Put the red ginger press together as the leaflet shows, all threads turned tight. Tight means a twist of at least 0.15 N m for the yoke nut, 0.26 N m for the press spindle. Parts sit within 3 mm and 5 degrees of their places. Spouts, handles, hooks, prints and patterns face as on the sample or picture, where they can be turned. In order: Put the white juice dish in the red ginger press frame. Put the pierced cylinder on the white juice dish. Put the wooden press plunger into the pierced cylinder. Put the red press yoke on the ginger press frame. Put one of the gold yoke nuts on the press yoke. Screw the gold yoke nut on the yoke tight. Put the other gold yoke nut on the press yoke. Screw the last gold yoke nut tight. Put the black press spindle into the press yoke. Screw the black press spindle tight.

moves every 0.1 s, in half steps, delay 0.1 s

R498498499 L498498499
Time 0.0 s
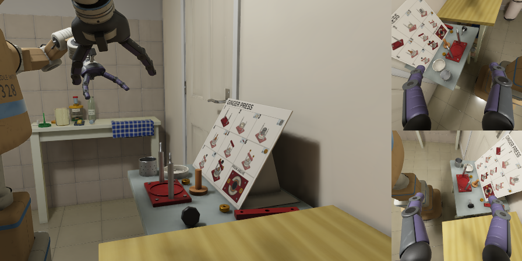C511 R460503399496565575598489515126t500426646i500574647e425482313 L423519512559564451427515433126t500575646i500426647e341487580

B503500500
B510499500
B520498500
B530497499
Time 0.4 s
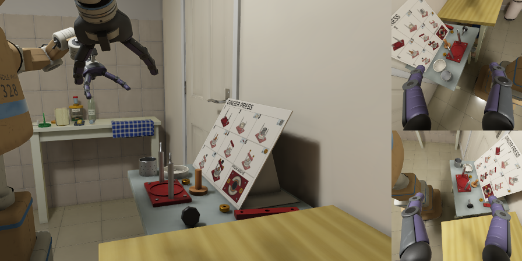C511 R462503399496565575598488515126t500426646i500574647e427482314 L425518513559564451427515433126t500575646i500426647e343487580

R502498501 B538496499
B541496499
B544496500
B543496500
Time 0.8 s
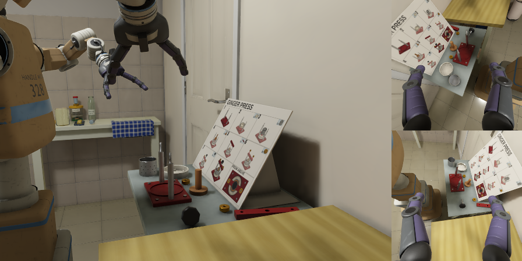C511 R479503403496566575598489515126t500426646i500574647e441482317 L442519516558564450427514433126t500575646i500426647e358487584

B541496499
B534497499
B526498499
B516498500
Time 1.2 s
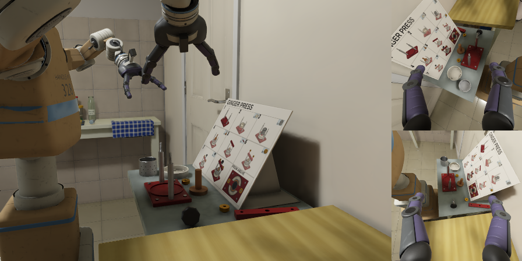C511 R495503406496566575598489515126t500426646i500574647e459482321 L459519520558564450427514433126t500575646i500426647e376487588

hold
hold
hold
L499498502
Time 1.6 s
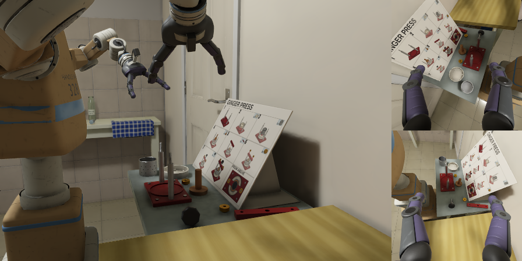C511 R496503406497565576598488515126t500426646i500574647e461482321 L459518520559564450427515433126t500575646i500426647e378487588

hold
hold
hold
hold
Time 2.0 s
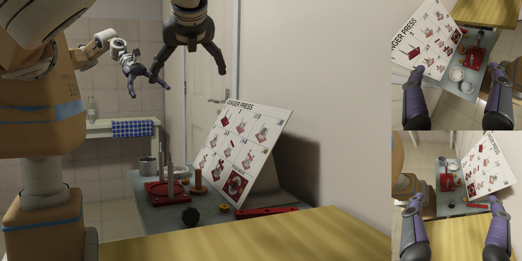C511 R496503407496566575598489515126t500426646i500574647e461482321 L460519520558564450427514433126t500575646i500426647e378487588

L504510499501492504500t500495500i500505500
L513524500499484508500
L521538500500478513500t500495500i500505500
L525548502501472515500t500496500i500504500
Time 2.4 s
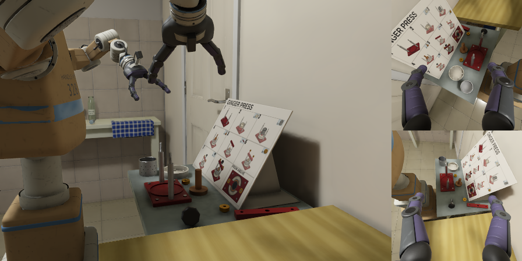C511 R496503407496566575598489515126t500426646i500574647e461482321 L462522520559566454432511428123t500570646i500431647e381487588

L529556501501468517500t500498501i500505501
L531560502501466517500t500486503i500523504
L533566502500468519500t500497501i500506501
L537574502502468520500t500488502i500520502
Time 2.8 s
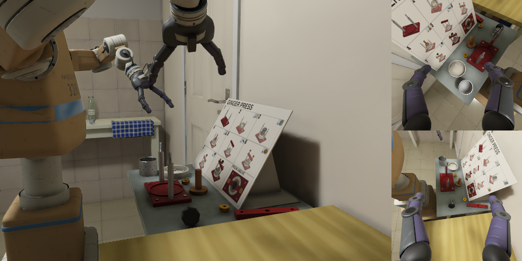C511 R496503407496566575598489515126t500426646i500574647e461482321 L470537521558575469451503413098t500560648i500446650e398490585

L535574501503466518500t500506498i500489497
L530570499501466517500e571508468
L524562497501468517500e565490466
L522558497501468517500e565482462
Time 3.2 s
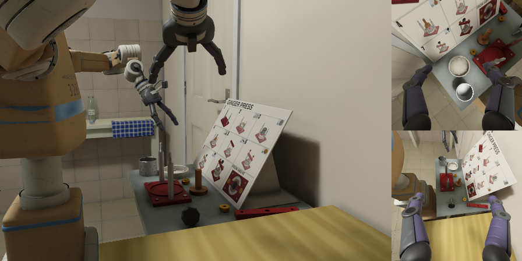C511 R496503407496566575598489515126t500426646i500574647e461482321 L476551521554582481470498405109t500564647i500439648e410493581

L518552495503468518500t500501499e567484461
L514548496503468518500e563488455
L508542494501466517500i500499500e558482451
L502536492501466517500e555484453
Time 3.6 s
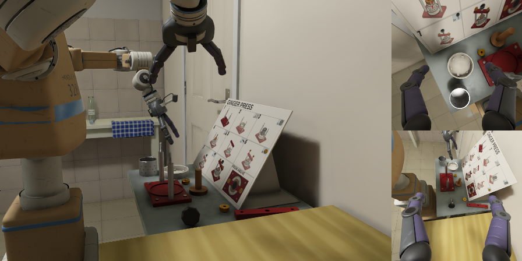C511 R496503406496565576598489515126t500426646i500574647e461482321 L480564520544590495496497400114t500566646i500435647e426489570

L497536491500468519500e552482449
L494536487500468519500e547484446
L487542481501470517500e543490445
L481548479501474515500e541502446
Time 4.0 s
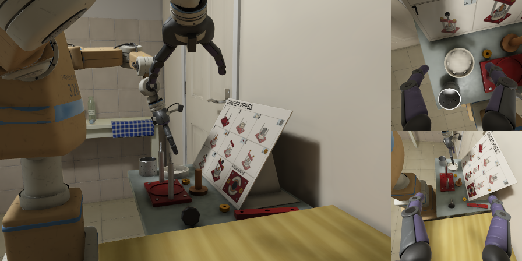C511 R496503406496566575598489515126t500426646i500574647e461482321 L480571518533594504517498402115t500566646i500434647e434486562

L486534485501480511500
L490518493499484508500
L494504498499490504500
hold
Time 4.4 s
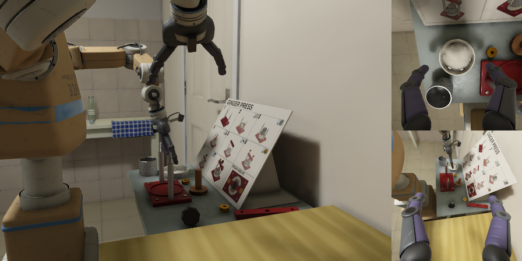C511 R496503406496565576598489515126t500426646i500574647e461482321 L477578515525596508531500405115t500566646i500434647e440487553

hold
hold
hold
hold
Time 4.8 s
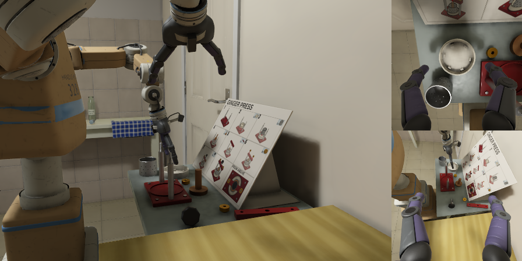C511 R496503406496565576598489515126t500426646i500574647e461482321 L477578515525596508532500405115t500566646i500434647e440487553

L496496501
L495496503
hold
hold
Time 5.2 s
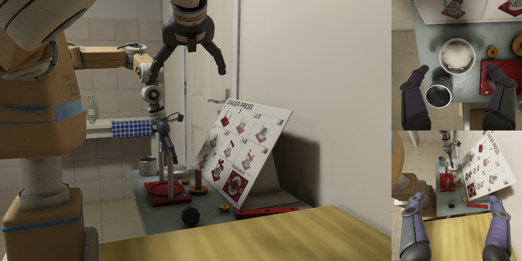C511 R496503406496565576598489515126t500426646i500574647e461482321 L477578516525596508531500405115t500566646i500434647e440487553

hold
L504520501
L510542501499500502500
L512554502
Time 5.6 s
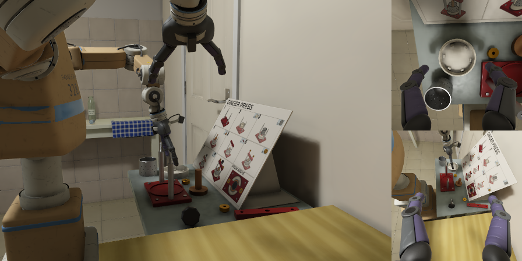C511 R496503406496565576598489515126t500426646i500574647e461482321 L478582516524597508532500405115t500566646i500434647e441490553

L512550502
L510540503
L505528504
L499514502
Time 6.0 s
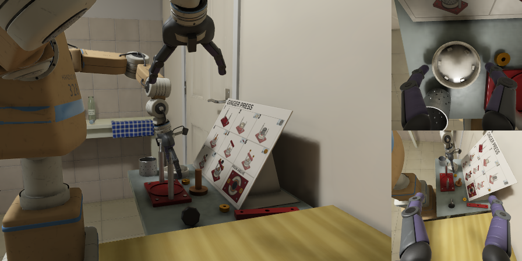C511 R496503406496565575598489515126t500426646i500574647e461482321 L481591516524597508532500405115t500566646i500434647e441495551

hold
L497498501
hold
Lt500494500i500505500
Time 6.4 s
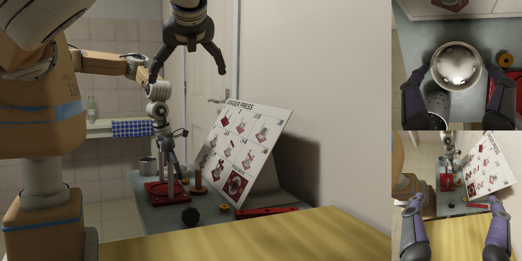C511 R496503406496565576598489515126t500426646i500574647e461482321 L481592516524597508531500405115t500566646i500434647e441497551

hold
Li500505500
Li500505500
Lt500499500i500505500
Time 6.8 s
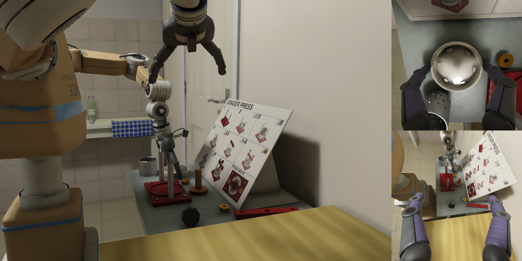C511 R496503406496565576598489515126t500426646i500574647e461482321 L481592516524597508531500405103t500560646i500440647e441497551

Lt500498500i500505500
Lt500497500i500505500
Lt500497500i500505500
Lt500497500i500505500
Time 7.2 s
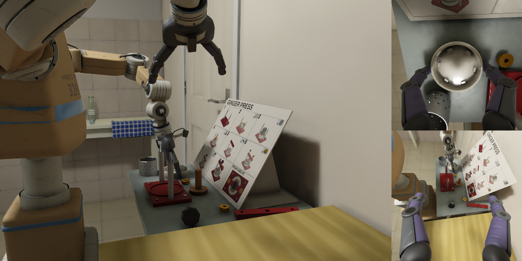C511 R496503406496565576598489515126t500426646i500574647e461482321 L481592516524597508531500405096t500557646i500445647e441497551

Lt500501500i500501500
Lt500494501i500511501
Lt500487501i500521500
L497492501t500481501i500528499
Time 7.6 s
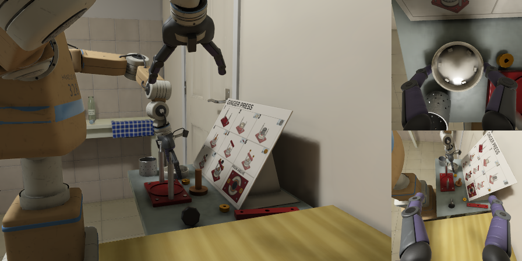C511 R496503406496565576598489515126t500426646i500574647e461482321 L481592516524597508531500405093t500557646i500447647e441497551

L498470499
L498442499t500479500i500528498
L497414501
L497394501e496418501
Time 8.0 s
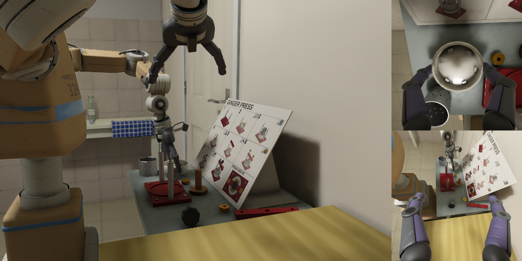C511 R496503406496565576598489515126t500426646i500574647e461482321 L481584516524597508531500405091t500556646i500448647e441493552

L497384501t500481500e491398495
L498382499e485390487
L497384495e482402486
L496398486500504500500e480412479
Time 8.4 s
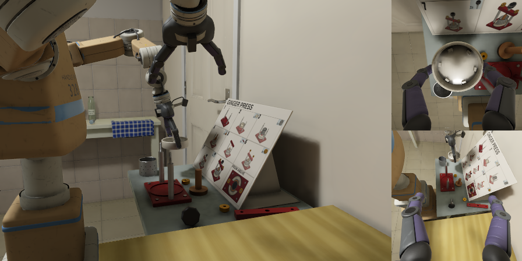C511 R496503406496565576598489515126t500426646i500574647e461482321 L481561516525597508531500405091t500556646i500448647e439474552

L495430471500518500500e487438475
L493466456501530503500
L492490447499536502500
L492496441500538500500
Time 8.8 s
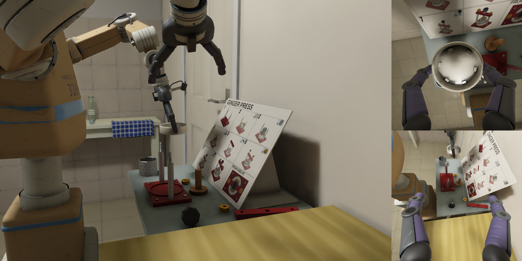C511 R496503406496565576598489515126t500426646i500574647e461482321 L480549507525597504514500401091t500556646i500448647e437460547

L491498438500540500500
L491496438500540500500
L491496438498538499500
L491498438498538499500
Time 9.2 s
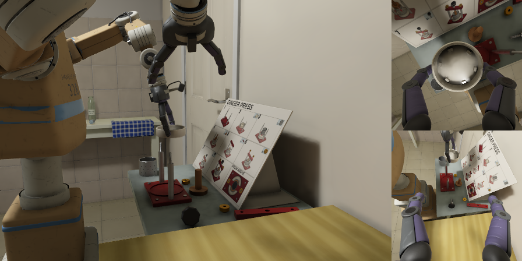C511 R496503406496565576598489515126t500426646i500574647e461482321 L478549494525597497485501401091t500556646i500448647e439460540

L491498438498538499500
L491498438500540500500
L492500441500538500500
L492508445498536499500
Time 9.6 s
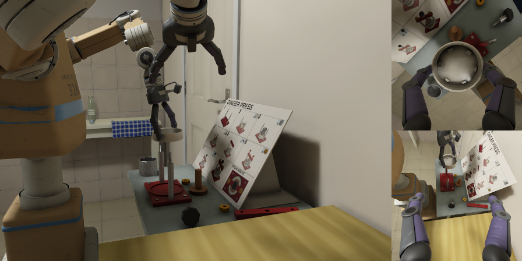C511 R496503406496565576598489515126t500426646i500574647e461482321 L477550480523597490458501409091t500556646i500448647e442461533

L494538460498526499500
L495572477500514500500
L496596492
L496600499
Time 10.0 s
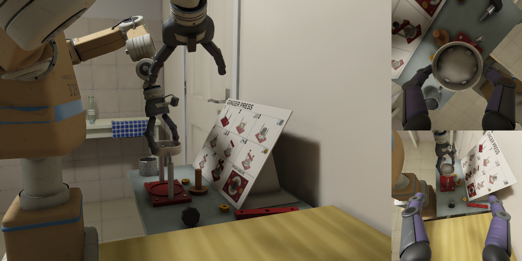C511 R496503406496566575598489515126t500426646i500574647e461482321 L477560474521597487447500416091t500556646i500448647e445466529

L497594503
L495582503
L497564503
L497542501
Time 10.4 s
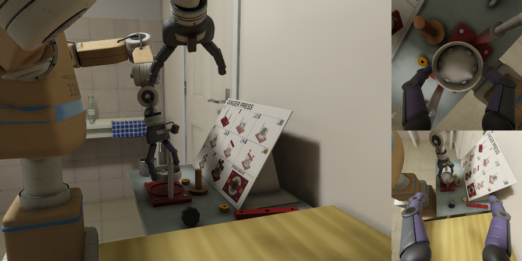C511 R496503406496566575598489515126t500426646i500574647e461482321 L477580474521597487447500415091t500556646i500448647e449481527

L497520501
L497504501498500499500
hold
hold
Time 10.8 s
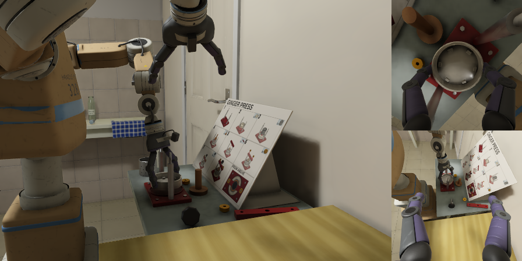C511 R496503406496565576598489515126t500426646i500574647e461482321 L477584474521597487447500415091t500556646i500448647e450486527

L496508501
L496518501
L496520501498500499500
L497512501
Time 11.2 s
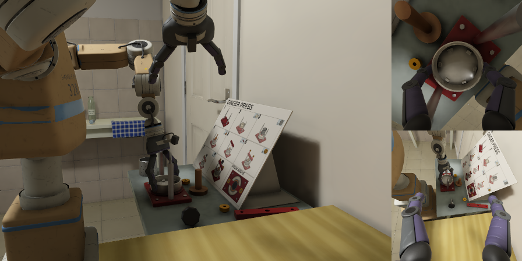C511 R496503406496565576598489515126t500426646i500574647e461482321 L476588474521597486447500415091t500556646i500448647e450488527

L497506501
hold
hold
Lt500490500i500514500
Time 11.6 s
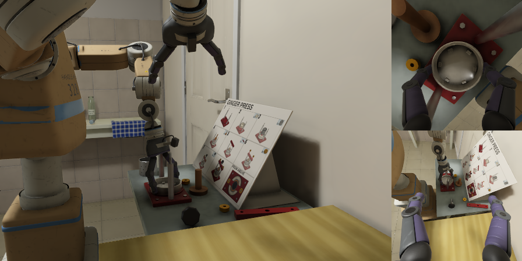C511 R496503406496565576598489515126t500426646i500574647e461482321 L476589474522597486447499415091t500556646i500448647e450489527

Lt500501500i500500501
Lt500502500i500498500
Lt500504500i500496500
Lt500507500i500492500
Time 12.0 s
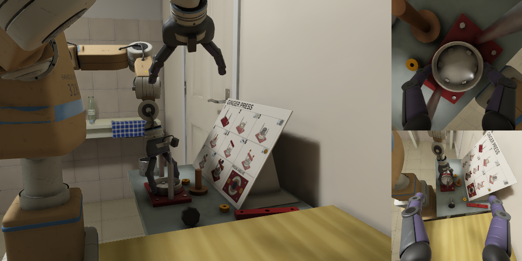C511 R496503406496565576598489515126t500426646i500574647e461482321 L476589474522597486447499415097t500559646i500445647e450489527

Lt500506500i500492500
Lt500502500
hold
hold
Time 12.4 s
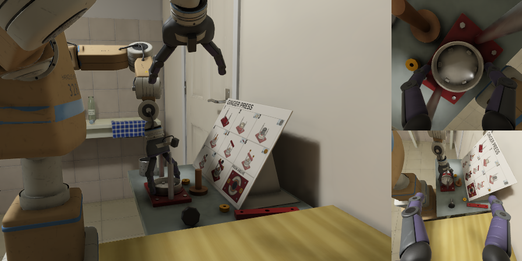C511 R496503406496565576598489515126t500426646i500574647e461482321 L476589474522597486447499415109t500563646i500438647e450489527

hold
hold
L497496501
L497480501
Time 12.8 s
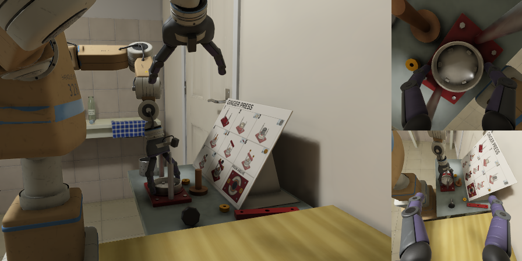C511 R496503406496565576598489515126t500426646i500574647e461482321 L476589474522597486447499415109t500563646i500438647e450489527

L497454501
L499428502
L500408506
L510418528500498500500
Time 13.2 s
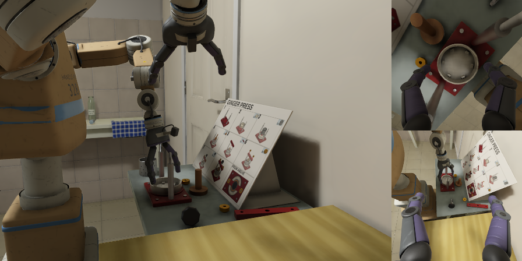C511 R496503406496565576598489515126t500426646i500574647e461482321 L477576474522596486447499415109t500563646i500438647e449480529

L528448564501494498500
L541480589501490498500
L547492601499488497500
L546498599499488497500
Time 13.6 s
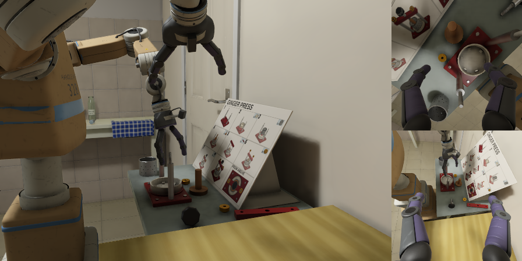C511 R496503407496565576598489515126t500426646i500574647e461482321 L485569490524596487452500412109t500563646i500438647e444475541

L545498596499490497500
L518498588499490496500
L471498577499488496500
L428498561499488496500
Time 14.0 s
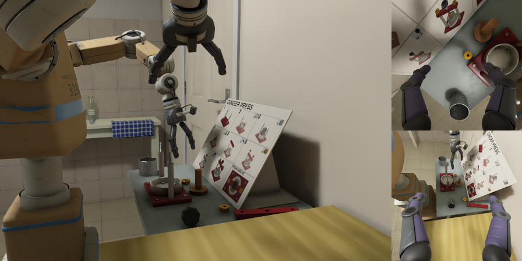C511 R497503406496565576598489515126t500426646i500574647e461482321 L488569509527595488459500409109t500563646i500438647e438476554

L406498545499488496500
L398498536499490496500
L395498533499490497500
L397498534498490499500e450498543
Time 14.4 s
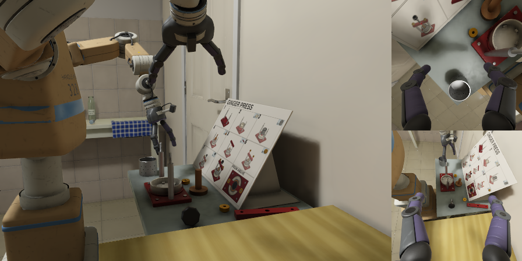C511 R496503406496565576598489515126t500426646i500574647e461482321 L471569516531594489466500406109t500563646i500438647e430475564

L406500531500490500500e454494538
L418502526501492498500
L439506520500494500500
L460506512500496500500
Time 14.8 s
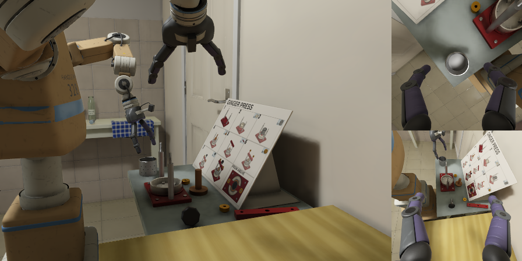C511 R496503406496565576598489515126t500426646i500574647e461482321 L452569522533594491472500404109t500563646i500438647e419475573

hold
L495498503
hold
hold
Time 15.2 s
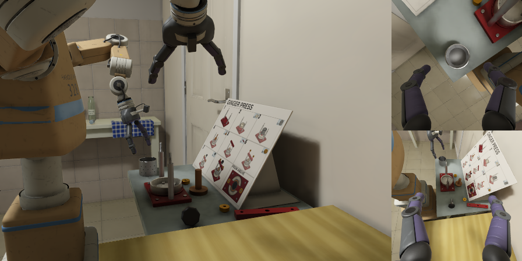C511 R496503406496565576598489515126t500426646i500574647e461482321 L449570523533594491473500404109t500563646i500438647e417476575

L507522498t500487500i500511500
L514544494
L519554493i500511500
L516550495498500499500t500502500i500502500
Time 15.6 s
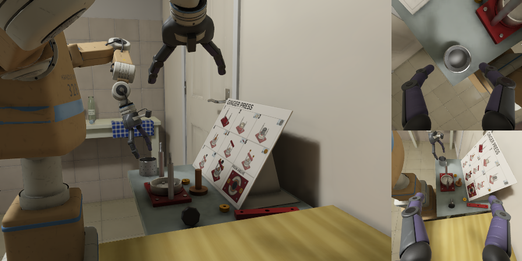C511 R496503406496565575598489515126t500426646i500574647e461482321 L451576523533594491473500404088t500552646i500447647e419480575

L512540495t500497501i500509501
L507528498t500502500i500502500
Lt500498499
L500502500t500497499i500505499
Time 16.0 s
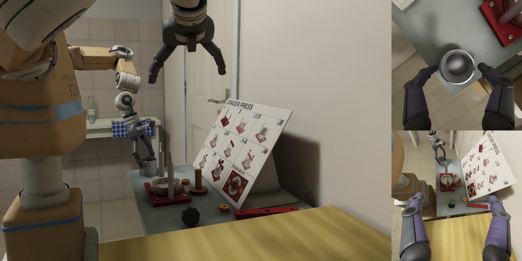C511 R496503406496565575598489515126t500426646i500574647e461482321 L454584522533594491473500404083t500552646i500452647e421489574

Lt500490500i500515499
Lt500499500i500498499
Lt500497500i500503500
Li500505500
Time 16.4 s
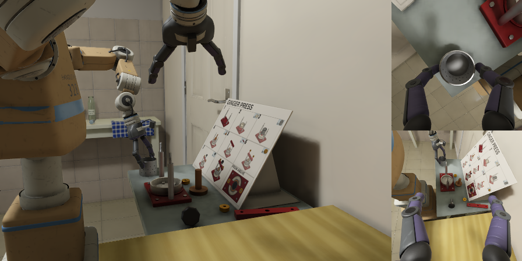C511 R496503406496565576598489515126t500426646i500574647e461482321 L454584522533594491473500404072t500546646i500458647e421489574

Lt500497500i500505500
Lt500495500i500505500
Lt500495500i500499500
Lt500495500
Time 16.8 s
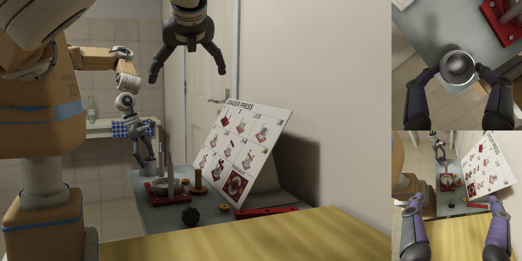C511 R496503406496565576598489515126t500426646i500574647e461482321 L454584522533594491473500404065t500543646i500461647e421489574

Lt500497500i500506499
L497498501t500491499i500516498
Lt500485498i500526495
Lt500483497i500526494
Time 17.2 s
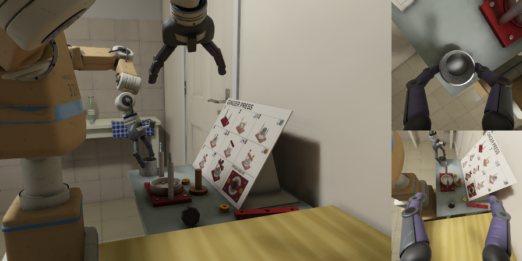C511 R496503406496565576598489515126t500426646i500574647e461482321 L454584522533594491473500404061t500541646i500463647e421489574

L498494499t500481497i500527494
L498470499500502500500e503474499
L498442499500504500500e497446497
L500412500500508500500
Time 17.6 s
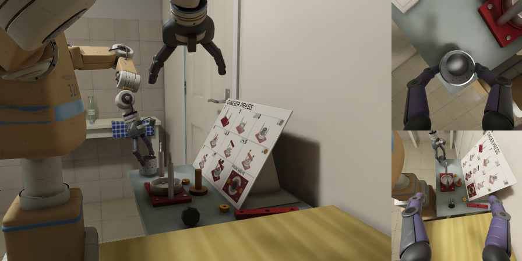C511 R496503407496565575598489515126t500426646i500574647e461482321 L454581522533594490472500404060t500540646i500463647e421487574

L504394499500510500500
L514390496500514500500
L526392492500516500500
L544402487500518500500
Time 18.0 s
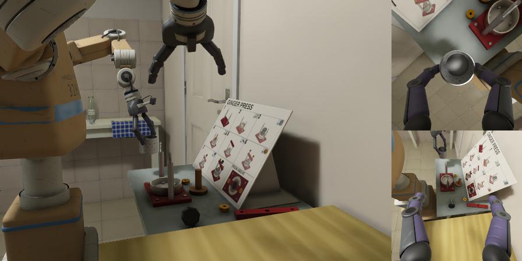C511 R496503406496565576598489515126t500426646i500574647e461482321 L457560521532594487464500407060t500540646i500463647e416471574

L563414480500520500500e507450471
L580440473500520500500e532464460
L592464469500518500500
L595482459501518498500
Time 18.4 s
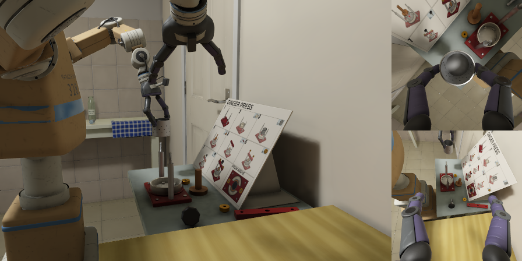C511 R496503406496565575598489515126t500426646i500574647e461482321 L471545516529594483452500413060t500540646i500463647e417460569

L591490447499518497500
L566496427499518497500
L535498410501520498500
L496498402501520498500
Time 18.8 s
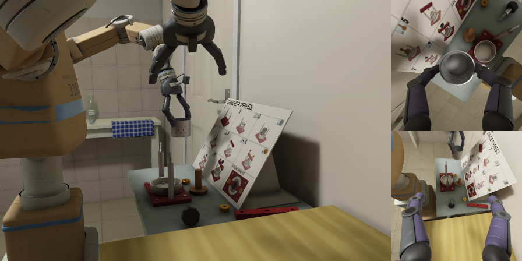C511 R496503406496566575598489515126t500426646i500574647e461482321 L488544500526594479438499421060t500540646i500463647e433461552

L466502405499518497500
L450518413499518497500
L449540423498518499500
L459568437500520500500e534536460
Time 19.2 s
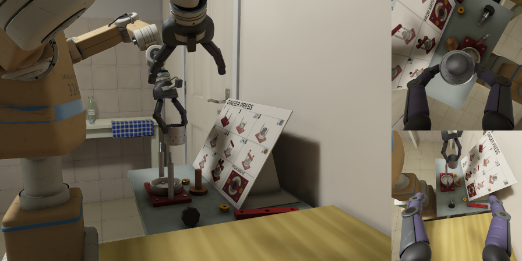C511 R496503406496565576598489515126t500426646i500574647e461482321 L480549481524594476428500430060t500540646i500463647e439462543

L470584455500518500500e534550467
L481588475500512500500e529556476
L487578487498508499500
L493560496
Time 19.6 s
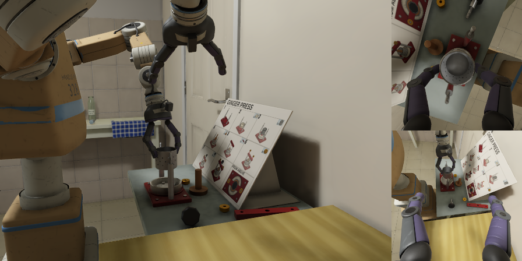C511 R496503406496565575598489515126t500426646i500574647e461482321 L476567474521594474422500437060t500540646i500463647e445473538

L494540498
L495520503
hold
hold
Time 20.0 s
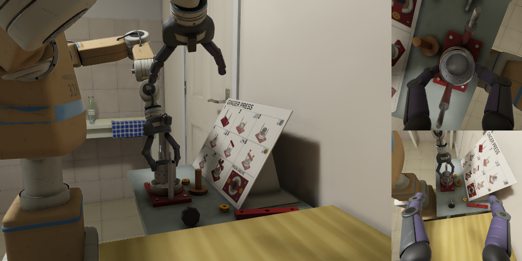C511 R496503406496565575598489515126t500426646i500574647e461482321 L476573474521594473422500438060t500540646i500463647e446478537

hold
hold
L499510502
L500524500
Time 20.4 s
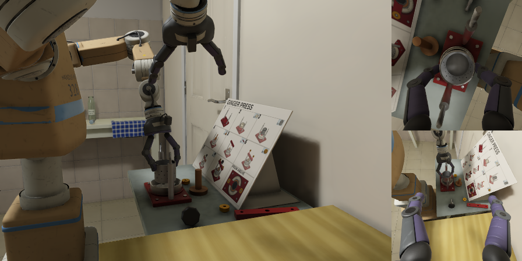C511 R496503406496565576598489515126t500426646i500574647e461482321 L476573474521594473422500438060t500540646i500463647e446478537

L500526500
L497518501
L497512501499500497500
L497510501
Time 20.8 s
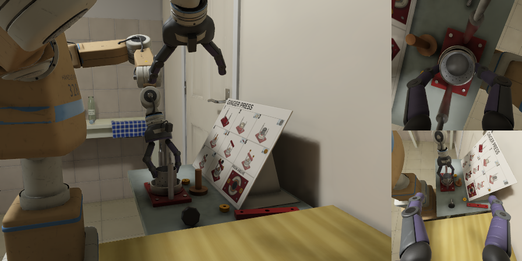C511 R496503406496565576598489515126t500426646i500574647e461482321 L476578474521594473422500438060t500540646i500463647e447482537

L497506503
hold
hold
hold
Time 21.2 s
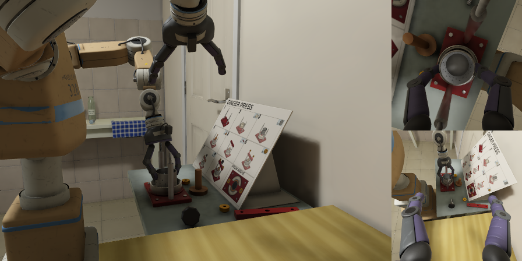C511 R496503406496565576598489515126t500426646i500574647e461482321 L476580474522594472422500438060t500540646i500463647e447483537

Lt500491499i500514498
Lt500501500i500501500
Lt500502500i500498500
Lt500504500i500496500
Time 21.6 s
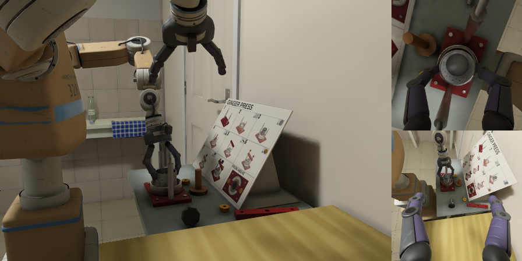C511 R496503406496565576598489515126t500426646i500574647e461482321 L476580474522594472422500438063t500541646i500462647e447483537

L498498499t500507500i500491500
hold
Lt500503500i500495500
hold
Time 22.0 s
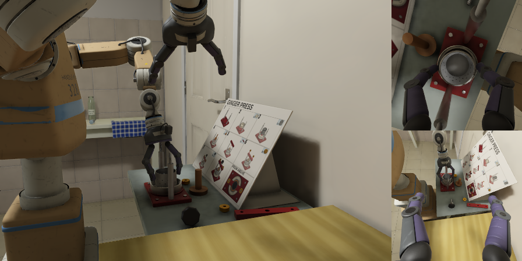C511 R496503406496565576598489515126t500426646i500574647e461482321 L477580474522594473422500438077t500548646i500454647e447483537

Lt500499500
L497496501
L497482501
L499460502
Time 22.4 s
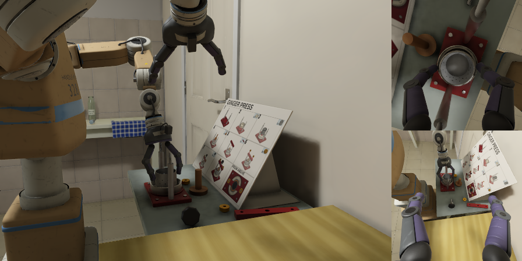C511 R496503406496565576598489515126t500426646i500574647e461482321 L476580474522594473422500438077t500547646i500454647e447483537

L511448506499494497500
L526452510496484494500
L539466517492476493500
L550474520490472491500
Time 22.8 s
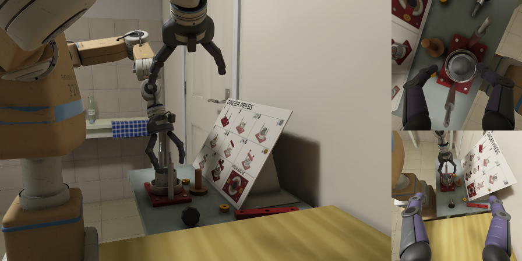C511 R496503406496565576598489515126t500426646i500574647e461482321 L482570476528592472428500430077t500547646i500454647e445477540

L554480522491472489500
L553482519491474489500
L543486516492478491500
L528490511494482492500
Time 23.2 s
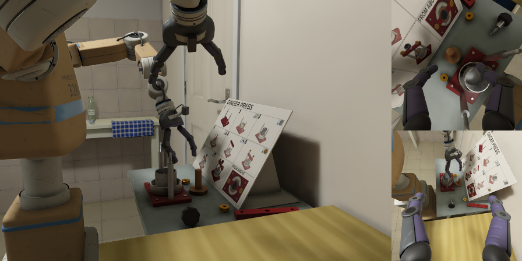C511 R496503406496565576598489515126t500426646i500574647e461482321 L492567479538588473441500419077t500547646i500454647e445478542

L513494506496488494500
hold
hold
hold
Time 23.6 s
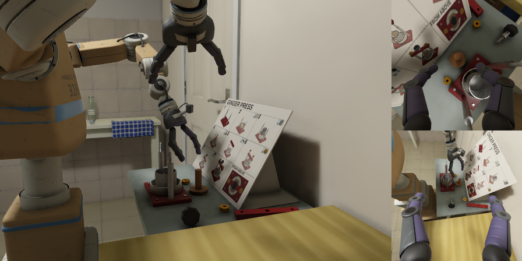C511 R496503406496565576598489515126t500426646i500574647e461482321 L495566480542587473447500415077t500547646i500454647e445479543

L506518494t500489500i500511500
L516538488
L519546485t500490500i500512500
L519544487501500498500t500489500i500512500
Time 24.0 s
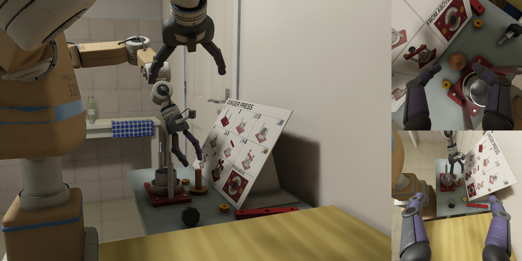C511 R496503406496565575598489515126t500426646i500574647e461482321 L498571478542587473447500415059t500538646i500462647e446482541

L514536490t500496499i500506499
L511526493t500496500i500504500
L505512497t500496499i500506499
Lt500489498i500515496
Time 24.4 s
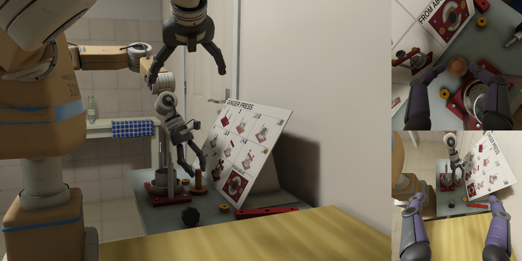C511 R496503406496565575598489515126t500426646i500574647e461482321 L501579476542587474447500415045t500531646i500470647e448489537

Lt500498500i500504499
Li500497501
Lt500498501i500500502
Lt500496500
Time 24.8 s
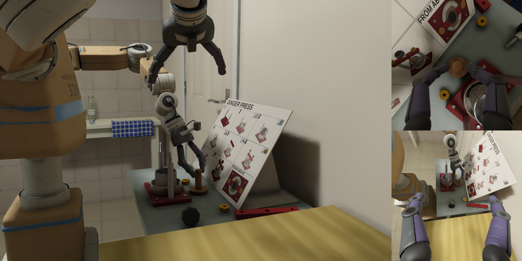C511 R496503406496565576598489515126t500426646i500574647e461482321 L501579476543587473447500415035t500527646i500475646e448489536

Lt500496500
Lt500496500i500505500
Lt500496500i500504500
Lt500496500i500504500
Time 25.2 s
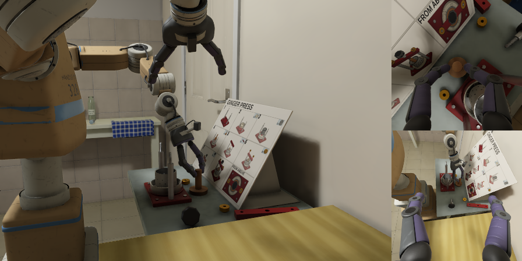C511 R496503406496565576598489515126t500426646i500574647e461482321 L501579476543587473447500415023t500521646i500481646e448489536

Lt500496500i500505500
Lt500496500
Lt500501500i500501500
Lt500495498i500509497
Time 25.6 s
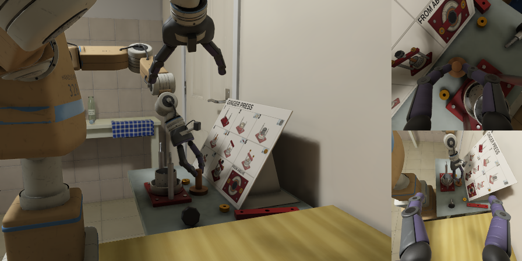C511 R496503406496565576598489515126t500426646i500574647e461482321 L501579476543586473447500415018t500518646i500483647e448489536

Lt500489495i500518492
Lt500484493i500523489
L497492501
L496468501t500484494
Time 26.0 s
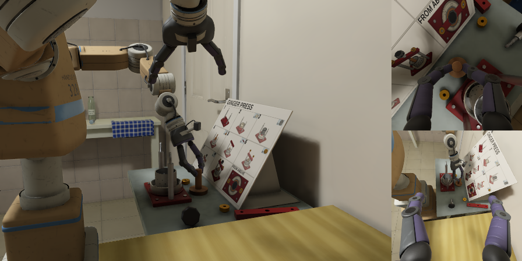C511 R496503406496565576598489515126t500426646i500574647e461482321 L501579476543587473447500415015t500517645i500485646e448489536

L494440500500504500500t500485494
L485412501500512500500
L472398502500520500500
L448408500500528500500
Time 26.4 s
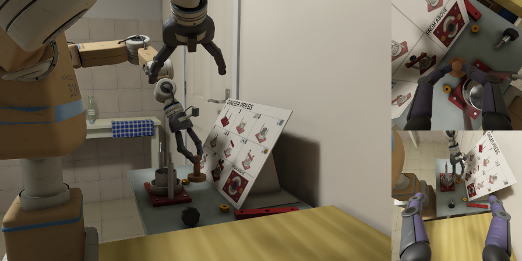C511 R496503406496565576598489515126t500426646i500574647e461482321 L499565476541586471442500419015t500517645i500485646e447481539

L425430497502534501500
L411462495500530500500e475462532
L409492494499522502500
L430512496499518502500
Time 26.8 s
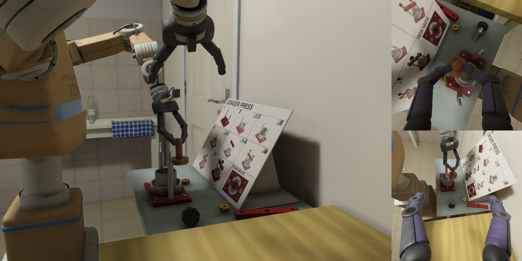C511 R496503406496565576598489515126t500426646i500574647e461482321 L484554475535586463426501432015t500517645i500485646e441470546

L458522499499514502500
L481516500499508502500
L491504501
L496498501500502500500
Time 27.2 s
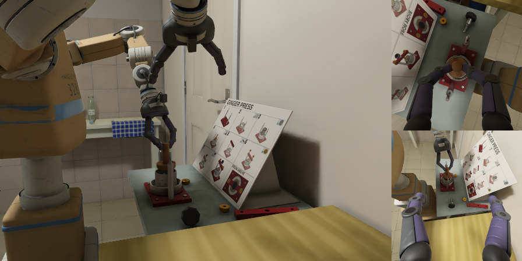C511 R496503406496565576598489515126t500426646i500574647e461482321 L476557474531587461421500438015t500517645i500485646e440471549

hold
L497496501
L497498501
L497504501
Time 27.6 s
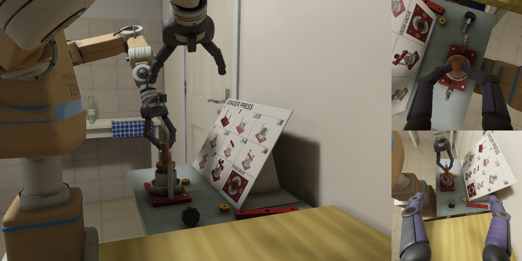C511 R496503406496565576598489515126t500426646i500574647e461482321 L476557474531587461421500439015t500517645i500485646e440471549

L497510501
L497516501
L497518501
L497512503
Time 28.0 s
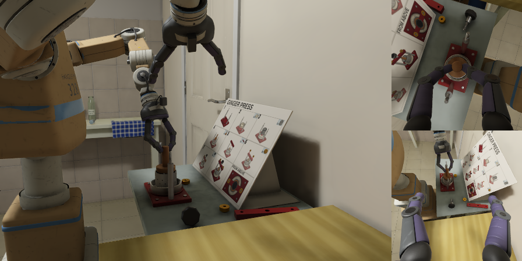C511 R496503406496565576598489515126t500426646i500574647e461482321 L476560474531587460421500439015t500517645i500485646e440473549

hold
L496498501
hold
hold
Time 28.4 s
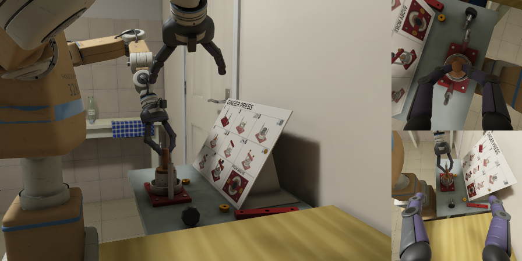C511 R496503406496565576598489515126t500426646i500574647e461482321 L476561474531587461421500439015t500517645i500485646e441475549

hold
L497516501
L497536501
L497546501
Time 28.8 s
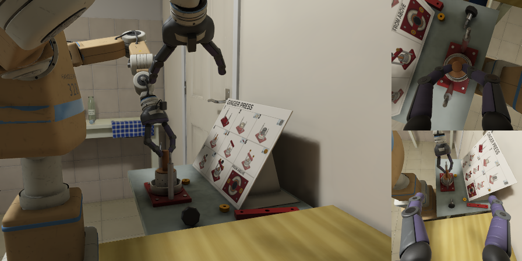C511 R496503406496565576598489515126t500426646i500574647e461482321 L476564474531587461421500439015t500517645i500485646e441476549

L497544501
L497534501
L496522501
L497510501
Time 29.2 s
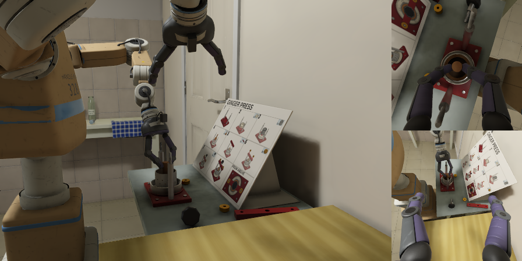C511 R496503406496565575598489515126t500426646i500574647e461482321 L476573474531587460421500439015t500517645i500485646e443483548

hold
hold
R503508505497496497500t500505500i500494500 Lt500489496i500517493
R505520510492490491500t500512500i500488500 Lt500496499i500506498
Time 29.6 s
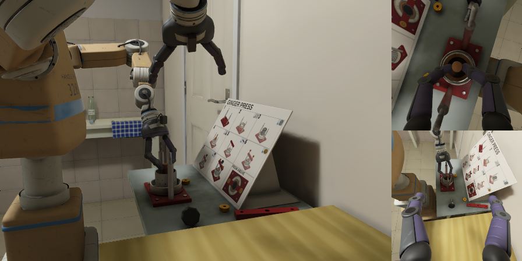C511 R496503406496566575598488515126t500426646i500573647e461482321 L476574474531587461421500439015t500517645i500485646e443484548

R512534516488482486500t500512500i500489500 Lt500501500i500499500
R515542519485478482500t500510499i500490499 L497492503t500503500i500497500
R519548521481476479500t500507500i500489500e538486533 L496472505497494501500t500505500i500495500
R518550523481474479500t500505500i500489500e534480532 L498450508497488503500t500507500i500492500
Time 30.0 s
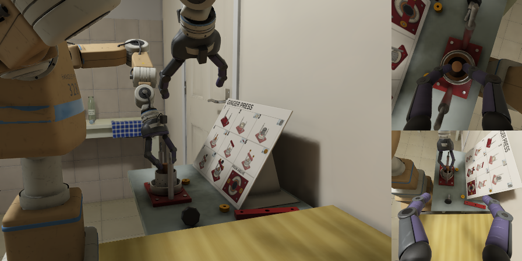C511 R500513410493574567592479532100t500441646i500557647e468480327 L476571475531586460422499438022t500520645i500482646e442483549

R518548523481474479500t500505500i500488500e533476536 L497442516494478506500t500504500i500494500
R519552521480474477500t500506500i500489500e534482538 L496440526491470508500
R518550523482474477500t500507500i500489500 L493444535489466509500
R518552523481474479500t500508500i500488500e535490543 L494448546491462510500
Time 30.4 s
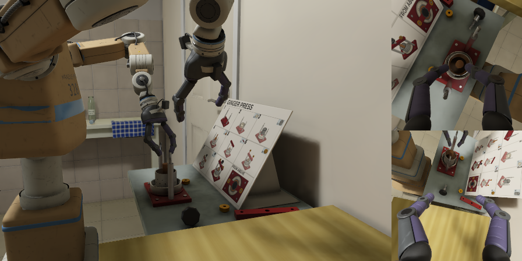C511 R504523413494582557582472550082t500447646i500546647e473477332 L476561478534586462433493426031t500525645i500477646e440477552

R518552523481476479500t500508500i500488500e529484541 L494454557491462510500t500500501
R517550520482476477500t500508500i500488500 L493462567491464510500
R516550522480474477500t500508500i500489500 L492468577489464509500
R518552523480474477500t500508500i500495500 L491472587489464509500e438490556
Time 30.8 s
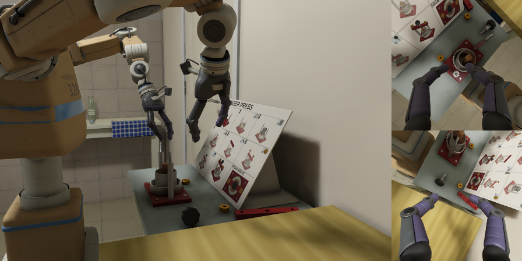C511 R509536418498590543564469570056t500458646i500530647e481474343 L475552493538586465459482411032t500525646i500476646e428471564

R518554523482474477500t500512500i500495500 L491476600491468510500e426490560
R519552521482474477500t500512500 L489480606493472508500e423502557
R520560523482474477500t500503499i500493498 L490480608493470508500e420510554
R523568526481474479500t500512496i500479493 L490482604491466508500e426510541
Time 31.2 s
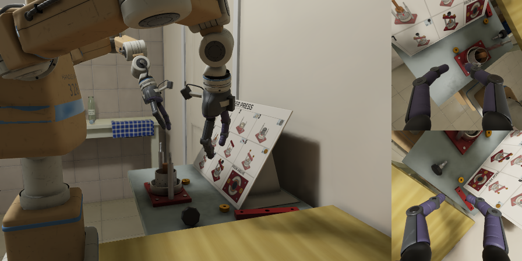C511 R513547422504595532547470583039t500470646i500526647e485474350 L473548512540586468479475406032t500525646i500476646e416470574

R527576528481476479500t500504499i500495499 L493486582491466510500
R530582531482476477500t500513497i500487496 L494488559491468508500
R527580528482474477500t500498502i500512503 L496492532494474506500
R524570524482474477500i500511503 L498496514496480505500
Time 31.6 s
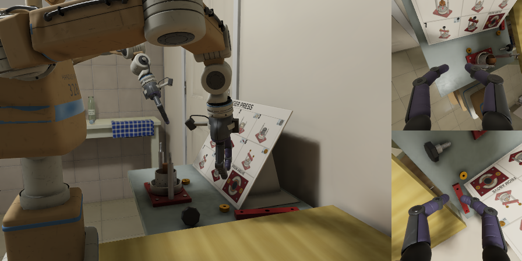C511 R520564428513597520526477594017t500479644i500513643e491479364 L472546528543586472503467405032t500525646i500476646e402471581

R519558519482474477500 L499496504499488504500
R514546515484474478500
R511534512484476478500
R508524509483476480500
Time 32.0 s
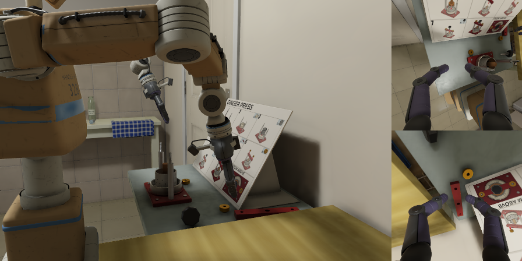C511 R524576432525596512505487599034t500474646i500525647e494485375 L472545529543587474510466406032t500525646i500476646e401471581

R503514505485480482500
R497506501488484486500
hold
R498498499
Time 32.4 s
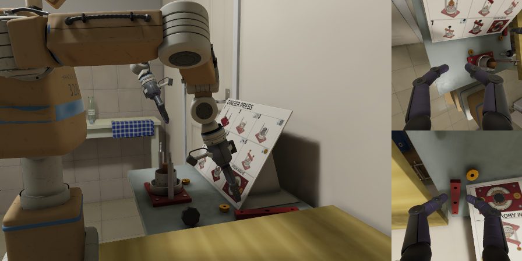C511 R525579433535593506490498599034t500474646i500525647e494487382 L472545529542587474510467406032t500525646i500476646e402471581

hold
R499498497500500500500
hold
hold
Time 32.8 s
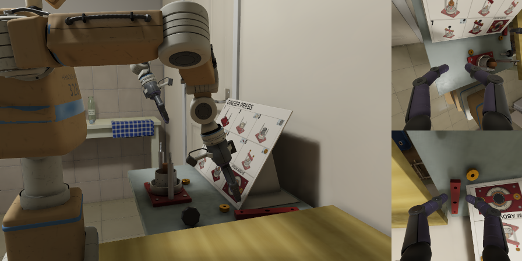C511 R525579433535593506490498599034t500474646i500525647e494487383 L472545529542587474510467406032t500525646i500476646e402471581

R497496497 L497498495
R497494497
L499496496
hold
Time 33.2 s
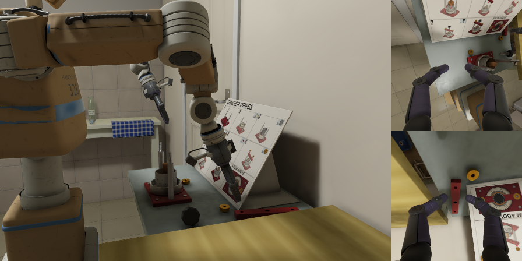C511 R525579433535593506490498599034t500474646i500525647e494486382 L472545529542587474510467406032t500525646i500476646e402471581

R499498497
hold
R501510498
R507532498
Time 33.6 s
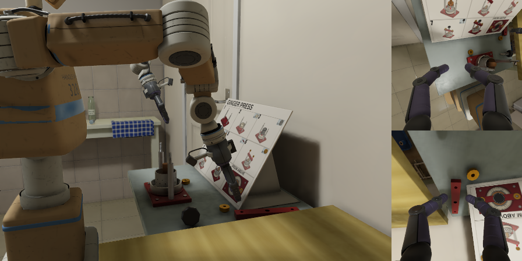C511 R525580433535593506490498599035t500474646i500525647e494487382 L472545529542587474510467406032t500525646i500476646e402471581

R509548499501500498500
R507550498
R503542499
R501534498
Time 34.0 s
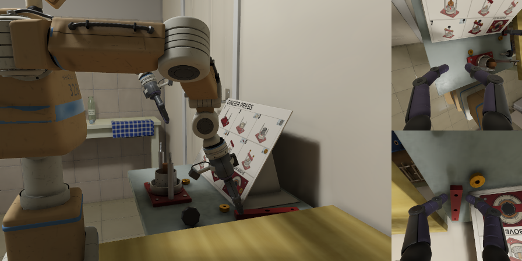C511 R527589433536593506490498599035t500474646i500525647e494493384 L473545529542587474510467406032t500525646i500476646e402471581

R498522499
hold
hold
Rt500504500i500495500
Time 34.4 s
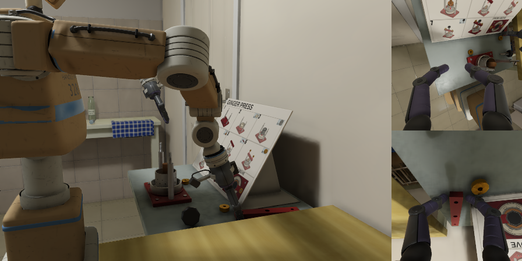C511 R527593433536593506490498599035t500474646i500525647e494496385 L472545529543587474510467406032t500525646i500476646e402471581

R499498497
Rt500505500i500495500
Rt500504500i500495500
Rt500504500i500495500
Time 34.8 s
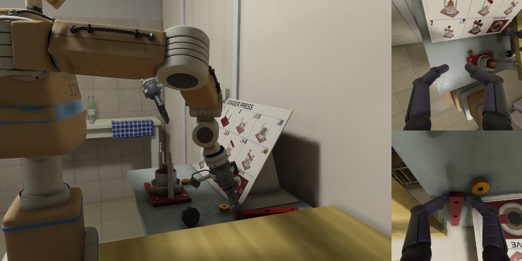C511 R527593432536593506490498599026t500478646i500520647e494496384 L472545529542587474510467406032t500525646i500476646e402471581

Rt500500501i500498500
Rt500508498i500488496
Rt500516494i500477490
Rt500522490i500469484
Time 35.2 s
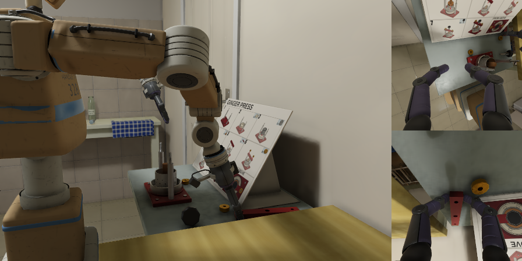C511 R527593433536593506490498599022t500480646i500518647e494496384 L472545529542587474510467406032t500525646i500476646e402471581

Rt500515494i500478490
R497498497t500508497i500487495
R491498489
R483496480
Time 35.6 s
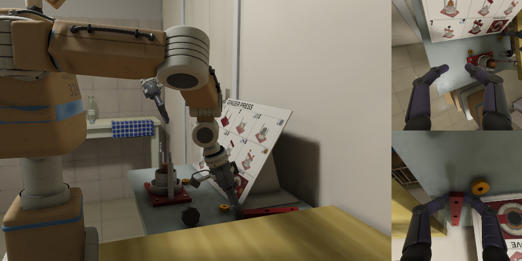C511 R527593432536593506490498599022t500480646i500519646e494496384 L473545529542587474510467406032t500525646i500476646e402471581

R473496474t500511496i500483493e501492477
R462496473t500513495i500480491e500492479
R450496480t500515494i500477490e501494484
R442498485t500517493i500474488
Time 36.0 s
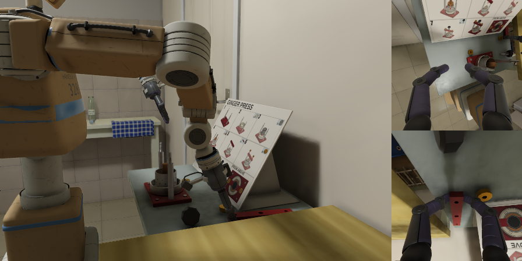C511 R520593427536593506490497599021t500480646i500518646e494495379 L473545529542587474510467406032t500525646i500476646e402471581

R442498492t500519492i500472487
R451498495t500520491i500470485
R470498497t500514495i500478491
Rt500508497i500487495
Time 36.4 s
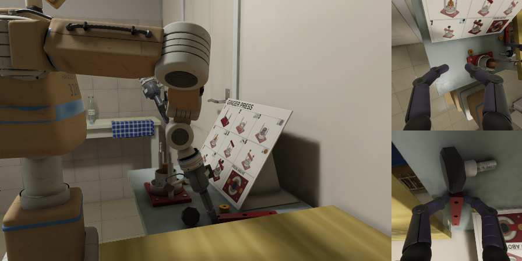C511 R511593426536593506490498599021t500480645i500518646e494496379 L472545529542587474510467406032t500525646i500476646e402471581

hold
hold
Rt500507498i500490497
Rt500502499i500496499
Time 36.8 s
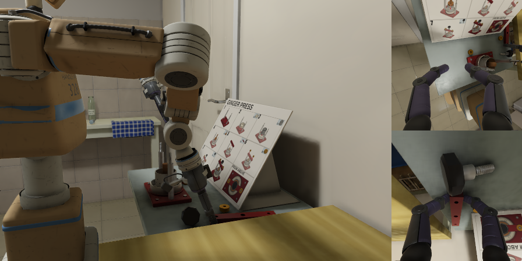C511 R510593426536593506490498599022t500480645i500518646e494496379 L472545529542587474510467406032t500525646i500476646e402471581

Rt500499500i500501500
Rt500497500i500503500
Rt500495500i500505500
Rt500493500i500508500
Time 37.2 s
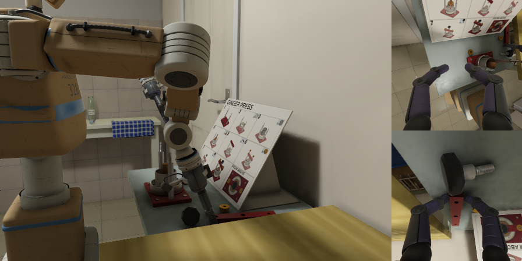C511 R510593426536593506490498599028t500477645i500521646e494496379 L472545529542587474510467406032t500525646i500476646e402471581

Rt500492500i500506500
Rt500494501
Rt500495501i500501500
Rt500497501
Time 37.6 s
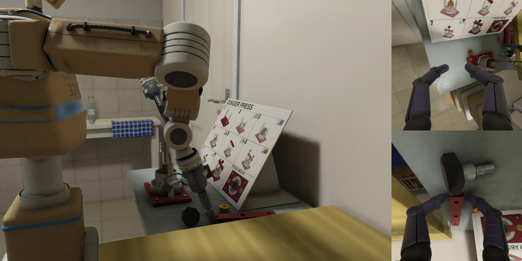C511 R510593426536593506490498599040t500471646i500527647e494496379 L472545529542587474510467406032t500525646i500476646e402471581

R501496498
R516488501501500496500
R537480503501498492500t500501500
R555482505499498489500t500504500
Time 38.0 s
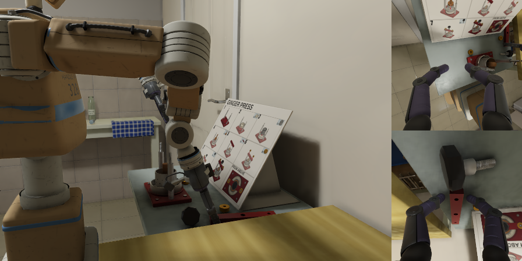C511 R514591427538592506489498599042t500468646i500527647e494495379 L473545529542587474510467406032t500525646i500476646e402471581

R563490506499500489500
R559502506499500489500
R545510504499500489500e500510513
R533512502501500492500e500508513
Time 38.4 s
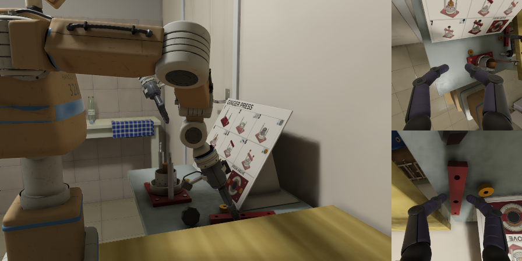C511 R525591428544590505489499599038t500472646i500527647e494495380 L473545529542587474510467406032t500525646i500476646e402471581

R523512501500498494500
R511506499
hold
hold
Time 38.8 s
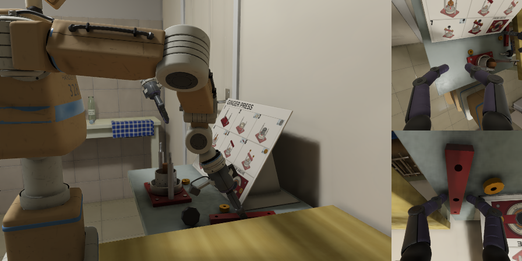C511 R530593428547588505488500599038t500472646i500527646e494496382 L472545529543587474510467406032t500525646i500476646e402471581

hold
Rt500505500i500495500
hold
Rt500506500
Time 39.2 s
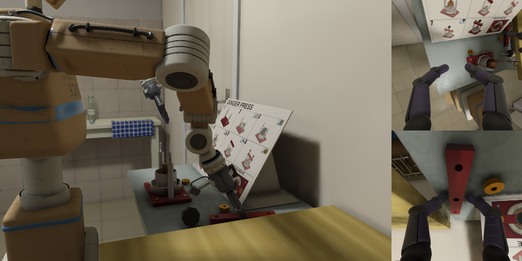C511 R530593428547588505488500599032t500475646i500524646e494496382 L472545529542587474510467406032t500525646i500476646e402471581

Rt500506500i500495500
Rt500506500i500495500
Rt500506499i500495500
Rt500502499i500499500
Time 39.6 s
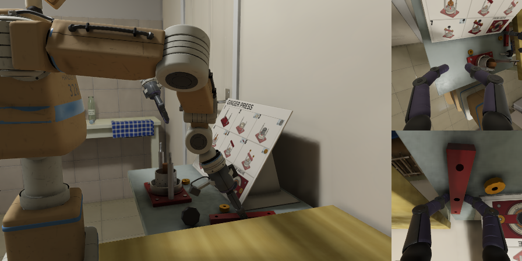C511 R530593428547588505488501599025t500479647i500521647e494496382 L472545529542587474510467406032t500525646i500476646e402471581

Rt500511496i500485495
Rt500521491i500472487
Rt500528486i500463479
R498494499i500464480
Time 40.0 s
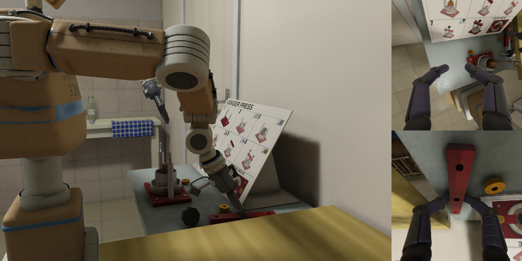C511 R530593428547588505488500599021t500481646i500519646e494496382 L473545529542587474510467406032t500525646i500476646e402471581

R496472499502498501500t500527487i500464480
R498442499500492500500
R496418499501480498500
R492406499501468498500
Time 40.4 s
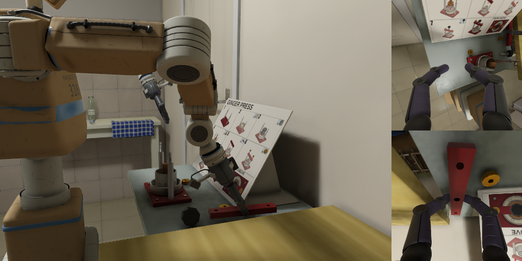C511 R530584428546588509481500598020t500482645i500519646e494490377 L473545529542587474510467406032t500525646i500476646e402471581

R487404500500462500500e491438449
R486412504500460500500e488442454
R481424507500460500500e487454462
R474432508500460500500e486462466
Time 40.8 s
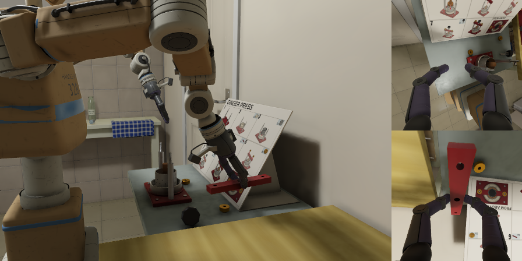C511 R527568429543588520458500591020t500482645i500519646e493481369 L473545529543587474510467406032t500525646i500476646e402471581

R469440511500462500500
R464446514500462500500
R458456514500462500500
R453464516500460500500
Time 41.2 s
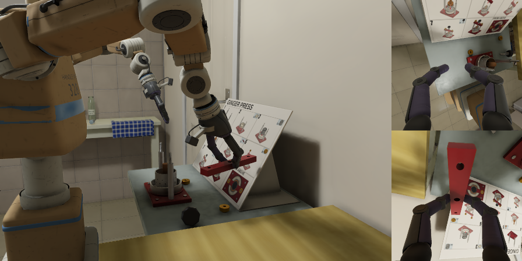C511 R519557433535588532432500573020t500482645i500519646e489473360 L473545529542587474510467406032t500525646i500476646e402471581

R447472521500460500500
R442478523500460500500
R431482530500460500500
R423486538500462500500e503488518
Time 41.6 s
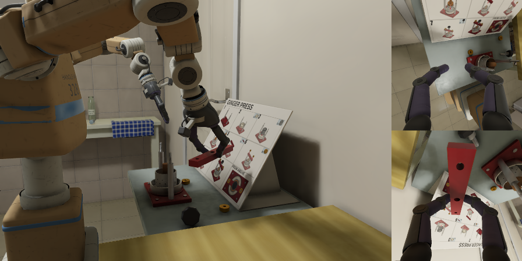C511 R509553437526588540415501553020t500482645i500519646e488472358 L473545529542587474510467406032t500525646i500476646e402471581

R421488544499462502500e506488527
R426488546499462502500e507488532
R437488547502460501500e507496538
R444488549502460501500e507498542
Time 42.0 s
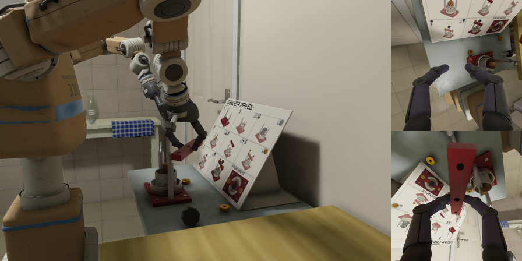C511 R493551447513588545404500528020t500482645i500519646e489469364 L473545529542587474510467406032t500525646i500476646e402471581

R454490552500462500500e508498547
R458490558500462500500e508498555
R459490569500462500500e506498565
R460492578502460501500e505502577
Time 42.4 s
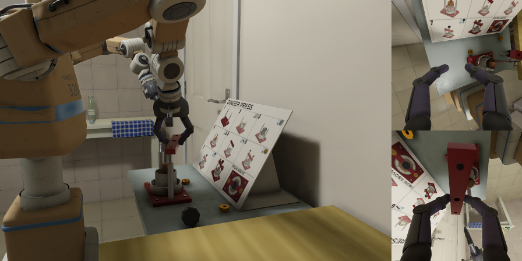C511 R483550461499588547400500496020t500482645i500519646e491468377 L473545529542587474510467406032t500525646i500476646e402471581

R468500567502464501500e503510568
R478504550502468501500e502514553
R488510525500476500500e500510532
R493510510500482500500
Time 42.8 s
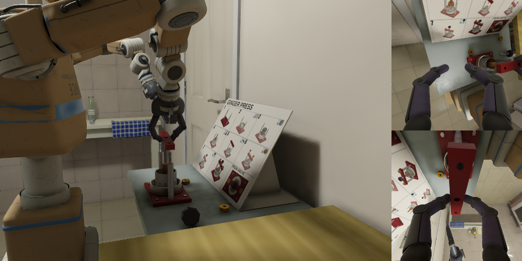C511 R477552473487588545404500473020t500482645i500519646e491470389 L473545529543587474510467406032t500525646i500476646e402471581

R496506501
hold
R499496496503500499500
hold
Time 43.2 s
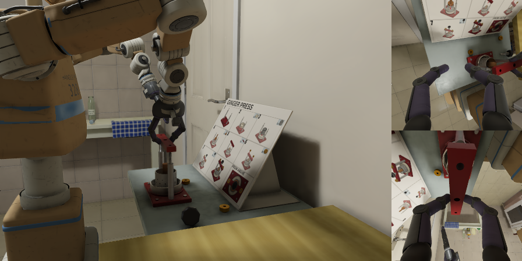C511 R477553473485588545405500469020t500482645i500519646e491471390 L472545529542587474510467406032t500525646i500476646e402471581

hold
R499496497497500501500
R497498497496498501500
R497506497496498501500
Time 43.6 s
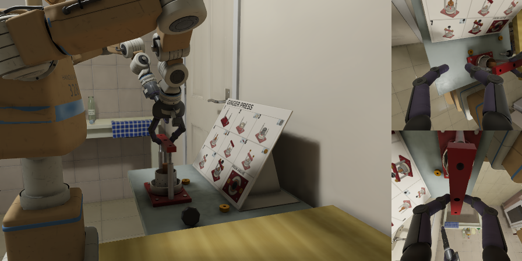C511 R477553473485589544405499468020t500482645i500519646e491471390 L472545529542587474510467406032t500525646i500476646e402471581

R497514497t500525488i500463479
R499510496
hold
hold
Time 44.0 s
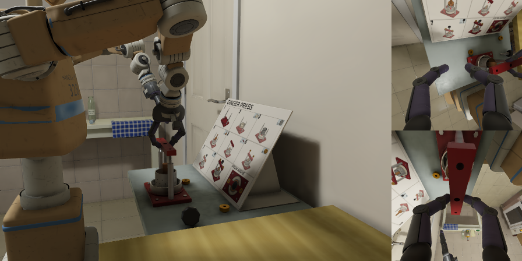C511 R477556473485589543405499468020t500482645i500519646e491472391 L473545529542587474510467406032t500525646i500476646e402471581

hold
R497514497
R497532497
R499534497
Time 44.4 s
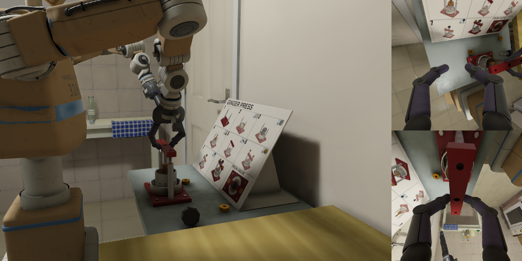C511 R477560473485589543405499468020t500482645i500519646e492475392 L472545529543587474510467406032t500525646i500476646e402471581

R499520497
R499506497
hold
R499496497
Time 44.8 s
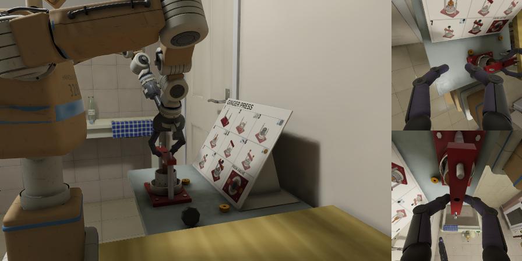C511 R477563473485589543405499468020t500482645i500519646e492477392 L472545529542587474510467406032t500525646i500476646e402471581

hold
hold
hold
R499498497t500513495i500480492
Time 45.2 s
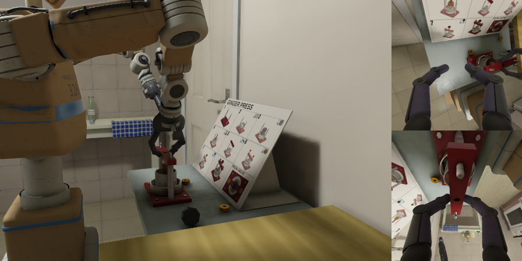C511 R477563473485589543405499468020t500482645i500519646e492477392 L472545529543587474510466406032t500525646i500476646e402471581

Rt500499500i500499500
Rt500498500i500502500
Rt500496500i500504500
Rt500491500i500508500
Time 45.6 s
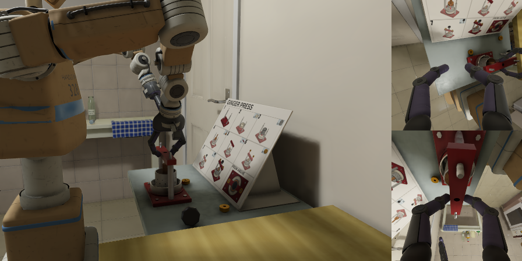C511 R477563473485589543405499468025t500479646i500521646e492477392 L472545529542587474510467406032t500525646i500476646e402471581

Rt500491500i500509500
Rt500494500i500506500
hold
hold
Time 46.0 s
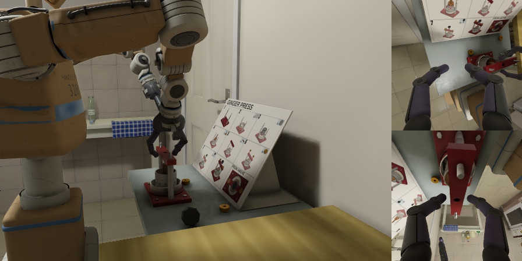C511 R477563473485589543405499468042t500471646i500529646e492477392 L472545529542587474510467406032t500525646i500476646e402471581

hold
R501486496499496497500
R504466495497492497500
R513452487496484494500
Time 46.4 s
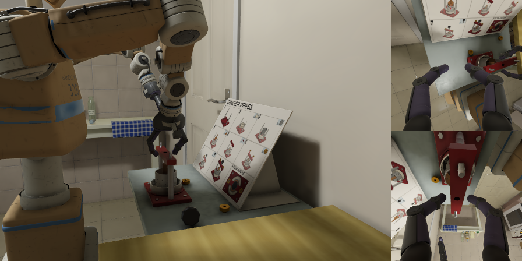C511 R477561473485589542406500466042t500471646i500529646e492476393 L473545529542587474510467406032t500525646i500476646e402471581

R526450479492474491500
R542454467489468488500
R555464459489468488500
R569472449489468488500e487462496
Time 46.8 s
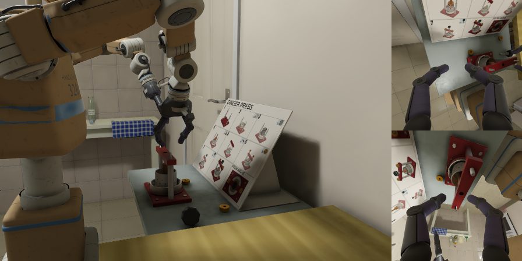C511 R484552468484593534414503450042t500471646i500529646e490468392 L472545529543587474510466406032t500525646i500476646e402471581

R578480441491468489500e488468498
R578490439489468488500
R575502442489468488500
R569510449490466486500
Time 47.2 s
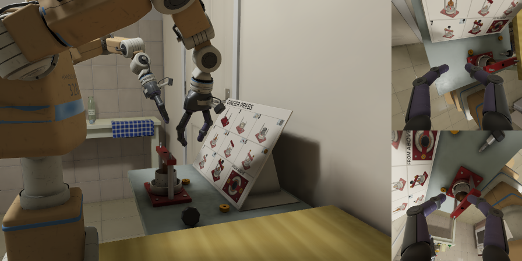C511 R502550454485596522430505428042t500471646i500529646e487461391 L473545529543587474510467406032t500525646i500476646e402471581

R559520454490468486500e503516522
R551530458490468486500e509530524
R545544464490466486500e510538526
R537554470488466486500e512548529
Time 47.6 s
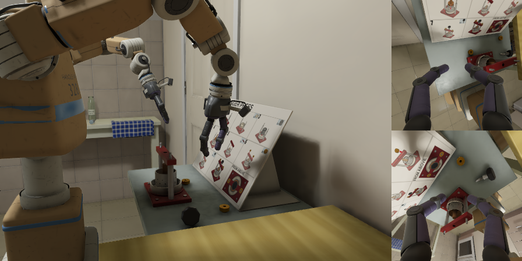C511 R513555447489599513447505415042t500471646i500529646e488463394 L472545529543587474510467406032t500525646i500476646e402471581

R526562477488466486500e512554529
R518566483490468486500e510558528
R513570487491472489500e507552525
R504560493492478491500e507548519
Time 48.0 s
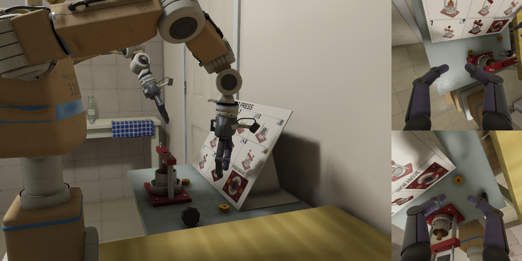C511 R519569442496600503469502405042t500471646i500529646e490473399 L472545529542587474510467406032t500525646i500476646e402471581

R501544496496484492500e504542514
R499528497497490495500e500528513
R499510497
hold
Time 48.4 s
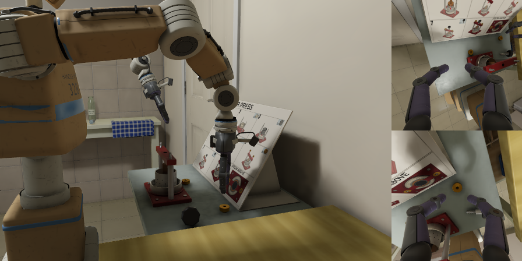C511 R520578442500600500479500402042t500471646i500529646e491481402 L472546529542587474510467406032t500525646i500476646e402471581

R499496497
hold
R497512497
R497534497500498500500
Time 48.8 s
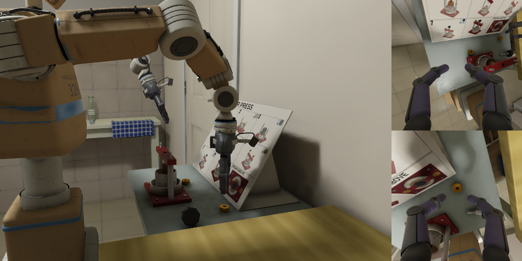C511 R520579442500600500479500402042t500471646i500529646e491482402 L472545529543587474510467406032t500525646i500476646e402471581

R497550497
R497554495e501552511
R499546497
R499538497
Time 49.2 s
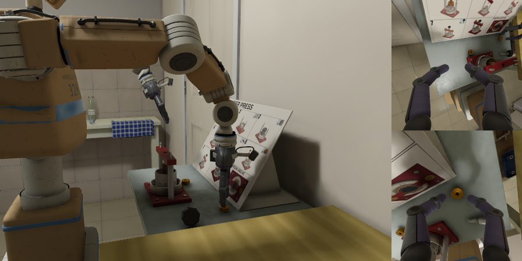C511 R520588442500600500480500402042t500471646i500529646e491488403 L473545529542587474510467406032t500525646i500476646e402471581

R497524497
hold
hold
hold
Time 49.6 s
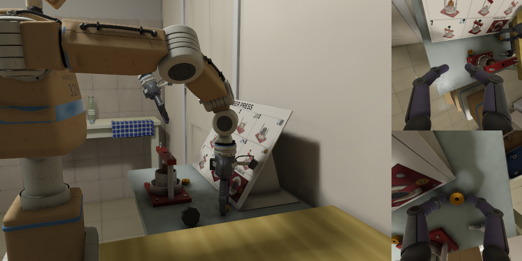C511 R520593442500600500480500402042t500471646i500529646e491493404 L472545529542587474510467406032t500525646i500476646e402471581

Rt500504500i500495500
hold
Rt500504500
Rt500504500i500495500
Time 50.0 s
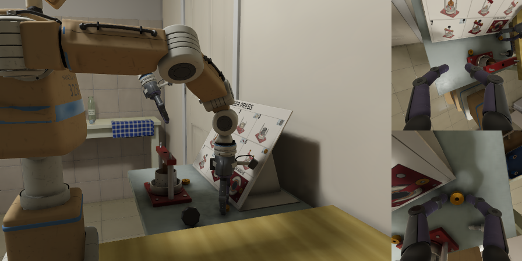C511 R520593442500600500480500402035t500474646i500525646e491493404 L472545529542587474510467406032t500525646i500476646e402471581

Rt500504500i500496500
Rt500504500i500496500
Rt500504500i500496500
Rt500504500i500495500
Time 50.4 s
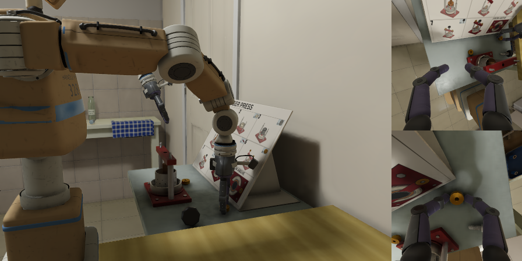C511 R520593442500600500480500402026t500478646i500521646e491493404 L472545529542587474510467406032t500525646i500476646e402471581

Rt500502499i500496499
Rt500508497i500487495
Rt500514494i500479491
Rt500516494i500477490
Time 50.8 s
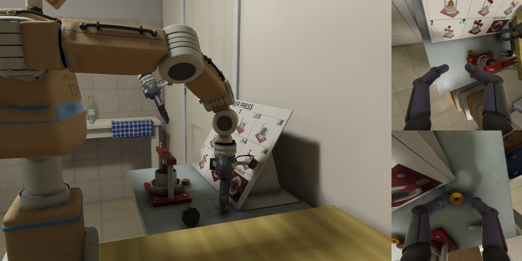C511 R520593442500600500480500402023t500480645i500519646e491493404 L472545529542587474510467406032t500525646i500476646e402471581

R499494497
R497476501501494498500
R494454504501486498500
R491442514500476500500
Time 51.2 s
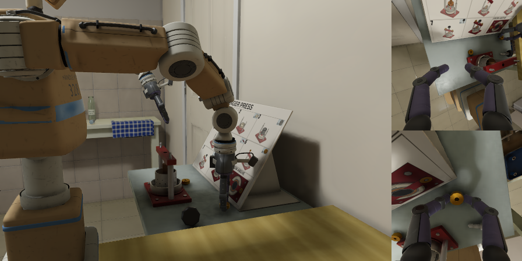C511 R520590442501600500483500401021t500481645i500519646e491492404 L473545529542587474510467406032t500525646i500476646e402471581

R486440523499468502500
R484448531500466500500
R481454532500464500500
R472460529500464500500
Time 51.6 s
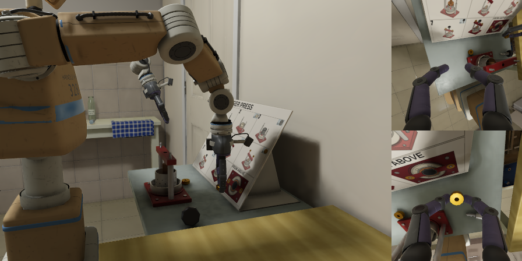C511 R517579448501600500505500400021t500481645i500519646e490483406 L472545529542587474510466406032t500525646i500476646e402471581

R465458522500464500500
R456454519500462500500
R447450514499464502500
R438446511499464502500
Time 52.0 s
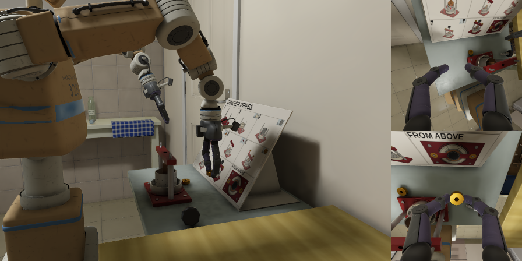C511 R510570453501600500532500405021t500481645i500519646e488476408 L472545529542587474510466406032t500525646i500476646e402471581

R430440509501464503500
R422436506502464501500
R421440504500466500500
R427448504497466501500
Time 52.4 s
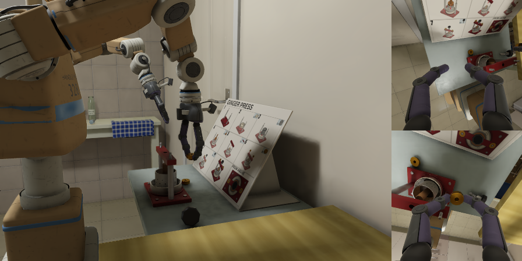C511 R493557456501600501558500419021t500481645i500519646e484462406 L472545529542587474510466406032t500525646i500476646e402471581

R438462503499466502500
R455478502499466502500
R471490499499470502500
R482500498499476502500
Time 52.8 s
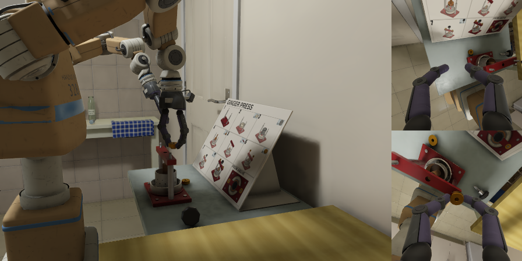C511 R483552456501600500576500435021t500481645i500519646e481457406 L472545529542587474510466406032t500525646i500476646e402471581

R490504499500484500500
hold
hold
hold
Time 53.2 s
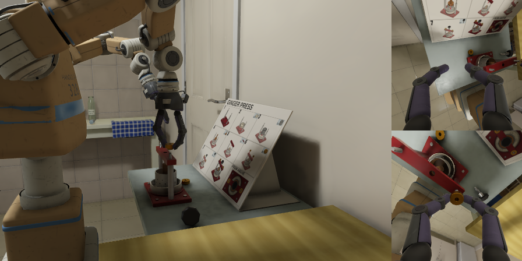C511 R482552457501600500581499441021t500481645i500519646e481457407 L472545529542587474510467406032t500525646i500476646e402471581

R499502496501500503500
R499508496
R499516497
R499518497
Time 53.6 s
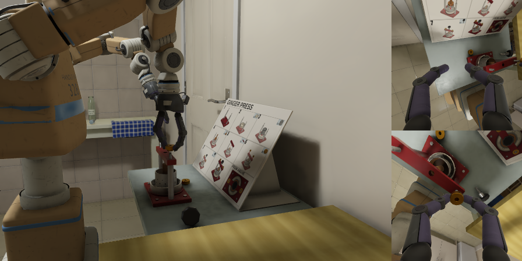C511 R482554456499600500581501441021t500481645i500519646e482458407 L472545529542587474510467406032t500525646i500476646e402471581

R499510497
R499502497
hold
hold
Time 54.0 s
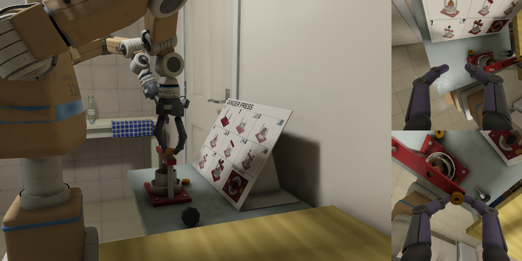C511 R482556457499600500581501441021t500481645i500519646e482460407 L472545529542587474510467406032t500525646i500476646e402471581

R497506497501500498500
R497514497501508498500
R497510497500544500500
R498502499500582500500
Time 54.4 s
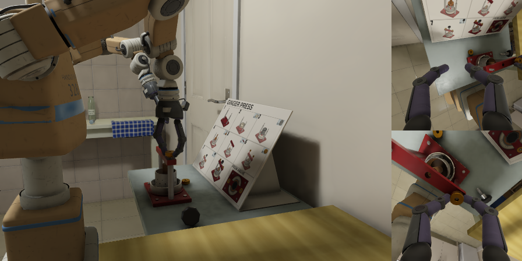C511 R482558457500600500573500431021t500481645i500519646e483462408 L472545529542587474510466406032t500525646i500476646e402471581

R498498499500602500500
R498498499500606500500
R498498499501608498500
R498498499501606498500
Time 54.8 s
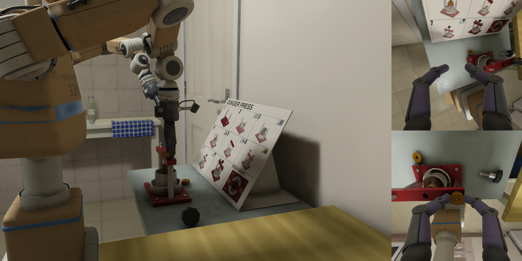C511 R482558457500600500506500400021t500481645i500519646e485466407 L472545529542587474510467406032t500525646i500476646e402471581

R498498499502608501500e506516500
R498498499502608501500e499500502
R498498499500606500500
R498498499500606500500e501506504
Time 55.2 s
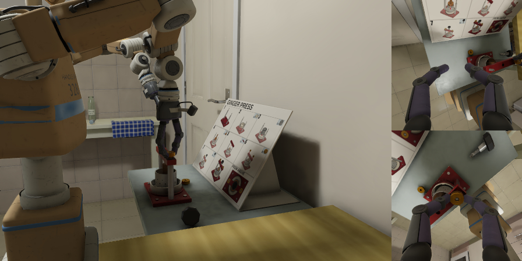C511 R482558457500600500434500425021t500481645i500519646e486468407 L472545529542587474510467406032t500525646i500476646e402471581

R500498500500606500500e499500504
R500498500503608499500
R500498500503606499500e497496503
R500498500502608501500
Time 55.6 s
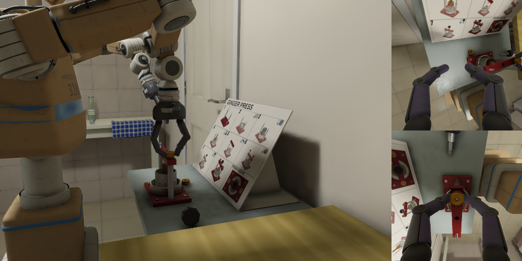C511 R482559457500600500400500493021t500481645i500519646e486468407 L472545529542587474510467406032t500525646i500476646e402471581

R500498500500606500500e499500504
R500498500500606500500e499500502
R500498500500608500500
R501498498503608499500e500500500
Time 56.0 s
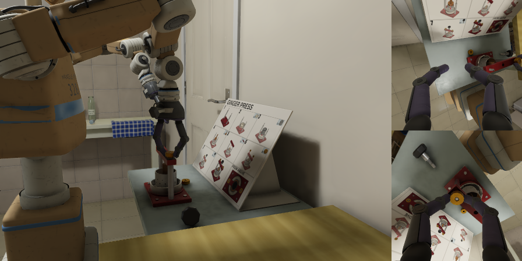C511 R482559457500600500423500564021t500481645i500519646e486468407 L472545529542587474510467406032t500525646i500476646e402471581

R501498498503608499500
R501498498502608501500e497496501
R501498498502608501500e497496501
R501496498500608500500
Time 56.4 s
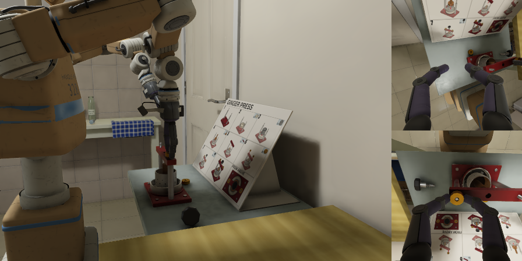C511 R482559457500600500480500598021t500481645i500519646e486468407 L472545529542587474510466406032t500525646i500476646e402471581

R501498498500610500500e499500502
R501498498501610498500
R501496498501606498500
R501498496502598501500e505512497
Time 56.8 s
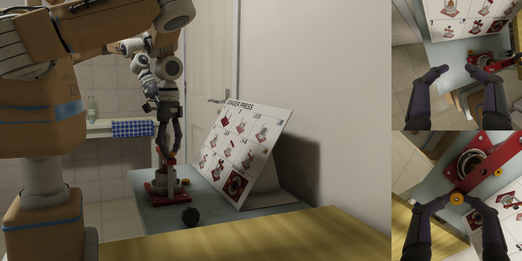C511 R482559457500600500563500578021t500481645i500518646e486469407 L472545529543587474510466406032t500525646i500476646e402471581

R501498496502566501500
hold
R499498496501504498500
hold
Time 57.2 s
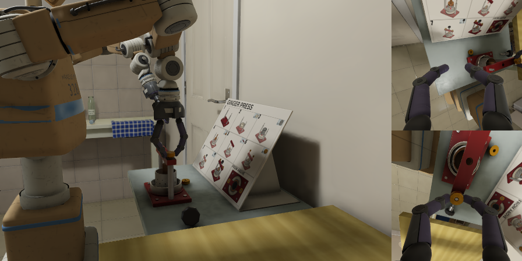C511 R482559457500600500583500556021t500481645i500518646e487470406 L472545529543587474510467406032t500525646i500476646e402471581

hold
R501498498500498500500t500512495i500484494
R501498498500490500500t500504499i500494499
R499498496500454500500t500499500i500501500
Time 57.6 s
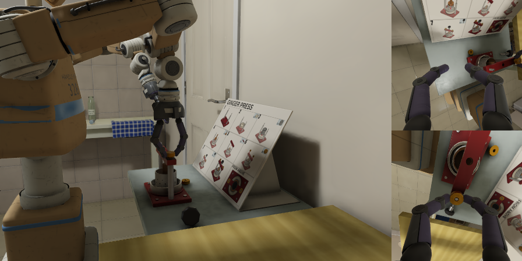C511 R482559457500600500582500557022t500480645i500518646e487470406 L472545529542587474510467406032t500525646i500476646e402471581

R499498496500412500500t500497500i500503500
R499498497500392500500t500497500i500504500
R499498497500386500500
R499496497500388500500e489478507
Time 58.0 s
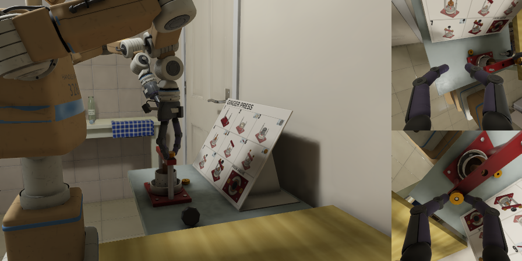C511 R482559456500600500524500597029t500477646i500523646e486467407 L473545529542587474510467406032t500525646i500476646e402471581

R499496497500390500500t500499500i500501500
R497496497500390500500t500498500i500502500
R496498499500388500500e487480508
R499498497500388500500
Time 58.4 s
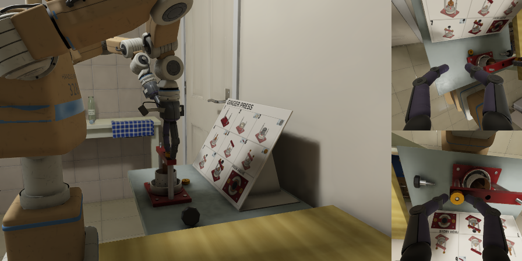C511 R482558457500600500447500585033t500475646i500524646e483462408 L472545529542587474510467406032t500525646i500476646e402471581

R499496497500386500500
R499496497500390500500
R499498497500388500500e484478510
R499498497500388500500
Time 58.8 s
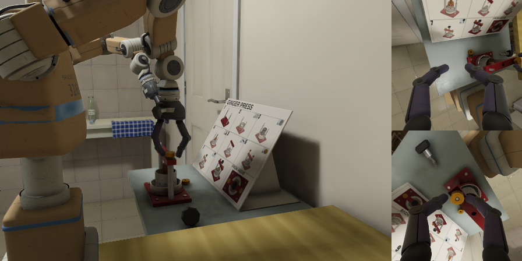C511 R482558457500600500404500529034t500475646i500525646e482459409 L472545529542587474510467406032t500525646i500476646e402471581

R498496499500388500500
R497496497500388500500
R497498497500388500500
R499498497500388500500
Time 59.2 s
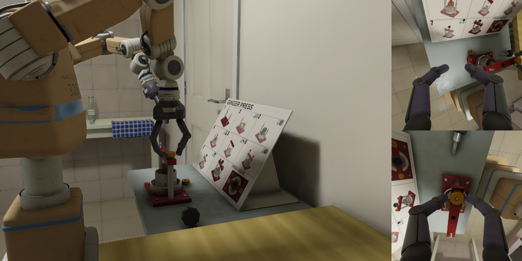C511 R482558457500600500413500451034t500474646i500525646e478455411 L472545529542587474510466406032t500525646i500476646e402471581

R499498497500388500500
R499496497500388500500e495496503
R499496497500388500500e503504499
R499496497500388500500
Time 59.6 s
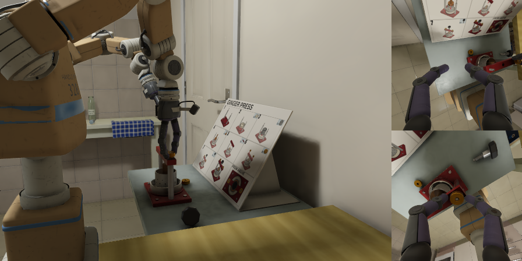C511 R482558457500600500476500403034t500474646i500525646e476453412 L472545529542587474510467406032t500525646i500476646e402471581

R499498497500390500500e502502501
R499498497500386500500
R499498497500388500500e504504501
R499498497500386500500
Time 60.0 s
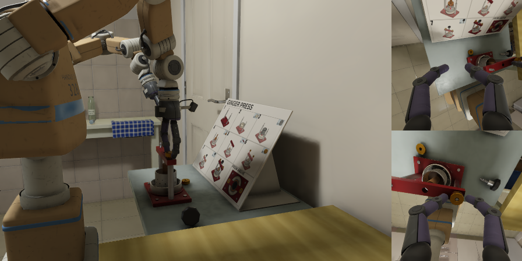C511 R482558457500600500553500415034t500474646i500525646e476453412 L472545529542587474510467406032t500525646i500476646e402471581

R499496497500388500500e502504501
R499496497500386500500
R497498497500388500500
R499498497500386500500
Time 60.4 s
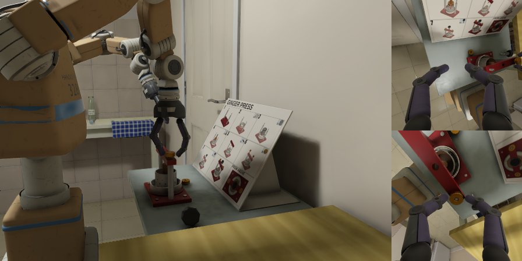C511 R482558457500600500598500480034t500474646i500525646e476452412 L472545529542587474510467406032t500525646i500476646e402471581

R499498497500396500500
R499496497500432500500
hold
hold
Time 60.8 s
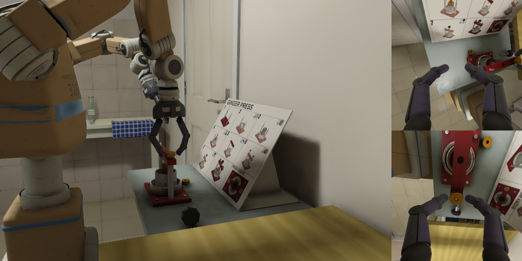C511 R482558457500600500592500539034t500474646i500525646e472450414 L472545529543587474510467406032t500525646i500476646e402471581

R499498497
Rt500504500i500496500
R499498497500500500500
R497498497t500504500
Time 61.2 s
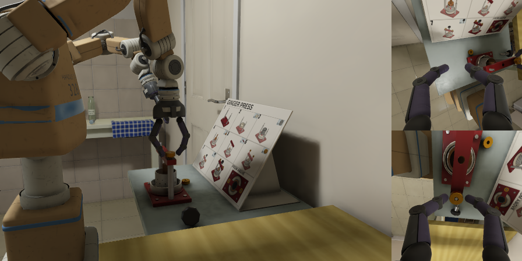C511 R482558457500600500592500539029t500477646i500522646e473450414 L472545529542587474510467406032t500525646i500476646e402471581

Rt500499500i500496500
Rt500499500i500496500
Rt500503499i500496499
Rt500508498i500491497
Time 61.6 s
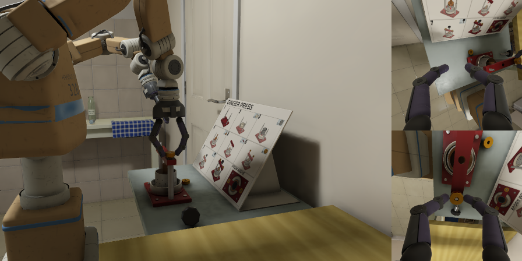C511 R482558457500600500592500539027t500477646i500520647e472450414 L472545529542587474510467406032t500525646i500476646e402471581

Rt500507498i500493497
R499498497500508500500i500492498
R499498497500544500500
R499498497502584501500t500506499i500491498
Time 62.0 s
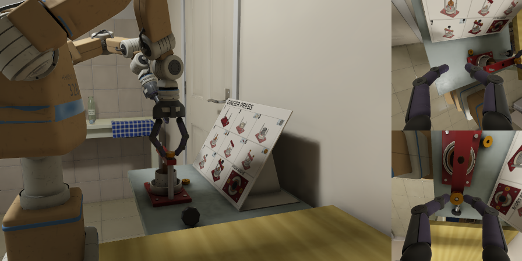C511 R482558457500600500596500528024t500479645i500520646e473450414 L472545529543587474510467406032t500525646i500476646e402471581

R499498497502604501500i500490497
R499498497500610500500t500508498i500488496
R497498497500608500500t500509497i500486495e511514497
R497498497501610498500t500511496i500484494
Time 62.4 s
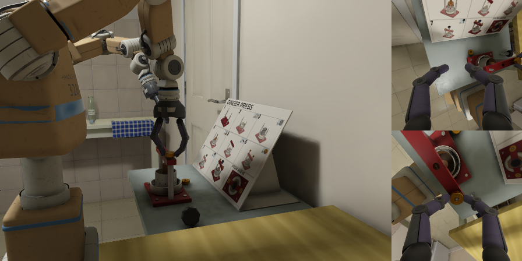C511 R482558457500600500592500461024t500479646i500520646e476453412 L473545529542587474510467406032t500525646i500476646e402471581

R497498497501610498500t500512496i500482493
R499498497500608500500i500481493
R499498497502610501500
R497498497502610501500
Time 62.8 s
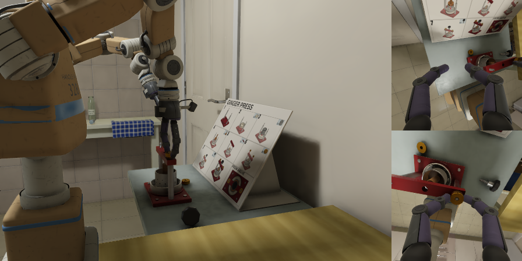C511 R482558457500600500528500404023t500480646i500519646e480457409 L472545529542587474510467406032t500525646i500476646e402471581

R497498497500610500500
R497498497500610500500
R496498499500610500500
R498498499500608500500e509516499
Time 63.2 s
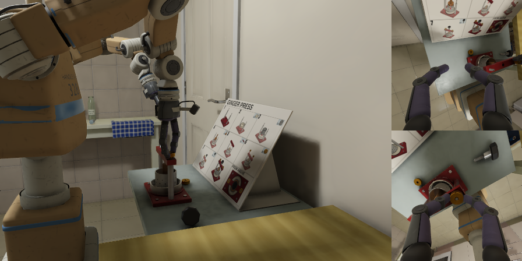C511 R482558457500600500460500408022t500480646i500519646e482461408 L473545529542587474510466406032t500525646i500476646e402471581

R498498499500610500500
R498498499500612500500
R498498499502610501500
R499498497503608499500
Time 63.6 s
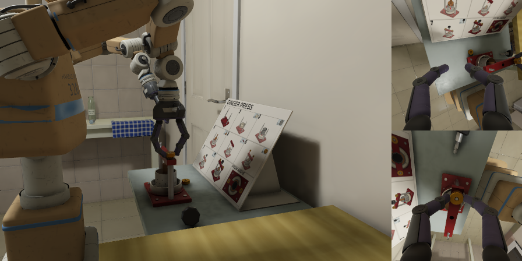C511 R482558457500600500406500465022t500480646i500519646e485465408 L472545529543587474510467406032t500525646i500476646e402471581

R499498497501606498500e506518500
R498498499500608500500e499502504
R498498499500612500500
R499498497502610501500e502506501
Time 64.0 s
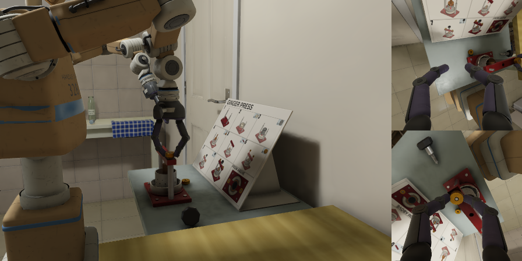C511 R482558457500600500408500540022t500480646i500519646e486467407 L472545529542587474510466406032t500525646i500476646e402471581

R499498497502612501500e499500502
R499498497500610500500
R499498497500610500500e497496503
R499498497502610501500
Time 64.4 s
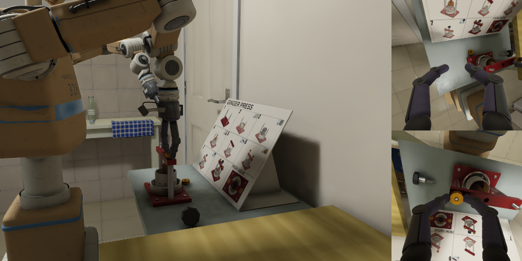C511 R482558457500600500474500597022t500480646i500519646e486468407 L472545529542587474510467406032t500525646i500476646e402471581

R499498497503612499500e500502500
R499498497500610500500e499500504
R499498497500608500500
R499500497500602500500e504510499
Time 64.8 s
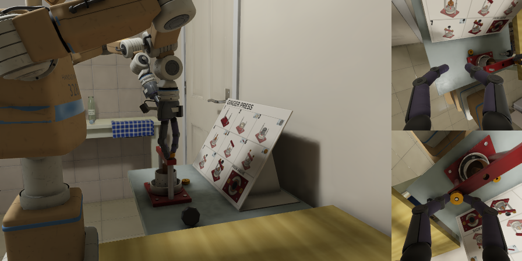C511 R482558457500600500543500590022t500480646i500519646e486468407 L472545529543587474510467406032t500525646i500476646e402471581

R499498497502564501500
R499498497500526500500
Rt500510496i500486495
Rt500506498i500492497
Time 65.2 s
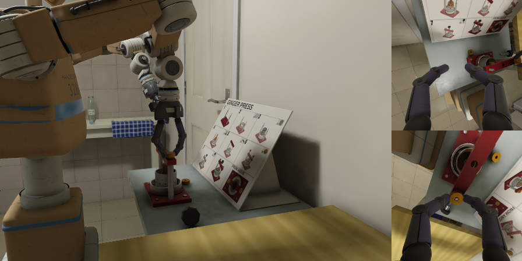C511 R482558457500600500574500567022t500480646i500519646e486469407 L472545529542587474510467406032t500525646i500476646e402471581

Rt500504499i500495499
Rt500502500i500498500
R499498497503490499500t500499500i500501500
R499498497500454500500t500497500i500502500
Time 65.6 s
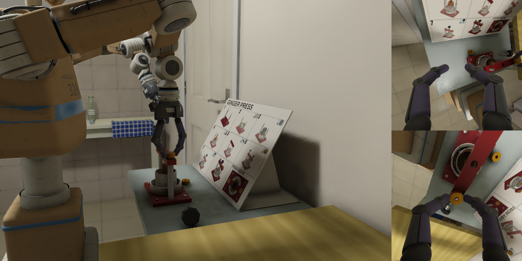C511 R482558457500600500572500569025t500478646i500520647e486469407 L472545529543587474510466406032t500525646i500476646e402471581

R499500497500416500500t500496500i500504500
R499498497500396500500
R497496497500392500500i500503500e491478503
R497498497500390500500
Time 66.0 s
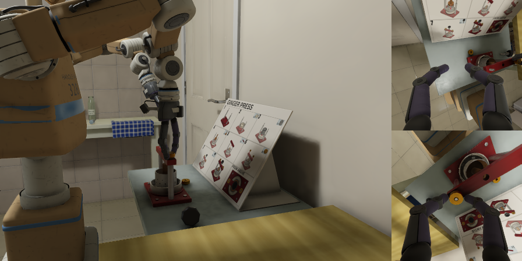C511 R482558457500600500513500599032t500475646i500524647e485466407 L473545529542587474510467406032t500525646i500476646e402471581

R499498497500388500500
R499498497500392500500i500501500
R499496497500390500500e487480506
R499498497500390500500
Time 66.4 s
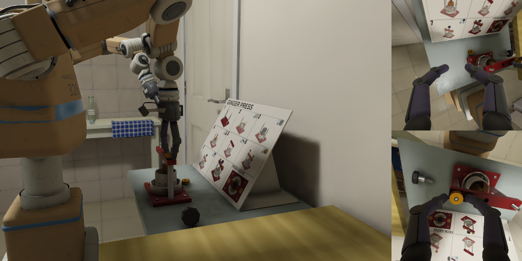C511 R482559457500600500439500579034t500474646i500525647e483462408 L472545529542587474510467406032t500525646i500476646e402471581

R499498497500390500500
R499498497500390500500
R497498497500390500500e484478510
R499496497500392500500
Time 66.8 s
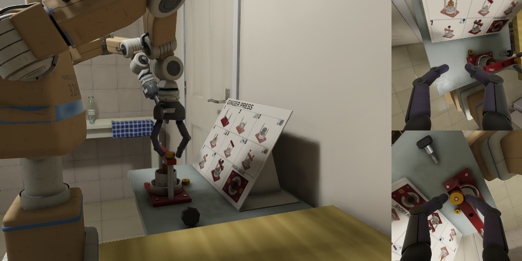C511 R482559457500600500402500521034t500474646i500525647e481459409 L472545529542587474510467406032t500525646i500476646e402471581

R499496496501392498500
R499498497500392500500
R499498497500392500500
R499498497500392500500
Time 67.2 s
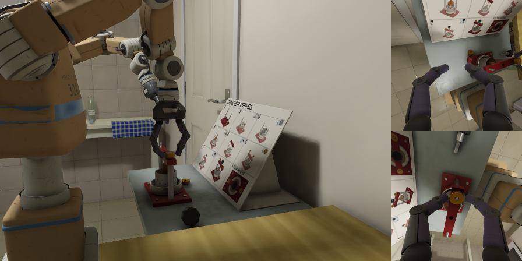C511 R482559457500600500422500437034t500474646i500525647e477454411 L472545529542587474510467406032t500525646i500476646e402471581

R499498497500390500500
R499496497500392500500e494496504
R499496497500390500500e503502499
R497498497500392500500
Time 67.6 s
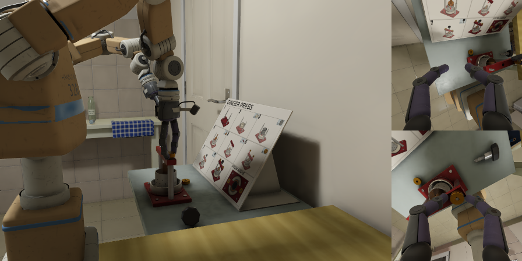C511 R482558457500600500480500402034t500474646i500525647e476453412 L472545529542587474510466406032t500525646i500476646e402471581

R499498496500392500500e502502501
R499498497500390500500
R499498497500390500500e504506499
R499498497500392500500e507508498
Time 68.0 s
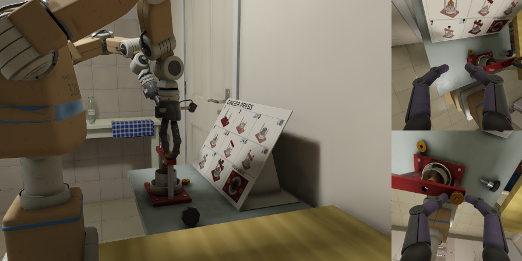C511 R482558457500600500563500423034t500474646i500525647e476453412 L472545529543587474510467406032t500525646i500476646e402471581

R499498497500390500500
R499498497500392500500e494496504
R497498497500390500500
R497498497500390500500
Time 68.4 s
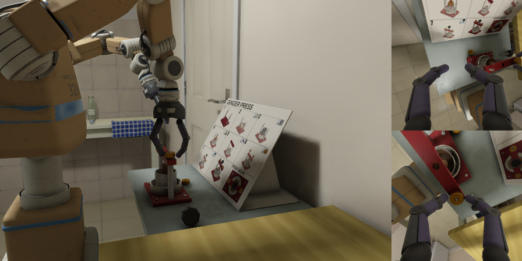C511 R482559457500600500600500491034t500474646i500525647e475452413 L472545529542587474510467406032t500525646i500476646e402471581

R499496497500396500500
R499496497500436500500
R499498497500476500500
hold
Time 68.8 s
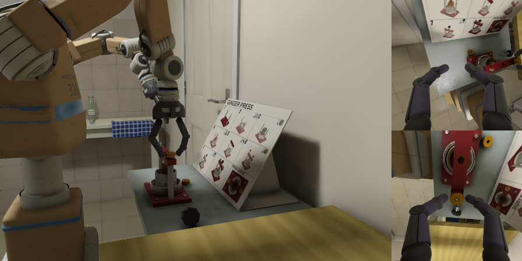C511 R481558457500600500592500539034t500474646i500525647e473450414 L472545529543587474510467406032t500525646i500476646e402471581

hold
Rt500506500i500495500
hold
Rt500506500i500495500
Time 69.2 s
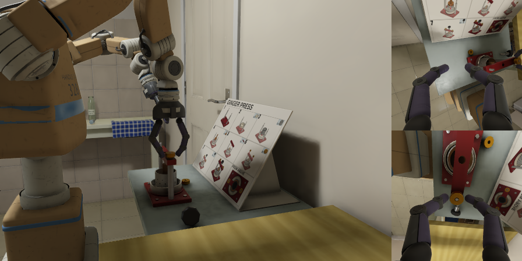C511 R482559457500600500592500539029t500477646i500523647e473450414 L472545529542587474510467406032t500525646i500476646e402471581

Ri500495500
Rt500503499i500497499
Rt500508497i500489496
Rt500513495i500483493
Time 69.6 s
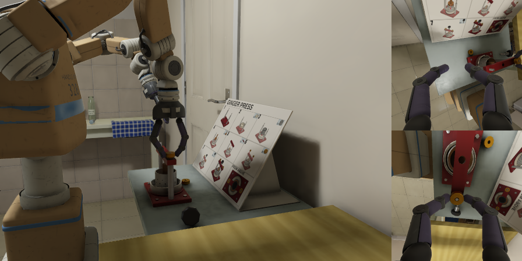C511 R482558457500600500592500539024t500480647i500521647e473450414 L472545529542587474510467406032t500525646i500476646e402471581

Rt500514494i500481492
R499496496500506500500t500514495i500481493
R499496496502544501500
R499496497503584499500
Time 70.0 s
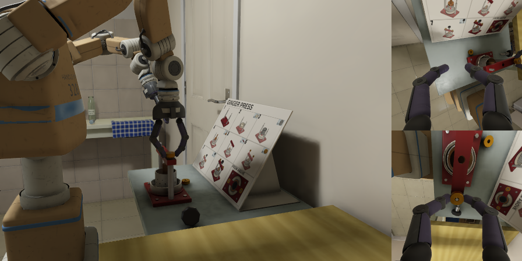C511 R482559457500600500594500535021t500481646i500519646e473450414 L472545529542587474510466406032t500525646i500476646e402471581

R499496497501606498500
R499496497500608500500e514514496
R499496497500610500500
R499498496500612500500
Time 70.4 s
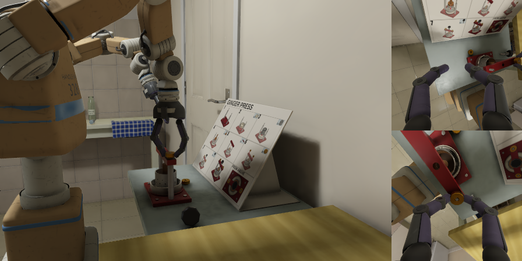C511 R482559457500600500588500453021t500481646i500519646e477454412 L473545529543587474510467406032t500525646i500476646e402471581

R499496496502610501500
R499496497502608501500
R497498497500610500500
R497498497500610500500
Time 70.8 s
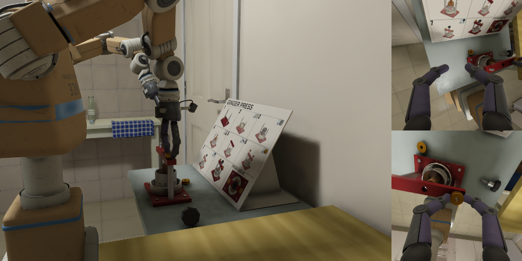C511 R482559457500600500538501407021t500481646i500519646e480457409 L473545529542587474510467406032t500525646i500476646e402471581

R497496497500610500500e509516499
R497496497500610500500
R497496497500610500500
R497496497500610500500
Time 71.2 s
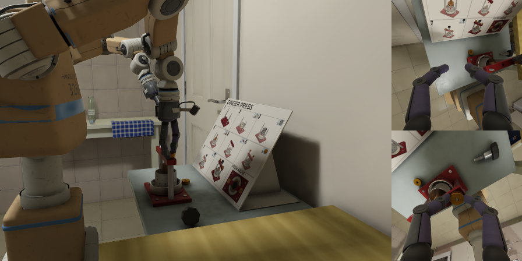C511 R482559457500600500451500413021t500481646i500519646e483462408 L473545529542587474510467406032t500525646i500476646e402471581

R497498497500608500500
R497496497500610500500
R496496499500610500500e506516500
R498498499500610500500
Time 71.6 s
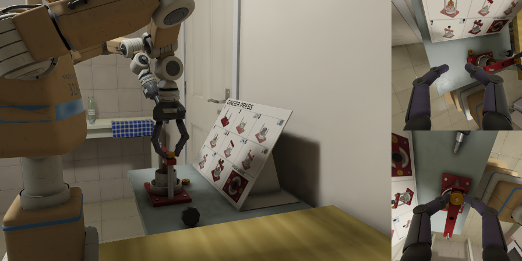C511 R482559456500600500407500464021t500481646i500519646e485465407 L472545529542587474510467406032t500525646i500476646e402471581

R498496499500610500500
R499496497501612498500e502506501
R499498497501612498500
R498496499502610501500e500502500
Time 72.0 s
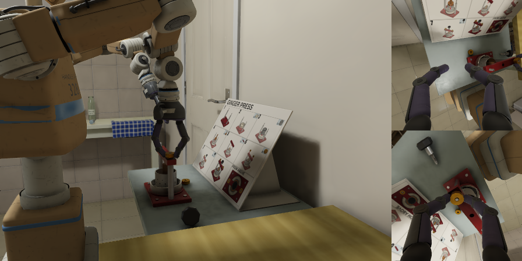C511 R482559456501600500409501541021t500481646i500519646e486468407 L472545529542587474510467406032t500525646i500476646e402471581

R499496497502610501500e498496499
R499496497502610501500
R499496497500608500500e499498502
R499496497500610500500
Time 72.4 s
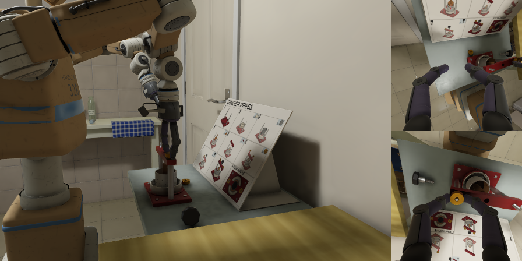C511 R482559456500600500474500597021t500481646i500519646e486468407 L472545529542587474510467406032t500525646i500476646e402471581

R499496497500612500500e499500502
R499496497502610501500e497496501
R499496497501610498500
R499496497501602498500
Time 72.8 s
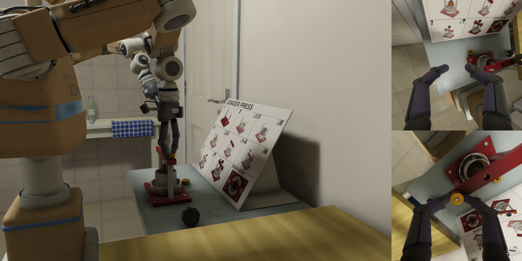C511 R482559457500600500552500586021t500481646i500519646e486468407 L472545529542587474510467406032t500525646i500476646e402471581

R499496497502564501500
R499498497502526501500
hold
R499496497
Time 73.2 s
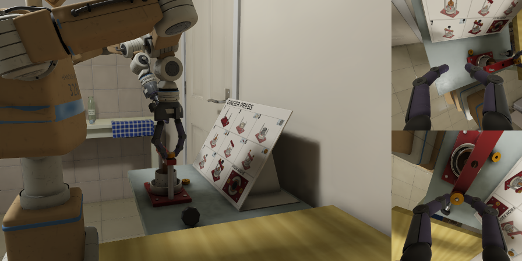C511 R482559457500600501574500567021t500481646i500519646e487470406 L473545529542587474510467406032t500525646i500476646e402471581

hold
hold
R499496497500498500500t500507498i500490497
Rt500501500i500499500
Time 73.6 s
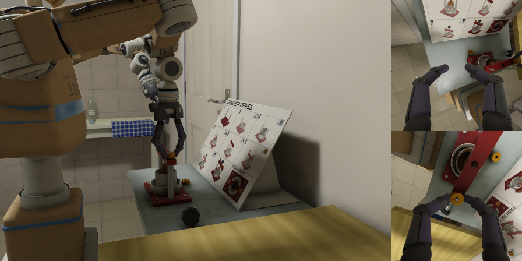C511 R482559457500600500574500567021t500481646i500519646e487470406 L472545529542587474510467406032t500525646i500476646e402471581

Rt500498500i500502500
R499496497500492500500t500496500i500504500
R499498497500454500500t500494499i500505499e494488504
R499498497500414500500i500504500
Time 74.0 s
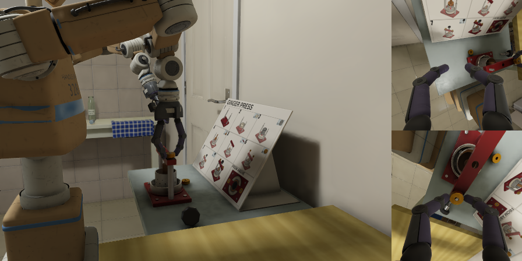C511 R482559457500600500570500571028t500477647i500522647e487470406 L472545529542587474510467406032t500525646i500476646e402471581

R497498497500392500500t500498500i500502500
R497498497500390500500
R499498497500388500500e489480507
R499498497500386500500
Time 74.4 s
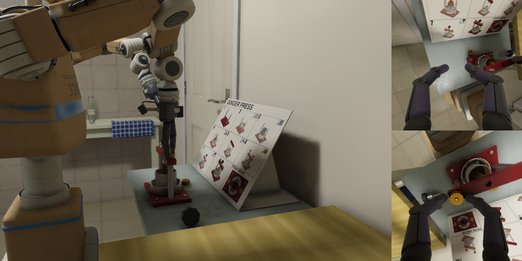C511 R482559457500600500492500600034t500474646i500525647e485465407 L472545529542587474510467406032t500525646i500476646e402471581

R497498497500388500500
R499498497500388500500e487478506
R499496496500388500500
R499496496500390500500
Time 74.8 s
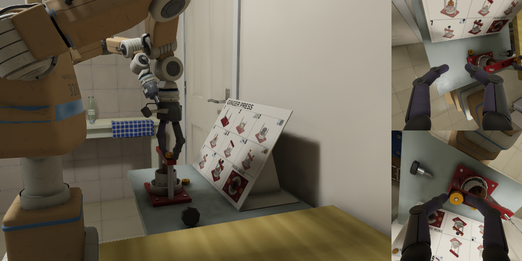C511 R482559457500600500422500563034t500474646i500525647e482460408 L472545529542587474510467406032t500525646i500476646e402471581

R499498497500390500500
R499498497500390500500
R499498497501390498500e484480512
R497498497501390498500
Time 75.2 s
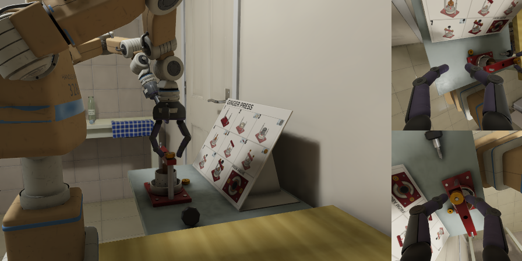C511 R482559457500600500400500497034t500474646i500525647e481458409 L472545529542587474510467406032t500525646i500476646e402471581

R499496497500390500500
R499496497500388500500
R499498497500388500500
R499498497500390500500e491494508
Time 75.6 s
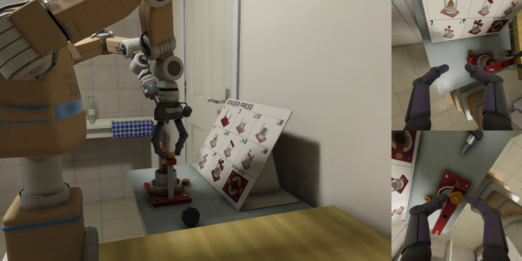C511 R482559457500600500433500426034t500474646i500525647e477454411 L472545529542587474510467406032t500525646i500476646e402471581

R499498497500390500500e499502502
R499498497500388500500
R499498497500388500500e502504501
R499496497500388500500
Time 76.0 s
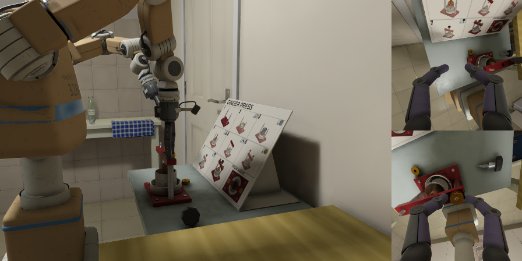C511 R482559457500600500506500400034t500474646i500525647e476453412 L472545529542587474510467406032t500525646i500476646e402471581

R497498497500388500500e504504501
R497498497500398500500e504504501
R499498497500434500500
hold
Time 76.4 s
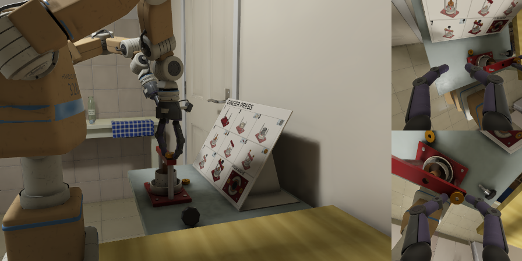C511 R482559457500600500573500431034t500474646i500525647e476453412 L472545529543587474510467406032t500525646i500476646e402471581

hold
hold
Rt500506500i500495500
hold
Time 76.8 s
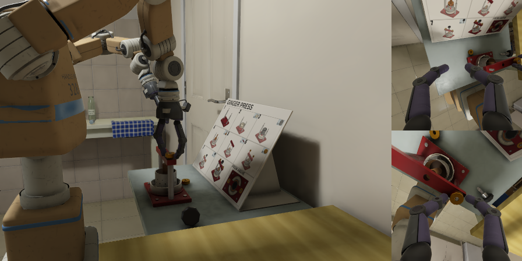C511 R482559457500600500576500435034t500475646i500525647e476453412 L472545529542587474510467406032t500525646i500476646e402471581

Rt500506500i500495500
Rt500501500i500495500
Rt500508497i500491497
Rt500520491i500473487
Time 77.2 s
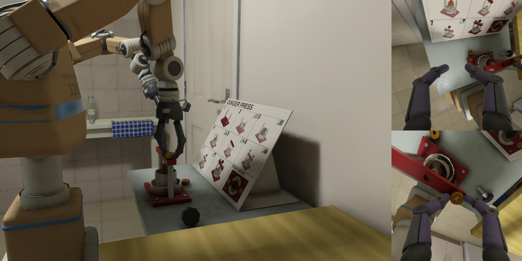C511 R482559457500600500576500435024t500479647i500520647e476453412 L472545529543587474510467406032t500525646i500476646e402471581

Rt500531483i500459475
Rt500533482i500456472
hold
hold
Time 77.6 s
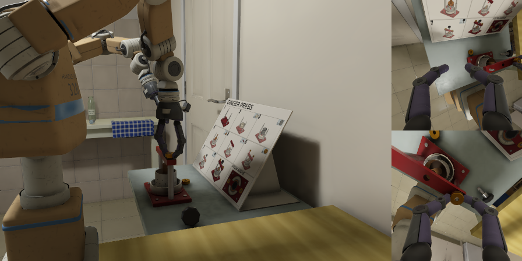C511 R482559457500600500576500435020t500482645i500519645e476453412 L472545529542587474510467406032t500525646i500476646e402471581

R499496497501522498500
R499496497501564498500
R499496497502596501500
R499496497502606501500
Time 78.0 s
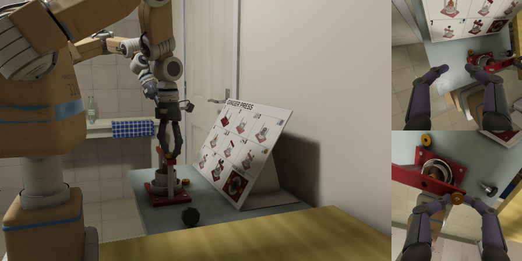C511 R482559457501600500553500415020t500482645i500519645e477454412 L472545529543587474510467406032t500525646i500476646e402471581

R499496497500610500500
R499496497500610500500
R499496497500610500500
R497496497500608500500e510516495
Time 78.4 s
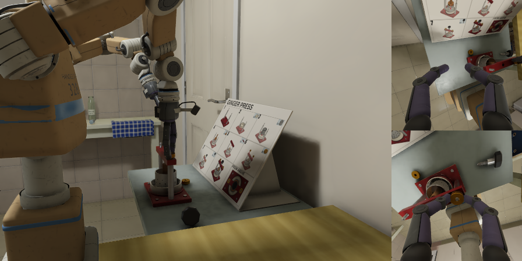C511 R482559457500600500477500403020t500482645i500519645e481458410 L472545529542587474510467406032t500525646i500476646e402471581

R497496497500608500500
R497496497501610498500
R497496497501608498500
R497496497502608501500
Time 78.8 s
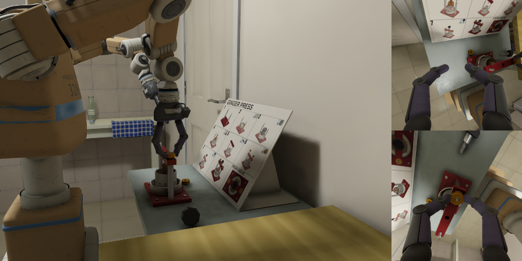C511 R482559457501600500415500448020t500482645i500518645e483462408 L473545529542587474510467406032t500525646i500476646e402471581

R499496497502586501500
R497494497500544500500
hold
hold
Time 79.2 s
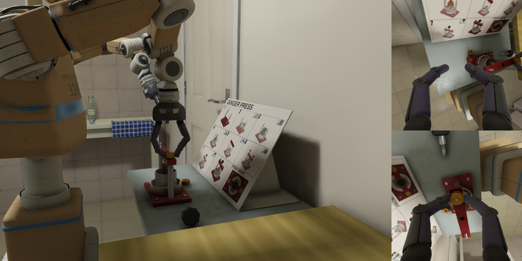C511 R482559457500600500400500494020t500482645i500518645e485466407 L472545529542587474510467406032t500525646i500476646e402471581

R496496499500518500500
R496496499502538501500e499500502
R496496499502548501500
R497494497500544500500
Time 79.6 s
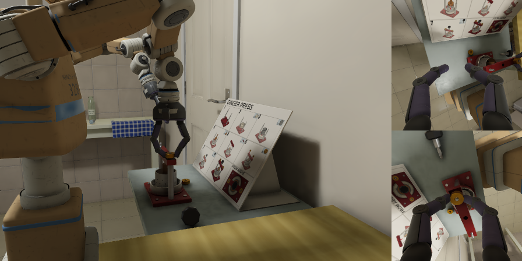C511 R482559457500600500401500515020t500482645i500518645e485466407 L473545529543587474510467406032t500525646i500476646e402471581

R498494499500530500500
R498496499
hold
hold
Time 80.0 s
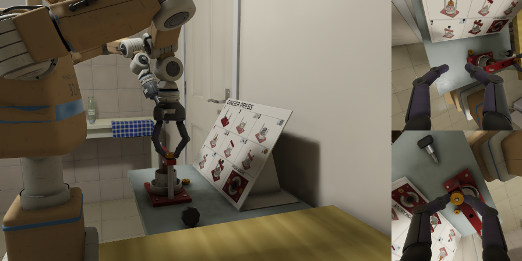C511 R482559457500600500404500528020t500482645i500518645e485467407 L472545529543587474510467406032t500525646i500476646e402471581

R496496499500518500500
R496496499500538500500
R496494499501548498500
R496494499503546499500
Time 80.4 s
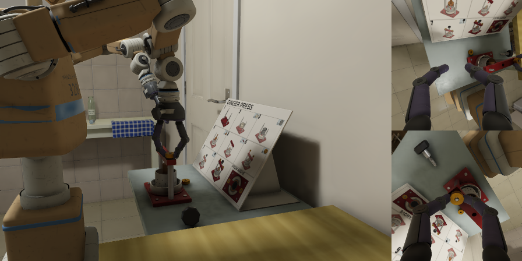C511 R482559457500600500410500544020t500482645i500518645e486467407 L473545529542587474510466406032t500525646i500476646e402471581

R498496499502528501500
hold
R498494499500502500500
hold
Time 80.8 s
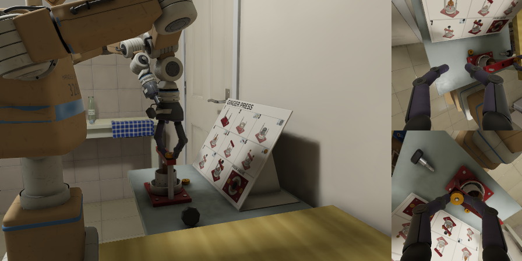C511 R482559457500600500419500559020t500482645i500518645e486469407 L472545529543587474510467406032t500525646i500476646e402471581

R496496499500504500500
R496496499500520500500e497494501
R498494499500536500500e495488503
R498494499501546498500
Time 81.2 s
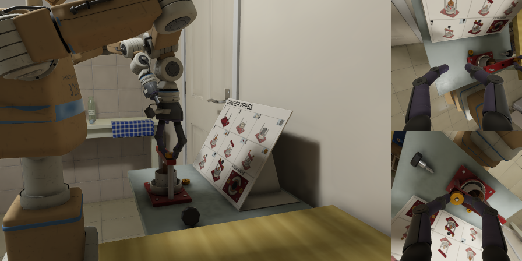C511 R482559457500600500425500567020t500482645i500518645e486468407 L473545529542587474510467406032t500525646i500476646e402471581

R498494499503546499500
R497496497502528501500
R497496497500512500500
R497494497500504500500
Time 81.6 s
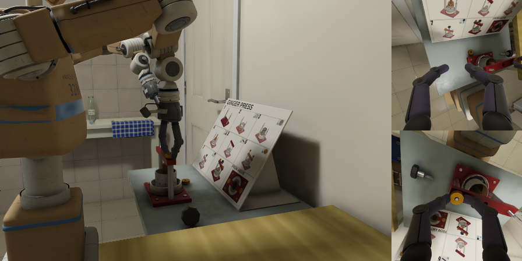C511 R482559457500600500443500582019t500482645i500518645e486468407 L473545529542587474510467406032t500525646i500476646e402471581

hold
R497496497500508500500
R497496497500534500500
R497494497500556500500e499500502
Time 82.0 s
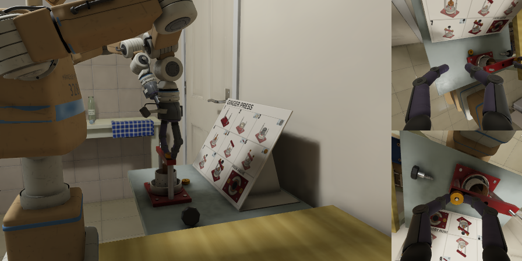C511 R482559457500600500447500585020t500482645i500518645e486469407 L473545529542587474510467406032t500525646i500476646e402471581

R497496497500546500500
hold
hold
hold
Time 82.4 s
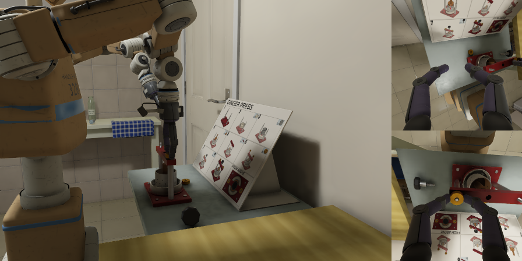C511 R482559456500600500468500595020t500482645i500518645e486469407 L472545529543587474510467406032t500525646i500476646e402471581

R498494499t500517493i500476489 L512504470502494507500t500505500i500495501
Rt500499500i500499500 L527510443504488514500
R499494497502504501500t500498500i500502500 L543518417508486520500
R499492497t500497500i500504500 L549526407510482522500i500498500
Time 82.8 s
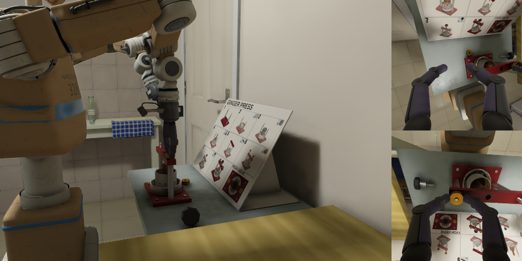C511 R482559457500600500469500595024t500479646i500520646e486469407 L478548519536591479519471406040t500529646i500472647e418467572

R499486497t500494500i500507500 L550538403509480524500
R499478496t500493500i500508500 L547550406510478526500e612510366
R501468492507502498500t500495500i500505501 L538562420512476529500
R507460483514500494500t500498500e505474451 L534572433512476529500
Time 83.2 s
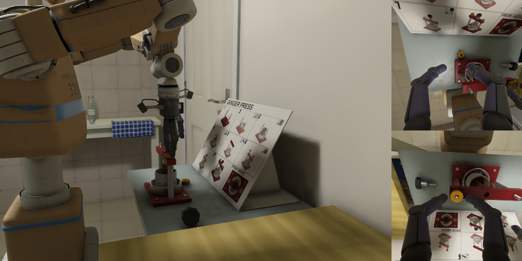C511 R482555456501600502470498595038t500472646i500527646e486466405 L487559501520598490539483409041t500529646i500471647e441469545

R521458467522500490500 L525576449510478526500
R533462450529500488500 L514572469510482522500
R547470433531500489500 L507562483507484517500
R556480424528500490500 L502544492505490512500
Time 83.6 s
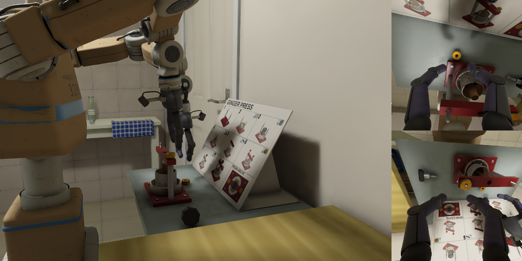C511 R487548449507598518469485594039t500472646i500527647e488463390 L491573494504600498552496414041t500529646i500471647e449478528

R560488418522500490500 L501522498503494505500
R557494422520500492500
R552496429520500490500e471534381 L497498503
R544496441522500490500
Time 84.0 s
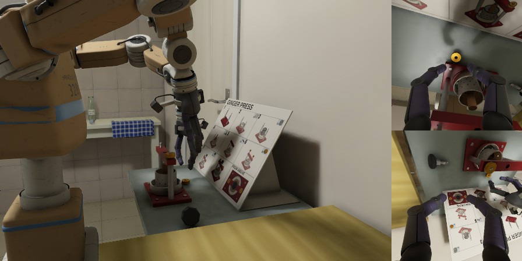C511 R500546433513593535468471590039t500472646i500527647e487468360 L491578493500600500555500417041t500529646i500471647e450483521

R527496461520500492500
R512498481514500494500
R504496495508500496500
hold
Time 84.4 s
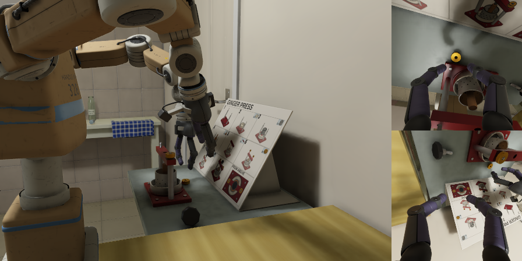C511 R506546426518587546466461586039t500472646i500527647e481475342 L491578493500600500555500417041t500529646i500471647e450483522

hold
R496498501
hold
hold
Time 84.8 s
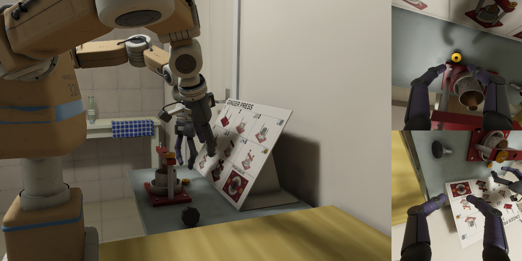C511 R506546426518587547466461586039t500472646i500527647e480475341 L491578493500600500555500417041t500529646i500471647e450483522

R497496503 L497498503
R496496505 L496498505
hold
R495498503 L495498503
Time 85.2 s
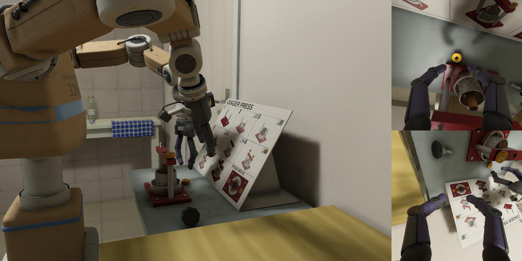C511 R506546426518587547466461586039t500472646i500527647e480475342 L491578494500600500555500417041t500529646i500471647e450483522

hold
hold
R497496501 L497520501
L497544501
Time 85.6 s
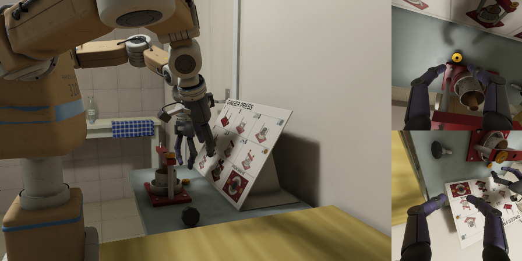C511 R506546426518587547466461586039t500472646i500527647e481475342 L491578494500600500555500417041t500529646i500471647e450483522

L497556501
L497552503500502500500
L496542501
L496530501
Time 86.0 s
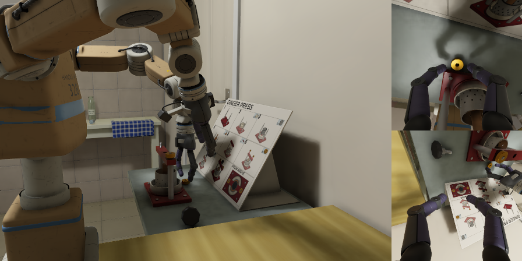C511 R506546426518587546466461586039t500472646i500527647e481475342 L491591494499600500554500416041t500529646i500471647e451492520

L496514501
L497502501
hold
hold
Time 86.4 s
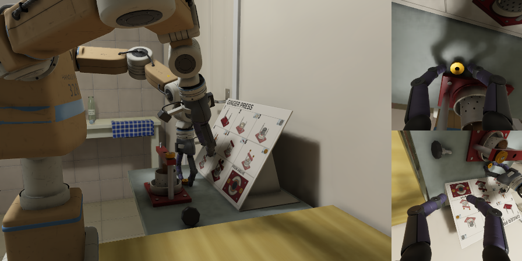C511 R506546426518587547466461586039t500472646i500527647e481475342 L491593494500600500554500416041t500529646i500471647e451494519

Lt500494500i500505500
hold
Lt500494500i500505500
Lt500494500i500505500
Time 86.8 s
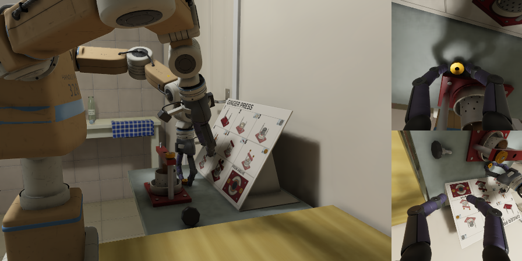C511 R506546426518587547466461586039t500472646i500527647e481475342 L491593494500600500554500416033t500524646i500475647e451494519

Lt500494500i500505500
Lt500494500i500505500
Lt500499500i500502500
Lt500494498i500510497
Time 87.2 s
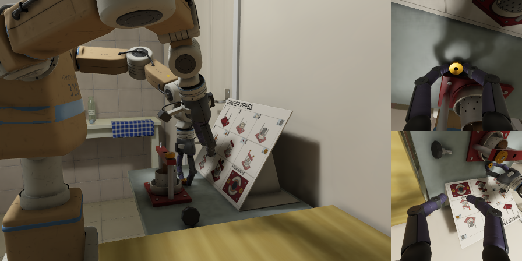C511 R506546426518587547466461586039t500472646i500527647e481475342 L491593494500600500554500416024t500519647i500478647e451494519

Lt500488495i500519493
Lt500482492i500525489
L496492501
L496468501500498500500t500483493i500525490
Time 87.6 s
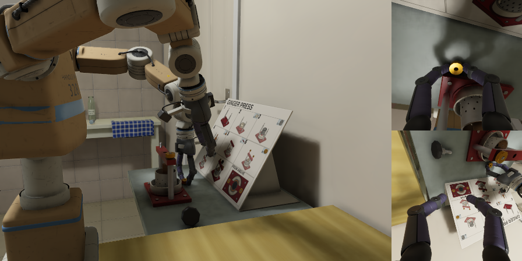C511 R506546426518587547466461586039t500472646i500527647e481475342 L491593494500600500554500416021t500518646i500480646e451494519

L496442501500494500500
L493420502500482500500
L491414501500470500500
L489412501500464500500
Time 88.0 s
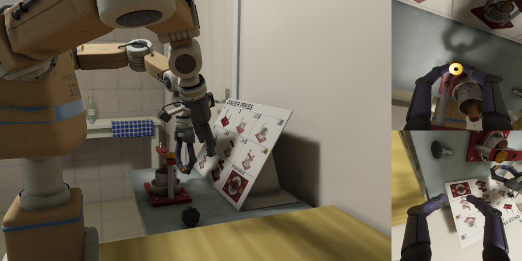C511 R506546426518587547466461586039t500472646i500527647e481475342 L491581494500600500562500421021t500518646i500480647e451487522

L486420498500462500500
L482428498499462502500
L480434498499462502500e491454503
L476442496499462502500e487446500
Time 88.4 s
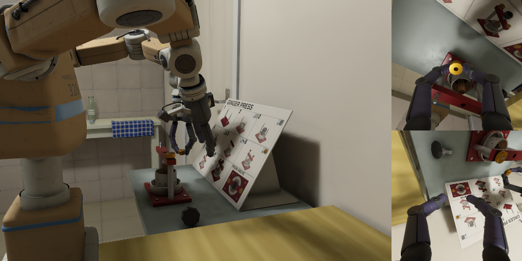C511 R506546426518587547466461586039t500472646i500527647e481475342 L488565493500600500580500441021t500518646i500480647e449478526

L474450496502462501500e487454500
L472460497500462500500e488464505
L468464496500460500500e489470509
L454468494499462502500e487472513
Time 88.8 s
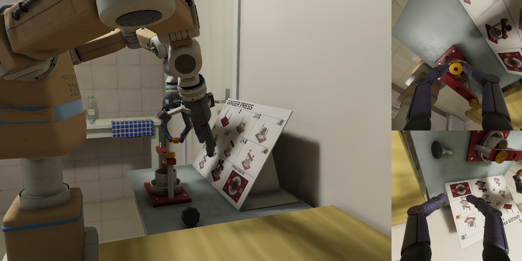C511 R506546426518587547466461586039t500472646i500527647e481475342 L483555492501600500594499465021t500518646i500480647e446468528

L440470489499462502500e485470514
L444480490499464502500e487480513
L458492493500468500500
L476502496500476500500
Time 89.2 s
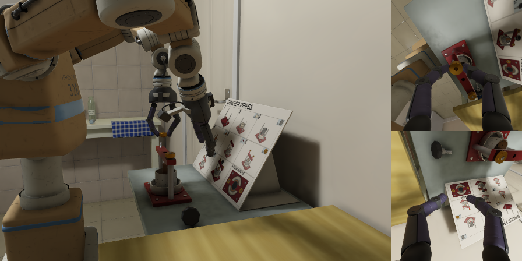C511 R506546426518587547466461586039t500472646i500527647e481475342 L473551490500600500600500491021t500518646i500480647e443462531

L488508498499476502500
L494506500499446502500e505508497
L496502501499410502500e503504497
L497498501500390500500e503504499
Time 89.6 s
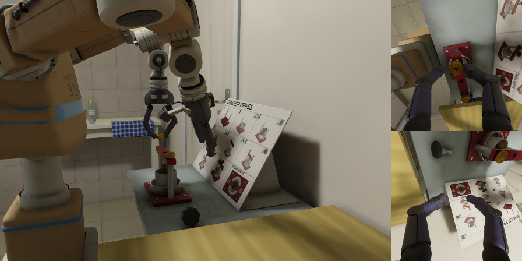C511 R506546426518587547466461586039t500472646i500527647e481475342 L471552490500600500597500523021t500518646i500480647e443463532

L497498501500386500500e501500496
L498498499500382500500
L498498499500384500500e501500496
L497498501500386500500
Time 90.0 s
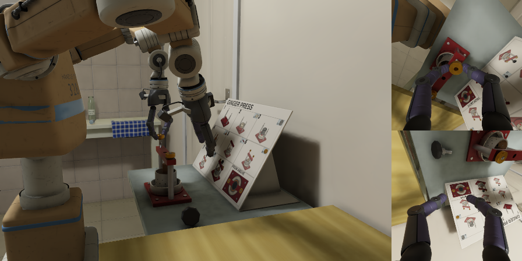C511 R506546426518587546466461586039t500472646i500527647e481475342 L471552489499600500539500592021t500518646i500480647e443463532

L497496501500386500500e499496496
L497498501500382500500
L497496501500386500500e499498496
L497498501500386500500e499498496
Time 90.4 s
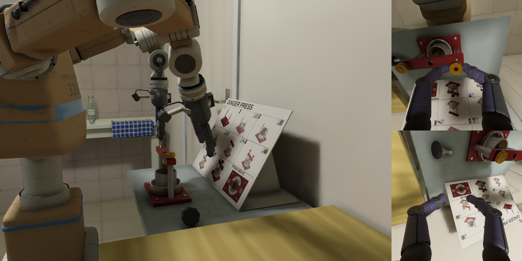C511 R506546426518587547466461586039t500472646i500527647e481475342 L471552489500600500467500594021t500518646i500480647e444463532

L497498501500394500500
L496498501500430500500
L497498501500474500500
hold
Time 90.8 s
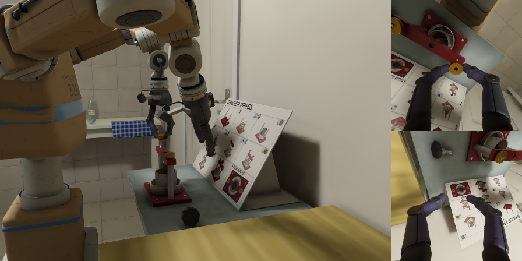C511 R506546426518587547466461586039t500472646i500527647e481475342 L471552489500600500419500559021t500518646i500480647e444464532

hold
L493502502
L493506502501500498500
L493514502
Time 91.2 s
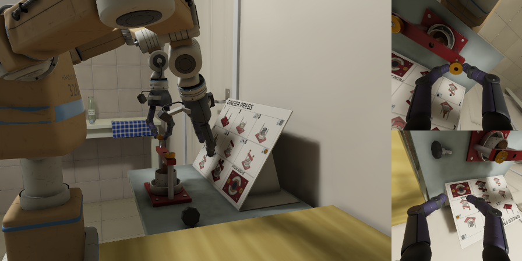C511 R506546426518587547466461586039t500472646i500527647e481475342 L471553490500600500419500558021t500518646i500480647e444464532

L496516501
L497512501
hold
hold
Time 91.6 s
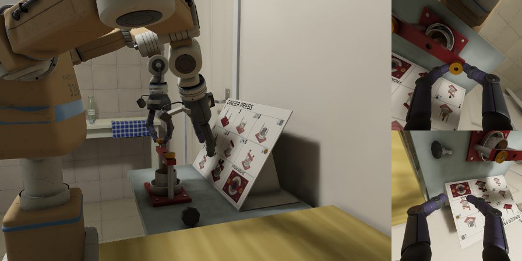C511 R506546426518587547466461586039t500472646i500527647e481475342 L471556490500600500419500558021t500518646i500480647e445466533

hold
L497506501
L497514501498506499500
L497512501498546499500
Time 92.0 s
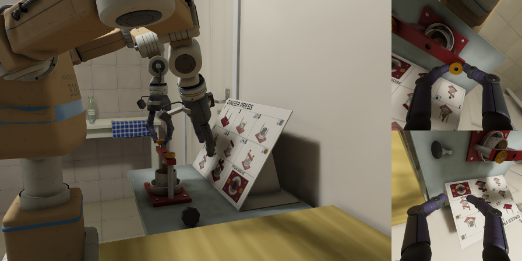C511 R506546426518587547466461586039t500472646i500527647e481475342 L471557490500600500419500559021t500518646i500480647e445467533

L497502503500588500500e496484492
L495498503500610500500
L495498503500614500500
L495498503500614500500i500525489
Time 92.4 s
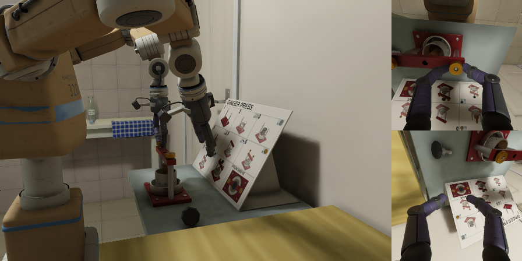C511 R506546426518587547466461586039t500472646i500527647e481475342 L471558490500600500469500595021t500518646i500480647e444465532

L497498503500614500500e494478486
L497498503500614500500
L497498503501614498500
L497498503501618498500
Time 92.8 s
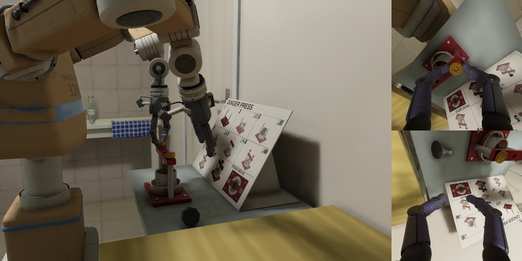C511 R506546426518587547466461586039t500472646i500527647e481475342 L471558490500600499549501587021t500518646i500480646e443461530

L497498503500614500500e493480481
L497498503500614500500
L497498503501614498500
L497498503501616498500
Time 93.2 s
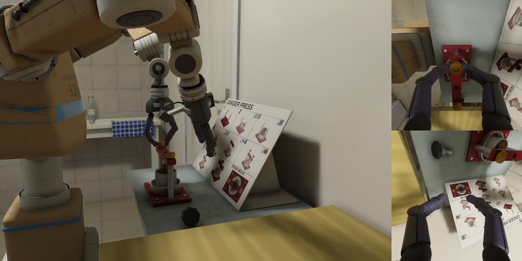C511 R506546426518587547466461586039t500472646i500527647e481475342 L472558490500600499598500522021t500518646i500480646e441457527

L497498503500614500500
L497498503500616500500
L497498503501616498500e499496489
L497498503501614498500e503504499
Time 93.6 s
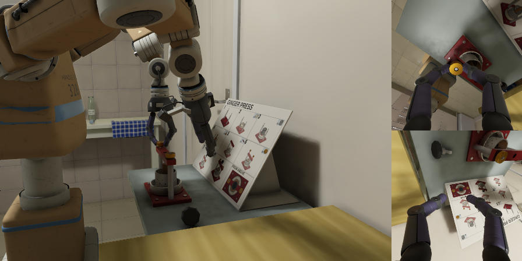C511 R506546426518587547466461586039t500472646i500527647e481475342 L472558490500600499583500444021t500518646i500481646e440453523

L497498503500616500500
L497498503500616500500e503502497
L497498501501616498500e504506499
L497498501501614498500
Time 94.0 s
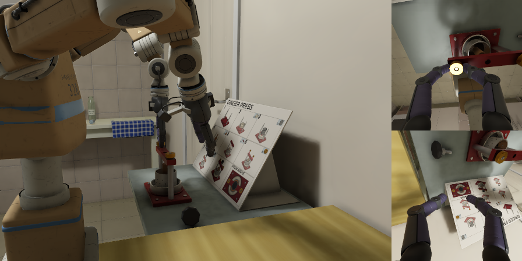C511 R506546426518587547466461586039t500472646i500527647e481475342 L472558489500600500503500400021t500518646i500481646e440453523

L497498501500612500500e501502496
L497498501500614500500
L497498501500614500500e498496493
L496498501501614498500
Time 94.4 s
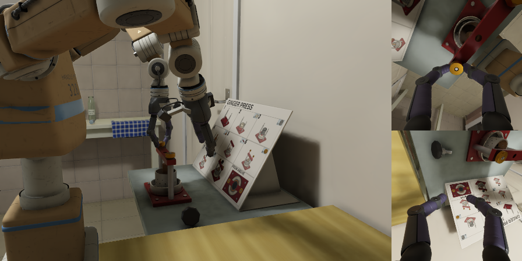C511 R506546426518587546466461586039t500472646i500527647e481475342 L471558489500600500429500430021t500518646i500481646e440452522

L496498501499608497500
L497496501498572499500
hold
L497498501
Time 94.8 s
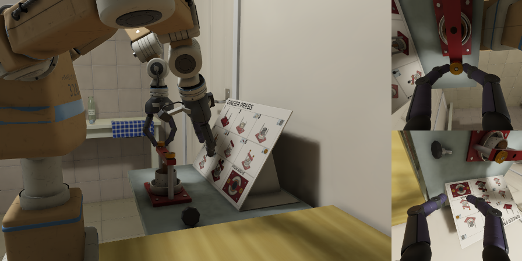C511 R506546426518587547466461586039t500472646i500527647e481475342 L471558489500600499403500474021t500518646i500481646e439451520

hold
Lt500487495i500519493
Lt500496499i500507498
L497496501500492500500t500501500i500499500
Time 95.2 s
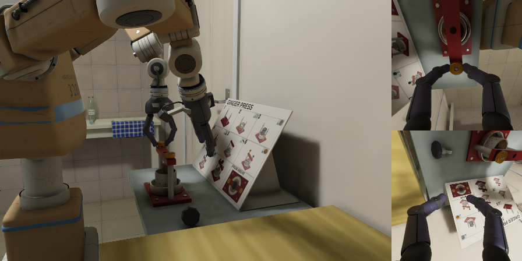C511 R506546426518587547466461586039t500472646i500527647e481475342 L471558489500600499403500474022t500519646i500481646e439451520

L497498501500454500500t500503500i500497500
L497498501500414500500t500505500i500495500
L497498501500394500500t500506500i500495500
L497498501500392500500
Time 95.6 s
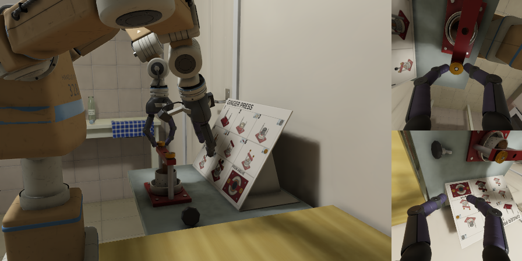C511 R506546426518587547466461586039t500472646i500527647e481475342 L471558489500600499422500438030t500523646i500477647e440452522

L496498501500390500500t500502500i500499500
L496496501500392500500e507514511
L496498501500390500500
L497498503502392501500
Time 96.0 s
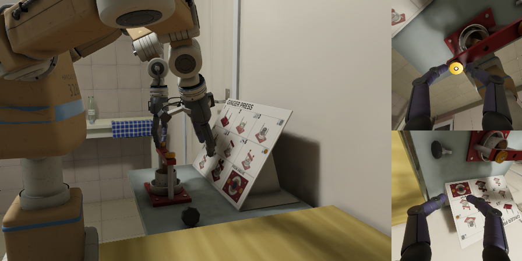C511 R506546426518587547466461586039t500472646i500527647e481475342 L471558489500600499499499400035t500526646i500475647e441456526

L497498503499392502500
L497496501500392500500
L497498501500390500500
L497498501500390500500
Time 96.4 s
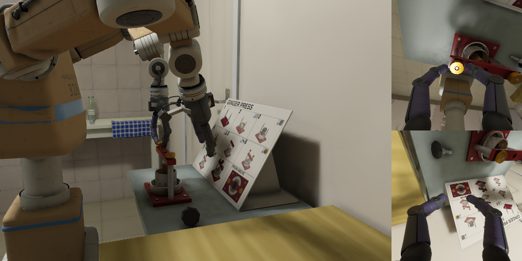C511 R506546426518587546466461586039t500472646i500527647e481475342 L471558489500600500563500422035t500526646i500475647e443460529

L497498501500392500500e505514504
L497498501500392500500
L497496501500390500500
L497498501499390502500
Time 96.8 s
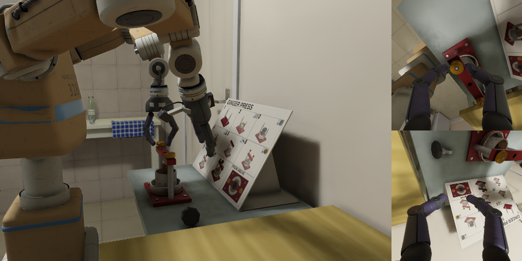C511 R506546426518587547466461586039t500472646i500527647e481475342 L471558489500600499600500501035t500526646i500475647e444464531

L497498501499392502500
L496498501500390500500
L496496501502392501500e503506499
L497498501502392501500e501498496
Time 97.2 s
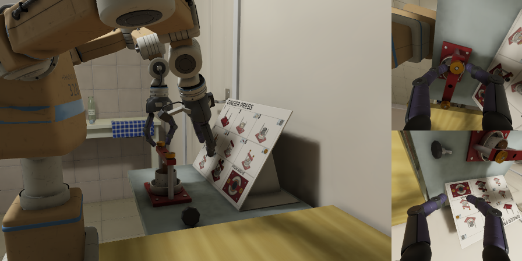C511 R506546426518587546466461586039t500472646i500527647e481475342 L471558490500600500569500572035t500526646i500475647e445468533

L497498501500392500500e501500498
L497498503500390500500e500500500
L497498503500390500500
L497496501500390500500e501500498
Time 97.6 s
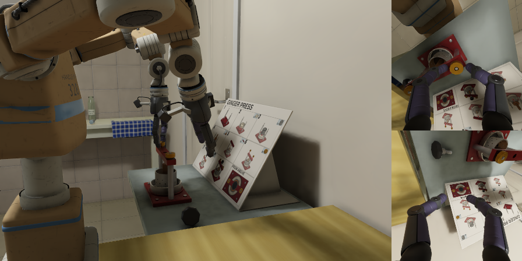C511 R506546426518587546466461586039t500472646i500527647e481475342 L471558490500600500508500600035t500526646i500475647e445468533

L497498501500390500500e501500498
L497496501500390500500e499494497
L496498501498390499500e500500500
L496498501500390500500
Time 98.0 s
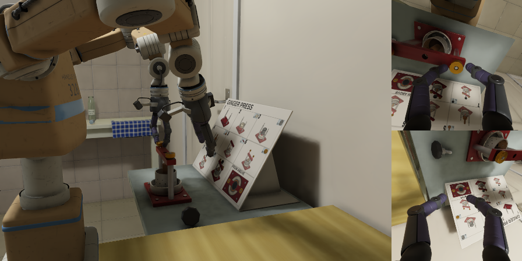C511 R506546426518587547466461586039t500472646i500527647e481475342 L471558490500600500434500576035t500526646i500475647e445467532

L497498501500392500500
L497496501500398500500e500502500
L497498501500434500500
hold
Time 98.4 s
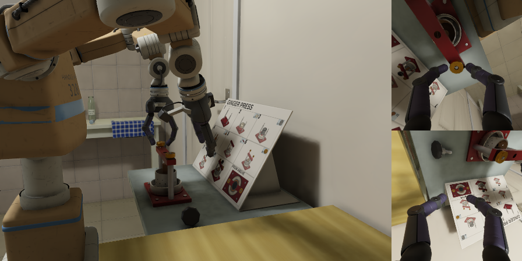C511 R506546426518587546466461586039t500472646i500527647e481475342 L471558490500600500401500512035t500526646i500475647e445469533

hold
hold
Lt500494500i500505500
hold
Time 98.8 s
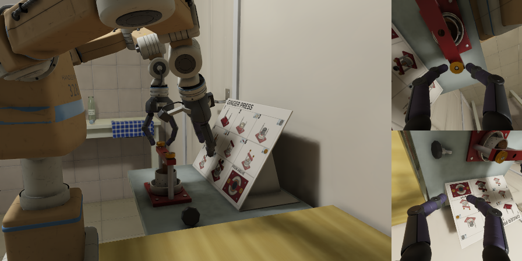C511 R506546426518587547466461586039t500472646i500527647e481475342 L471558490500600500400500507035t500526646i500475647e445469533

Lt500494500i500505500
L496496501t500499500i500505500
Lt500496499i500504499
Lt500491497i500512496
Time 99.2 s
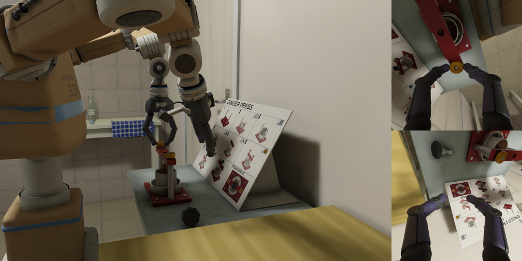C511 R506546426518587547466461586039t500472646i500527647e481475342 L471558490500600500400500507026t500521647i500479647e445468533

Lt500486495i500519493
Lt500486494i500520492
L497498501498524499500t500485495i500521492
L497498501498566499500t500486495e496482494
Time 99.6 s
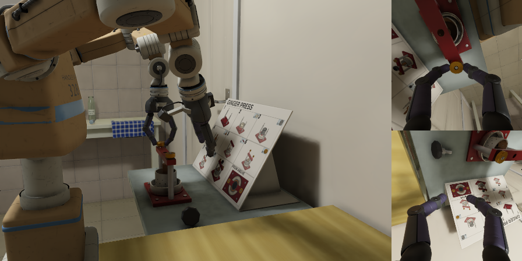C511 R506546426518587546466461586039t500472646i500527647e480475342 L471558490500600500400500509023t500519646i500480647e445468533

L497496501500596500500
L497496501500608500500
L496498501500610500500
L496498501500610500500
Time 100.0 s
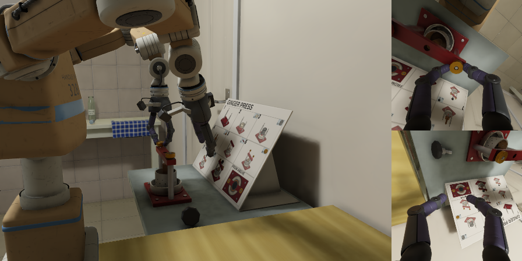C511 R506546426518587547466461586039t500472646i500527647e480475342 L471558490500600500435500576023t500519646i500480647e444464531

L496498501500610500500e494478486
L496498501500610500500
L496496501498610499500
L496498501498610499500
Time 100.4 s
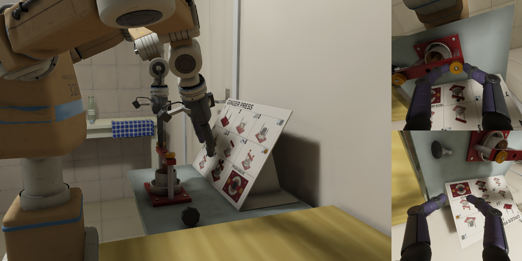C511 R506546426518587547466461586039t500472646i500527647e481475342 L471558490500600500509500600023t500519646i500480646e443460529

L496498501500610500500
L496498501501610498500e493480481
L496498501501612498500
L495496503500610500500
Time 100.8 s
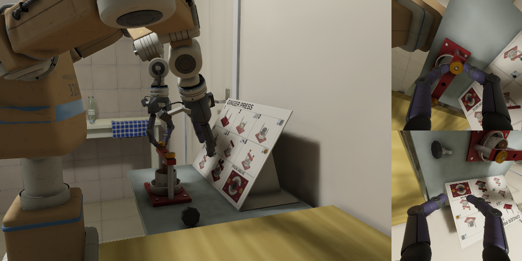C511 R506546426518587547466461586039t500472646i500527647e481475342 L471558490500600500570500571022t500519646i500480646e442457527

L495498503500612500500
L495498503500608500500
L495498503500608500500
L495498503500610500500e499498496
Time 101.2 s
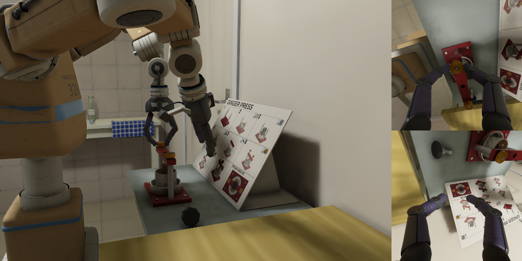C511 R506546426518587547466461586039t500472646i500527647e481475342 L471558489500600500600500499022t500519646i500480646e440454524

L495498503500608500500e502504501
L497498503500610500500e502504501
L497498503501610498500e503502499
L497498503501610498500
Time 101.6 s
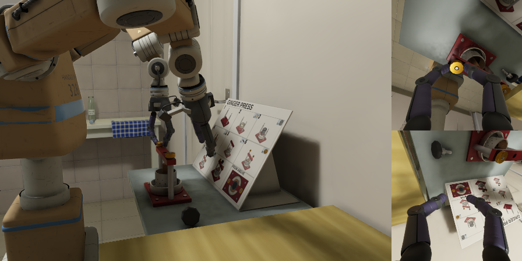C511 R506546426518587546466461586039t500472646i500527647e481475342 L471558489500600500569500428022t500519646i500481646e440453523

L497498503500608500500e502502501
L497498503500610500500e504510506
L497498503500610500500
L497498503500610500500e502504501
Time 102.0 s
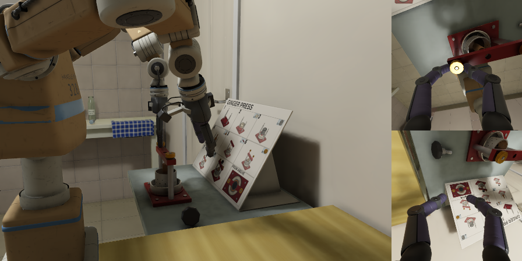C511 R506546426518587546466461586039t500472646i500527647e481475342 L471558490500600500488500401022t500520646i500481646e440453523

L497498503500612500500
L497498501498610499500
L497498501500610500500
L497498501501608498500
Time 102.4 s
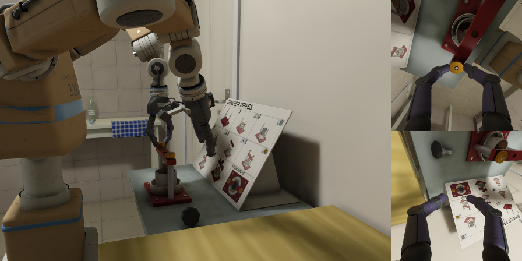C511 R506546426518587546466461586039t500472646i500527647e481475342 L471558490500600500427499431022t500519646i500480646e440452522

L497498501501588498500
L497498501498544499500
Lt500488496i500517494
Lt500492497i500511496
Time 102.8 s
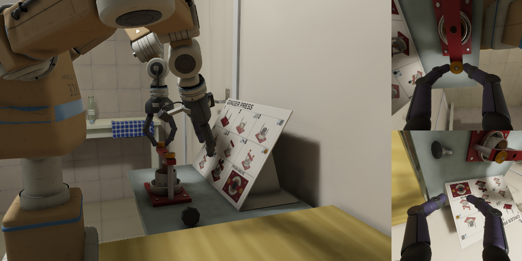C511 R506546426518587547466461586039t500472646i500527647e481475342 L471558490500600499403500475022t500519646i500480646e438450519

L497498501500500500500t500493498i500509497
hold
hold
L497498501500498500500t500496499i500505499
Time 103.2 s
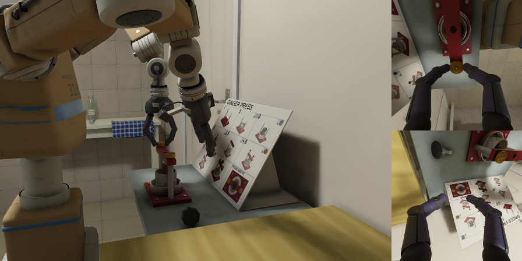C511 R506546426518587547466461586039t500472646i500527647e481475342 L471558490500600499403500475024t500520646i500480647e438450519

L497498501500490500500t500499500i500501500
L497498501500454500500t500502500i500498500
L497498501500416500500t500504500i500496500
L497498501500394500500t500504500i500496500
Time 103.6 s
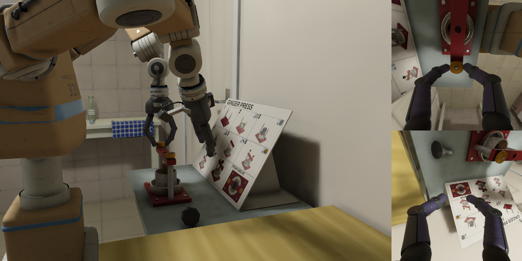C511 R506546426518587547466461586039t500472646i500527647e481475342 L471558490500600499411499455027t500522647i500478647e439451520

L497498501500390500500
L497498501500390500500t500502500i500499500
L496498501500392500500t500501499
L496498501500390500500
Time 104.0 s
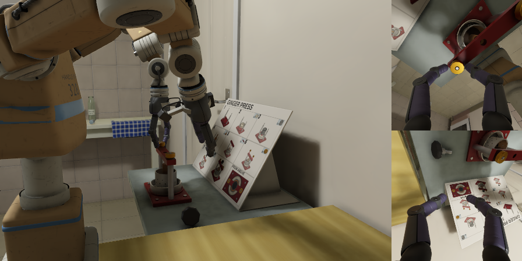C511 R506546426518587547466461586039t500472646i500527647e481475342 L471558490500600499479499402034t500526647i500475647e441455526

L496498501502390501500
L497498501502390501500e508518507
L497498501500390500500
L497498501500390500500
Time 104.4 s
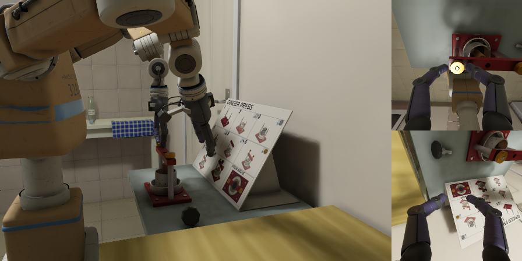C511 R506546426518587547466461586039t500472646i500527647e481475342 L471558490500600500555500417034t500526646i500475647e443459528

L497498501500392500500
L497498501500392500500e506518506
L497498501500390500500
L497498501500392500500
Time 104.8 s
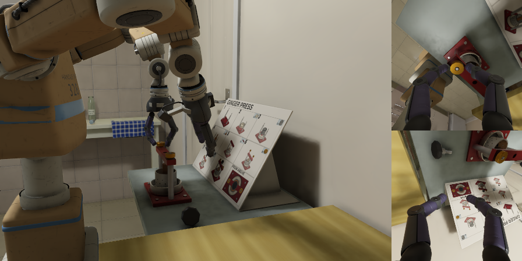C511 R506546426518587547466461586039t500472646i500527647e481475342 L471558490500600500598500480034t500526646i500475647e444463531

L496498501500390500500
L497498501500390500500
L497498501499390502500
L497498501500392500500e504512499
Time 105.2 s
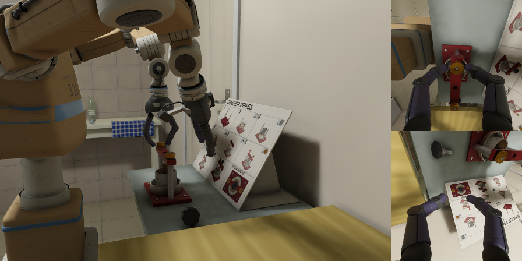C511 R506546426518587547466461586039t500472646i500527647e481475342 L471558490500600500588500547034t500526646i500475647e445467532

L496498501500390500500e500496494
L496496501500390500500
L497496501499392502500e501500496
L497498501499390502500
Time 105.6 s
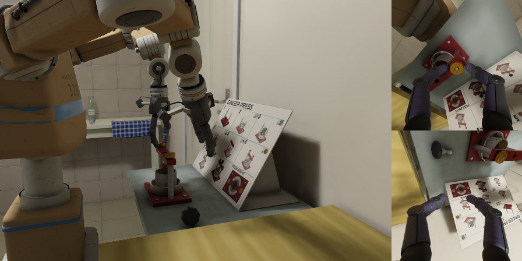C511 R506546426518587547466461586039t500472646i500527647e481475342 L471558490500600500519500598034t500526646i500475647e445468533

L497498501500390500500e502506501
L497498501500392500500e499496496
L497498501500392500500
L496498501500392500500e501500498
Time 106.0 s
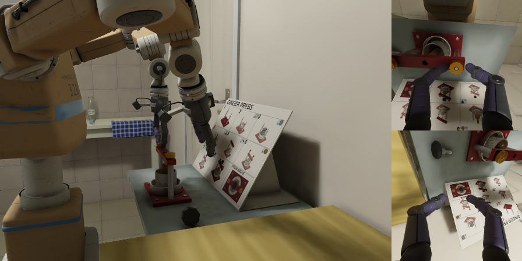C511 R506546426518587546466461586039t500472646i500527647e481475342 L471558490500600500451500587034t500526646i500475647e445468533

L495498503500392500500
L497496501500390500500e502508501
L497498501500396500500
L497498501500434500500
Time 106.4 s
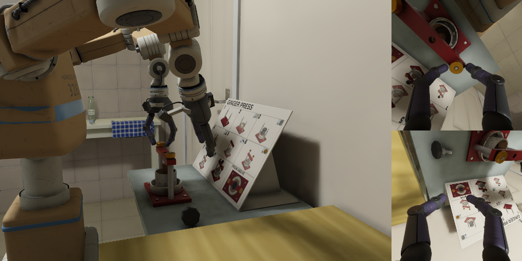C511 R506546426518587547466461586039t500472646i500527647e481475342 L471558490500600500402500519034t500526646i500475647e446470533

L497498501500474500500
hold
hold
Lt500495500i500506500
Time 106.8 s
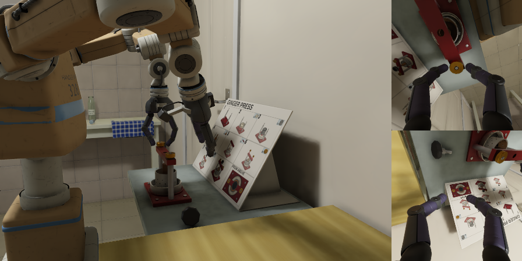C511 R506546426518587547466461586039t500472646i500527647e481475342 L471558490500600500400500508034t500526646i500475647e446470533

hold
Li500506500
Lt500495500i500503499
L496498501t500498499i500505498
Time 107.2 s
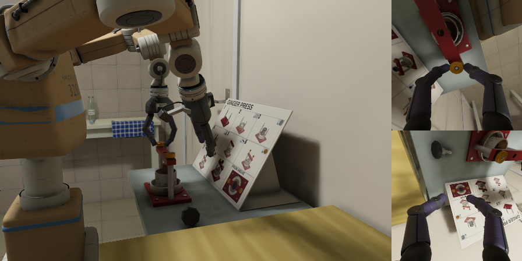C511 R506546426518587547466461586039t500472646i500527647e481475342 L471558490500600500400500508026t500522646i500479647e446470533

Lt500493498i500513496
Lt500489496i500520493
Lt500488496i500521492
L496496501500508500500t500487495i500521492
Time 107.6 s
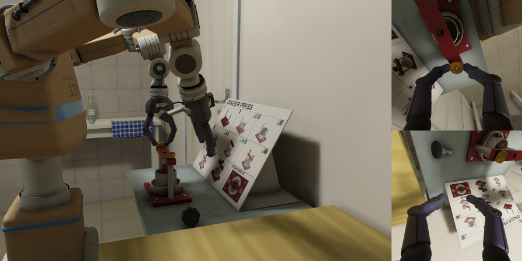C511 R506546426518587546466461586039t500472646i500527647e481475342 L471559490500600500400500508022t500520646i500481647e446470533

L496496501500544500500
L496498501498584499500e497486495
L496496501498604499500
L496496501500610500500
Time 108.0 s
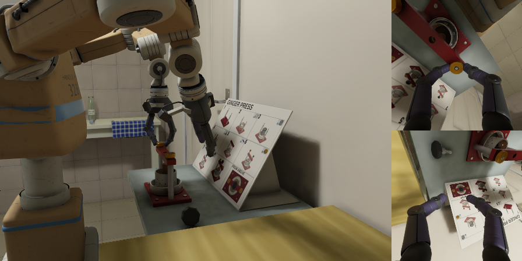C511 R506546426518587547466461586039t500472646i500527647e480475342 L471559490500600500411500546022t500519645i500481647e445469533

L496498501500610500500e496480486
L496498501500612500500
L496496501500612500500
L496496501500610500500
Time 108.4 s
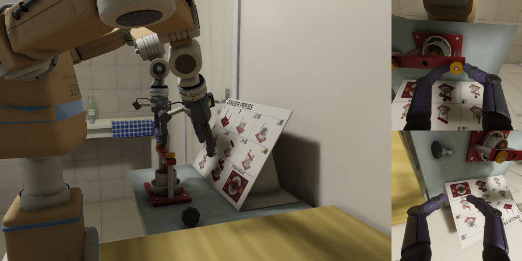C511 R506546426518587547466461586039t500472646i500527647e480475342 L471559490500600500480500598022t500519645i500481647e444464531

L496496501500608500500e494480487
L496496501500608500500
L495498503500608500500
L495498503500612500500e494480486
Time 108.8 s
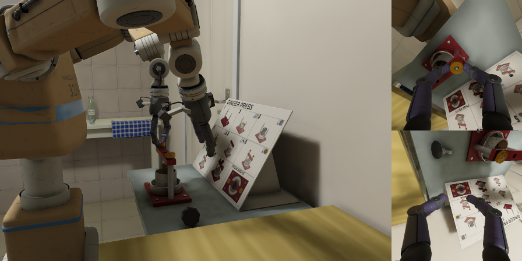C511 R506546426518587547466461586039t500472646i500527647e480475342 L471559489500600500547500588022t500520646i500481647e443461529

L495496503500610500500
L495496503501610498500
L495498503498610499500
L497498503500610500500e493482481
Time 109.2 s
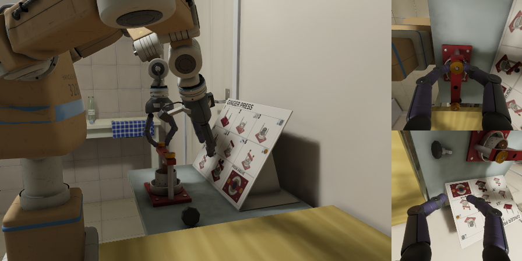C511 R506546426518587547466461586039t500472646i500527647e481475342 L471559489500600500596500528022t500520646i500482647e442457526

L497496503500610500500
L497496503501608498500e497492491
L497498503501608498500
L497498503500608500500e501502498
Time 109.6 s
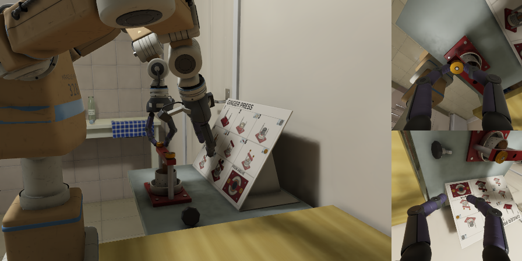C511 R506546426518587546466461586039t500472646i500527647e481475342 L471559489500600500583500444022t500520646i500482647e440453523

L497496501500612500500
L497496501498610499500e501504503
L497498501498610499500
L497498501500610500500e504504501
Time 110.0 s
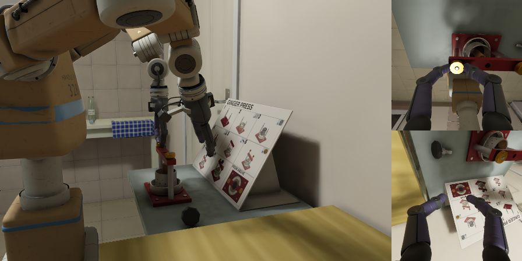C511 R506546426518587546466461586039t500472646i500527647e481475342 L471559490500600499517499401022t500520646i500482647e440453523

L497496501501608498500
L497498501499610497500e503506503
L497498501500610500500
L497496501500608500500
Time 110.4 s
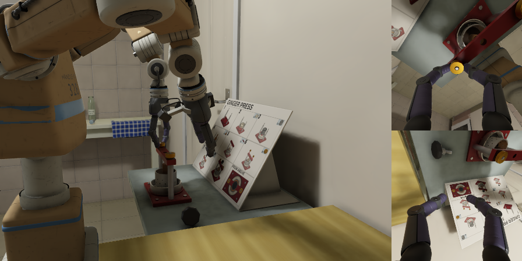C511 R506546426518587546466461586039t500472646i500527647e481475342 L471559490500600500451500413022t500520646i500482647e440453523

L496496501500610500500
L496498501498604499500
L496498501498566499500
hold
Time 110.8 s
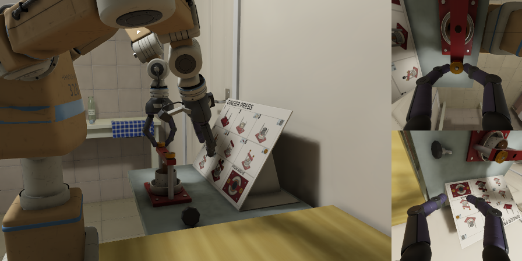C511 R506546426518587547466461586039t500472646i500527647e481475342 L471559490500600500405500469022t500520645i500481647e439451520

L496496501500504500500
hold
Lt500490497i500515495
L496498501500498500500t500497499i500505498
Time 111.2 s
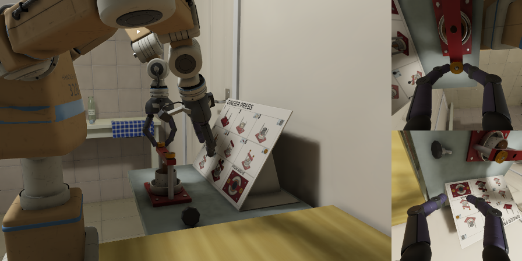C511 R506546426518587547466461586039t500472646i500527647e481475342 L471559490500600500403500474022t500520646i500481647e439450519

Lt500501500i500499500
L496496501500498500500t500503500i500497500
L497496501500490500500t500505500i500496500
L497498501500454500500
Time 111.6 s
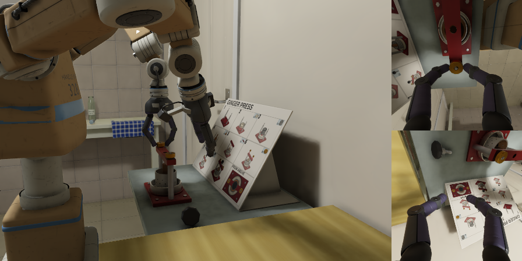C511 R506546426518587547466461586039t500472646i500527647e481475342 L471558490500600500404500471029t500523646i500477647e439450520

L497500501500416500500t500502500i500497500
L497498501500394500500
L497498501500392500500
L497498501500390500500t500501500
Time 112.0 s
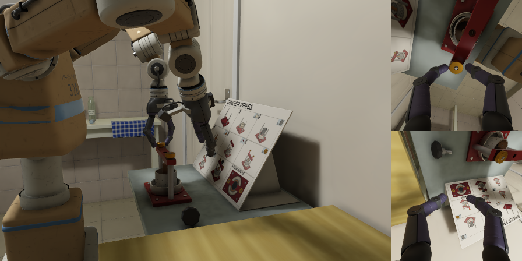C511 R506546426518587546466461586039t500472646i500527647e481475342 L471559490500600500436500423033t500525646i500475647e440453522

L497498501500392500500i500500499
L497498501500390500500
L497498501500392500500e508516509
L497498501500388500500
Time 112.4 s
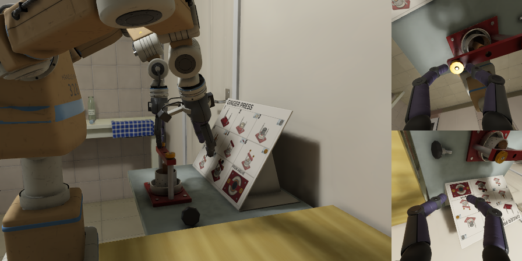C511 R506546426518587547466461586039t500472646i500527647e481475342 L471559490500600499509499400034t500526646i500475646e442457526

L497496501500390500500
L496498501500390500500
L497498501500392500500
L497498501500392500500
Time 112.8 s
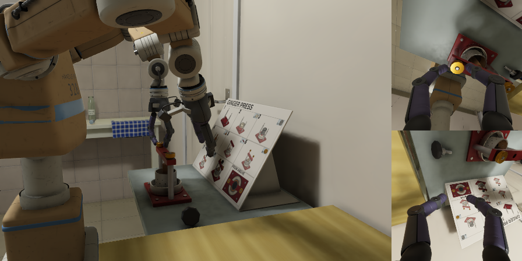C511 R506546426518587546466461586039t500472646i500527647e481475342 L471559490500600499584499445034t500526646i500475646e443462530

L497498501499392502500
L497498501499390502500e505518504
L497498501500388500500
L496496501502392501500
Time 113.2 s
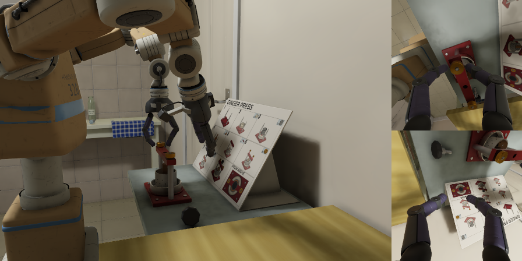C511 R506546426518587547466461586039t500472646i500527647e481475342 L471559490500600499598500520034t500526646i500475646e444466532

L496498501500390500500
L497498501500392500500e505516504
L497498501500392500500e502500494
L498498499500390500500
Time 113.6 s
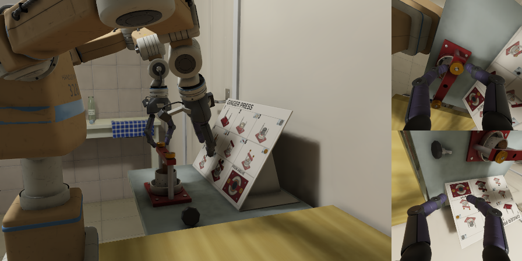C511 R506546426518587546466461586039t500472646i500527647e481475342 L471559490500600500554500584034t500526646i500475646e445468533

L496498501500398500500e501500498
L497498501499434502500
L497496501500474500500e499494497
hold
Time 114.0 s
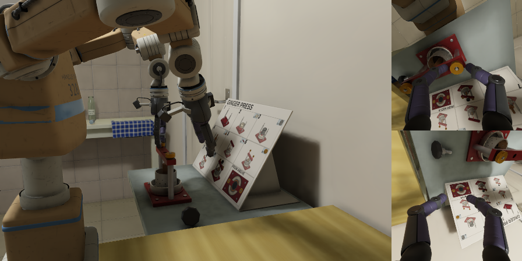C511 R506546426518587547466461586039t500472646i500527647e481475342 L471559489500600500508500600034t500526646i500475646e445468532

L497498501500500500500
hold
hold
Lt500496500i500504500
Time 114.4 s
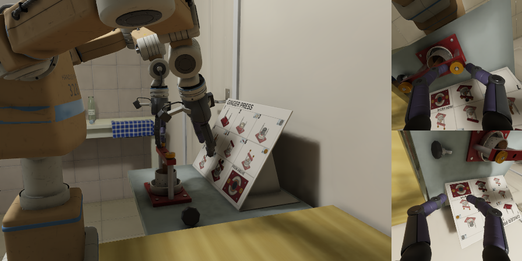C511 R506546426518587547466461586039t500472646i500527647e481475342 L471559489500600500508500600034t500526646i500475646e445468532

hold
Lt500496500i500504500
Lt500496500i500504500
Lt500496500i500504500
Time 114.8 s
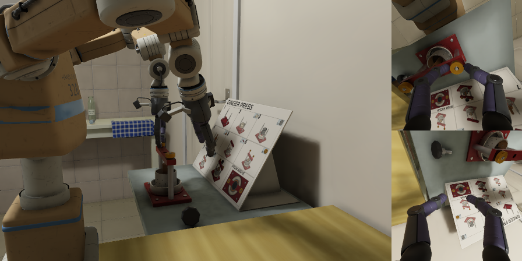C511 R506546426518587547466461586039t500472646i500527647e481475342 L471559489500600500508500600027t500522646i500478646e445468532

Lt500499500i500501500
Lt500488495i500518493
Lt500476489i500535482
Lt500468482i500545471
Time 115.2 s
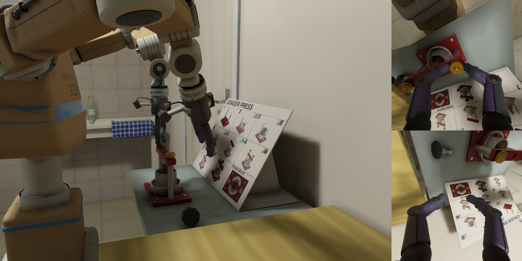C511 R506546426518587547466461586039t500472646i500527647e481475342 L471559489500600500508500600022t500519645i500481646e445468532

Lt500469483i500543472
L497496503500508500500t500469483i500543472
L497496503500542500500
L497496501501582498500
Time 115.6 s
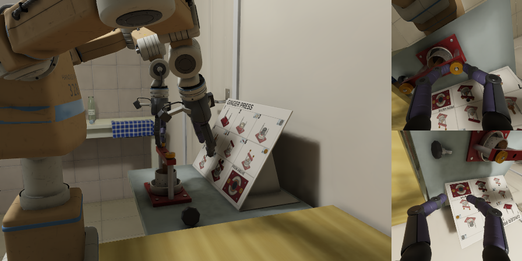C511 R506546426518587547466461586039t500472646i500527647e481475342 L471559490500600500514500599020t500518645i500482646e445468532

L497496501499602497500e495478490
L497496501500606500500
L497496501500606500500
L497496501500608500500
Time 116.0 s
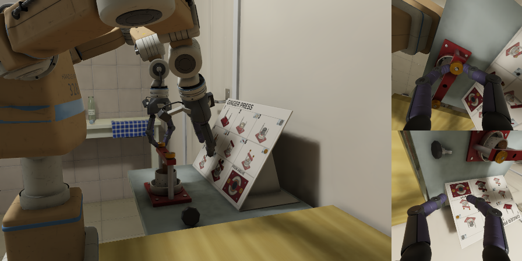C511 R506546426518587546466461586039t500472646i500527647e481475342 L471559490500600500582500558020t500518645i500482646e444463530

L496496501500606500500
L496496501501608498500e492478485
L495496503499608497500
L495496503498608499500
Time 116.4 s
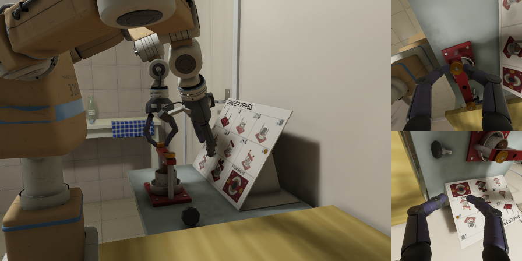C511 R506546426518587547466461586039t500472646i500527647e481475342 L471559490500600500599500485020t500518645i500482645e442459528

L497496501500608500500
L497496501500602500500e494480479
L495496503501564498500
L495496503501526498500
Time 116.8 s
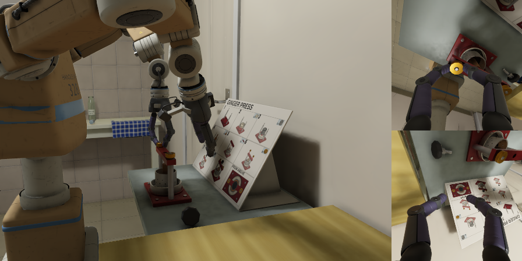C511 R506546426518587547466461586039t500472646i500527647e481475342 L471559490500600500571500429020t500518645i500482645e442456525

hold
hold
L497496503500520500500
L497496503500540500500
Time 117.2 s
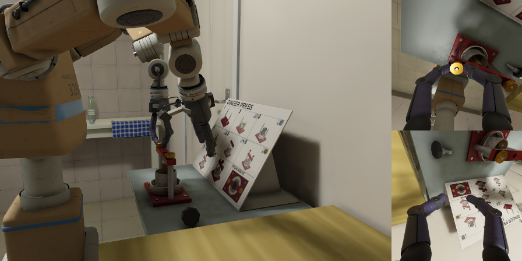C511 R506546426518587546466461586039t500472646i500527647e481475342 L471559490500600500566500425020t500518645i500482645e441455525

L495496503500550500500
L495496503500550500500
L497496503500532500500
L497496503500514500500
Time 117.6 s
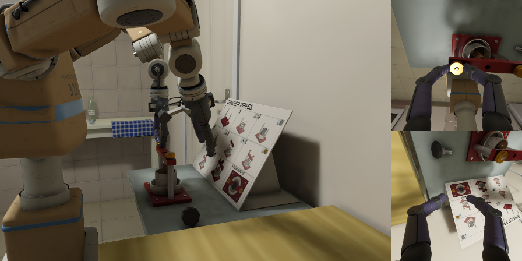C511 R506546426518587547466461586039t500472646i500527647e481475342 L471559490500600500537500407020t500518645i500482645e441454523

hold
hold
L495496503498520499500
L495496503498542499500
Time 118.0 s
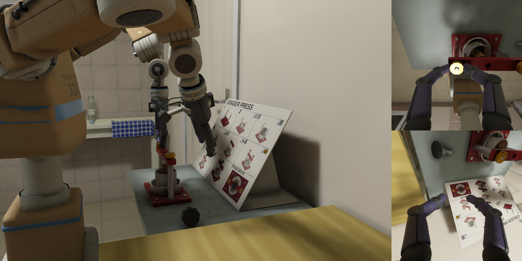C511 R506546426518587547466461586039t500472646i500527647e481475342 L471559490500600500533500406020t500518645i500482645e441454523

L497496503500554500500e502504501
L496496501500550500500
L495496503500532500500
hold
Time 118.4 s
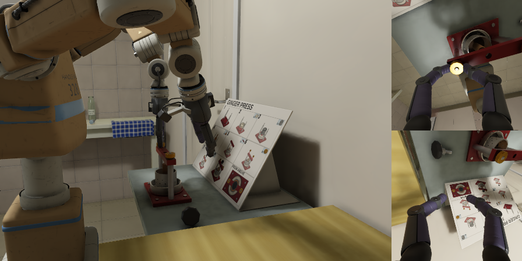C511 R506546426518587547466461586039t500472646i500527647e481475342 L471559490500600499500499400020t500518645i500482645e440454523

hold
hold
L497496503500522500500
L497496503500540500500e502504501
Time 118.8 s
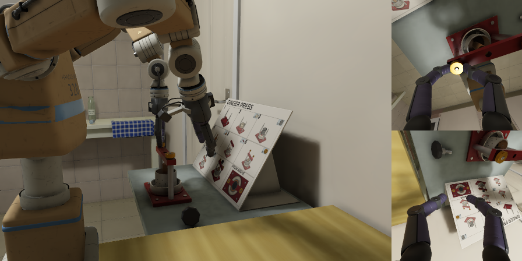C511 R506546426518587547466461586039t500472646i500527647e481475342 L471559490500600500497500400020t500518645i500482645e440453523

L497496503501548498500e503506505
L495496503500546500500
L495496503500532500500
L497496503500516500500
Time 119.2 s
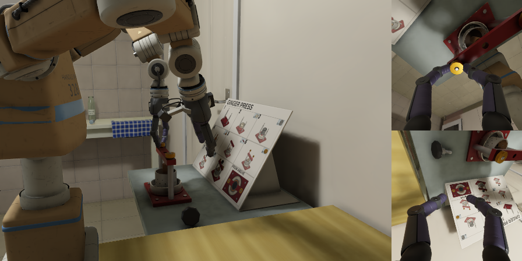C511 R506546426518587547466461586039t500472646i500527647e481475342 L471559490500600500467500406020t500519645i500482645e440454523

hold
hold
R496504499501494496500t500494500i500506500 Lt500476489i500534482
R493512496502486492500t500490500i500511500 Lt500491497i500513496
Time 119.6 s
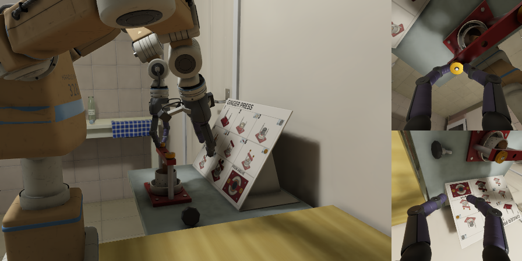C511 R506546426518586547465461585039t500471646i500527647e481475342 L471559490500600500464500407020t500519645i500482645e440454523

R491526489501476490500 L495494503t500501500i500499500
R488538484500470487500 L496492501t500503500i500497500
R487546481500466485500t500498500 L497486501t500504500i500495500
R485548481502466486500 L497478501498500499500t500507500i500493500
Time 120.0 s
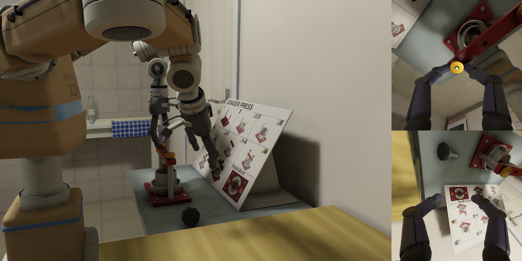C511 R504553424516585551447464577059t500462646i500537647e479480338 L471558490500600500463500407026t500522645i500479646e440453523

R485548481502466486500 L496470505495494496500i500493500
R485546481500464485500 L498466514492488491500t500503500i500496500
R487542483500464485500 L498466527487480487500
R490538486500466485500 L497468537482474486500
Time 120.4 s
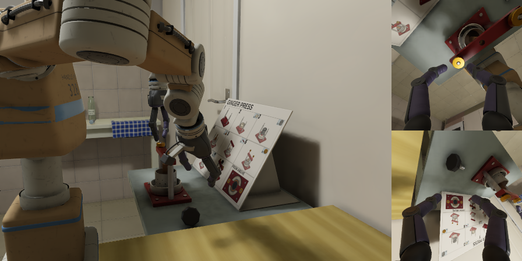C511 R502563419511583555426470561060t500462646i500538647e475487333 L471552491504600496469497405039t500528646i500473646e437450527

R490534486500466485500 L495472553480470485500
R490532486500466485500e497510497 L496478566482472486500
R489528488502466486500e499506497 L498484579482472484500e448524609
R493526489503464484500 L500488590482472484500e437546625
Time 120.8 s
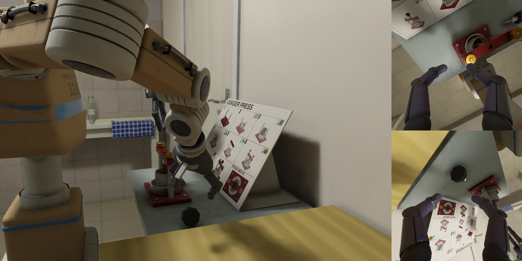C511 R500572416505581558410479537060t500462646i500538647e473491331 L472547505519597483490485402038t500528646i500473646e426449552

R492522491500464485500 L499494601482472486500e426558619
R494516492500464485500 L499494602482474486500e418558604
R494514494500466485500 L497496581484474484500e425558583
R496512494500466485500 L497498560486474485500
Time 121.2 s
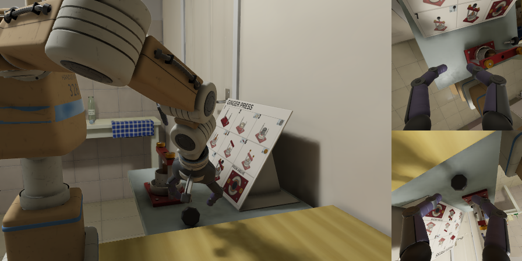C511 R499576415499581559402487515060t500462646i500538647e474492331 L472546522532592476505473404038t500528646i500473646e413458570

R496508494500466485500 L497498535487478487500
R497504497502468486500 L498498514490484493500
R499502497502474488500 L499496504
R500500500501480492500 L497496501499498497500
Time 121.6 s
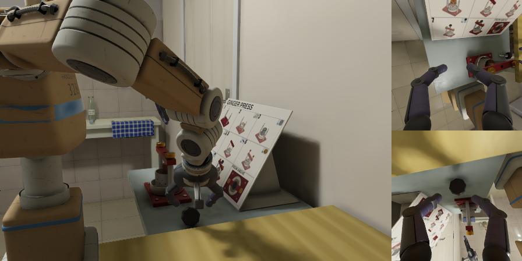C511 R498578414493580559401499490060t500462646i500538647e475492333 L472546529542587474516464408038t500528646i500473646e402466580

R498498499499488496500 L498496499
L498498499
hold
hold
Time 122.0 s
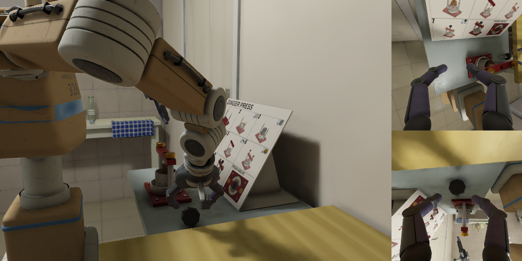C511 R498578414491581558401500484060t500462646i500538647e476492333 L472546529543586473516464408038t500528646i500473646e402467580

hold
hold
hold
R500496500 L499498497
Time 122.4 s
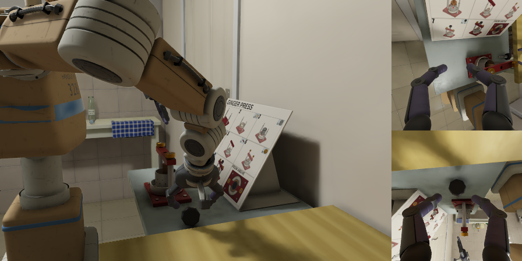C511 R498578414491581558401500484060t500462646i500538647e476492333 L472546529543586473516464408038t500528646i500473646e402467580

hold
hold
hold
R494518513
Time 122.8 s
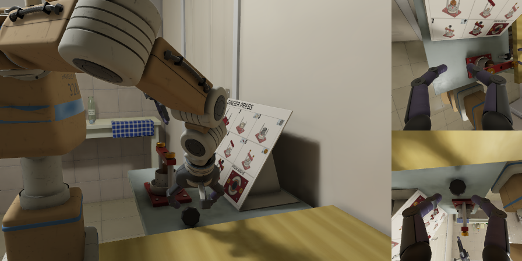C511 R499578414491581558401500484060t500462646i500538647e476492333 L473546529543587474516464408038t500528646i500473646e402467580

R491536527
R491546533
R492542531500500500500
R492532525
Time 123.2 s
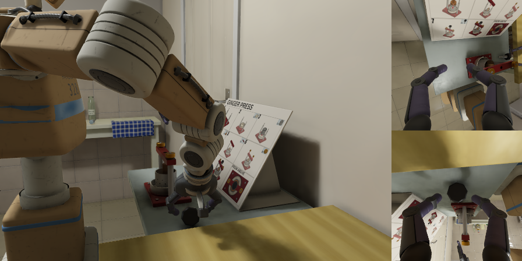C511 R497586419491581558401500484060t500461646i500538647e479495338 L473546529543587474516464408038t500528646i500473646e402467580

R494522519
R496510511
hold
R498498499
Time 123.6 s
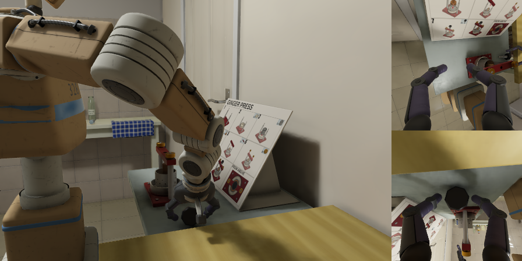C511 R497590422491581558401500484060t500461646i500538647e482499342 L473546529543586473516464408038t500528646i500473646e402467580

hold
hold
hold
Rt500505500i500495500
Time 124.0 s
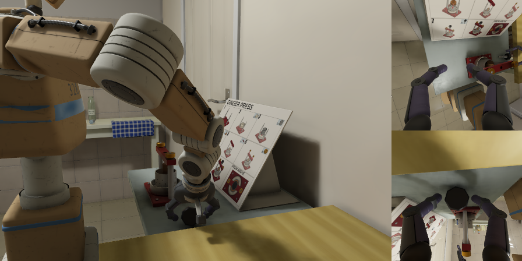C511 R497590422491581558401500484060t500462646i500538647e482499342 L473546529543586473516464408038t500528646i500473646e402467580

hold
Rt500505500i500495500
Rt500505500i500495500
Rt500505500i500495500
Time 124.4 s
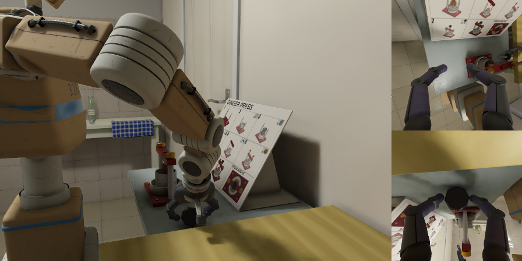C511 R497590422491581558401500484050t500467646i500533647e482499342 L473546529543586473516464408038t500528646i500473646e402467580

Rt500505500i500495500
Rt500501500i500499500
Rt500510498i500484496
Rt500520493i500469489
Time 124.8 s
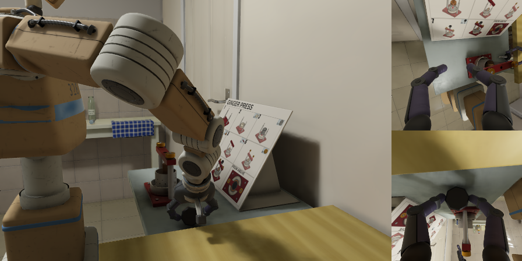C511 R497590422491581558401500484044t500470646i500530647e482499342 L473546529543586473516464408038t500528646i500473646e402467580

Rt500528489i500460482
R499484502499498497500
R499464504500494494500t500527489i500460482
R502450507500486485500t500527490
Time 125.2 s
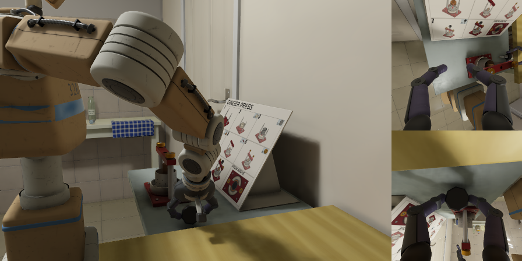C511 R497587423491581558402502482041t500472645i500529646e482497341 L473546529543587473516464408038t500528646i500473646e402467580

R505448510501478477500
R508454515500474473500
R508456521498472472500
R512456527499472470500e515472519
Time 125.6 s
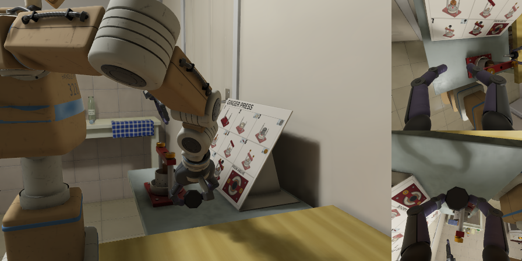C511 R499579425496582557407517468041t500472645i500529646e481493340 L473546529543586473516464408038t500528646i500473646e402467580

R515458532499472470500e517472524
R518462535498472472500e520472530
R521464540497472472500
R524466543497472472500
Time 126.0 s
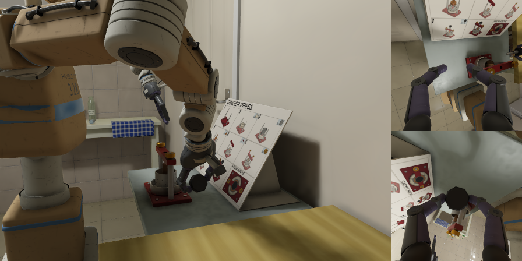C511 R502571432501583556421535450041t500472645i500529646e484488345 L473546529543586474516464408038t500528646i500473646e402467580

R525468548497472472500
R524470550497472472500
R521472547497472472500
R516474543495472471500
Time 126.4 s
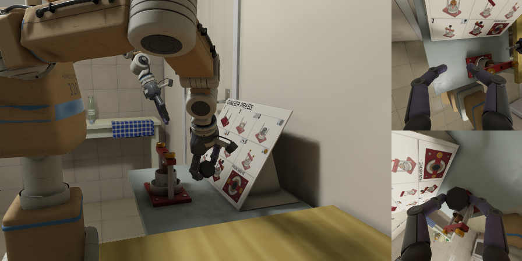C511 R509564443508584554445549432041t500472645i500529646e489482356 L473546529543587473516464408038t500528646i500473646e402466580

R510476541495472471500
R504474541495472471500
R498474537492472472500
R493474535492472472500
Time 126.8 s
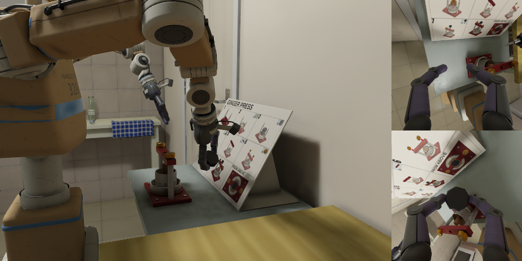C511 R510560451513584553467554423041t500472645i500529646e491479363 L473546529543587473516464408038t500528646i500473646e402466580

R487476534492472472500
R481476532492472474500
R476474528490472474500
R471474526490472474500e495466542
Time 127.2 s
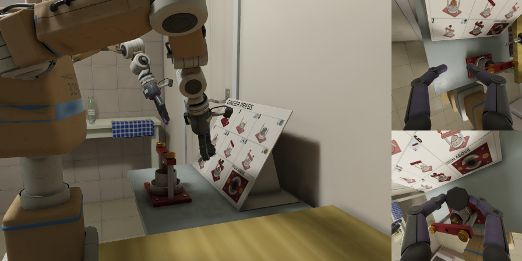C511 R507555459520584550498551414041t500472645i500529646e492472374 L473546529543586473516464408038t500528646i500473646e402466580

R464474526490472474500e492464544
R459474524490472474500e490464545
R453472523490470474500
R442472523487470475500
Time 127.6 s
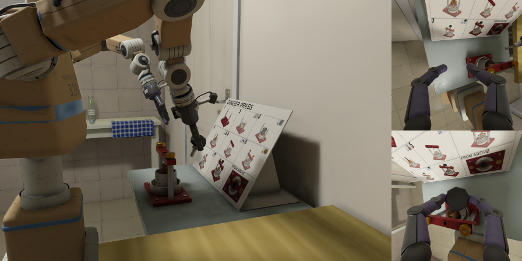C511 R501551464525584549522544413041t500472645i500529646e490466381 L472546529543586473516464408038t500528646i500473646e402467580

R431470526487472475500
R427470525487472475500
R432474522485472476500
R441480519485472476500
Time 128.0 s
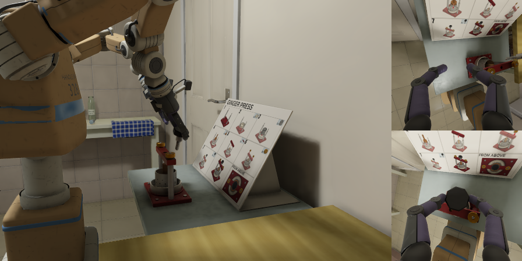C511 R485544470531583546550527418041t500472645i500529646e483454397 L472546529543586473516464408038t500528646i500473646e402467580

R451486516485472476500
R461494511486474477500
R470498507486474479500
R482502503487478483500
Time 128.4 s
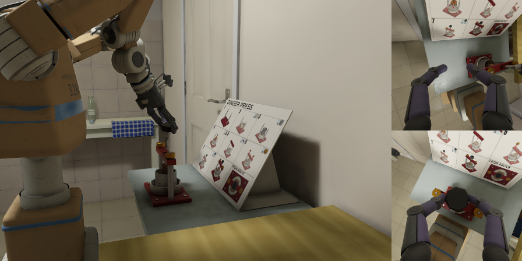C511 R477543473537582544568508427041t500472645i500529646e475450409 L472546529543586473516464408038t500528646i500473646e402467580

R489506501490484486500
R494504498494490492500
R497500497
R499498497
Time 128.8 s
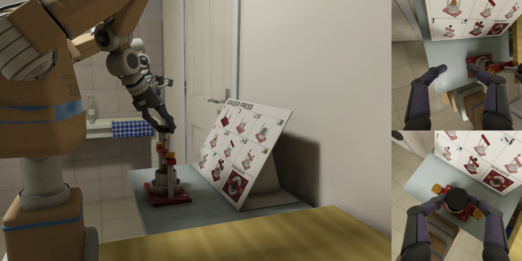C511 R476544473538582542574500433041t500472645i500529646e473449413 L472546529543586473516464408038t500528646i500473646e402467580

hold
hold
hold
hold
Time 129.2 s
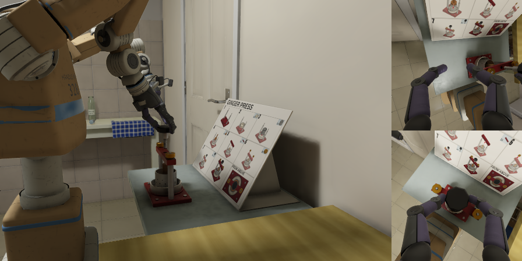C511 R476544473538582543574500433041t500472645i500529646e473450413 L472546529543586473516464408038t500528646i500473646e402467580

R497498495
hold
hold
hold
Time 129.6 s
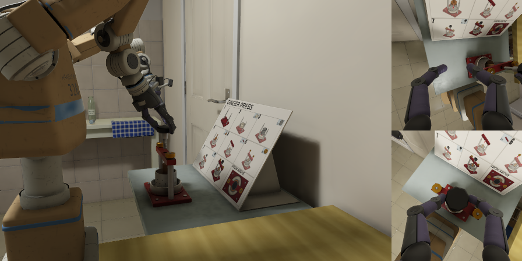C511 R476545473538582543574500433041t500472645i500529646e473450413 L472546529543586473516464408038t500528646i500473646e402467580

R499502497498500499500
R499508497e497504510
R499516497498500499500
R499516497
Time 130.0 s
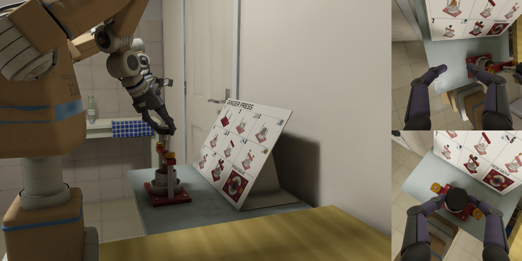C511 R476546473539582542574499433041t500472645i500529646e473450414 L472546529543586473516464408038t500528646i500473646e402467580

R497510497
R497502497
L499496497
hold
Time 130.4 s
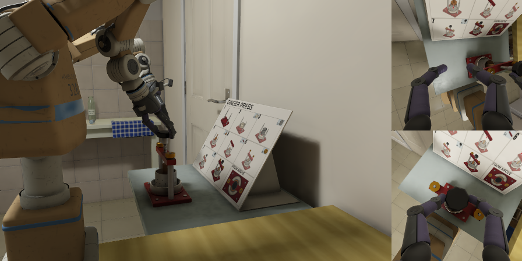C511 R476548473538583541574499433041t500472645i500529646e473451415 L473546529543586473516464408038t500528646i500473646e402467580

R499498497
R499506497
R499512497
hold
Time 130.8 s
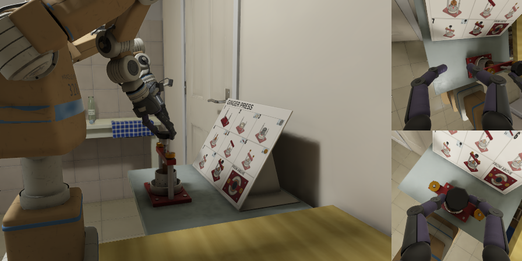C511 R476550473538583541574499433041t500472645i500529646e473452416 L473546529543586473516464408038t500528646i500473646e402467580

hold
hold
R499502497
R499506497
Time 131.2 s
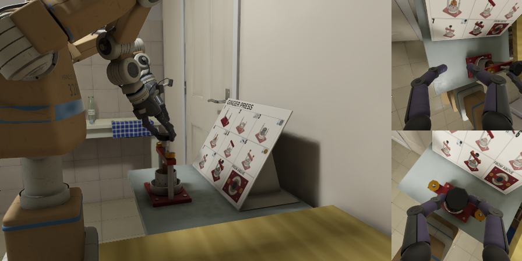C511 R476551473538583541574499433041t500472645i500529646e474453416 L473546529543586473516464408038t500528646i500473646e402467580

R499504497
hold
hold
hold
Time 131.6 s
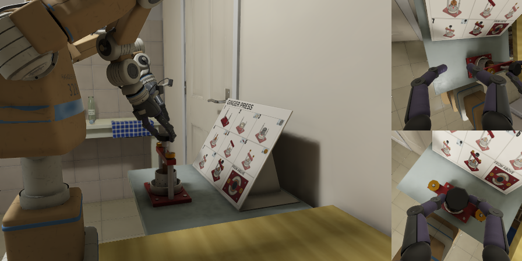C511 R476551473539582542574499433041t500472645i500529646e474453417 L473546529543586473516464408038t500528646i500473646e402467580

Re518522495
Rt500525491i500461484e528536492
Rt500512497i500480495
R499500497t500499500i500500501e511516497
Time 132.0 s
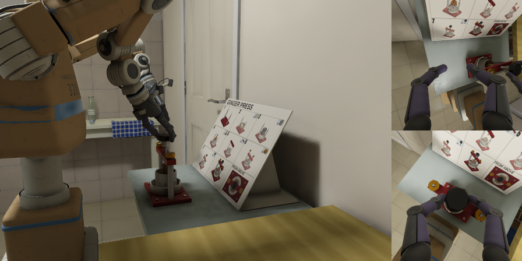C511 R476551473538582542574499433041t500472645i500529646e477457415 L473546529543586473516464408038t500528646i500473646e402467580

R501498498492500506500t500498500i500502500
R502496501482500517500t500496500i500504500
R504494501473500525500t500491500i500509499
R504494501470500528500t500490501
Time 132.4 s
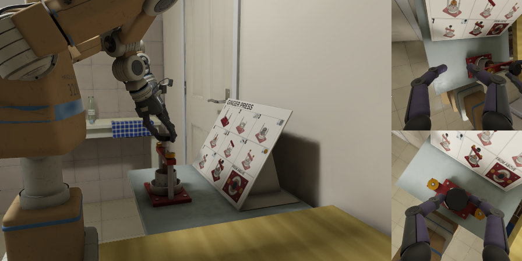C511 R476551473530590532574499433051t500466645i500534647e479458413 L473546529543586473516464408038t500528646i500473646e402467580

R500492500469474519500t500494500i500505500
R498492499465432504500
R500492500466402495500
R502494501468392496500
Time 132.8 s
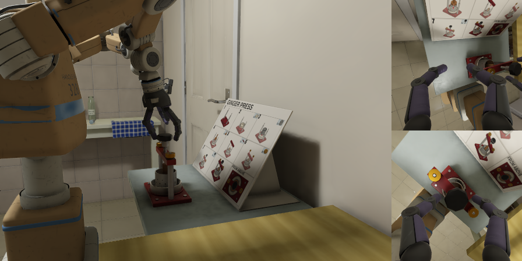C511 R476550473515597516595490470062t500460646i500539647e477456415 L473546529543586473516464408038t500528646i500473646e402467580

R502496501473412504500e473484525
R501498498477442512500
R501496498481470513500
R501498498486488512500
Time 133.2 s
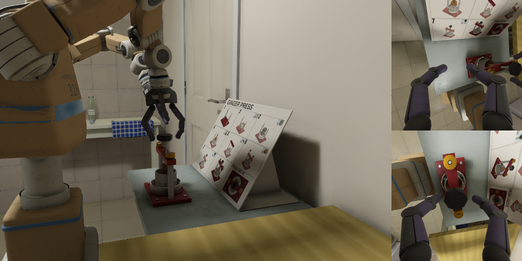C511 R476550474505600506599494515062t500460646i500539647e473454418 L473546529543586473516464408038t500528646i500473646e402467580

R501498498491498508500
R499498497497500503500
hold
hold
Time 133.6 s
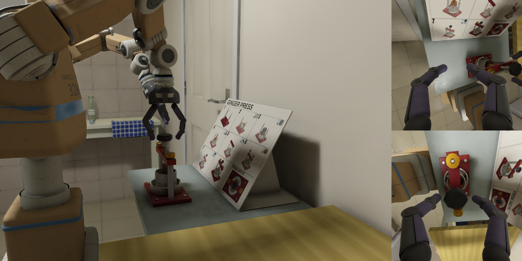C511 R477550474500600500598500518062t500460646i500539647e471455422 L473546529543586473516464408038t500528646i500473646e402467580

Rt500505500i500495500
hold
Rt500505500i500495500
Rt500505500i500495500
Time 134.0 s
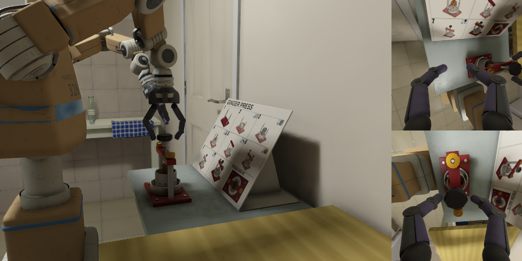C511 R477550474500600500598500518053t500465646i500535647e471455422 L473546529543586473516464408038t500528646i500473646e402467580

Ri500495500
Rt500504500i500495500
Rt500499500i500495500
Ri500495500
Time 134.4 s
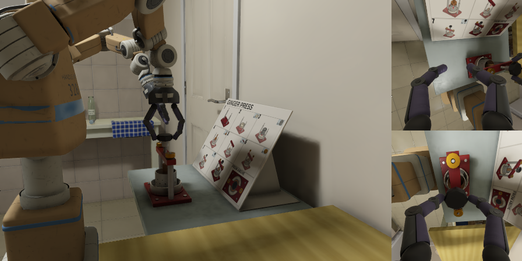C511 R477550474500600500598500518046t500467646i500530647e471455422 L472546529543586473516464408038t500528646i500473646e402467580

Rt500501500i500499500
Rt500507499i500493498
Rt500512498i500485496
Rt500514497i500480494
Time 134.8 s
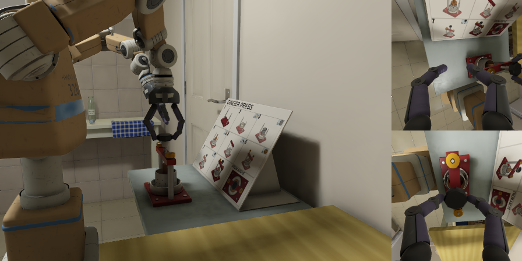C511 R477550474500600500598500518043t500468646i500528646e471455422 L473546529543586473516464408038t500528646i500473646e402467580

R499498497500510500500
R499498497500550500500t500514497i500480494
R499498497500592500500
R497498497502610501500
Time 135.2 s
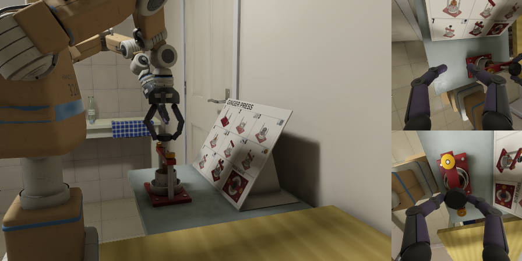C511 R477550473500600500599500484042t500469646i500527646e473457422 L473546529543586473516464408038t500528646i500473646e402467580

R497498497502614501500
R498498499500614500500
R498498499500614500500
R498498499500614500500e505514504
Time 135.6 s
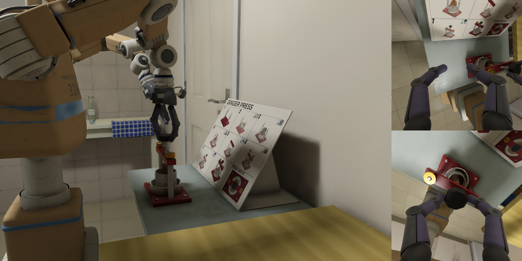C511 R477550473500600500564500423042t500469646i500528646e475461421 L473546529543586473516464408038t500528646i500473646e402467580

R498498499500616500500
R498498499501614498500e499502502
R498498499501614498500e497498501
R498498499500616500500e497498503
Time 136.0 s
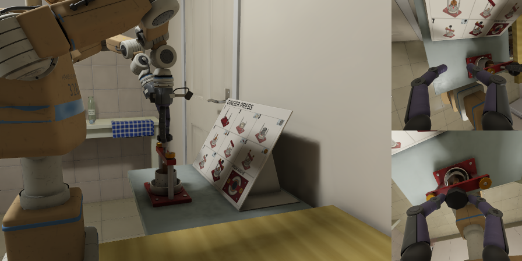C511 R477550473500600500475500403042t500470646i500529647e476463421 L473546529543586473516464408038t500528646i500473646e402467580

R500498500502614501500e499500502
R500498500503614499500e501506503
R500498500501614498500e497500503
R500498500500614500500e497500503
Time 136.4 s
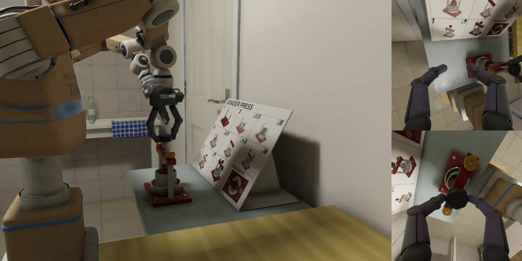C511 R477551473500600500412500452042t500471646i500529647e476463421 L472546529543586473516464408038t500528646i500473646e402467580

R500498500502616501500e499502502
R500498500503616499500e499502502
R500498500501614498500e499502504
R500498500500616500500e499502504
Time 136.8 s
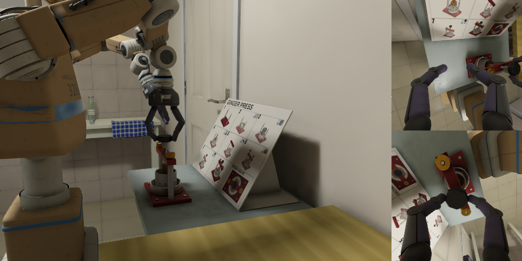C511 R476551473500600500406500533042t500470646i500529647e476464421 L473546529543586473516464408038t500528646i500473646e402467580

R500498500502616501500e499500502
R502498501501614498500e499502502
R502498501501614498500i500477493e499502504
R503498499501614498500e499504502
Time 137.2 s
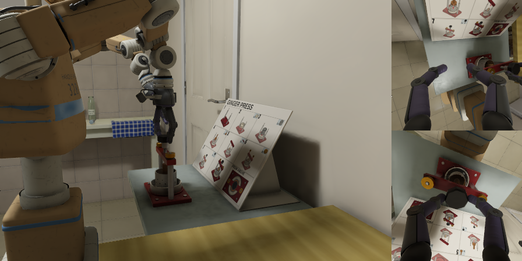C511 R476551473500600500462500592042t500470646i500528647e476464422 L472546529543586473516464408038t500528646i500473646e402467580

R503498499500614500500e497500503
R503498497500616500500e499502502
R501498496501614498500i500479494e500500500
R501498496501618498500
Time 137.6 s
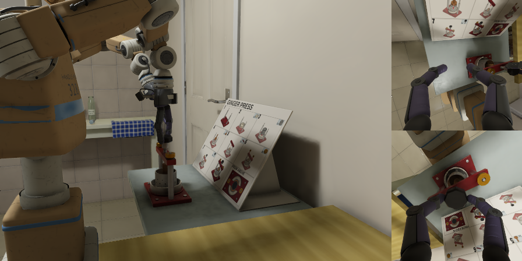C511 R476551474500600500532500595042t500469646i500527646e476464422 L473546529543586473516464408038t500528646i500473646e402467580

R501498496501604498500
R501498496502566501500
hold
hold
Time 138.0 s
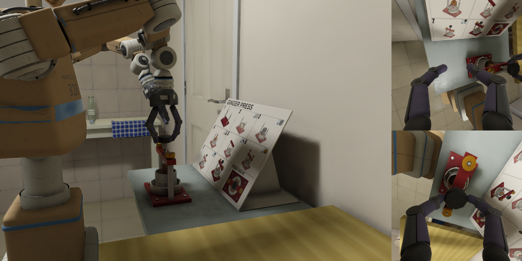C511 R477551474499600500580500560042t500469646i500527646e478467421 L473546529543586473516464408038t500528646i500473646e402467580

Ri500481494
Rt500507499i500491498
Rt500499500i500500501
R499496497501498498500t500498500i500502500
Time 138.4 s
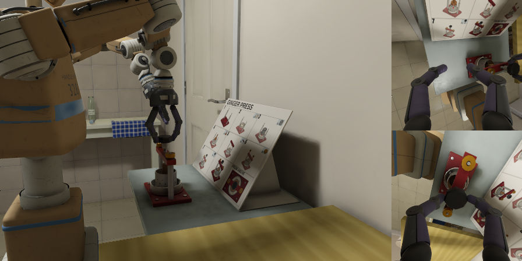C511 R477551474499600501580500560043t500468646i500528647e478467421 L473546529543586473516464408038t500528646i500473646e402467580

R499498497501490498500t500496500i500504500
R497498497500454500500t500495500i500508500e492488506
R497498497500416500500t500495500i500507500
R497498497500394500500t500499500i500504500
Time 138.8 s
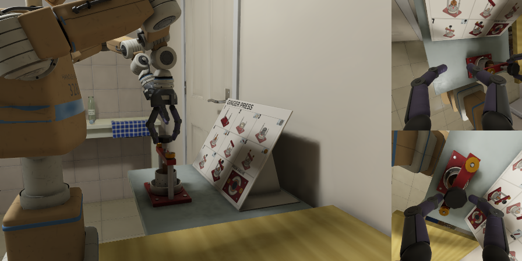C511 R477551474500600500558500581055t500463646i500534647e477465421 L473546529543586473516464408038t500528646i500473646e402466580

R497498497500388500500
R499498497500388500500e484476505
R499496497500390500500
R497496495500390500500
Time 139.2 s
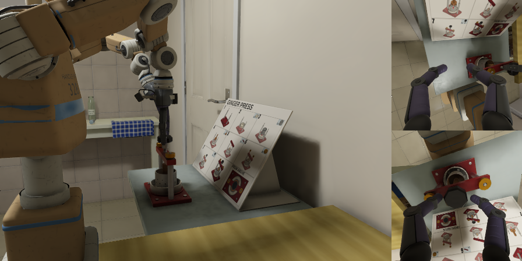C511 R477551474500600500491500600056t500463646i500536647e475461422 L473546529543586473516464408038t500528646i500473646e402466580

R497498495500390500500
R499498497500390500500
R499498497500388500500
R499498497501392498500e491492503
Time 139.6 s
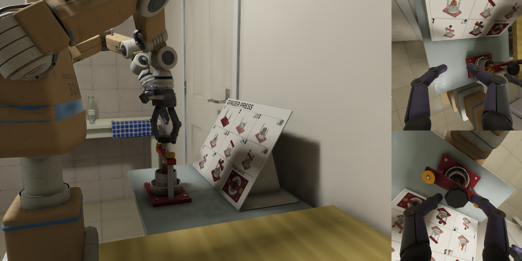C511 R477551474500600500417500556056t500463646i500536647e471456422 L473546529543586473516464408038t500528646i500473646e402466580

R499496497501390498500e497498501
R499496497500390500500e502506501
R499498497500388500500
R497500497500390500500e499502504
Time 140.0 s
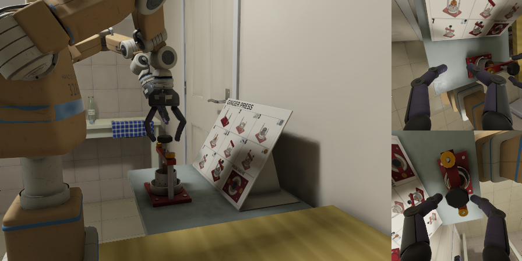C511 R477551474500600500401500489056t500463646i500536647e471456422 L473546529543586473516464408038t500528646i500473646e402467580

R497496495500390500500e503504503
R499496496500388500500e504506501
R499498497500390500500e499504504
R499498497501388498500e499504504
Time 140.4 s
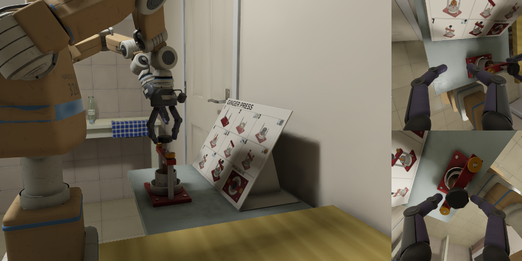C511 R477551473500600500446500416056t500463646i500536647e471456422 L473546529543586473516464408038t500528646i500473646e402467580

R499498497501388498500e501504503
R497498497500390500500
R497498497500392500500e499502504
R499498496500390500500e504506501
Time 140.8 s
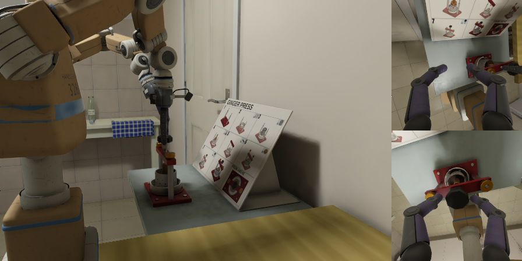C511 R476551473500600500514500401056t500463646i500536647e471455422 L473546529543586473516464408038t500528646i500473646e402466580

R499498497500392500500e501504503
R499496497500392500500e499502504
R497496497500390500500e499504502
R499498497500388500500e499502502
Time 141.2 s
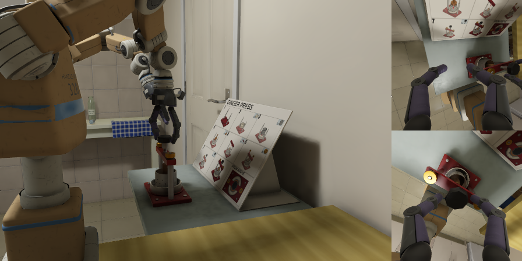C511 R476551474500600500580500440056t500463646i500536647e471456422 L473546529543586473516464408038t500528646i500473646e402466580

R499498497500388500500e499502502
R499498497500392500500e499502502
R497498495500396500500e499502502
R499498496500434500500
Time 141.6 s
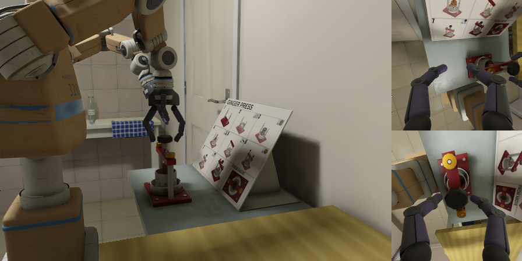C511 R476551473500600500599500515056t500463646i500536647e471456422 L473546529543586473516464408038t500528646i500473646e402467580

R499496497
hold
hold
Rt500505500i500495500
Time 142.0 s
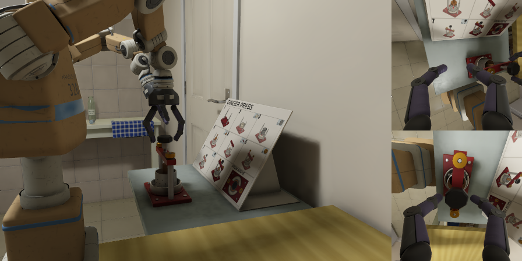C511 R476551473500600500594500535056t500463646i500536647e471455422 L473546529543586473516464408038t500528646i500473646e402467580

hold
Rt500505500i500495500
Rt500506500i500494500
Rt500506500i500494500
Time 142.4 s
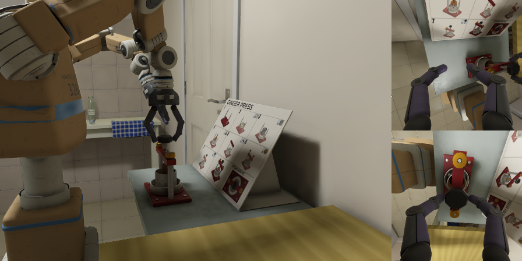C511 R476551473500600500594500535046t500468646i500531647e471455422 L473546529543586473516464408038t500528646i500473646e402467580

Rt500501499i500498499
Rt500506498i500491497
Rt500511497i500483495
R499498497501506498500t500515496i500479494
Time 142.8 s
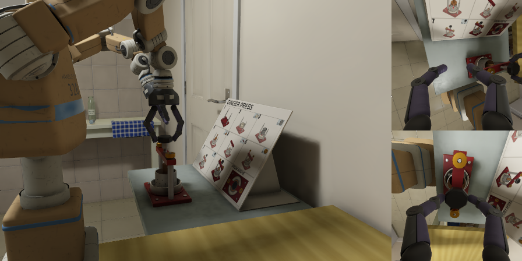C511 R476551473500600500594500535043t500469646i500529647e471455422 L473546529543586473516464408038t500528646i500473646e402467580

R499498497501544498500
R499498497500584500500t500515496
R499498497502606501500
R499498497502610501500
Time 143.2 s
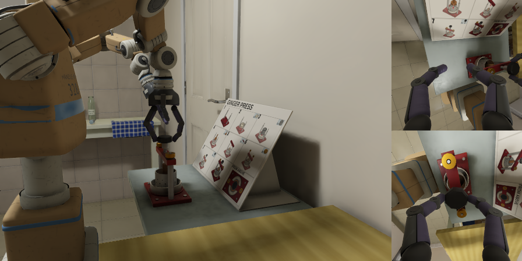C511 R477551473500600500599500485042t500470646i500528646e473458422 L473546529543586473516464408038t500528646i500473646e402467580

R497498497500608500500
R497498497500608500500
R497498497500612500500
R499498497500612500500e508518502
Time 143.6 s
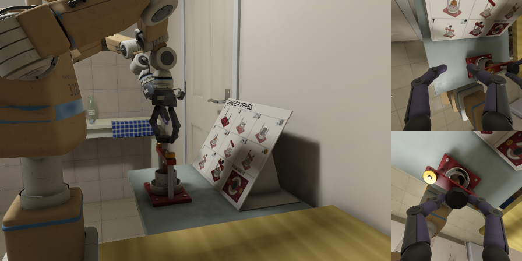C511 R476551473500600500558500419042t500470646i500529646e476463421 L473546529543586473516464408038t500528646i500473646e402467580

R499498497500610500500
R497498497500610500500e499502504
R499498497500610500500e497498503
R499498497501610498500e497498503
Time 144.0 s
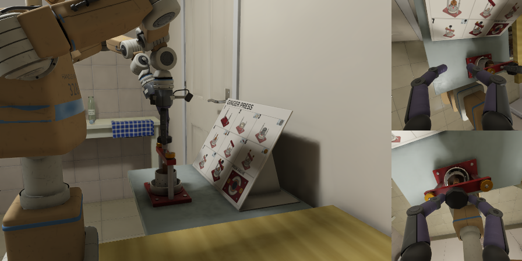C511 R476552473500600500493500400042t500470646i500529647e477464421 L473546529543586473516464408038t500528646i500473646e402466580

R498498499501612498500e499504502
R498498499502610501500e499504502
R499498497502608501500e499502502
R499498497500608500500e499502502
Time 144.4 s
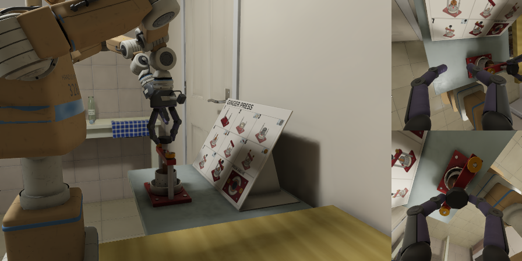C511 R476552473500600500418500443042t500471646i500529647e477464421 L473546529543586473516464408038t500528646i500473646e402467580

R498498499500610500500e497498503
R498498499500610500500
R499498497502612501500e499500502
R499498497502610501500e497496501
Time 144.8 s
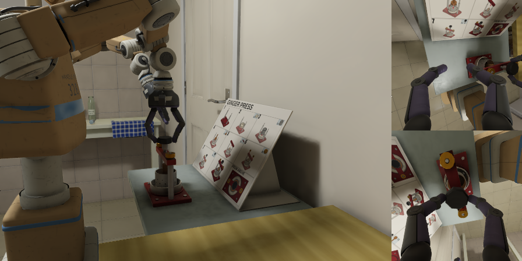C511 R476552473500600500400500510042t500471646i500529647e477465422 L472546529543586473516464408038t500528646i500473646e402467580

R498498499501610498500
R498498499500610500500e501508504
R501498498500610500500e499502502
R501498498500612500500e497498501
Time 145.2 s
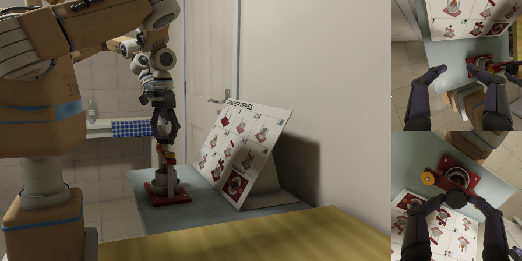C511 R476552473500600500445500584042t500470646i500529646e477465422 L473546529543586473516464408038t500528646i500473646e402467580

R501498498501610498500e499502502
R501498498501612498500e499502502
R501498498502610501500e499500502
R501498498502610501500e500500500
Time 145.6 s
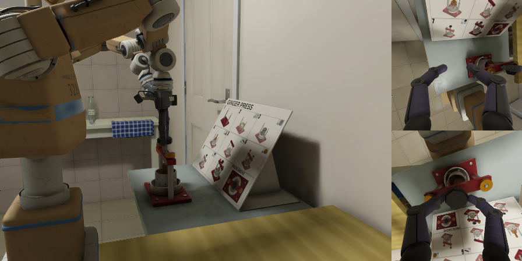C511 R476552473500600500521500598042t500470646i500529646e477465422 L473546529543586473516464408038t500528646i500473646e402467580

R499498497500610500500
R499498497500602500500
R499498497500568500500
hold
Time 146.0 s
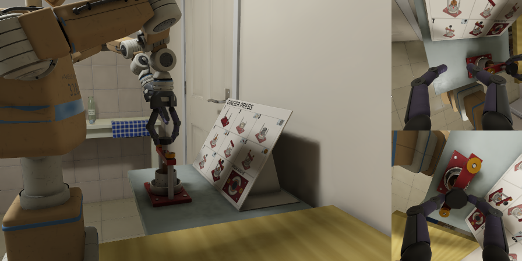C511 R476553473500600500578500563042t500470646i500529646e478468422 L473546529543586473516464408038t500528646i500473646e402467580

hold
hold
Rt500507499i500489498
Rt500499500i500499500
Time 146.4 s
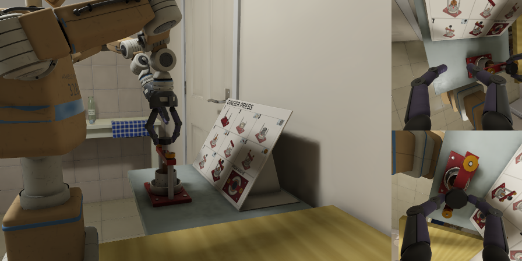C511 R476553473500600500579500562042t500470646i500529646e478468422 L473546529543586473516464408038t500528646i500473646e402467580

Rt500498500i500502500
R499498496500492500500t500496500i500504500
R499498496500456500500t500495500i500507500
R499498497500416500500e492482499
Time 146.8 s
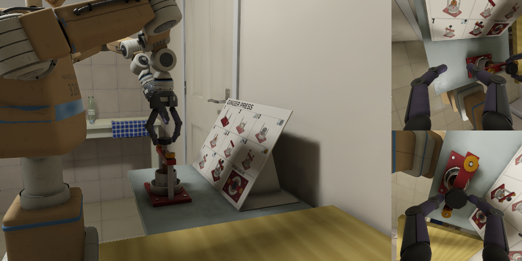C511 R476553473500600500575500566048t500466646i500531647e478468422 L473546529543586473516464408038t500528646i500473646e402467580

R497498497501394498500t500498500i500503500
R497498497500392500500
R499496497500390500500e486478504
R499496497500388500500
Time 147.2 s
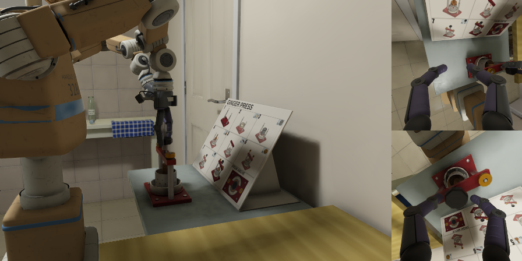C511 R476553474500600500500500600055t500464646i500536647e475462422 L473546529543586473516464408038t500528646i500473646e402467580

R499498496500390500500
R499498496500390500500e484478505
R499498497500388500500
R499496497500392500500
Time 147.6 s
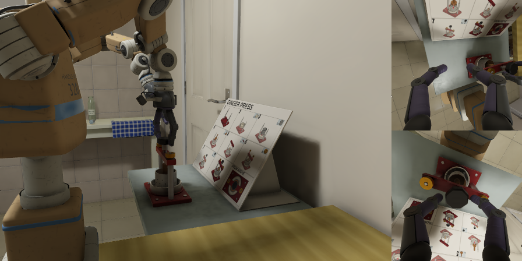C511 R477553473500600500435500576055t500464646i500536647e473459422 L473546529543586473516464408038t500528646i500473646e402466580

R499498497500392500500e495496503
R499498497500390500500e500502500
R499498497500390500500e502506501
R499496497500390500500e499502502
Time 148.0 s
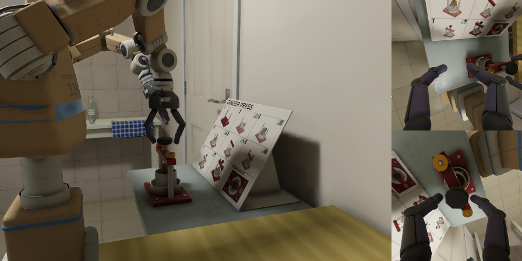C511 R476553473500600500400500508055t500464646i500536647e471456423 L473546529543586473516464408038t500528646i500473646e402467580

R499496497500390500500e502504501
R499498497501390498500e502504501
R499498497501388498500e499502502
R499498497500390500500e499502504
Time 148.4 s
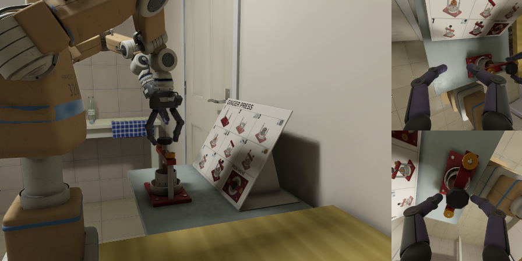C511 R477553473500600500425500434055t500464646i500536647e472457422 L473546529543586473516464408038t500528646i500473646e402467580

R499498496500390500500e501504503
R499498496500388500500e499502502
R497496497500390500500e499502504
R497496497500388500500e501504503
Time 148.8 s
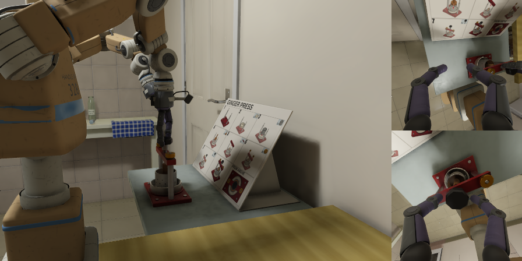C511 R477553473500600500505500400055t500464646i500536647e472457422 L473546529543586473516464408038t500528646i500473646e402467580

R499498497500392500500
R499498497501390498500e499502504
R499498497501388498500e504508501
R499498497500392500500
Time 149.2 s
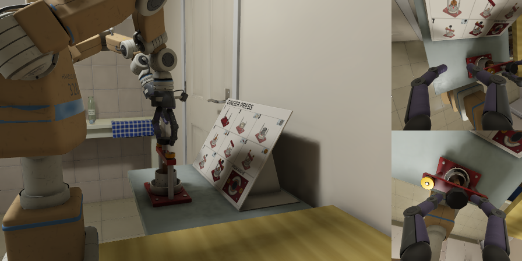C511 R476553474500600500568500427055t500464646i500536647e471456423 L473546529543586473516464408038t500528646i500473646e402466580

R499498497500392500500e497500503
R499496497500390500500e504506501
R497498497500388500500
R499498496500398500500e499502502
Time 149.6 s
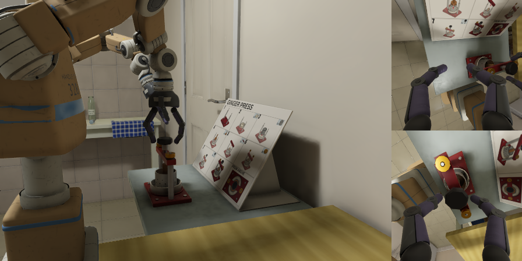C511 R477553474500600500600500508055t500464646i500536647e471456422 L473546529543586473516464408038t500528646i500473646e402466580

R499498496500436500500
R499498497
R499496497500496500500
hold
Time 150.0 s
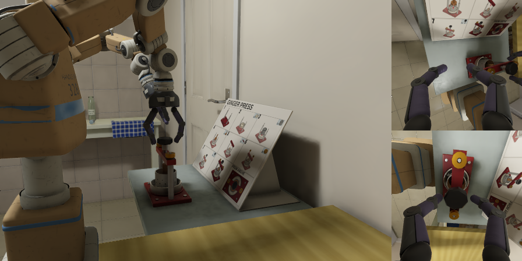C511 R477553473500600500593500536055t500464646i500536647e471456422 L473546529543586473516464408038t500528646i500473646e402467580

hold
Rt500505500i500495500
hold
Rt500505500i500495500
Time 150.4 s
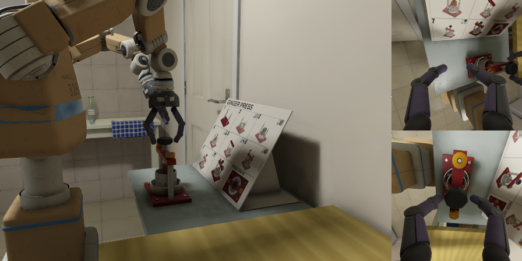C511 R477552473500600500593500536049t500467646i500533647e471456422 L473546529543586473516464408038t500528646i500473646e402467580

Rt500505500i500495500
Rt500501500i500495500
Ri500495500
Rt500506498i500493498
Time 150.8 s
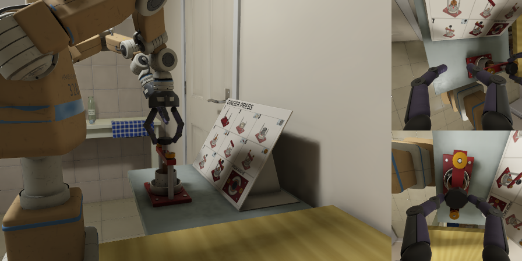C511 R477552473500600500593500535045t500468646i500529647e471456422 L473546529543586473516464408038t500528646i500473646e402467580

Rt500512497i500486496
R499498497500508500500t500516496i500481494
R499498497500544500500i500481494
R499498497500584500500t500515496i500480494
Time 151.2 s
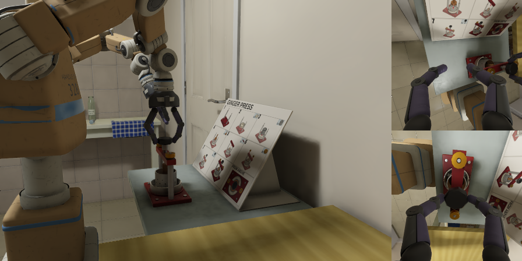C511 R477553473500600500595500531042t500469646i500528646e471457422 L473546529543586473516464408038t500528646i500473646e402467580

R499498497501606498500
R499498497501612498500
R499498497500612500500
R499498497502612501500
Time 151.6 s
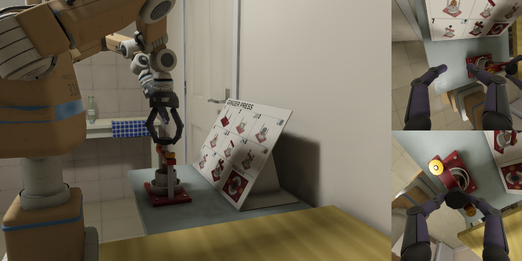C511 R477553473500600500590500457042t500470646i500528646e474460422 L473546529543586473516464408038t500528646i500473646e402467580

R499498497500608500500
R499498497500610500500e505514504
R498498499500612500500
R498498499501612498500e499504502
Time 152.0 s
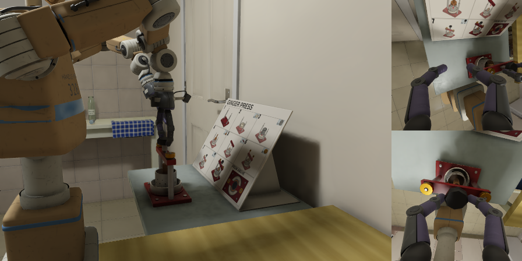C511 R477553473500600500522500403042t500470646i500528646e477465422 L473546529543586473516464408038t500528646i500473646e402466580

R498498499501610498500e497502503
R499498497500612500500e497498503
R499498497502610501500e499498502
R499498497502610501500
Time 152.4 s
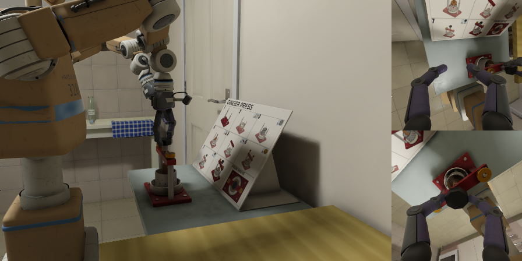C511 R476553473500600500455500411042t500471646i500529647e477465422 L473546529543586473516464408038t500528646i500473646e402467580

R499498497500610500500e497500503
R498498499500608500500
R498498499501608498500e496500505
R501498498501612498500e499502502
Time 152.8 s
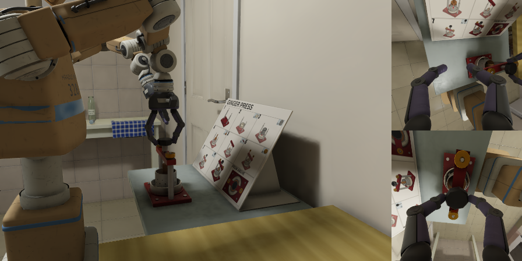C511 R476553473500600500405500469042t500471646i500529647e477466422 L472546529543586473516464408038t500528646i500473646e402467580

R501498498500612500500e497498503
R500498500502610501500e500500500
R500498500500610500500e499502502
R501498498500612500500e497500503
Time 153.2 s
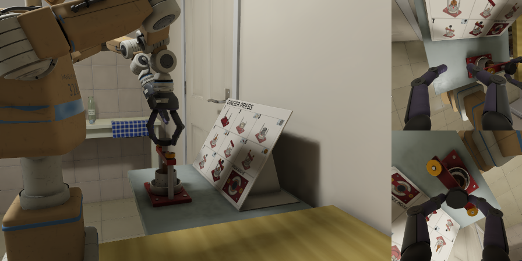C511 R476554473500600500417500556042t500471646i500529647e477466422 L472546529543586473516464408038t500528646i500473646e402467580

R501498498501608498500e499502502
R501498498501610498500e499500502
R501498498500610500500e497498501
R501498498500610500500e499502502 L499498497
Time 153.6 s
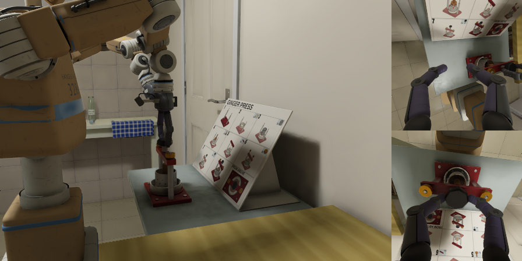C511 R476554473500600500472500596042t500471646i500529647e477466422 L473546529543586473516464408038t500528646i500473646e402467580

R501498498501612498500e499502502
R501498498501612498500e502506501
R501498498500612500500
R501498498500602500500
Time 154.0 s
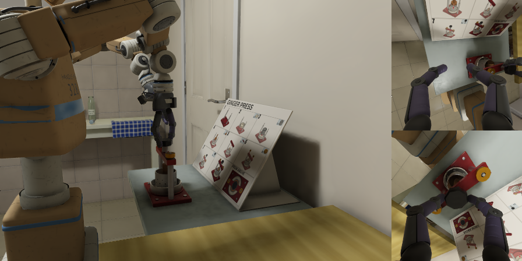C511 R476554473500600500558500581042t500470646i500528646e478468422 L472546529543586473516464408038t500528646i500473646e402467580

R499498497500566500500
hold
hold
R499496496501500498500
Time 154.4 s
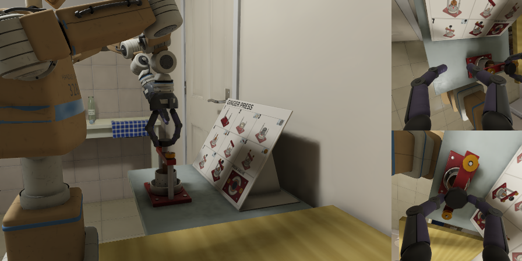C511 R476554473500600500579500561042t500470646i500528646e479470422 L473546529543586473516464408038t500528646i500473646e402467580

hold
hold
Rt500511498i500485496
R499496497500498500500t500504499i500495499e495492503
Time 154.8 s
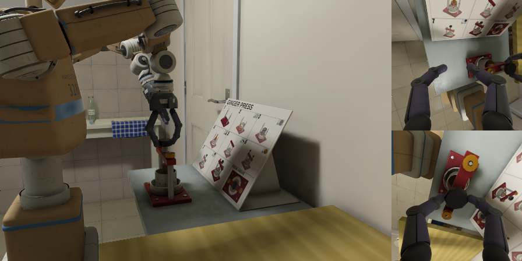C511 R476554473500600500579500561042t500470646i500528646e479469422 L473546529543586473516464408038t500528646i500473646e402467580

Rt500499500i500501500
R499498497500492500500t500497500i500503500
R499498497500456500500t500495500i500505500
R499498497500418500500t500495500i500507500
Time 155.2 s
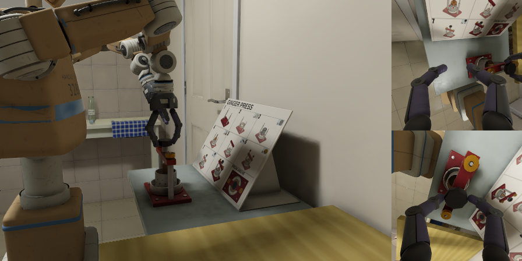C511 R477554474500600500570500571048t500466646i500531647e478468422 L473546529543586473516464408038t500528646i500473646e402467580

R497498497500400500500t500496500i500505500
R497498497500396500500t500499500
R497498495500392500500t500501500e487476502
R499496497500390500500
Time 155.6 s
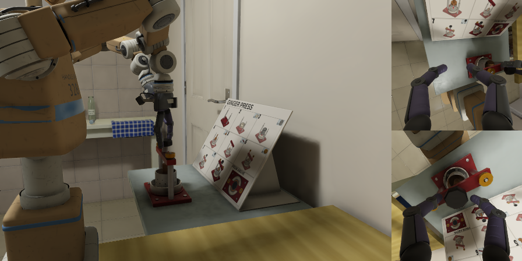C511 R477554473500600500503500600056t500463646i500536647e476464422 L473546529543586473516464408038t500528646i500473646e402467580

R499496497500394500500
R499498497500394500500
R499498496500392500500e484478505
R499498496500392500500
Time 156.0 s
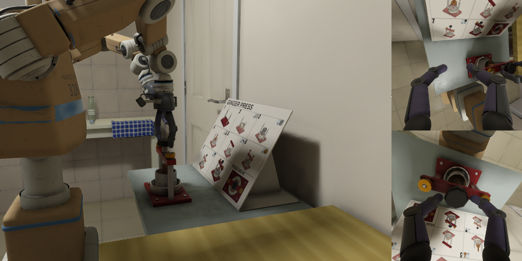C511 R477554473500600500433500574055t500464646i500536647e473459422 L473546529543586473516464408038t500528646i500473646e402467580

R497496497500392500500e490490505
R497496497500394500500e499502502
R499498497500394500500
R499498497500394500500e499502504
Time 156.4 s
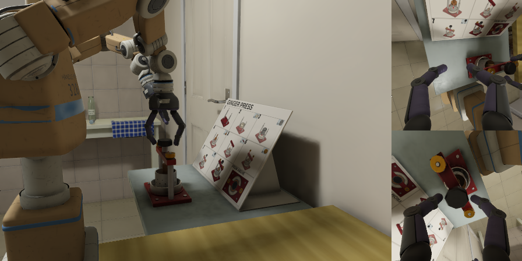C511 R476554473500600500401500515055t500464646i500536647e472458423 L473546529543586473516464408038t500528646i500473646e402467580

R499498497500392500500e503508503
R499498497500394500500
R499498496500392500500e499502502
R499496497501394498500e499502502
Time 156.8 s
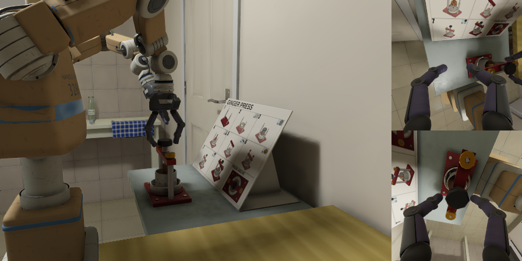C511 R477554473500600500424500434055t500464646i500536647e472457423 L473546529543586473516464408038t500528646i500473646e402467580

R499496497500392500500e501504503
R499498497500394500500e501504503
R497498497500392500500e499502502
R497498497500394500500e499502502
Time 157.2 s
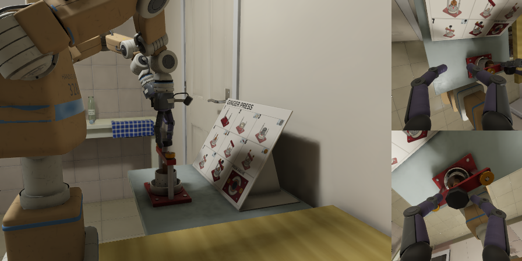C511 R477554474500600500483500401055t500464646i500536647e472457423 L473546529543586473516464408038t500528646i500473646e402466580

R499498497500394500500e502506501
R499498497500394500500
R499498496501394498500e499502502
R499496497501400498500
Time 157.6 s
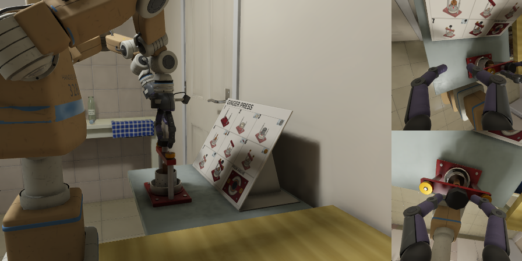C511 R477554473500600500556500417055t500464646i500536647e472457423 L473546529543586473516464408038t500528646i500473646e402467580

R499498497500434500500e502504501
hold
hold
R499496497500500500500
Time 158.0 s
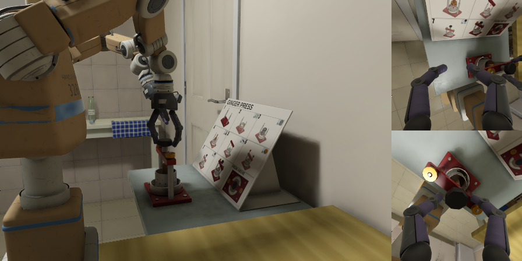C511 R477554473500600500583500445055t500464646i500536647e472457423 L473546529543586473516464408038t500528646i500473646e402467580

hold
hold
Rt500505500i500495500
hold
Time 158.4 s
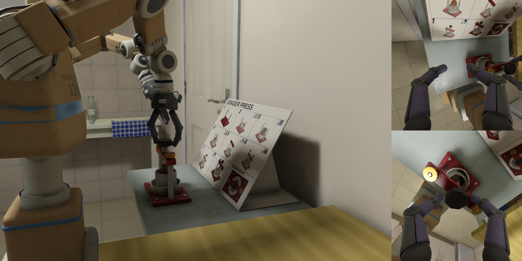C511 R477554473500600500583500445055t500464646i500536647e472457423 L473546529543586473516464408038t500528646i500473646e402467580

Rt500505500i500495500
Rt500505500i500495500
Rt500501500i500495500
Rt500501500i500499500
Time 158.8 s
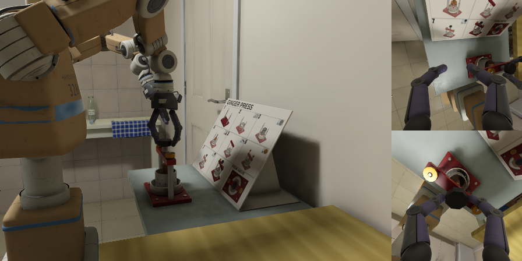C511 R477554474500600500583500445045t500469646i500531647e472457423 L473546529543586473516464408038t500528646i500473646e402467580

Rt500514496i500481494
Rt500527491i500463485
R499498497500508500500t500535485i500453475
R499498497502546501500t500534485
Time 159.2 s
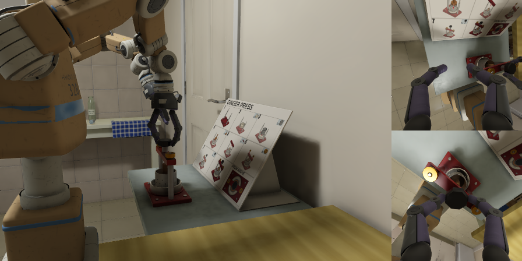C511 R477554473500600500583500444041t500471646i500528646e472457423 L473546529543586473516464408038t500528646i500473646e402467580

R499498497502588501500t500535485i500453475
R499498496500608500500
R499498497500614500500
R497498497500614500500
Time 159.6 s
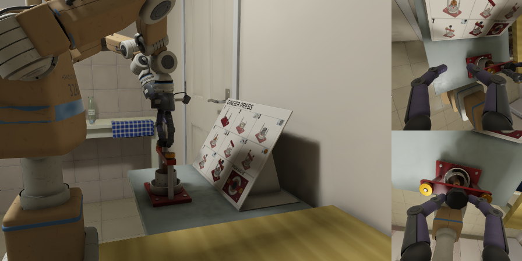C511 R477554473500600500536500407040t500471645i500528646e474461422 L473546529543586473516464408038t500528646i500473646e402467580

R497498497500616500500
R497498497500614500500
R497498497500614500500e506514502
R497498497502614501500e502504501
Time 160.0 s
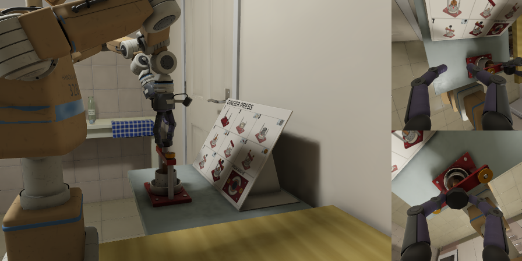C511 R477554473500600500445500416040t500472645i500529646e477466422 L473546529543586473516464408038t500528646i500473646e402467580

R496498499501612498500e499502502
R498498499500612500500e499504504
R498498499500616500500e499504504
R498498499502616501500e499502502
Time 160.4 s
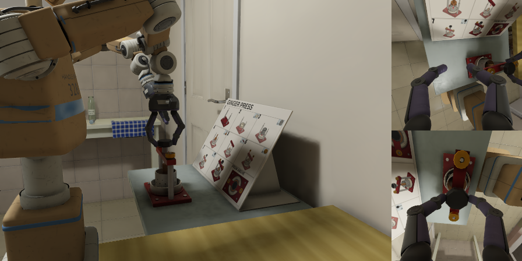C511 R477555473500600500404500472040t500472645i500529646e477467422 L473546529543586473516464408038t500528646i500473646e402467580

R498498499501614498500e499502502
R500498500501614498500e497498503
R500498500500614500500e497498503
R500498500502612501500e499502502
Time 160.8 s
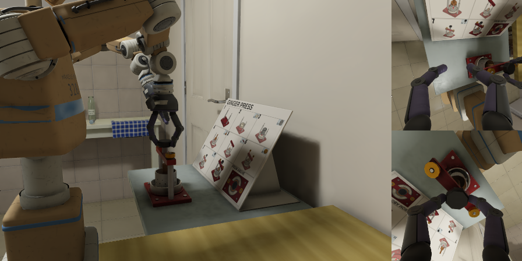C511 R476555473500600500414500552040t500472645i500529646e477467422 L472546529543586473516464408038t500528646i500473646e402467580

R500498500503608499500e499502502
R500496500501570498500
R502496501500528500500
hold
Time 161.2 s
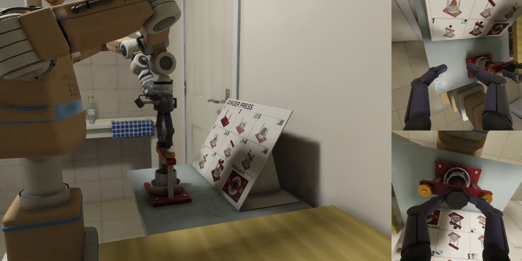C511 R476555473500600500459500591040t500471646i500528646e477467422 L473546529543586473516464408038t500528646i500473646e402467580

hold
R500496500501520498500
R500496500501534498500e499500502
R503496499501530498500
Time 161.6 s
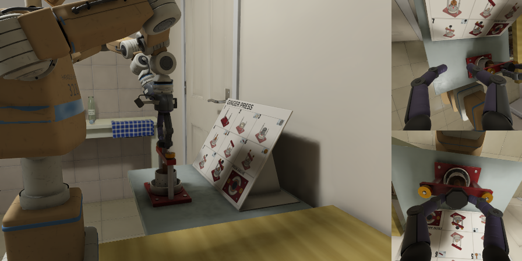C511 R476555473500600500465500594040t500471646i500528646e478467422 L473546529543586473516464408038t500528646i500473646e402467580

hold
hold
hold
Rt500527490i500462484
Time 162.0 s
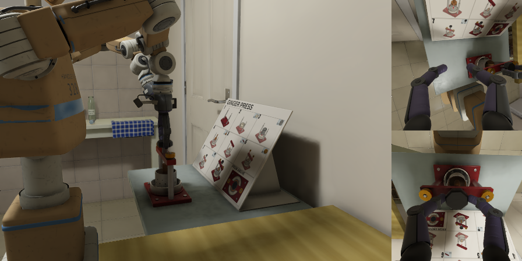C511 R476555473500600500471500596040t500472646i500528646e478467422 L472546529543586473516464408038t500528646i500473646e402467580

Rt500509498i500486497
Rt500499500i500501500
Rt500497500i500503500
Rt500496500i500505500
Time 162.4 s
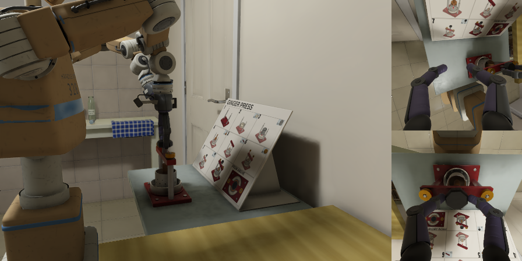C511 R476555473500600500473500596044t500469646i500530646e478467422 L472546529543586473516464408038t500528646i500473646e402467580

R499498497500504500500t500492500i500509500
Rt500492500i500507500
Rt500495500
Rt500499500
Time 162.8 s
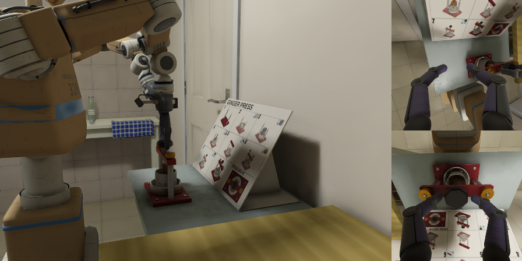C511 R476555473500600500475500597060t500461646i500538646e478467422 L473546529543586473516464408038t500528646i500473646e402466580

hold
hold
R499496497
R499492497
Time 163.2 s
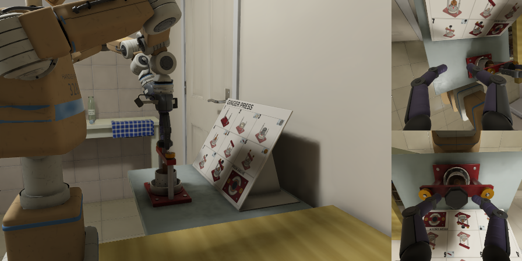C511 R476555473500600500475500597061t500461646i500538646e478467422 L473546529543586473516464408038t500528646i500473646e402466580

R499486497
R500478494503500499500
R502468486508500496500
R510462476514500494500
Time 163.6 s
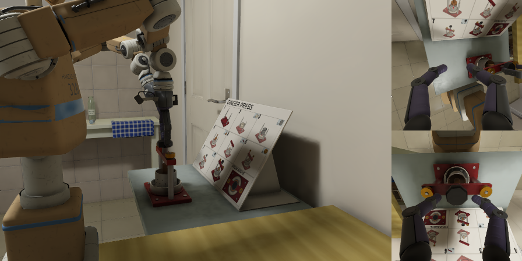C511 R477551473501600502475498597061t500461646i500538646e478464419 L473546529543586473516464408038t500528646i500473646e402466580

R526464452521500492500
R540468427526500490500e547486374
R550480411526500492500e540496362
R550490409521500492500e528508366
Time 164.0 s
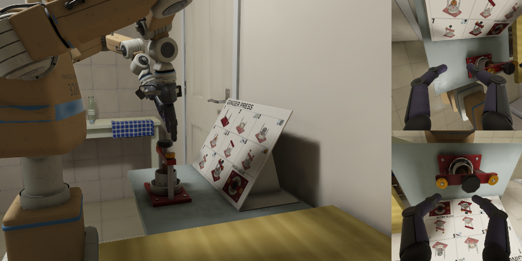C511 R483545463507598517474485596061t500461646i500538646e485461403 L473546529543586473516464408038t500528646i500473646e402467580

R553496408517500493500e516516371
R552500412514500494500e506522378
R552502410513500494500e496528377
R552504410514500494500e485534377
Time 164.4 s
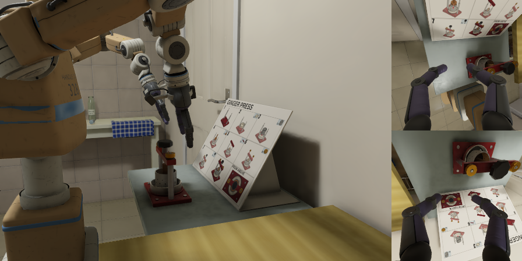C511 R495544444512595530473474593061t500461646i500538646e489464374 L473546529543586473516464408038t500528646i500473646e402467580

R546504416517500493500
R541502425520500492500
R527502448519500493500
R516500471514500494500
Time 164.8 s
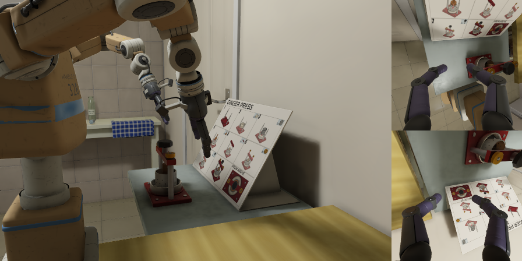C511 R505546427517588544471462588061t500461646i500538646e482474345 L473546529543586473516464408038t500528646i500473646e402467580

R506498489508500496500
hold
hold
hold
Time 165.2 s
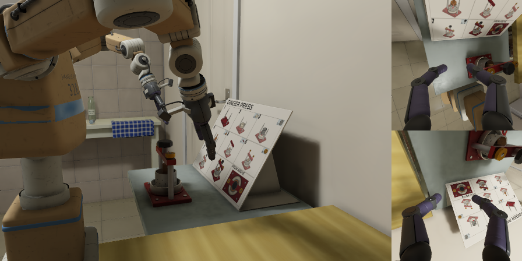C511 R506546426518587547471460587061t500461646i500538646e480476341 L473546529543586473516464408038t500528646i500473646e402467580

hold
hold
hold
R497498501
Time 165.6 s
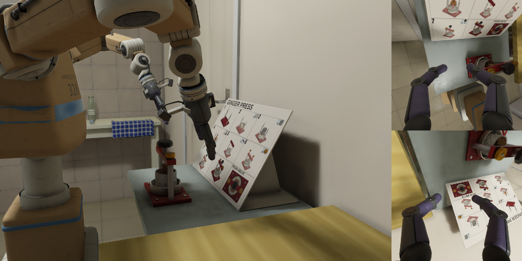C511 R506546426518587547471460587061t500461646i500538646e480476341 L473546529543586473516464408038t500528646i500473646e402467580

hold
hold
hold
hold
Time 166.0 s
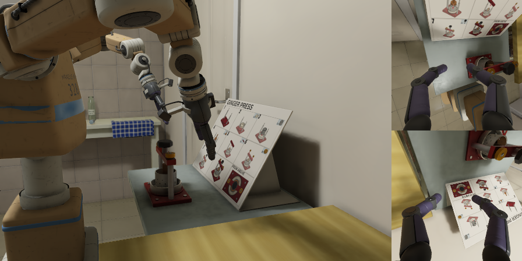C511 R506546426518587546471460587061t500461646i500538646e480476342 L473546529543586473516464408038t500528646i500473646e402467580

hold
hold
hold
hold
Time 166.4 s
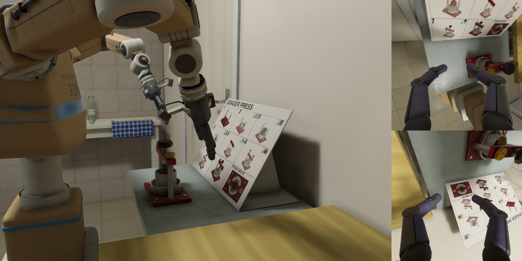C511 R506546426518587546471460587061t500461646i500538646e480476342 L473546529543586473516464408038t500528646i500473646e402467580

hold
hold
hold
hold
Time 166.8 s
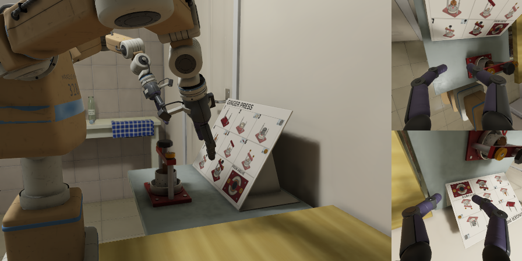C511 R506546426518587546471460587061t500461646i500538646e480476342 L473546529543586473516464408038t500528646i500473646e402467580

hold
hold
hold
hold
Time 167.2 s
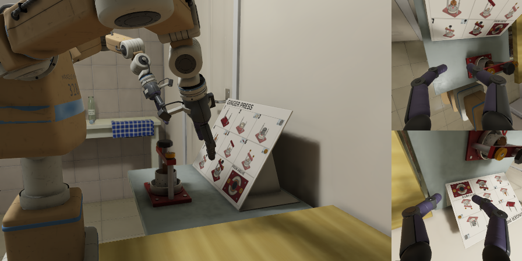C511 R506546426518587546471460587061t500461646i500538646e480476342 L473546529543586473516464408038t500528646i500473646e402467580

done
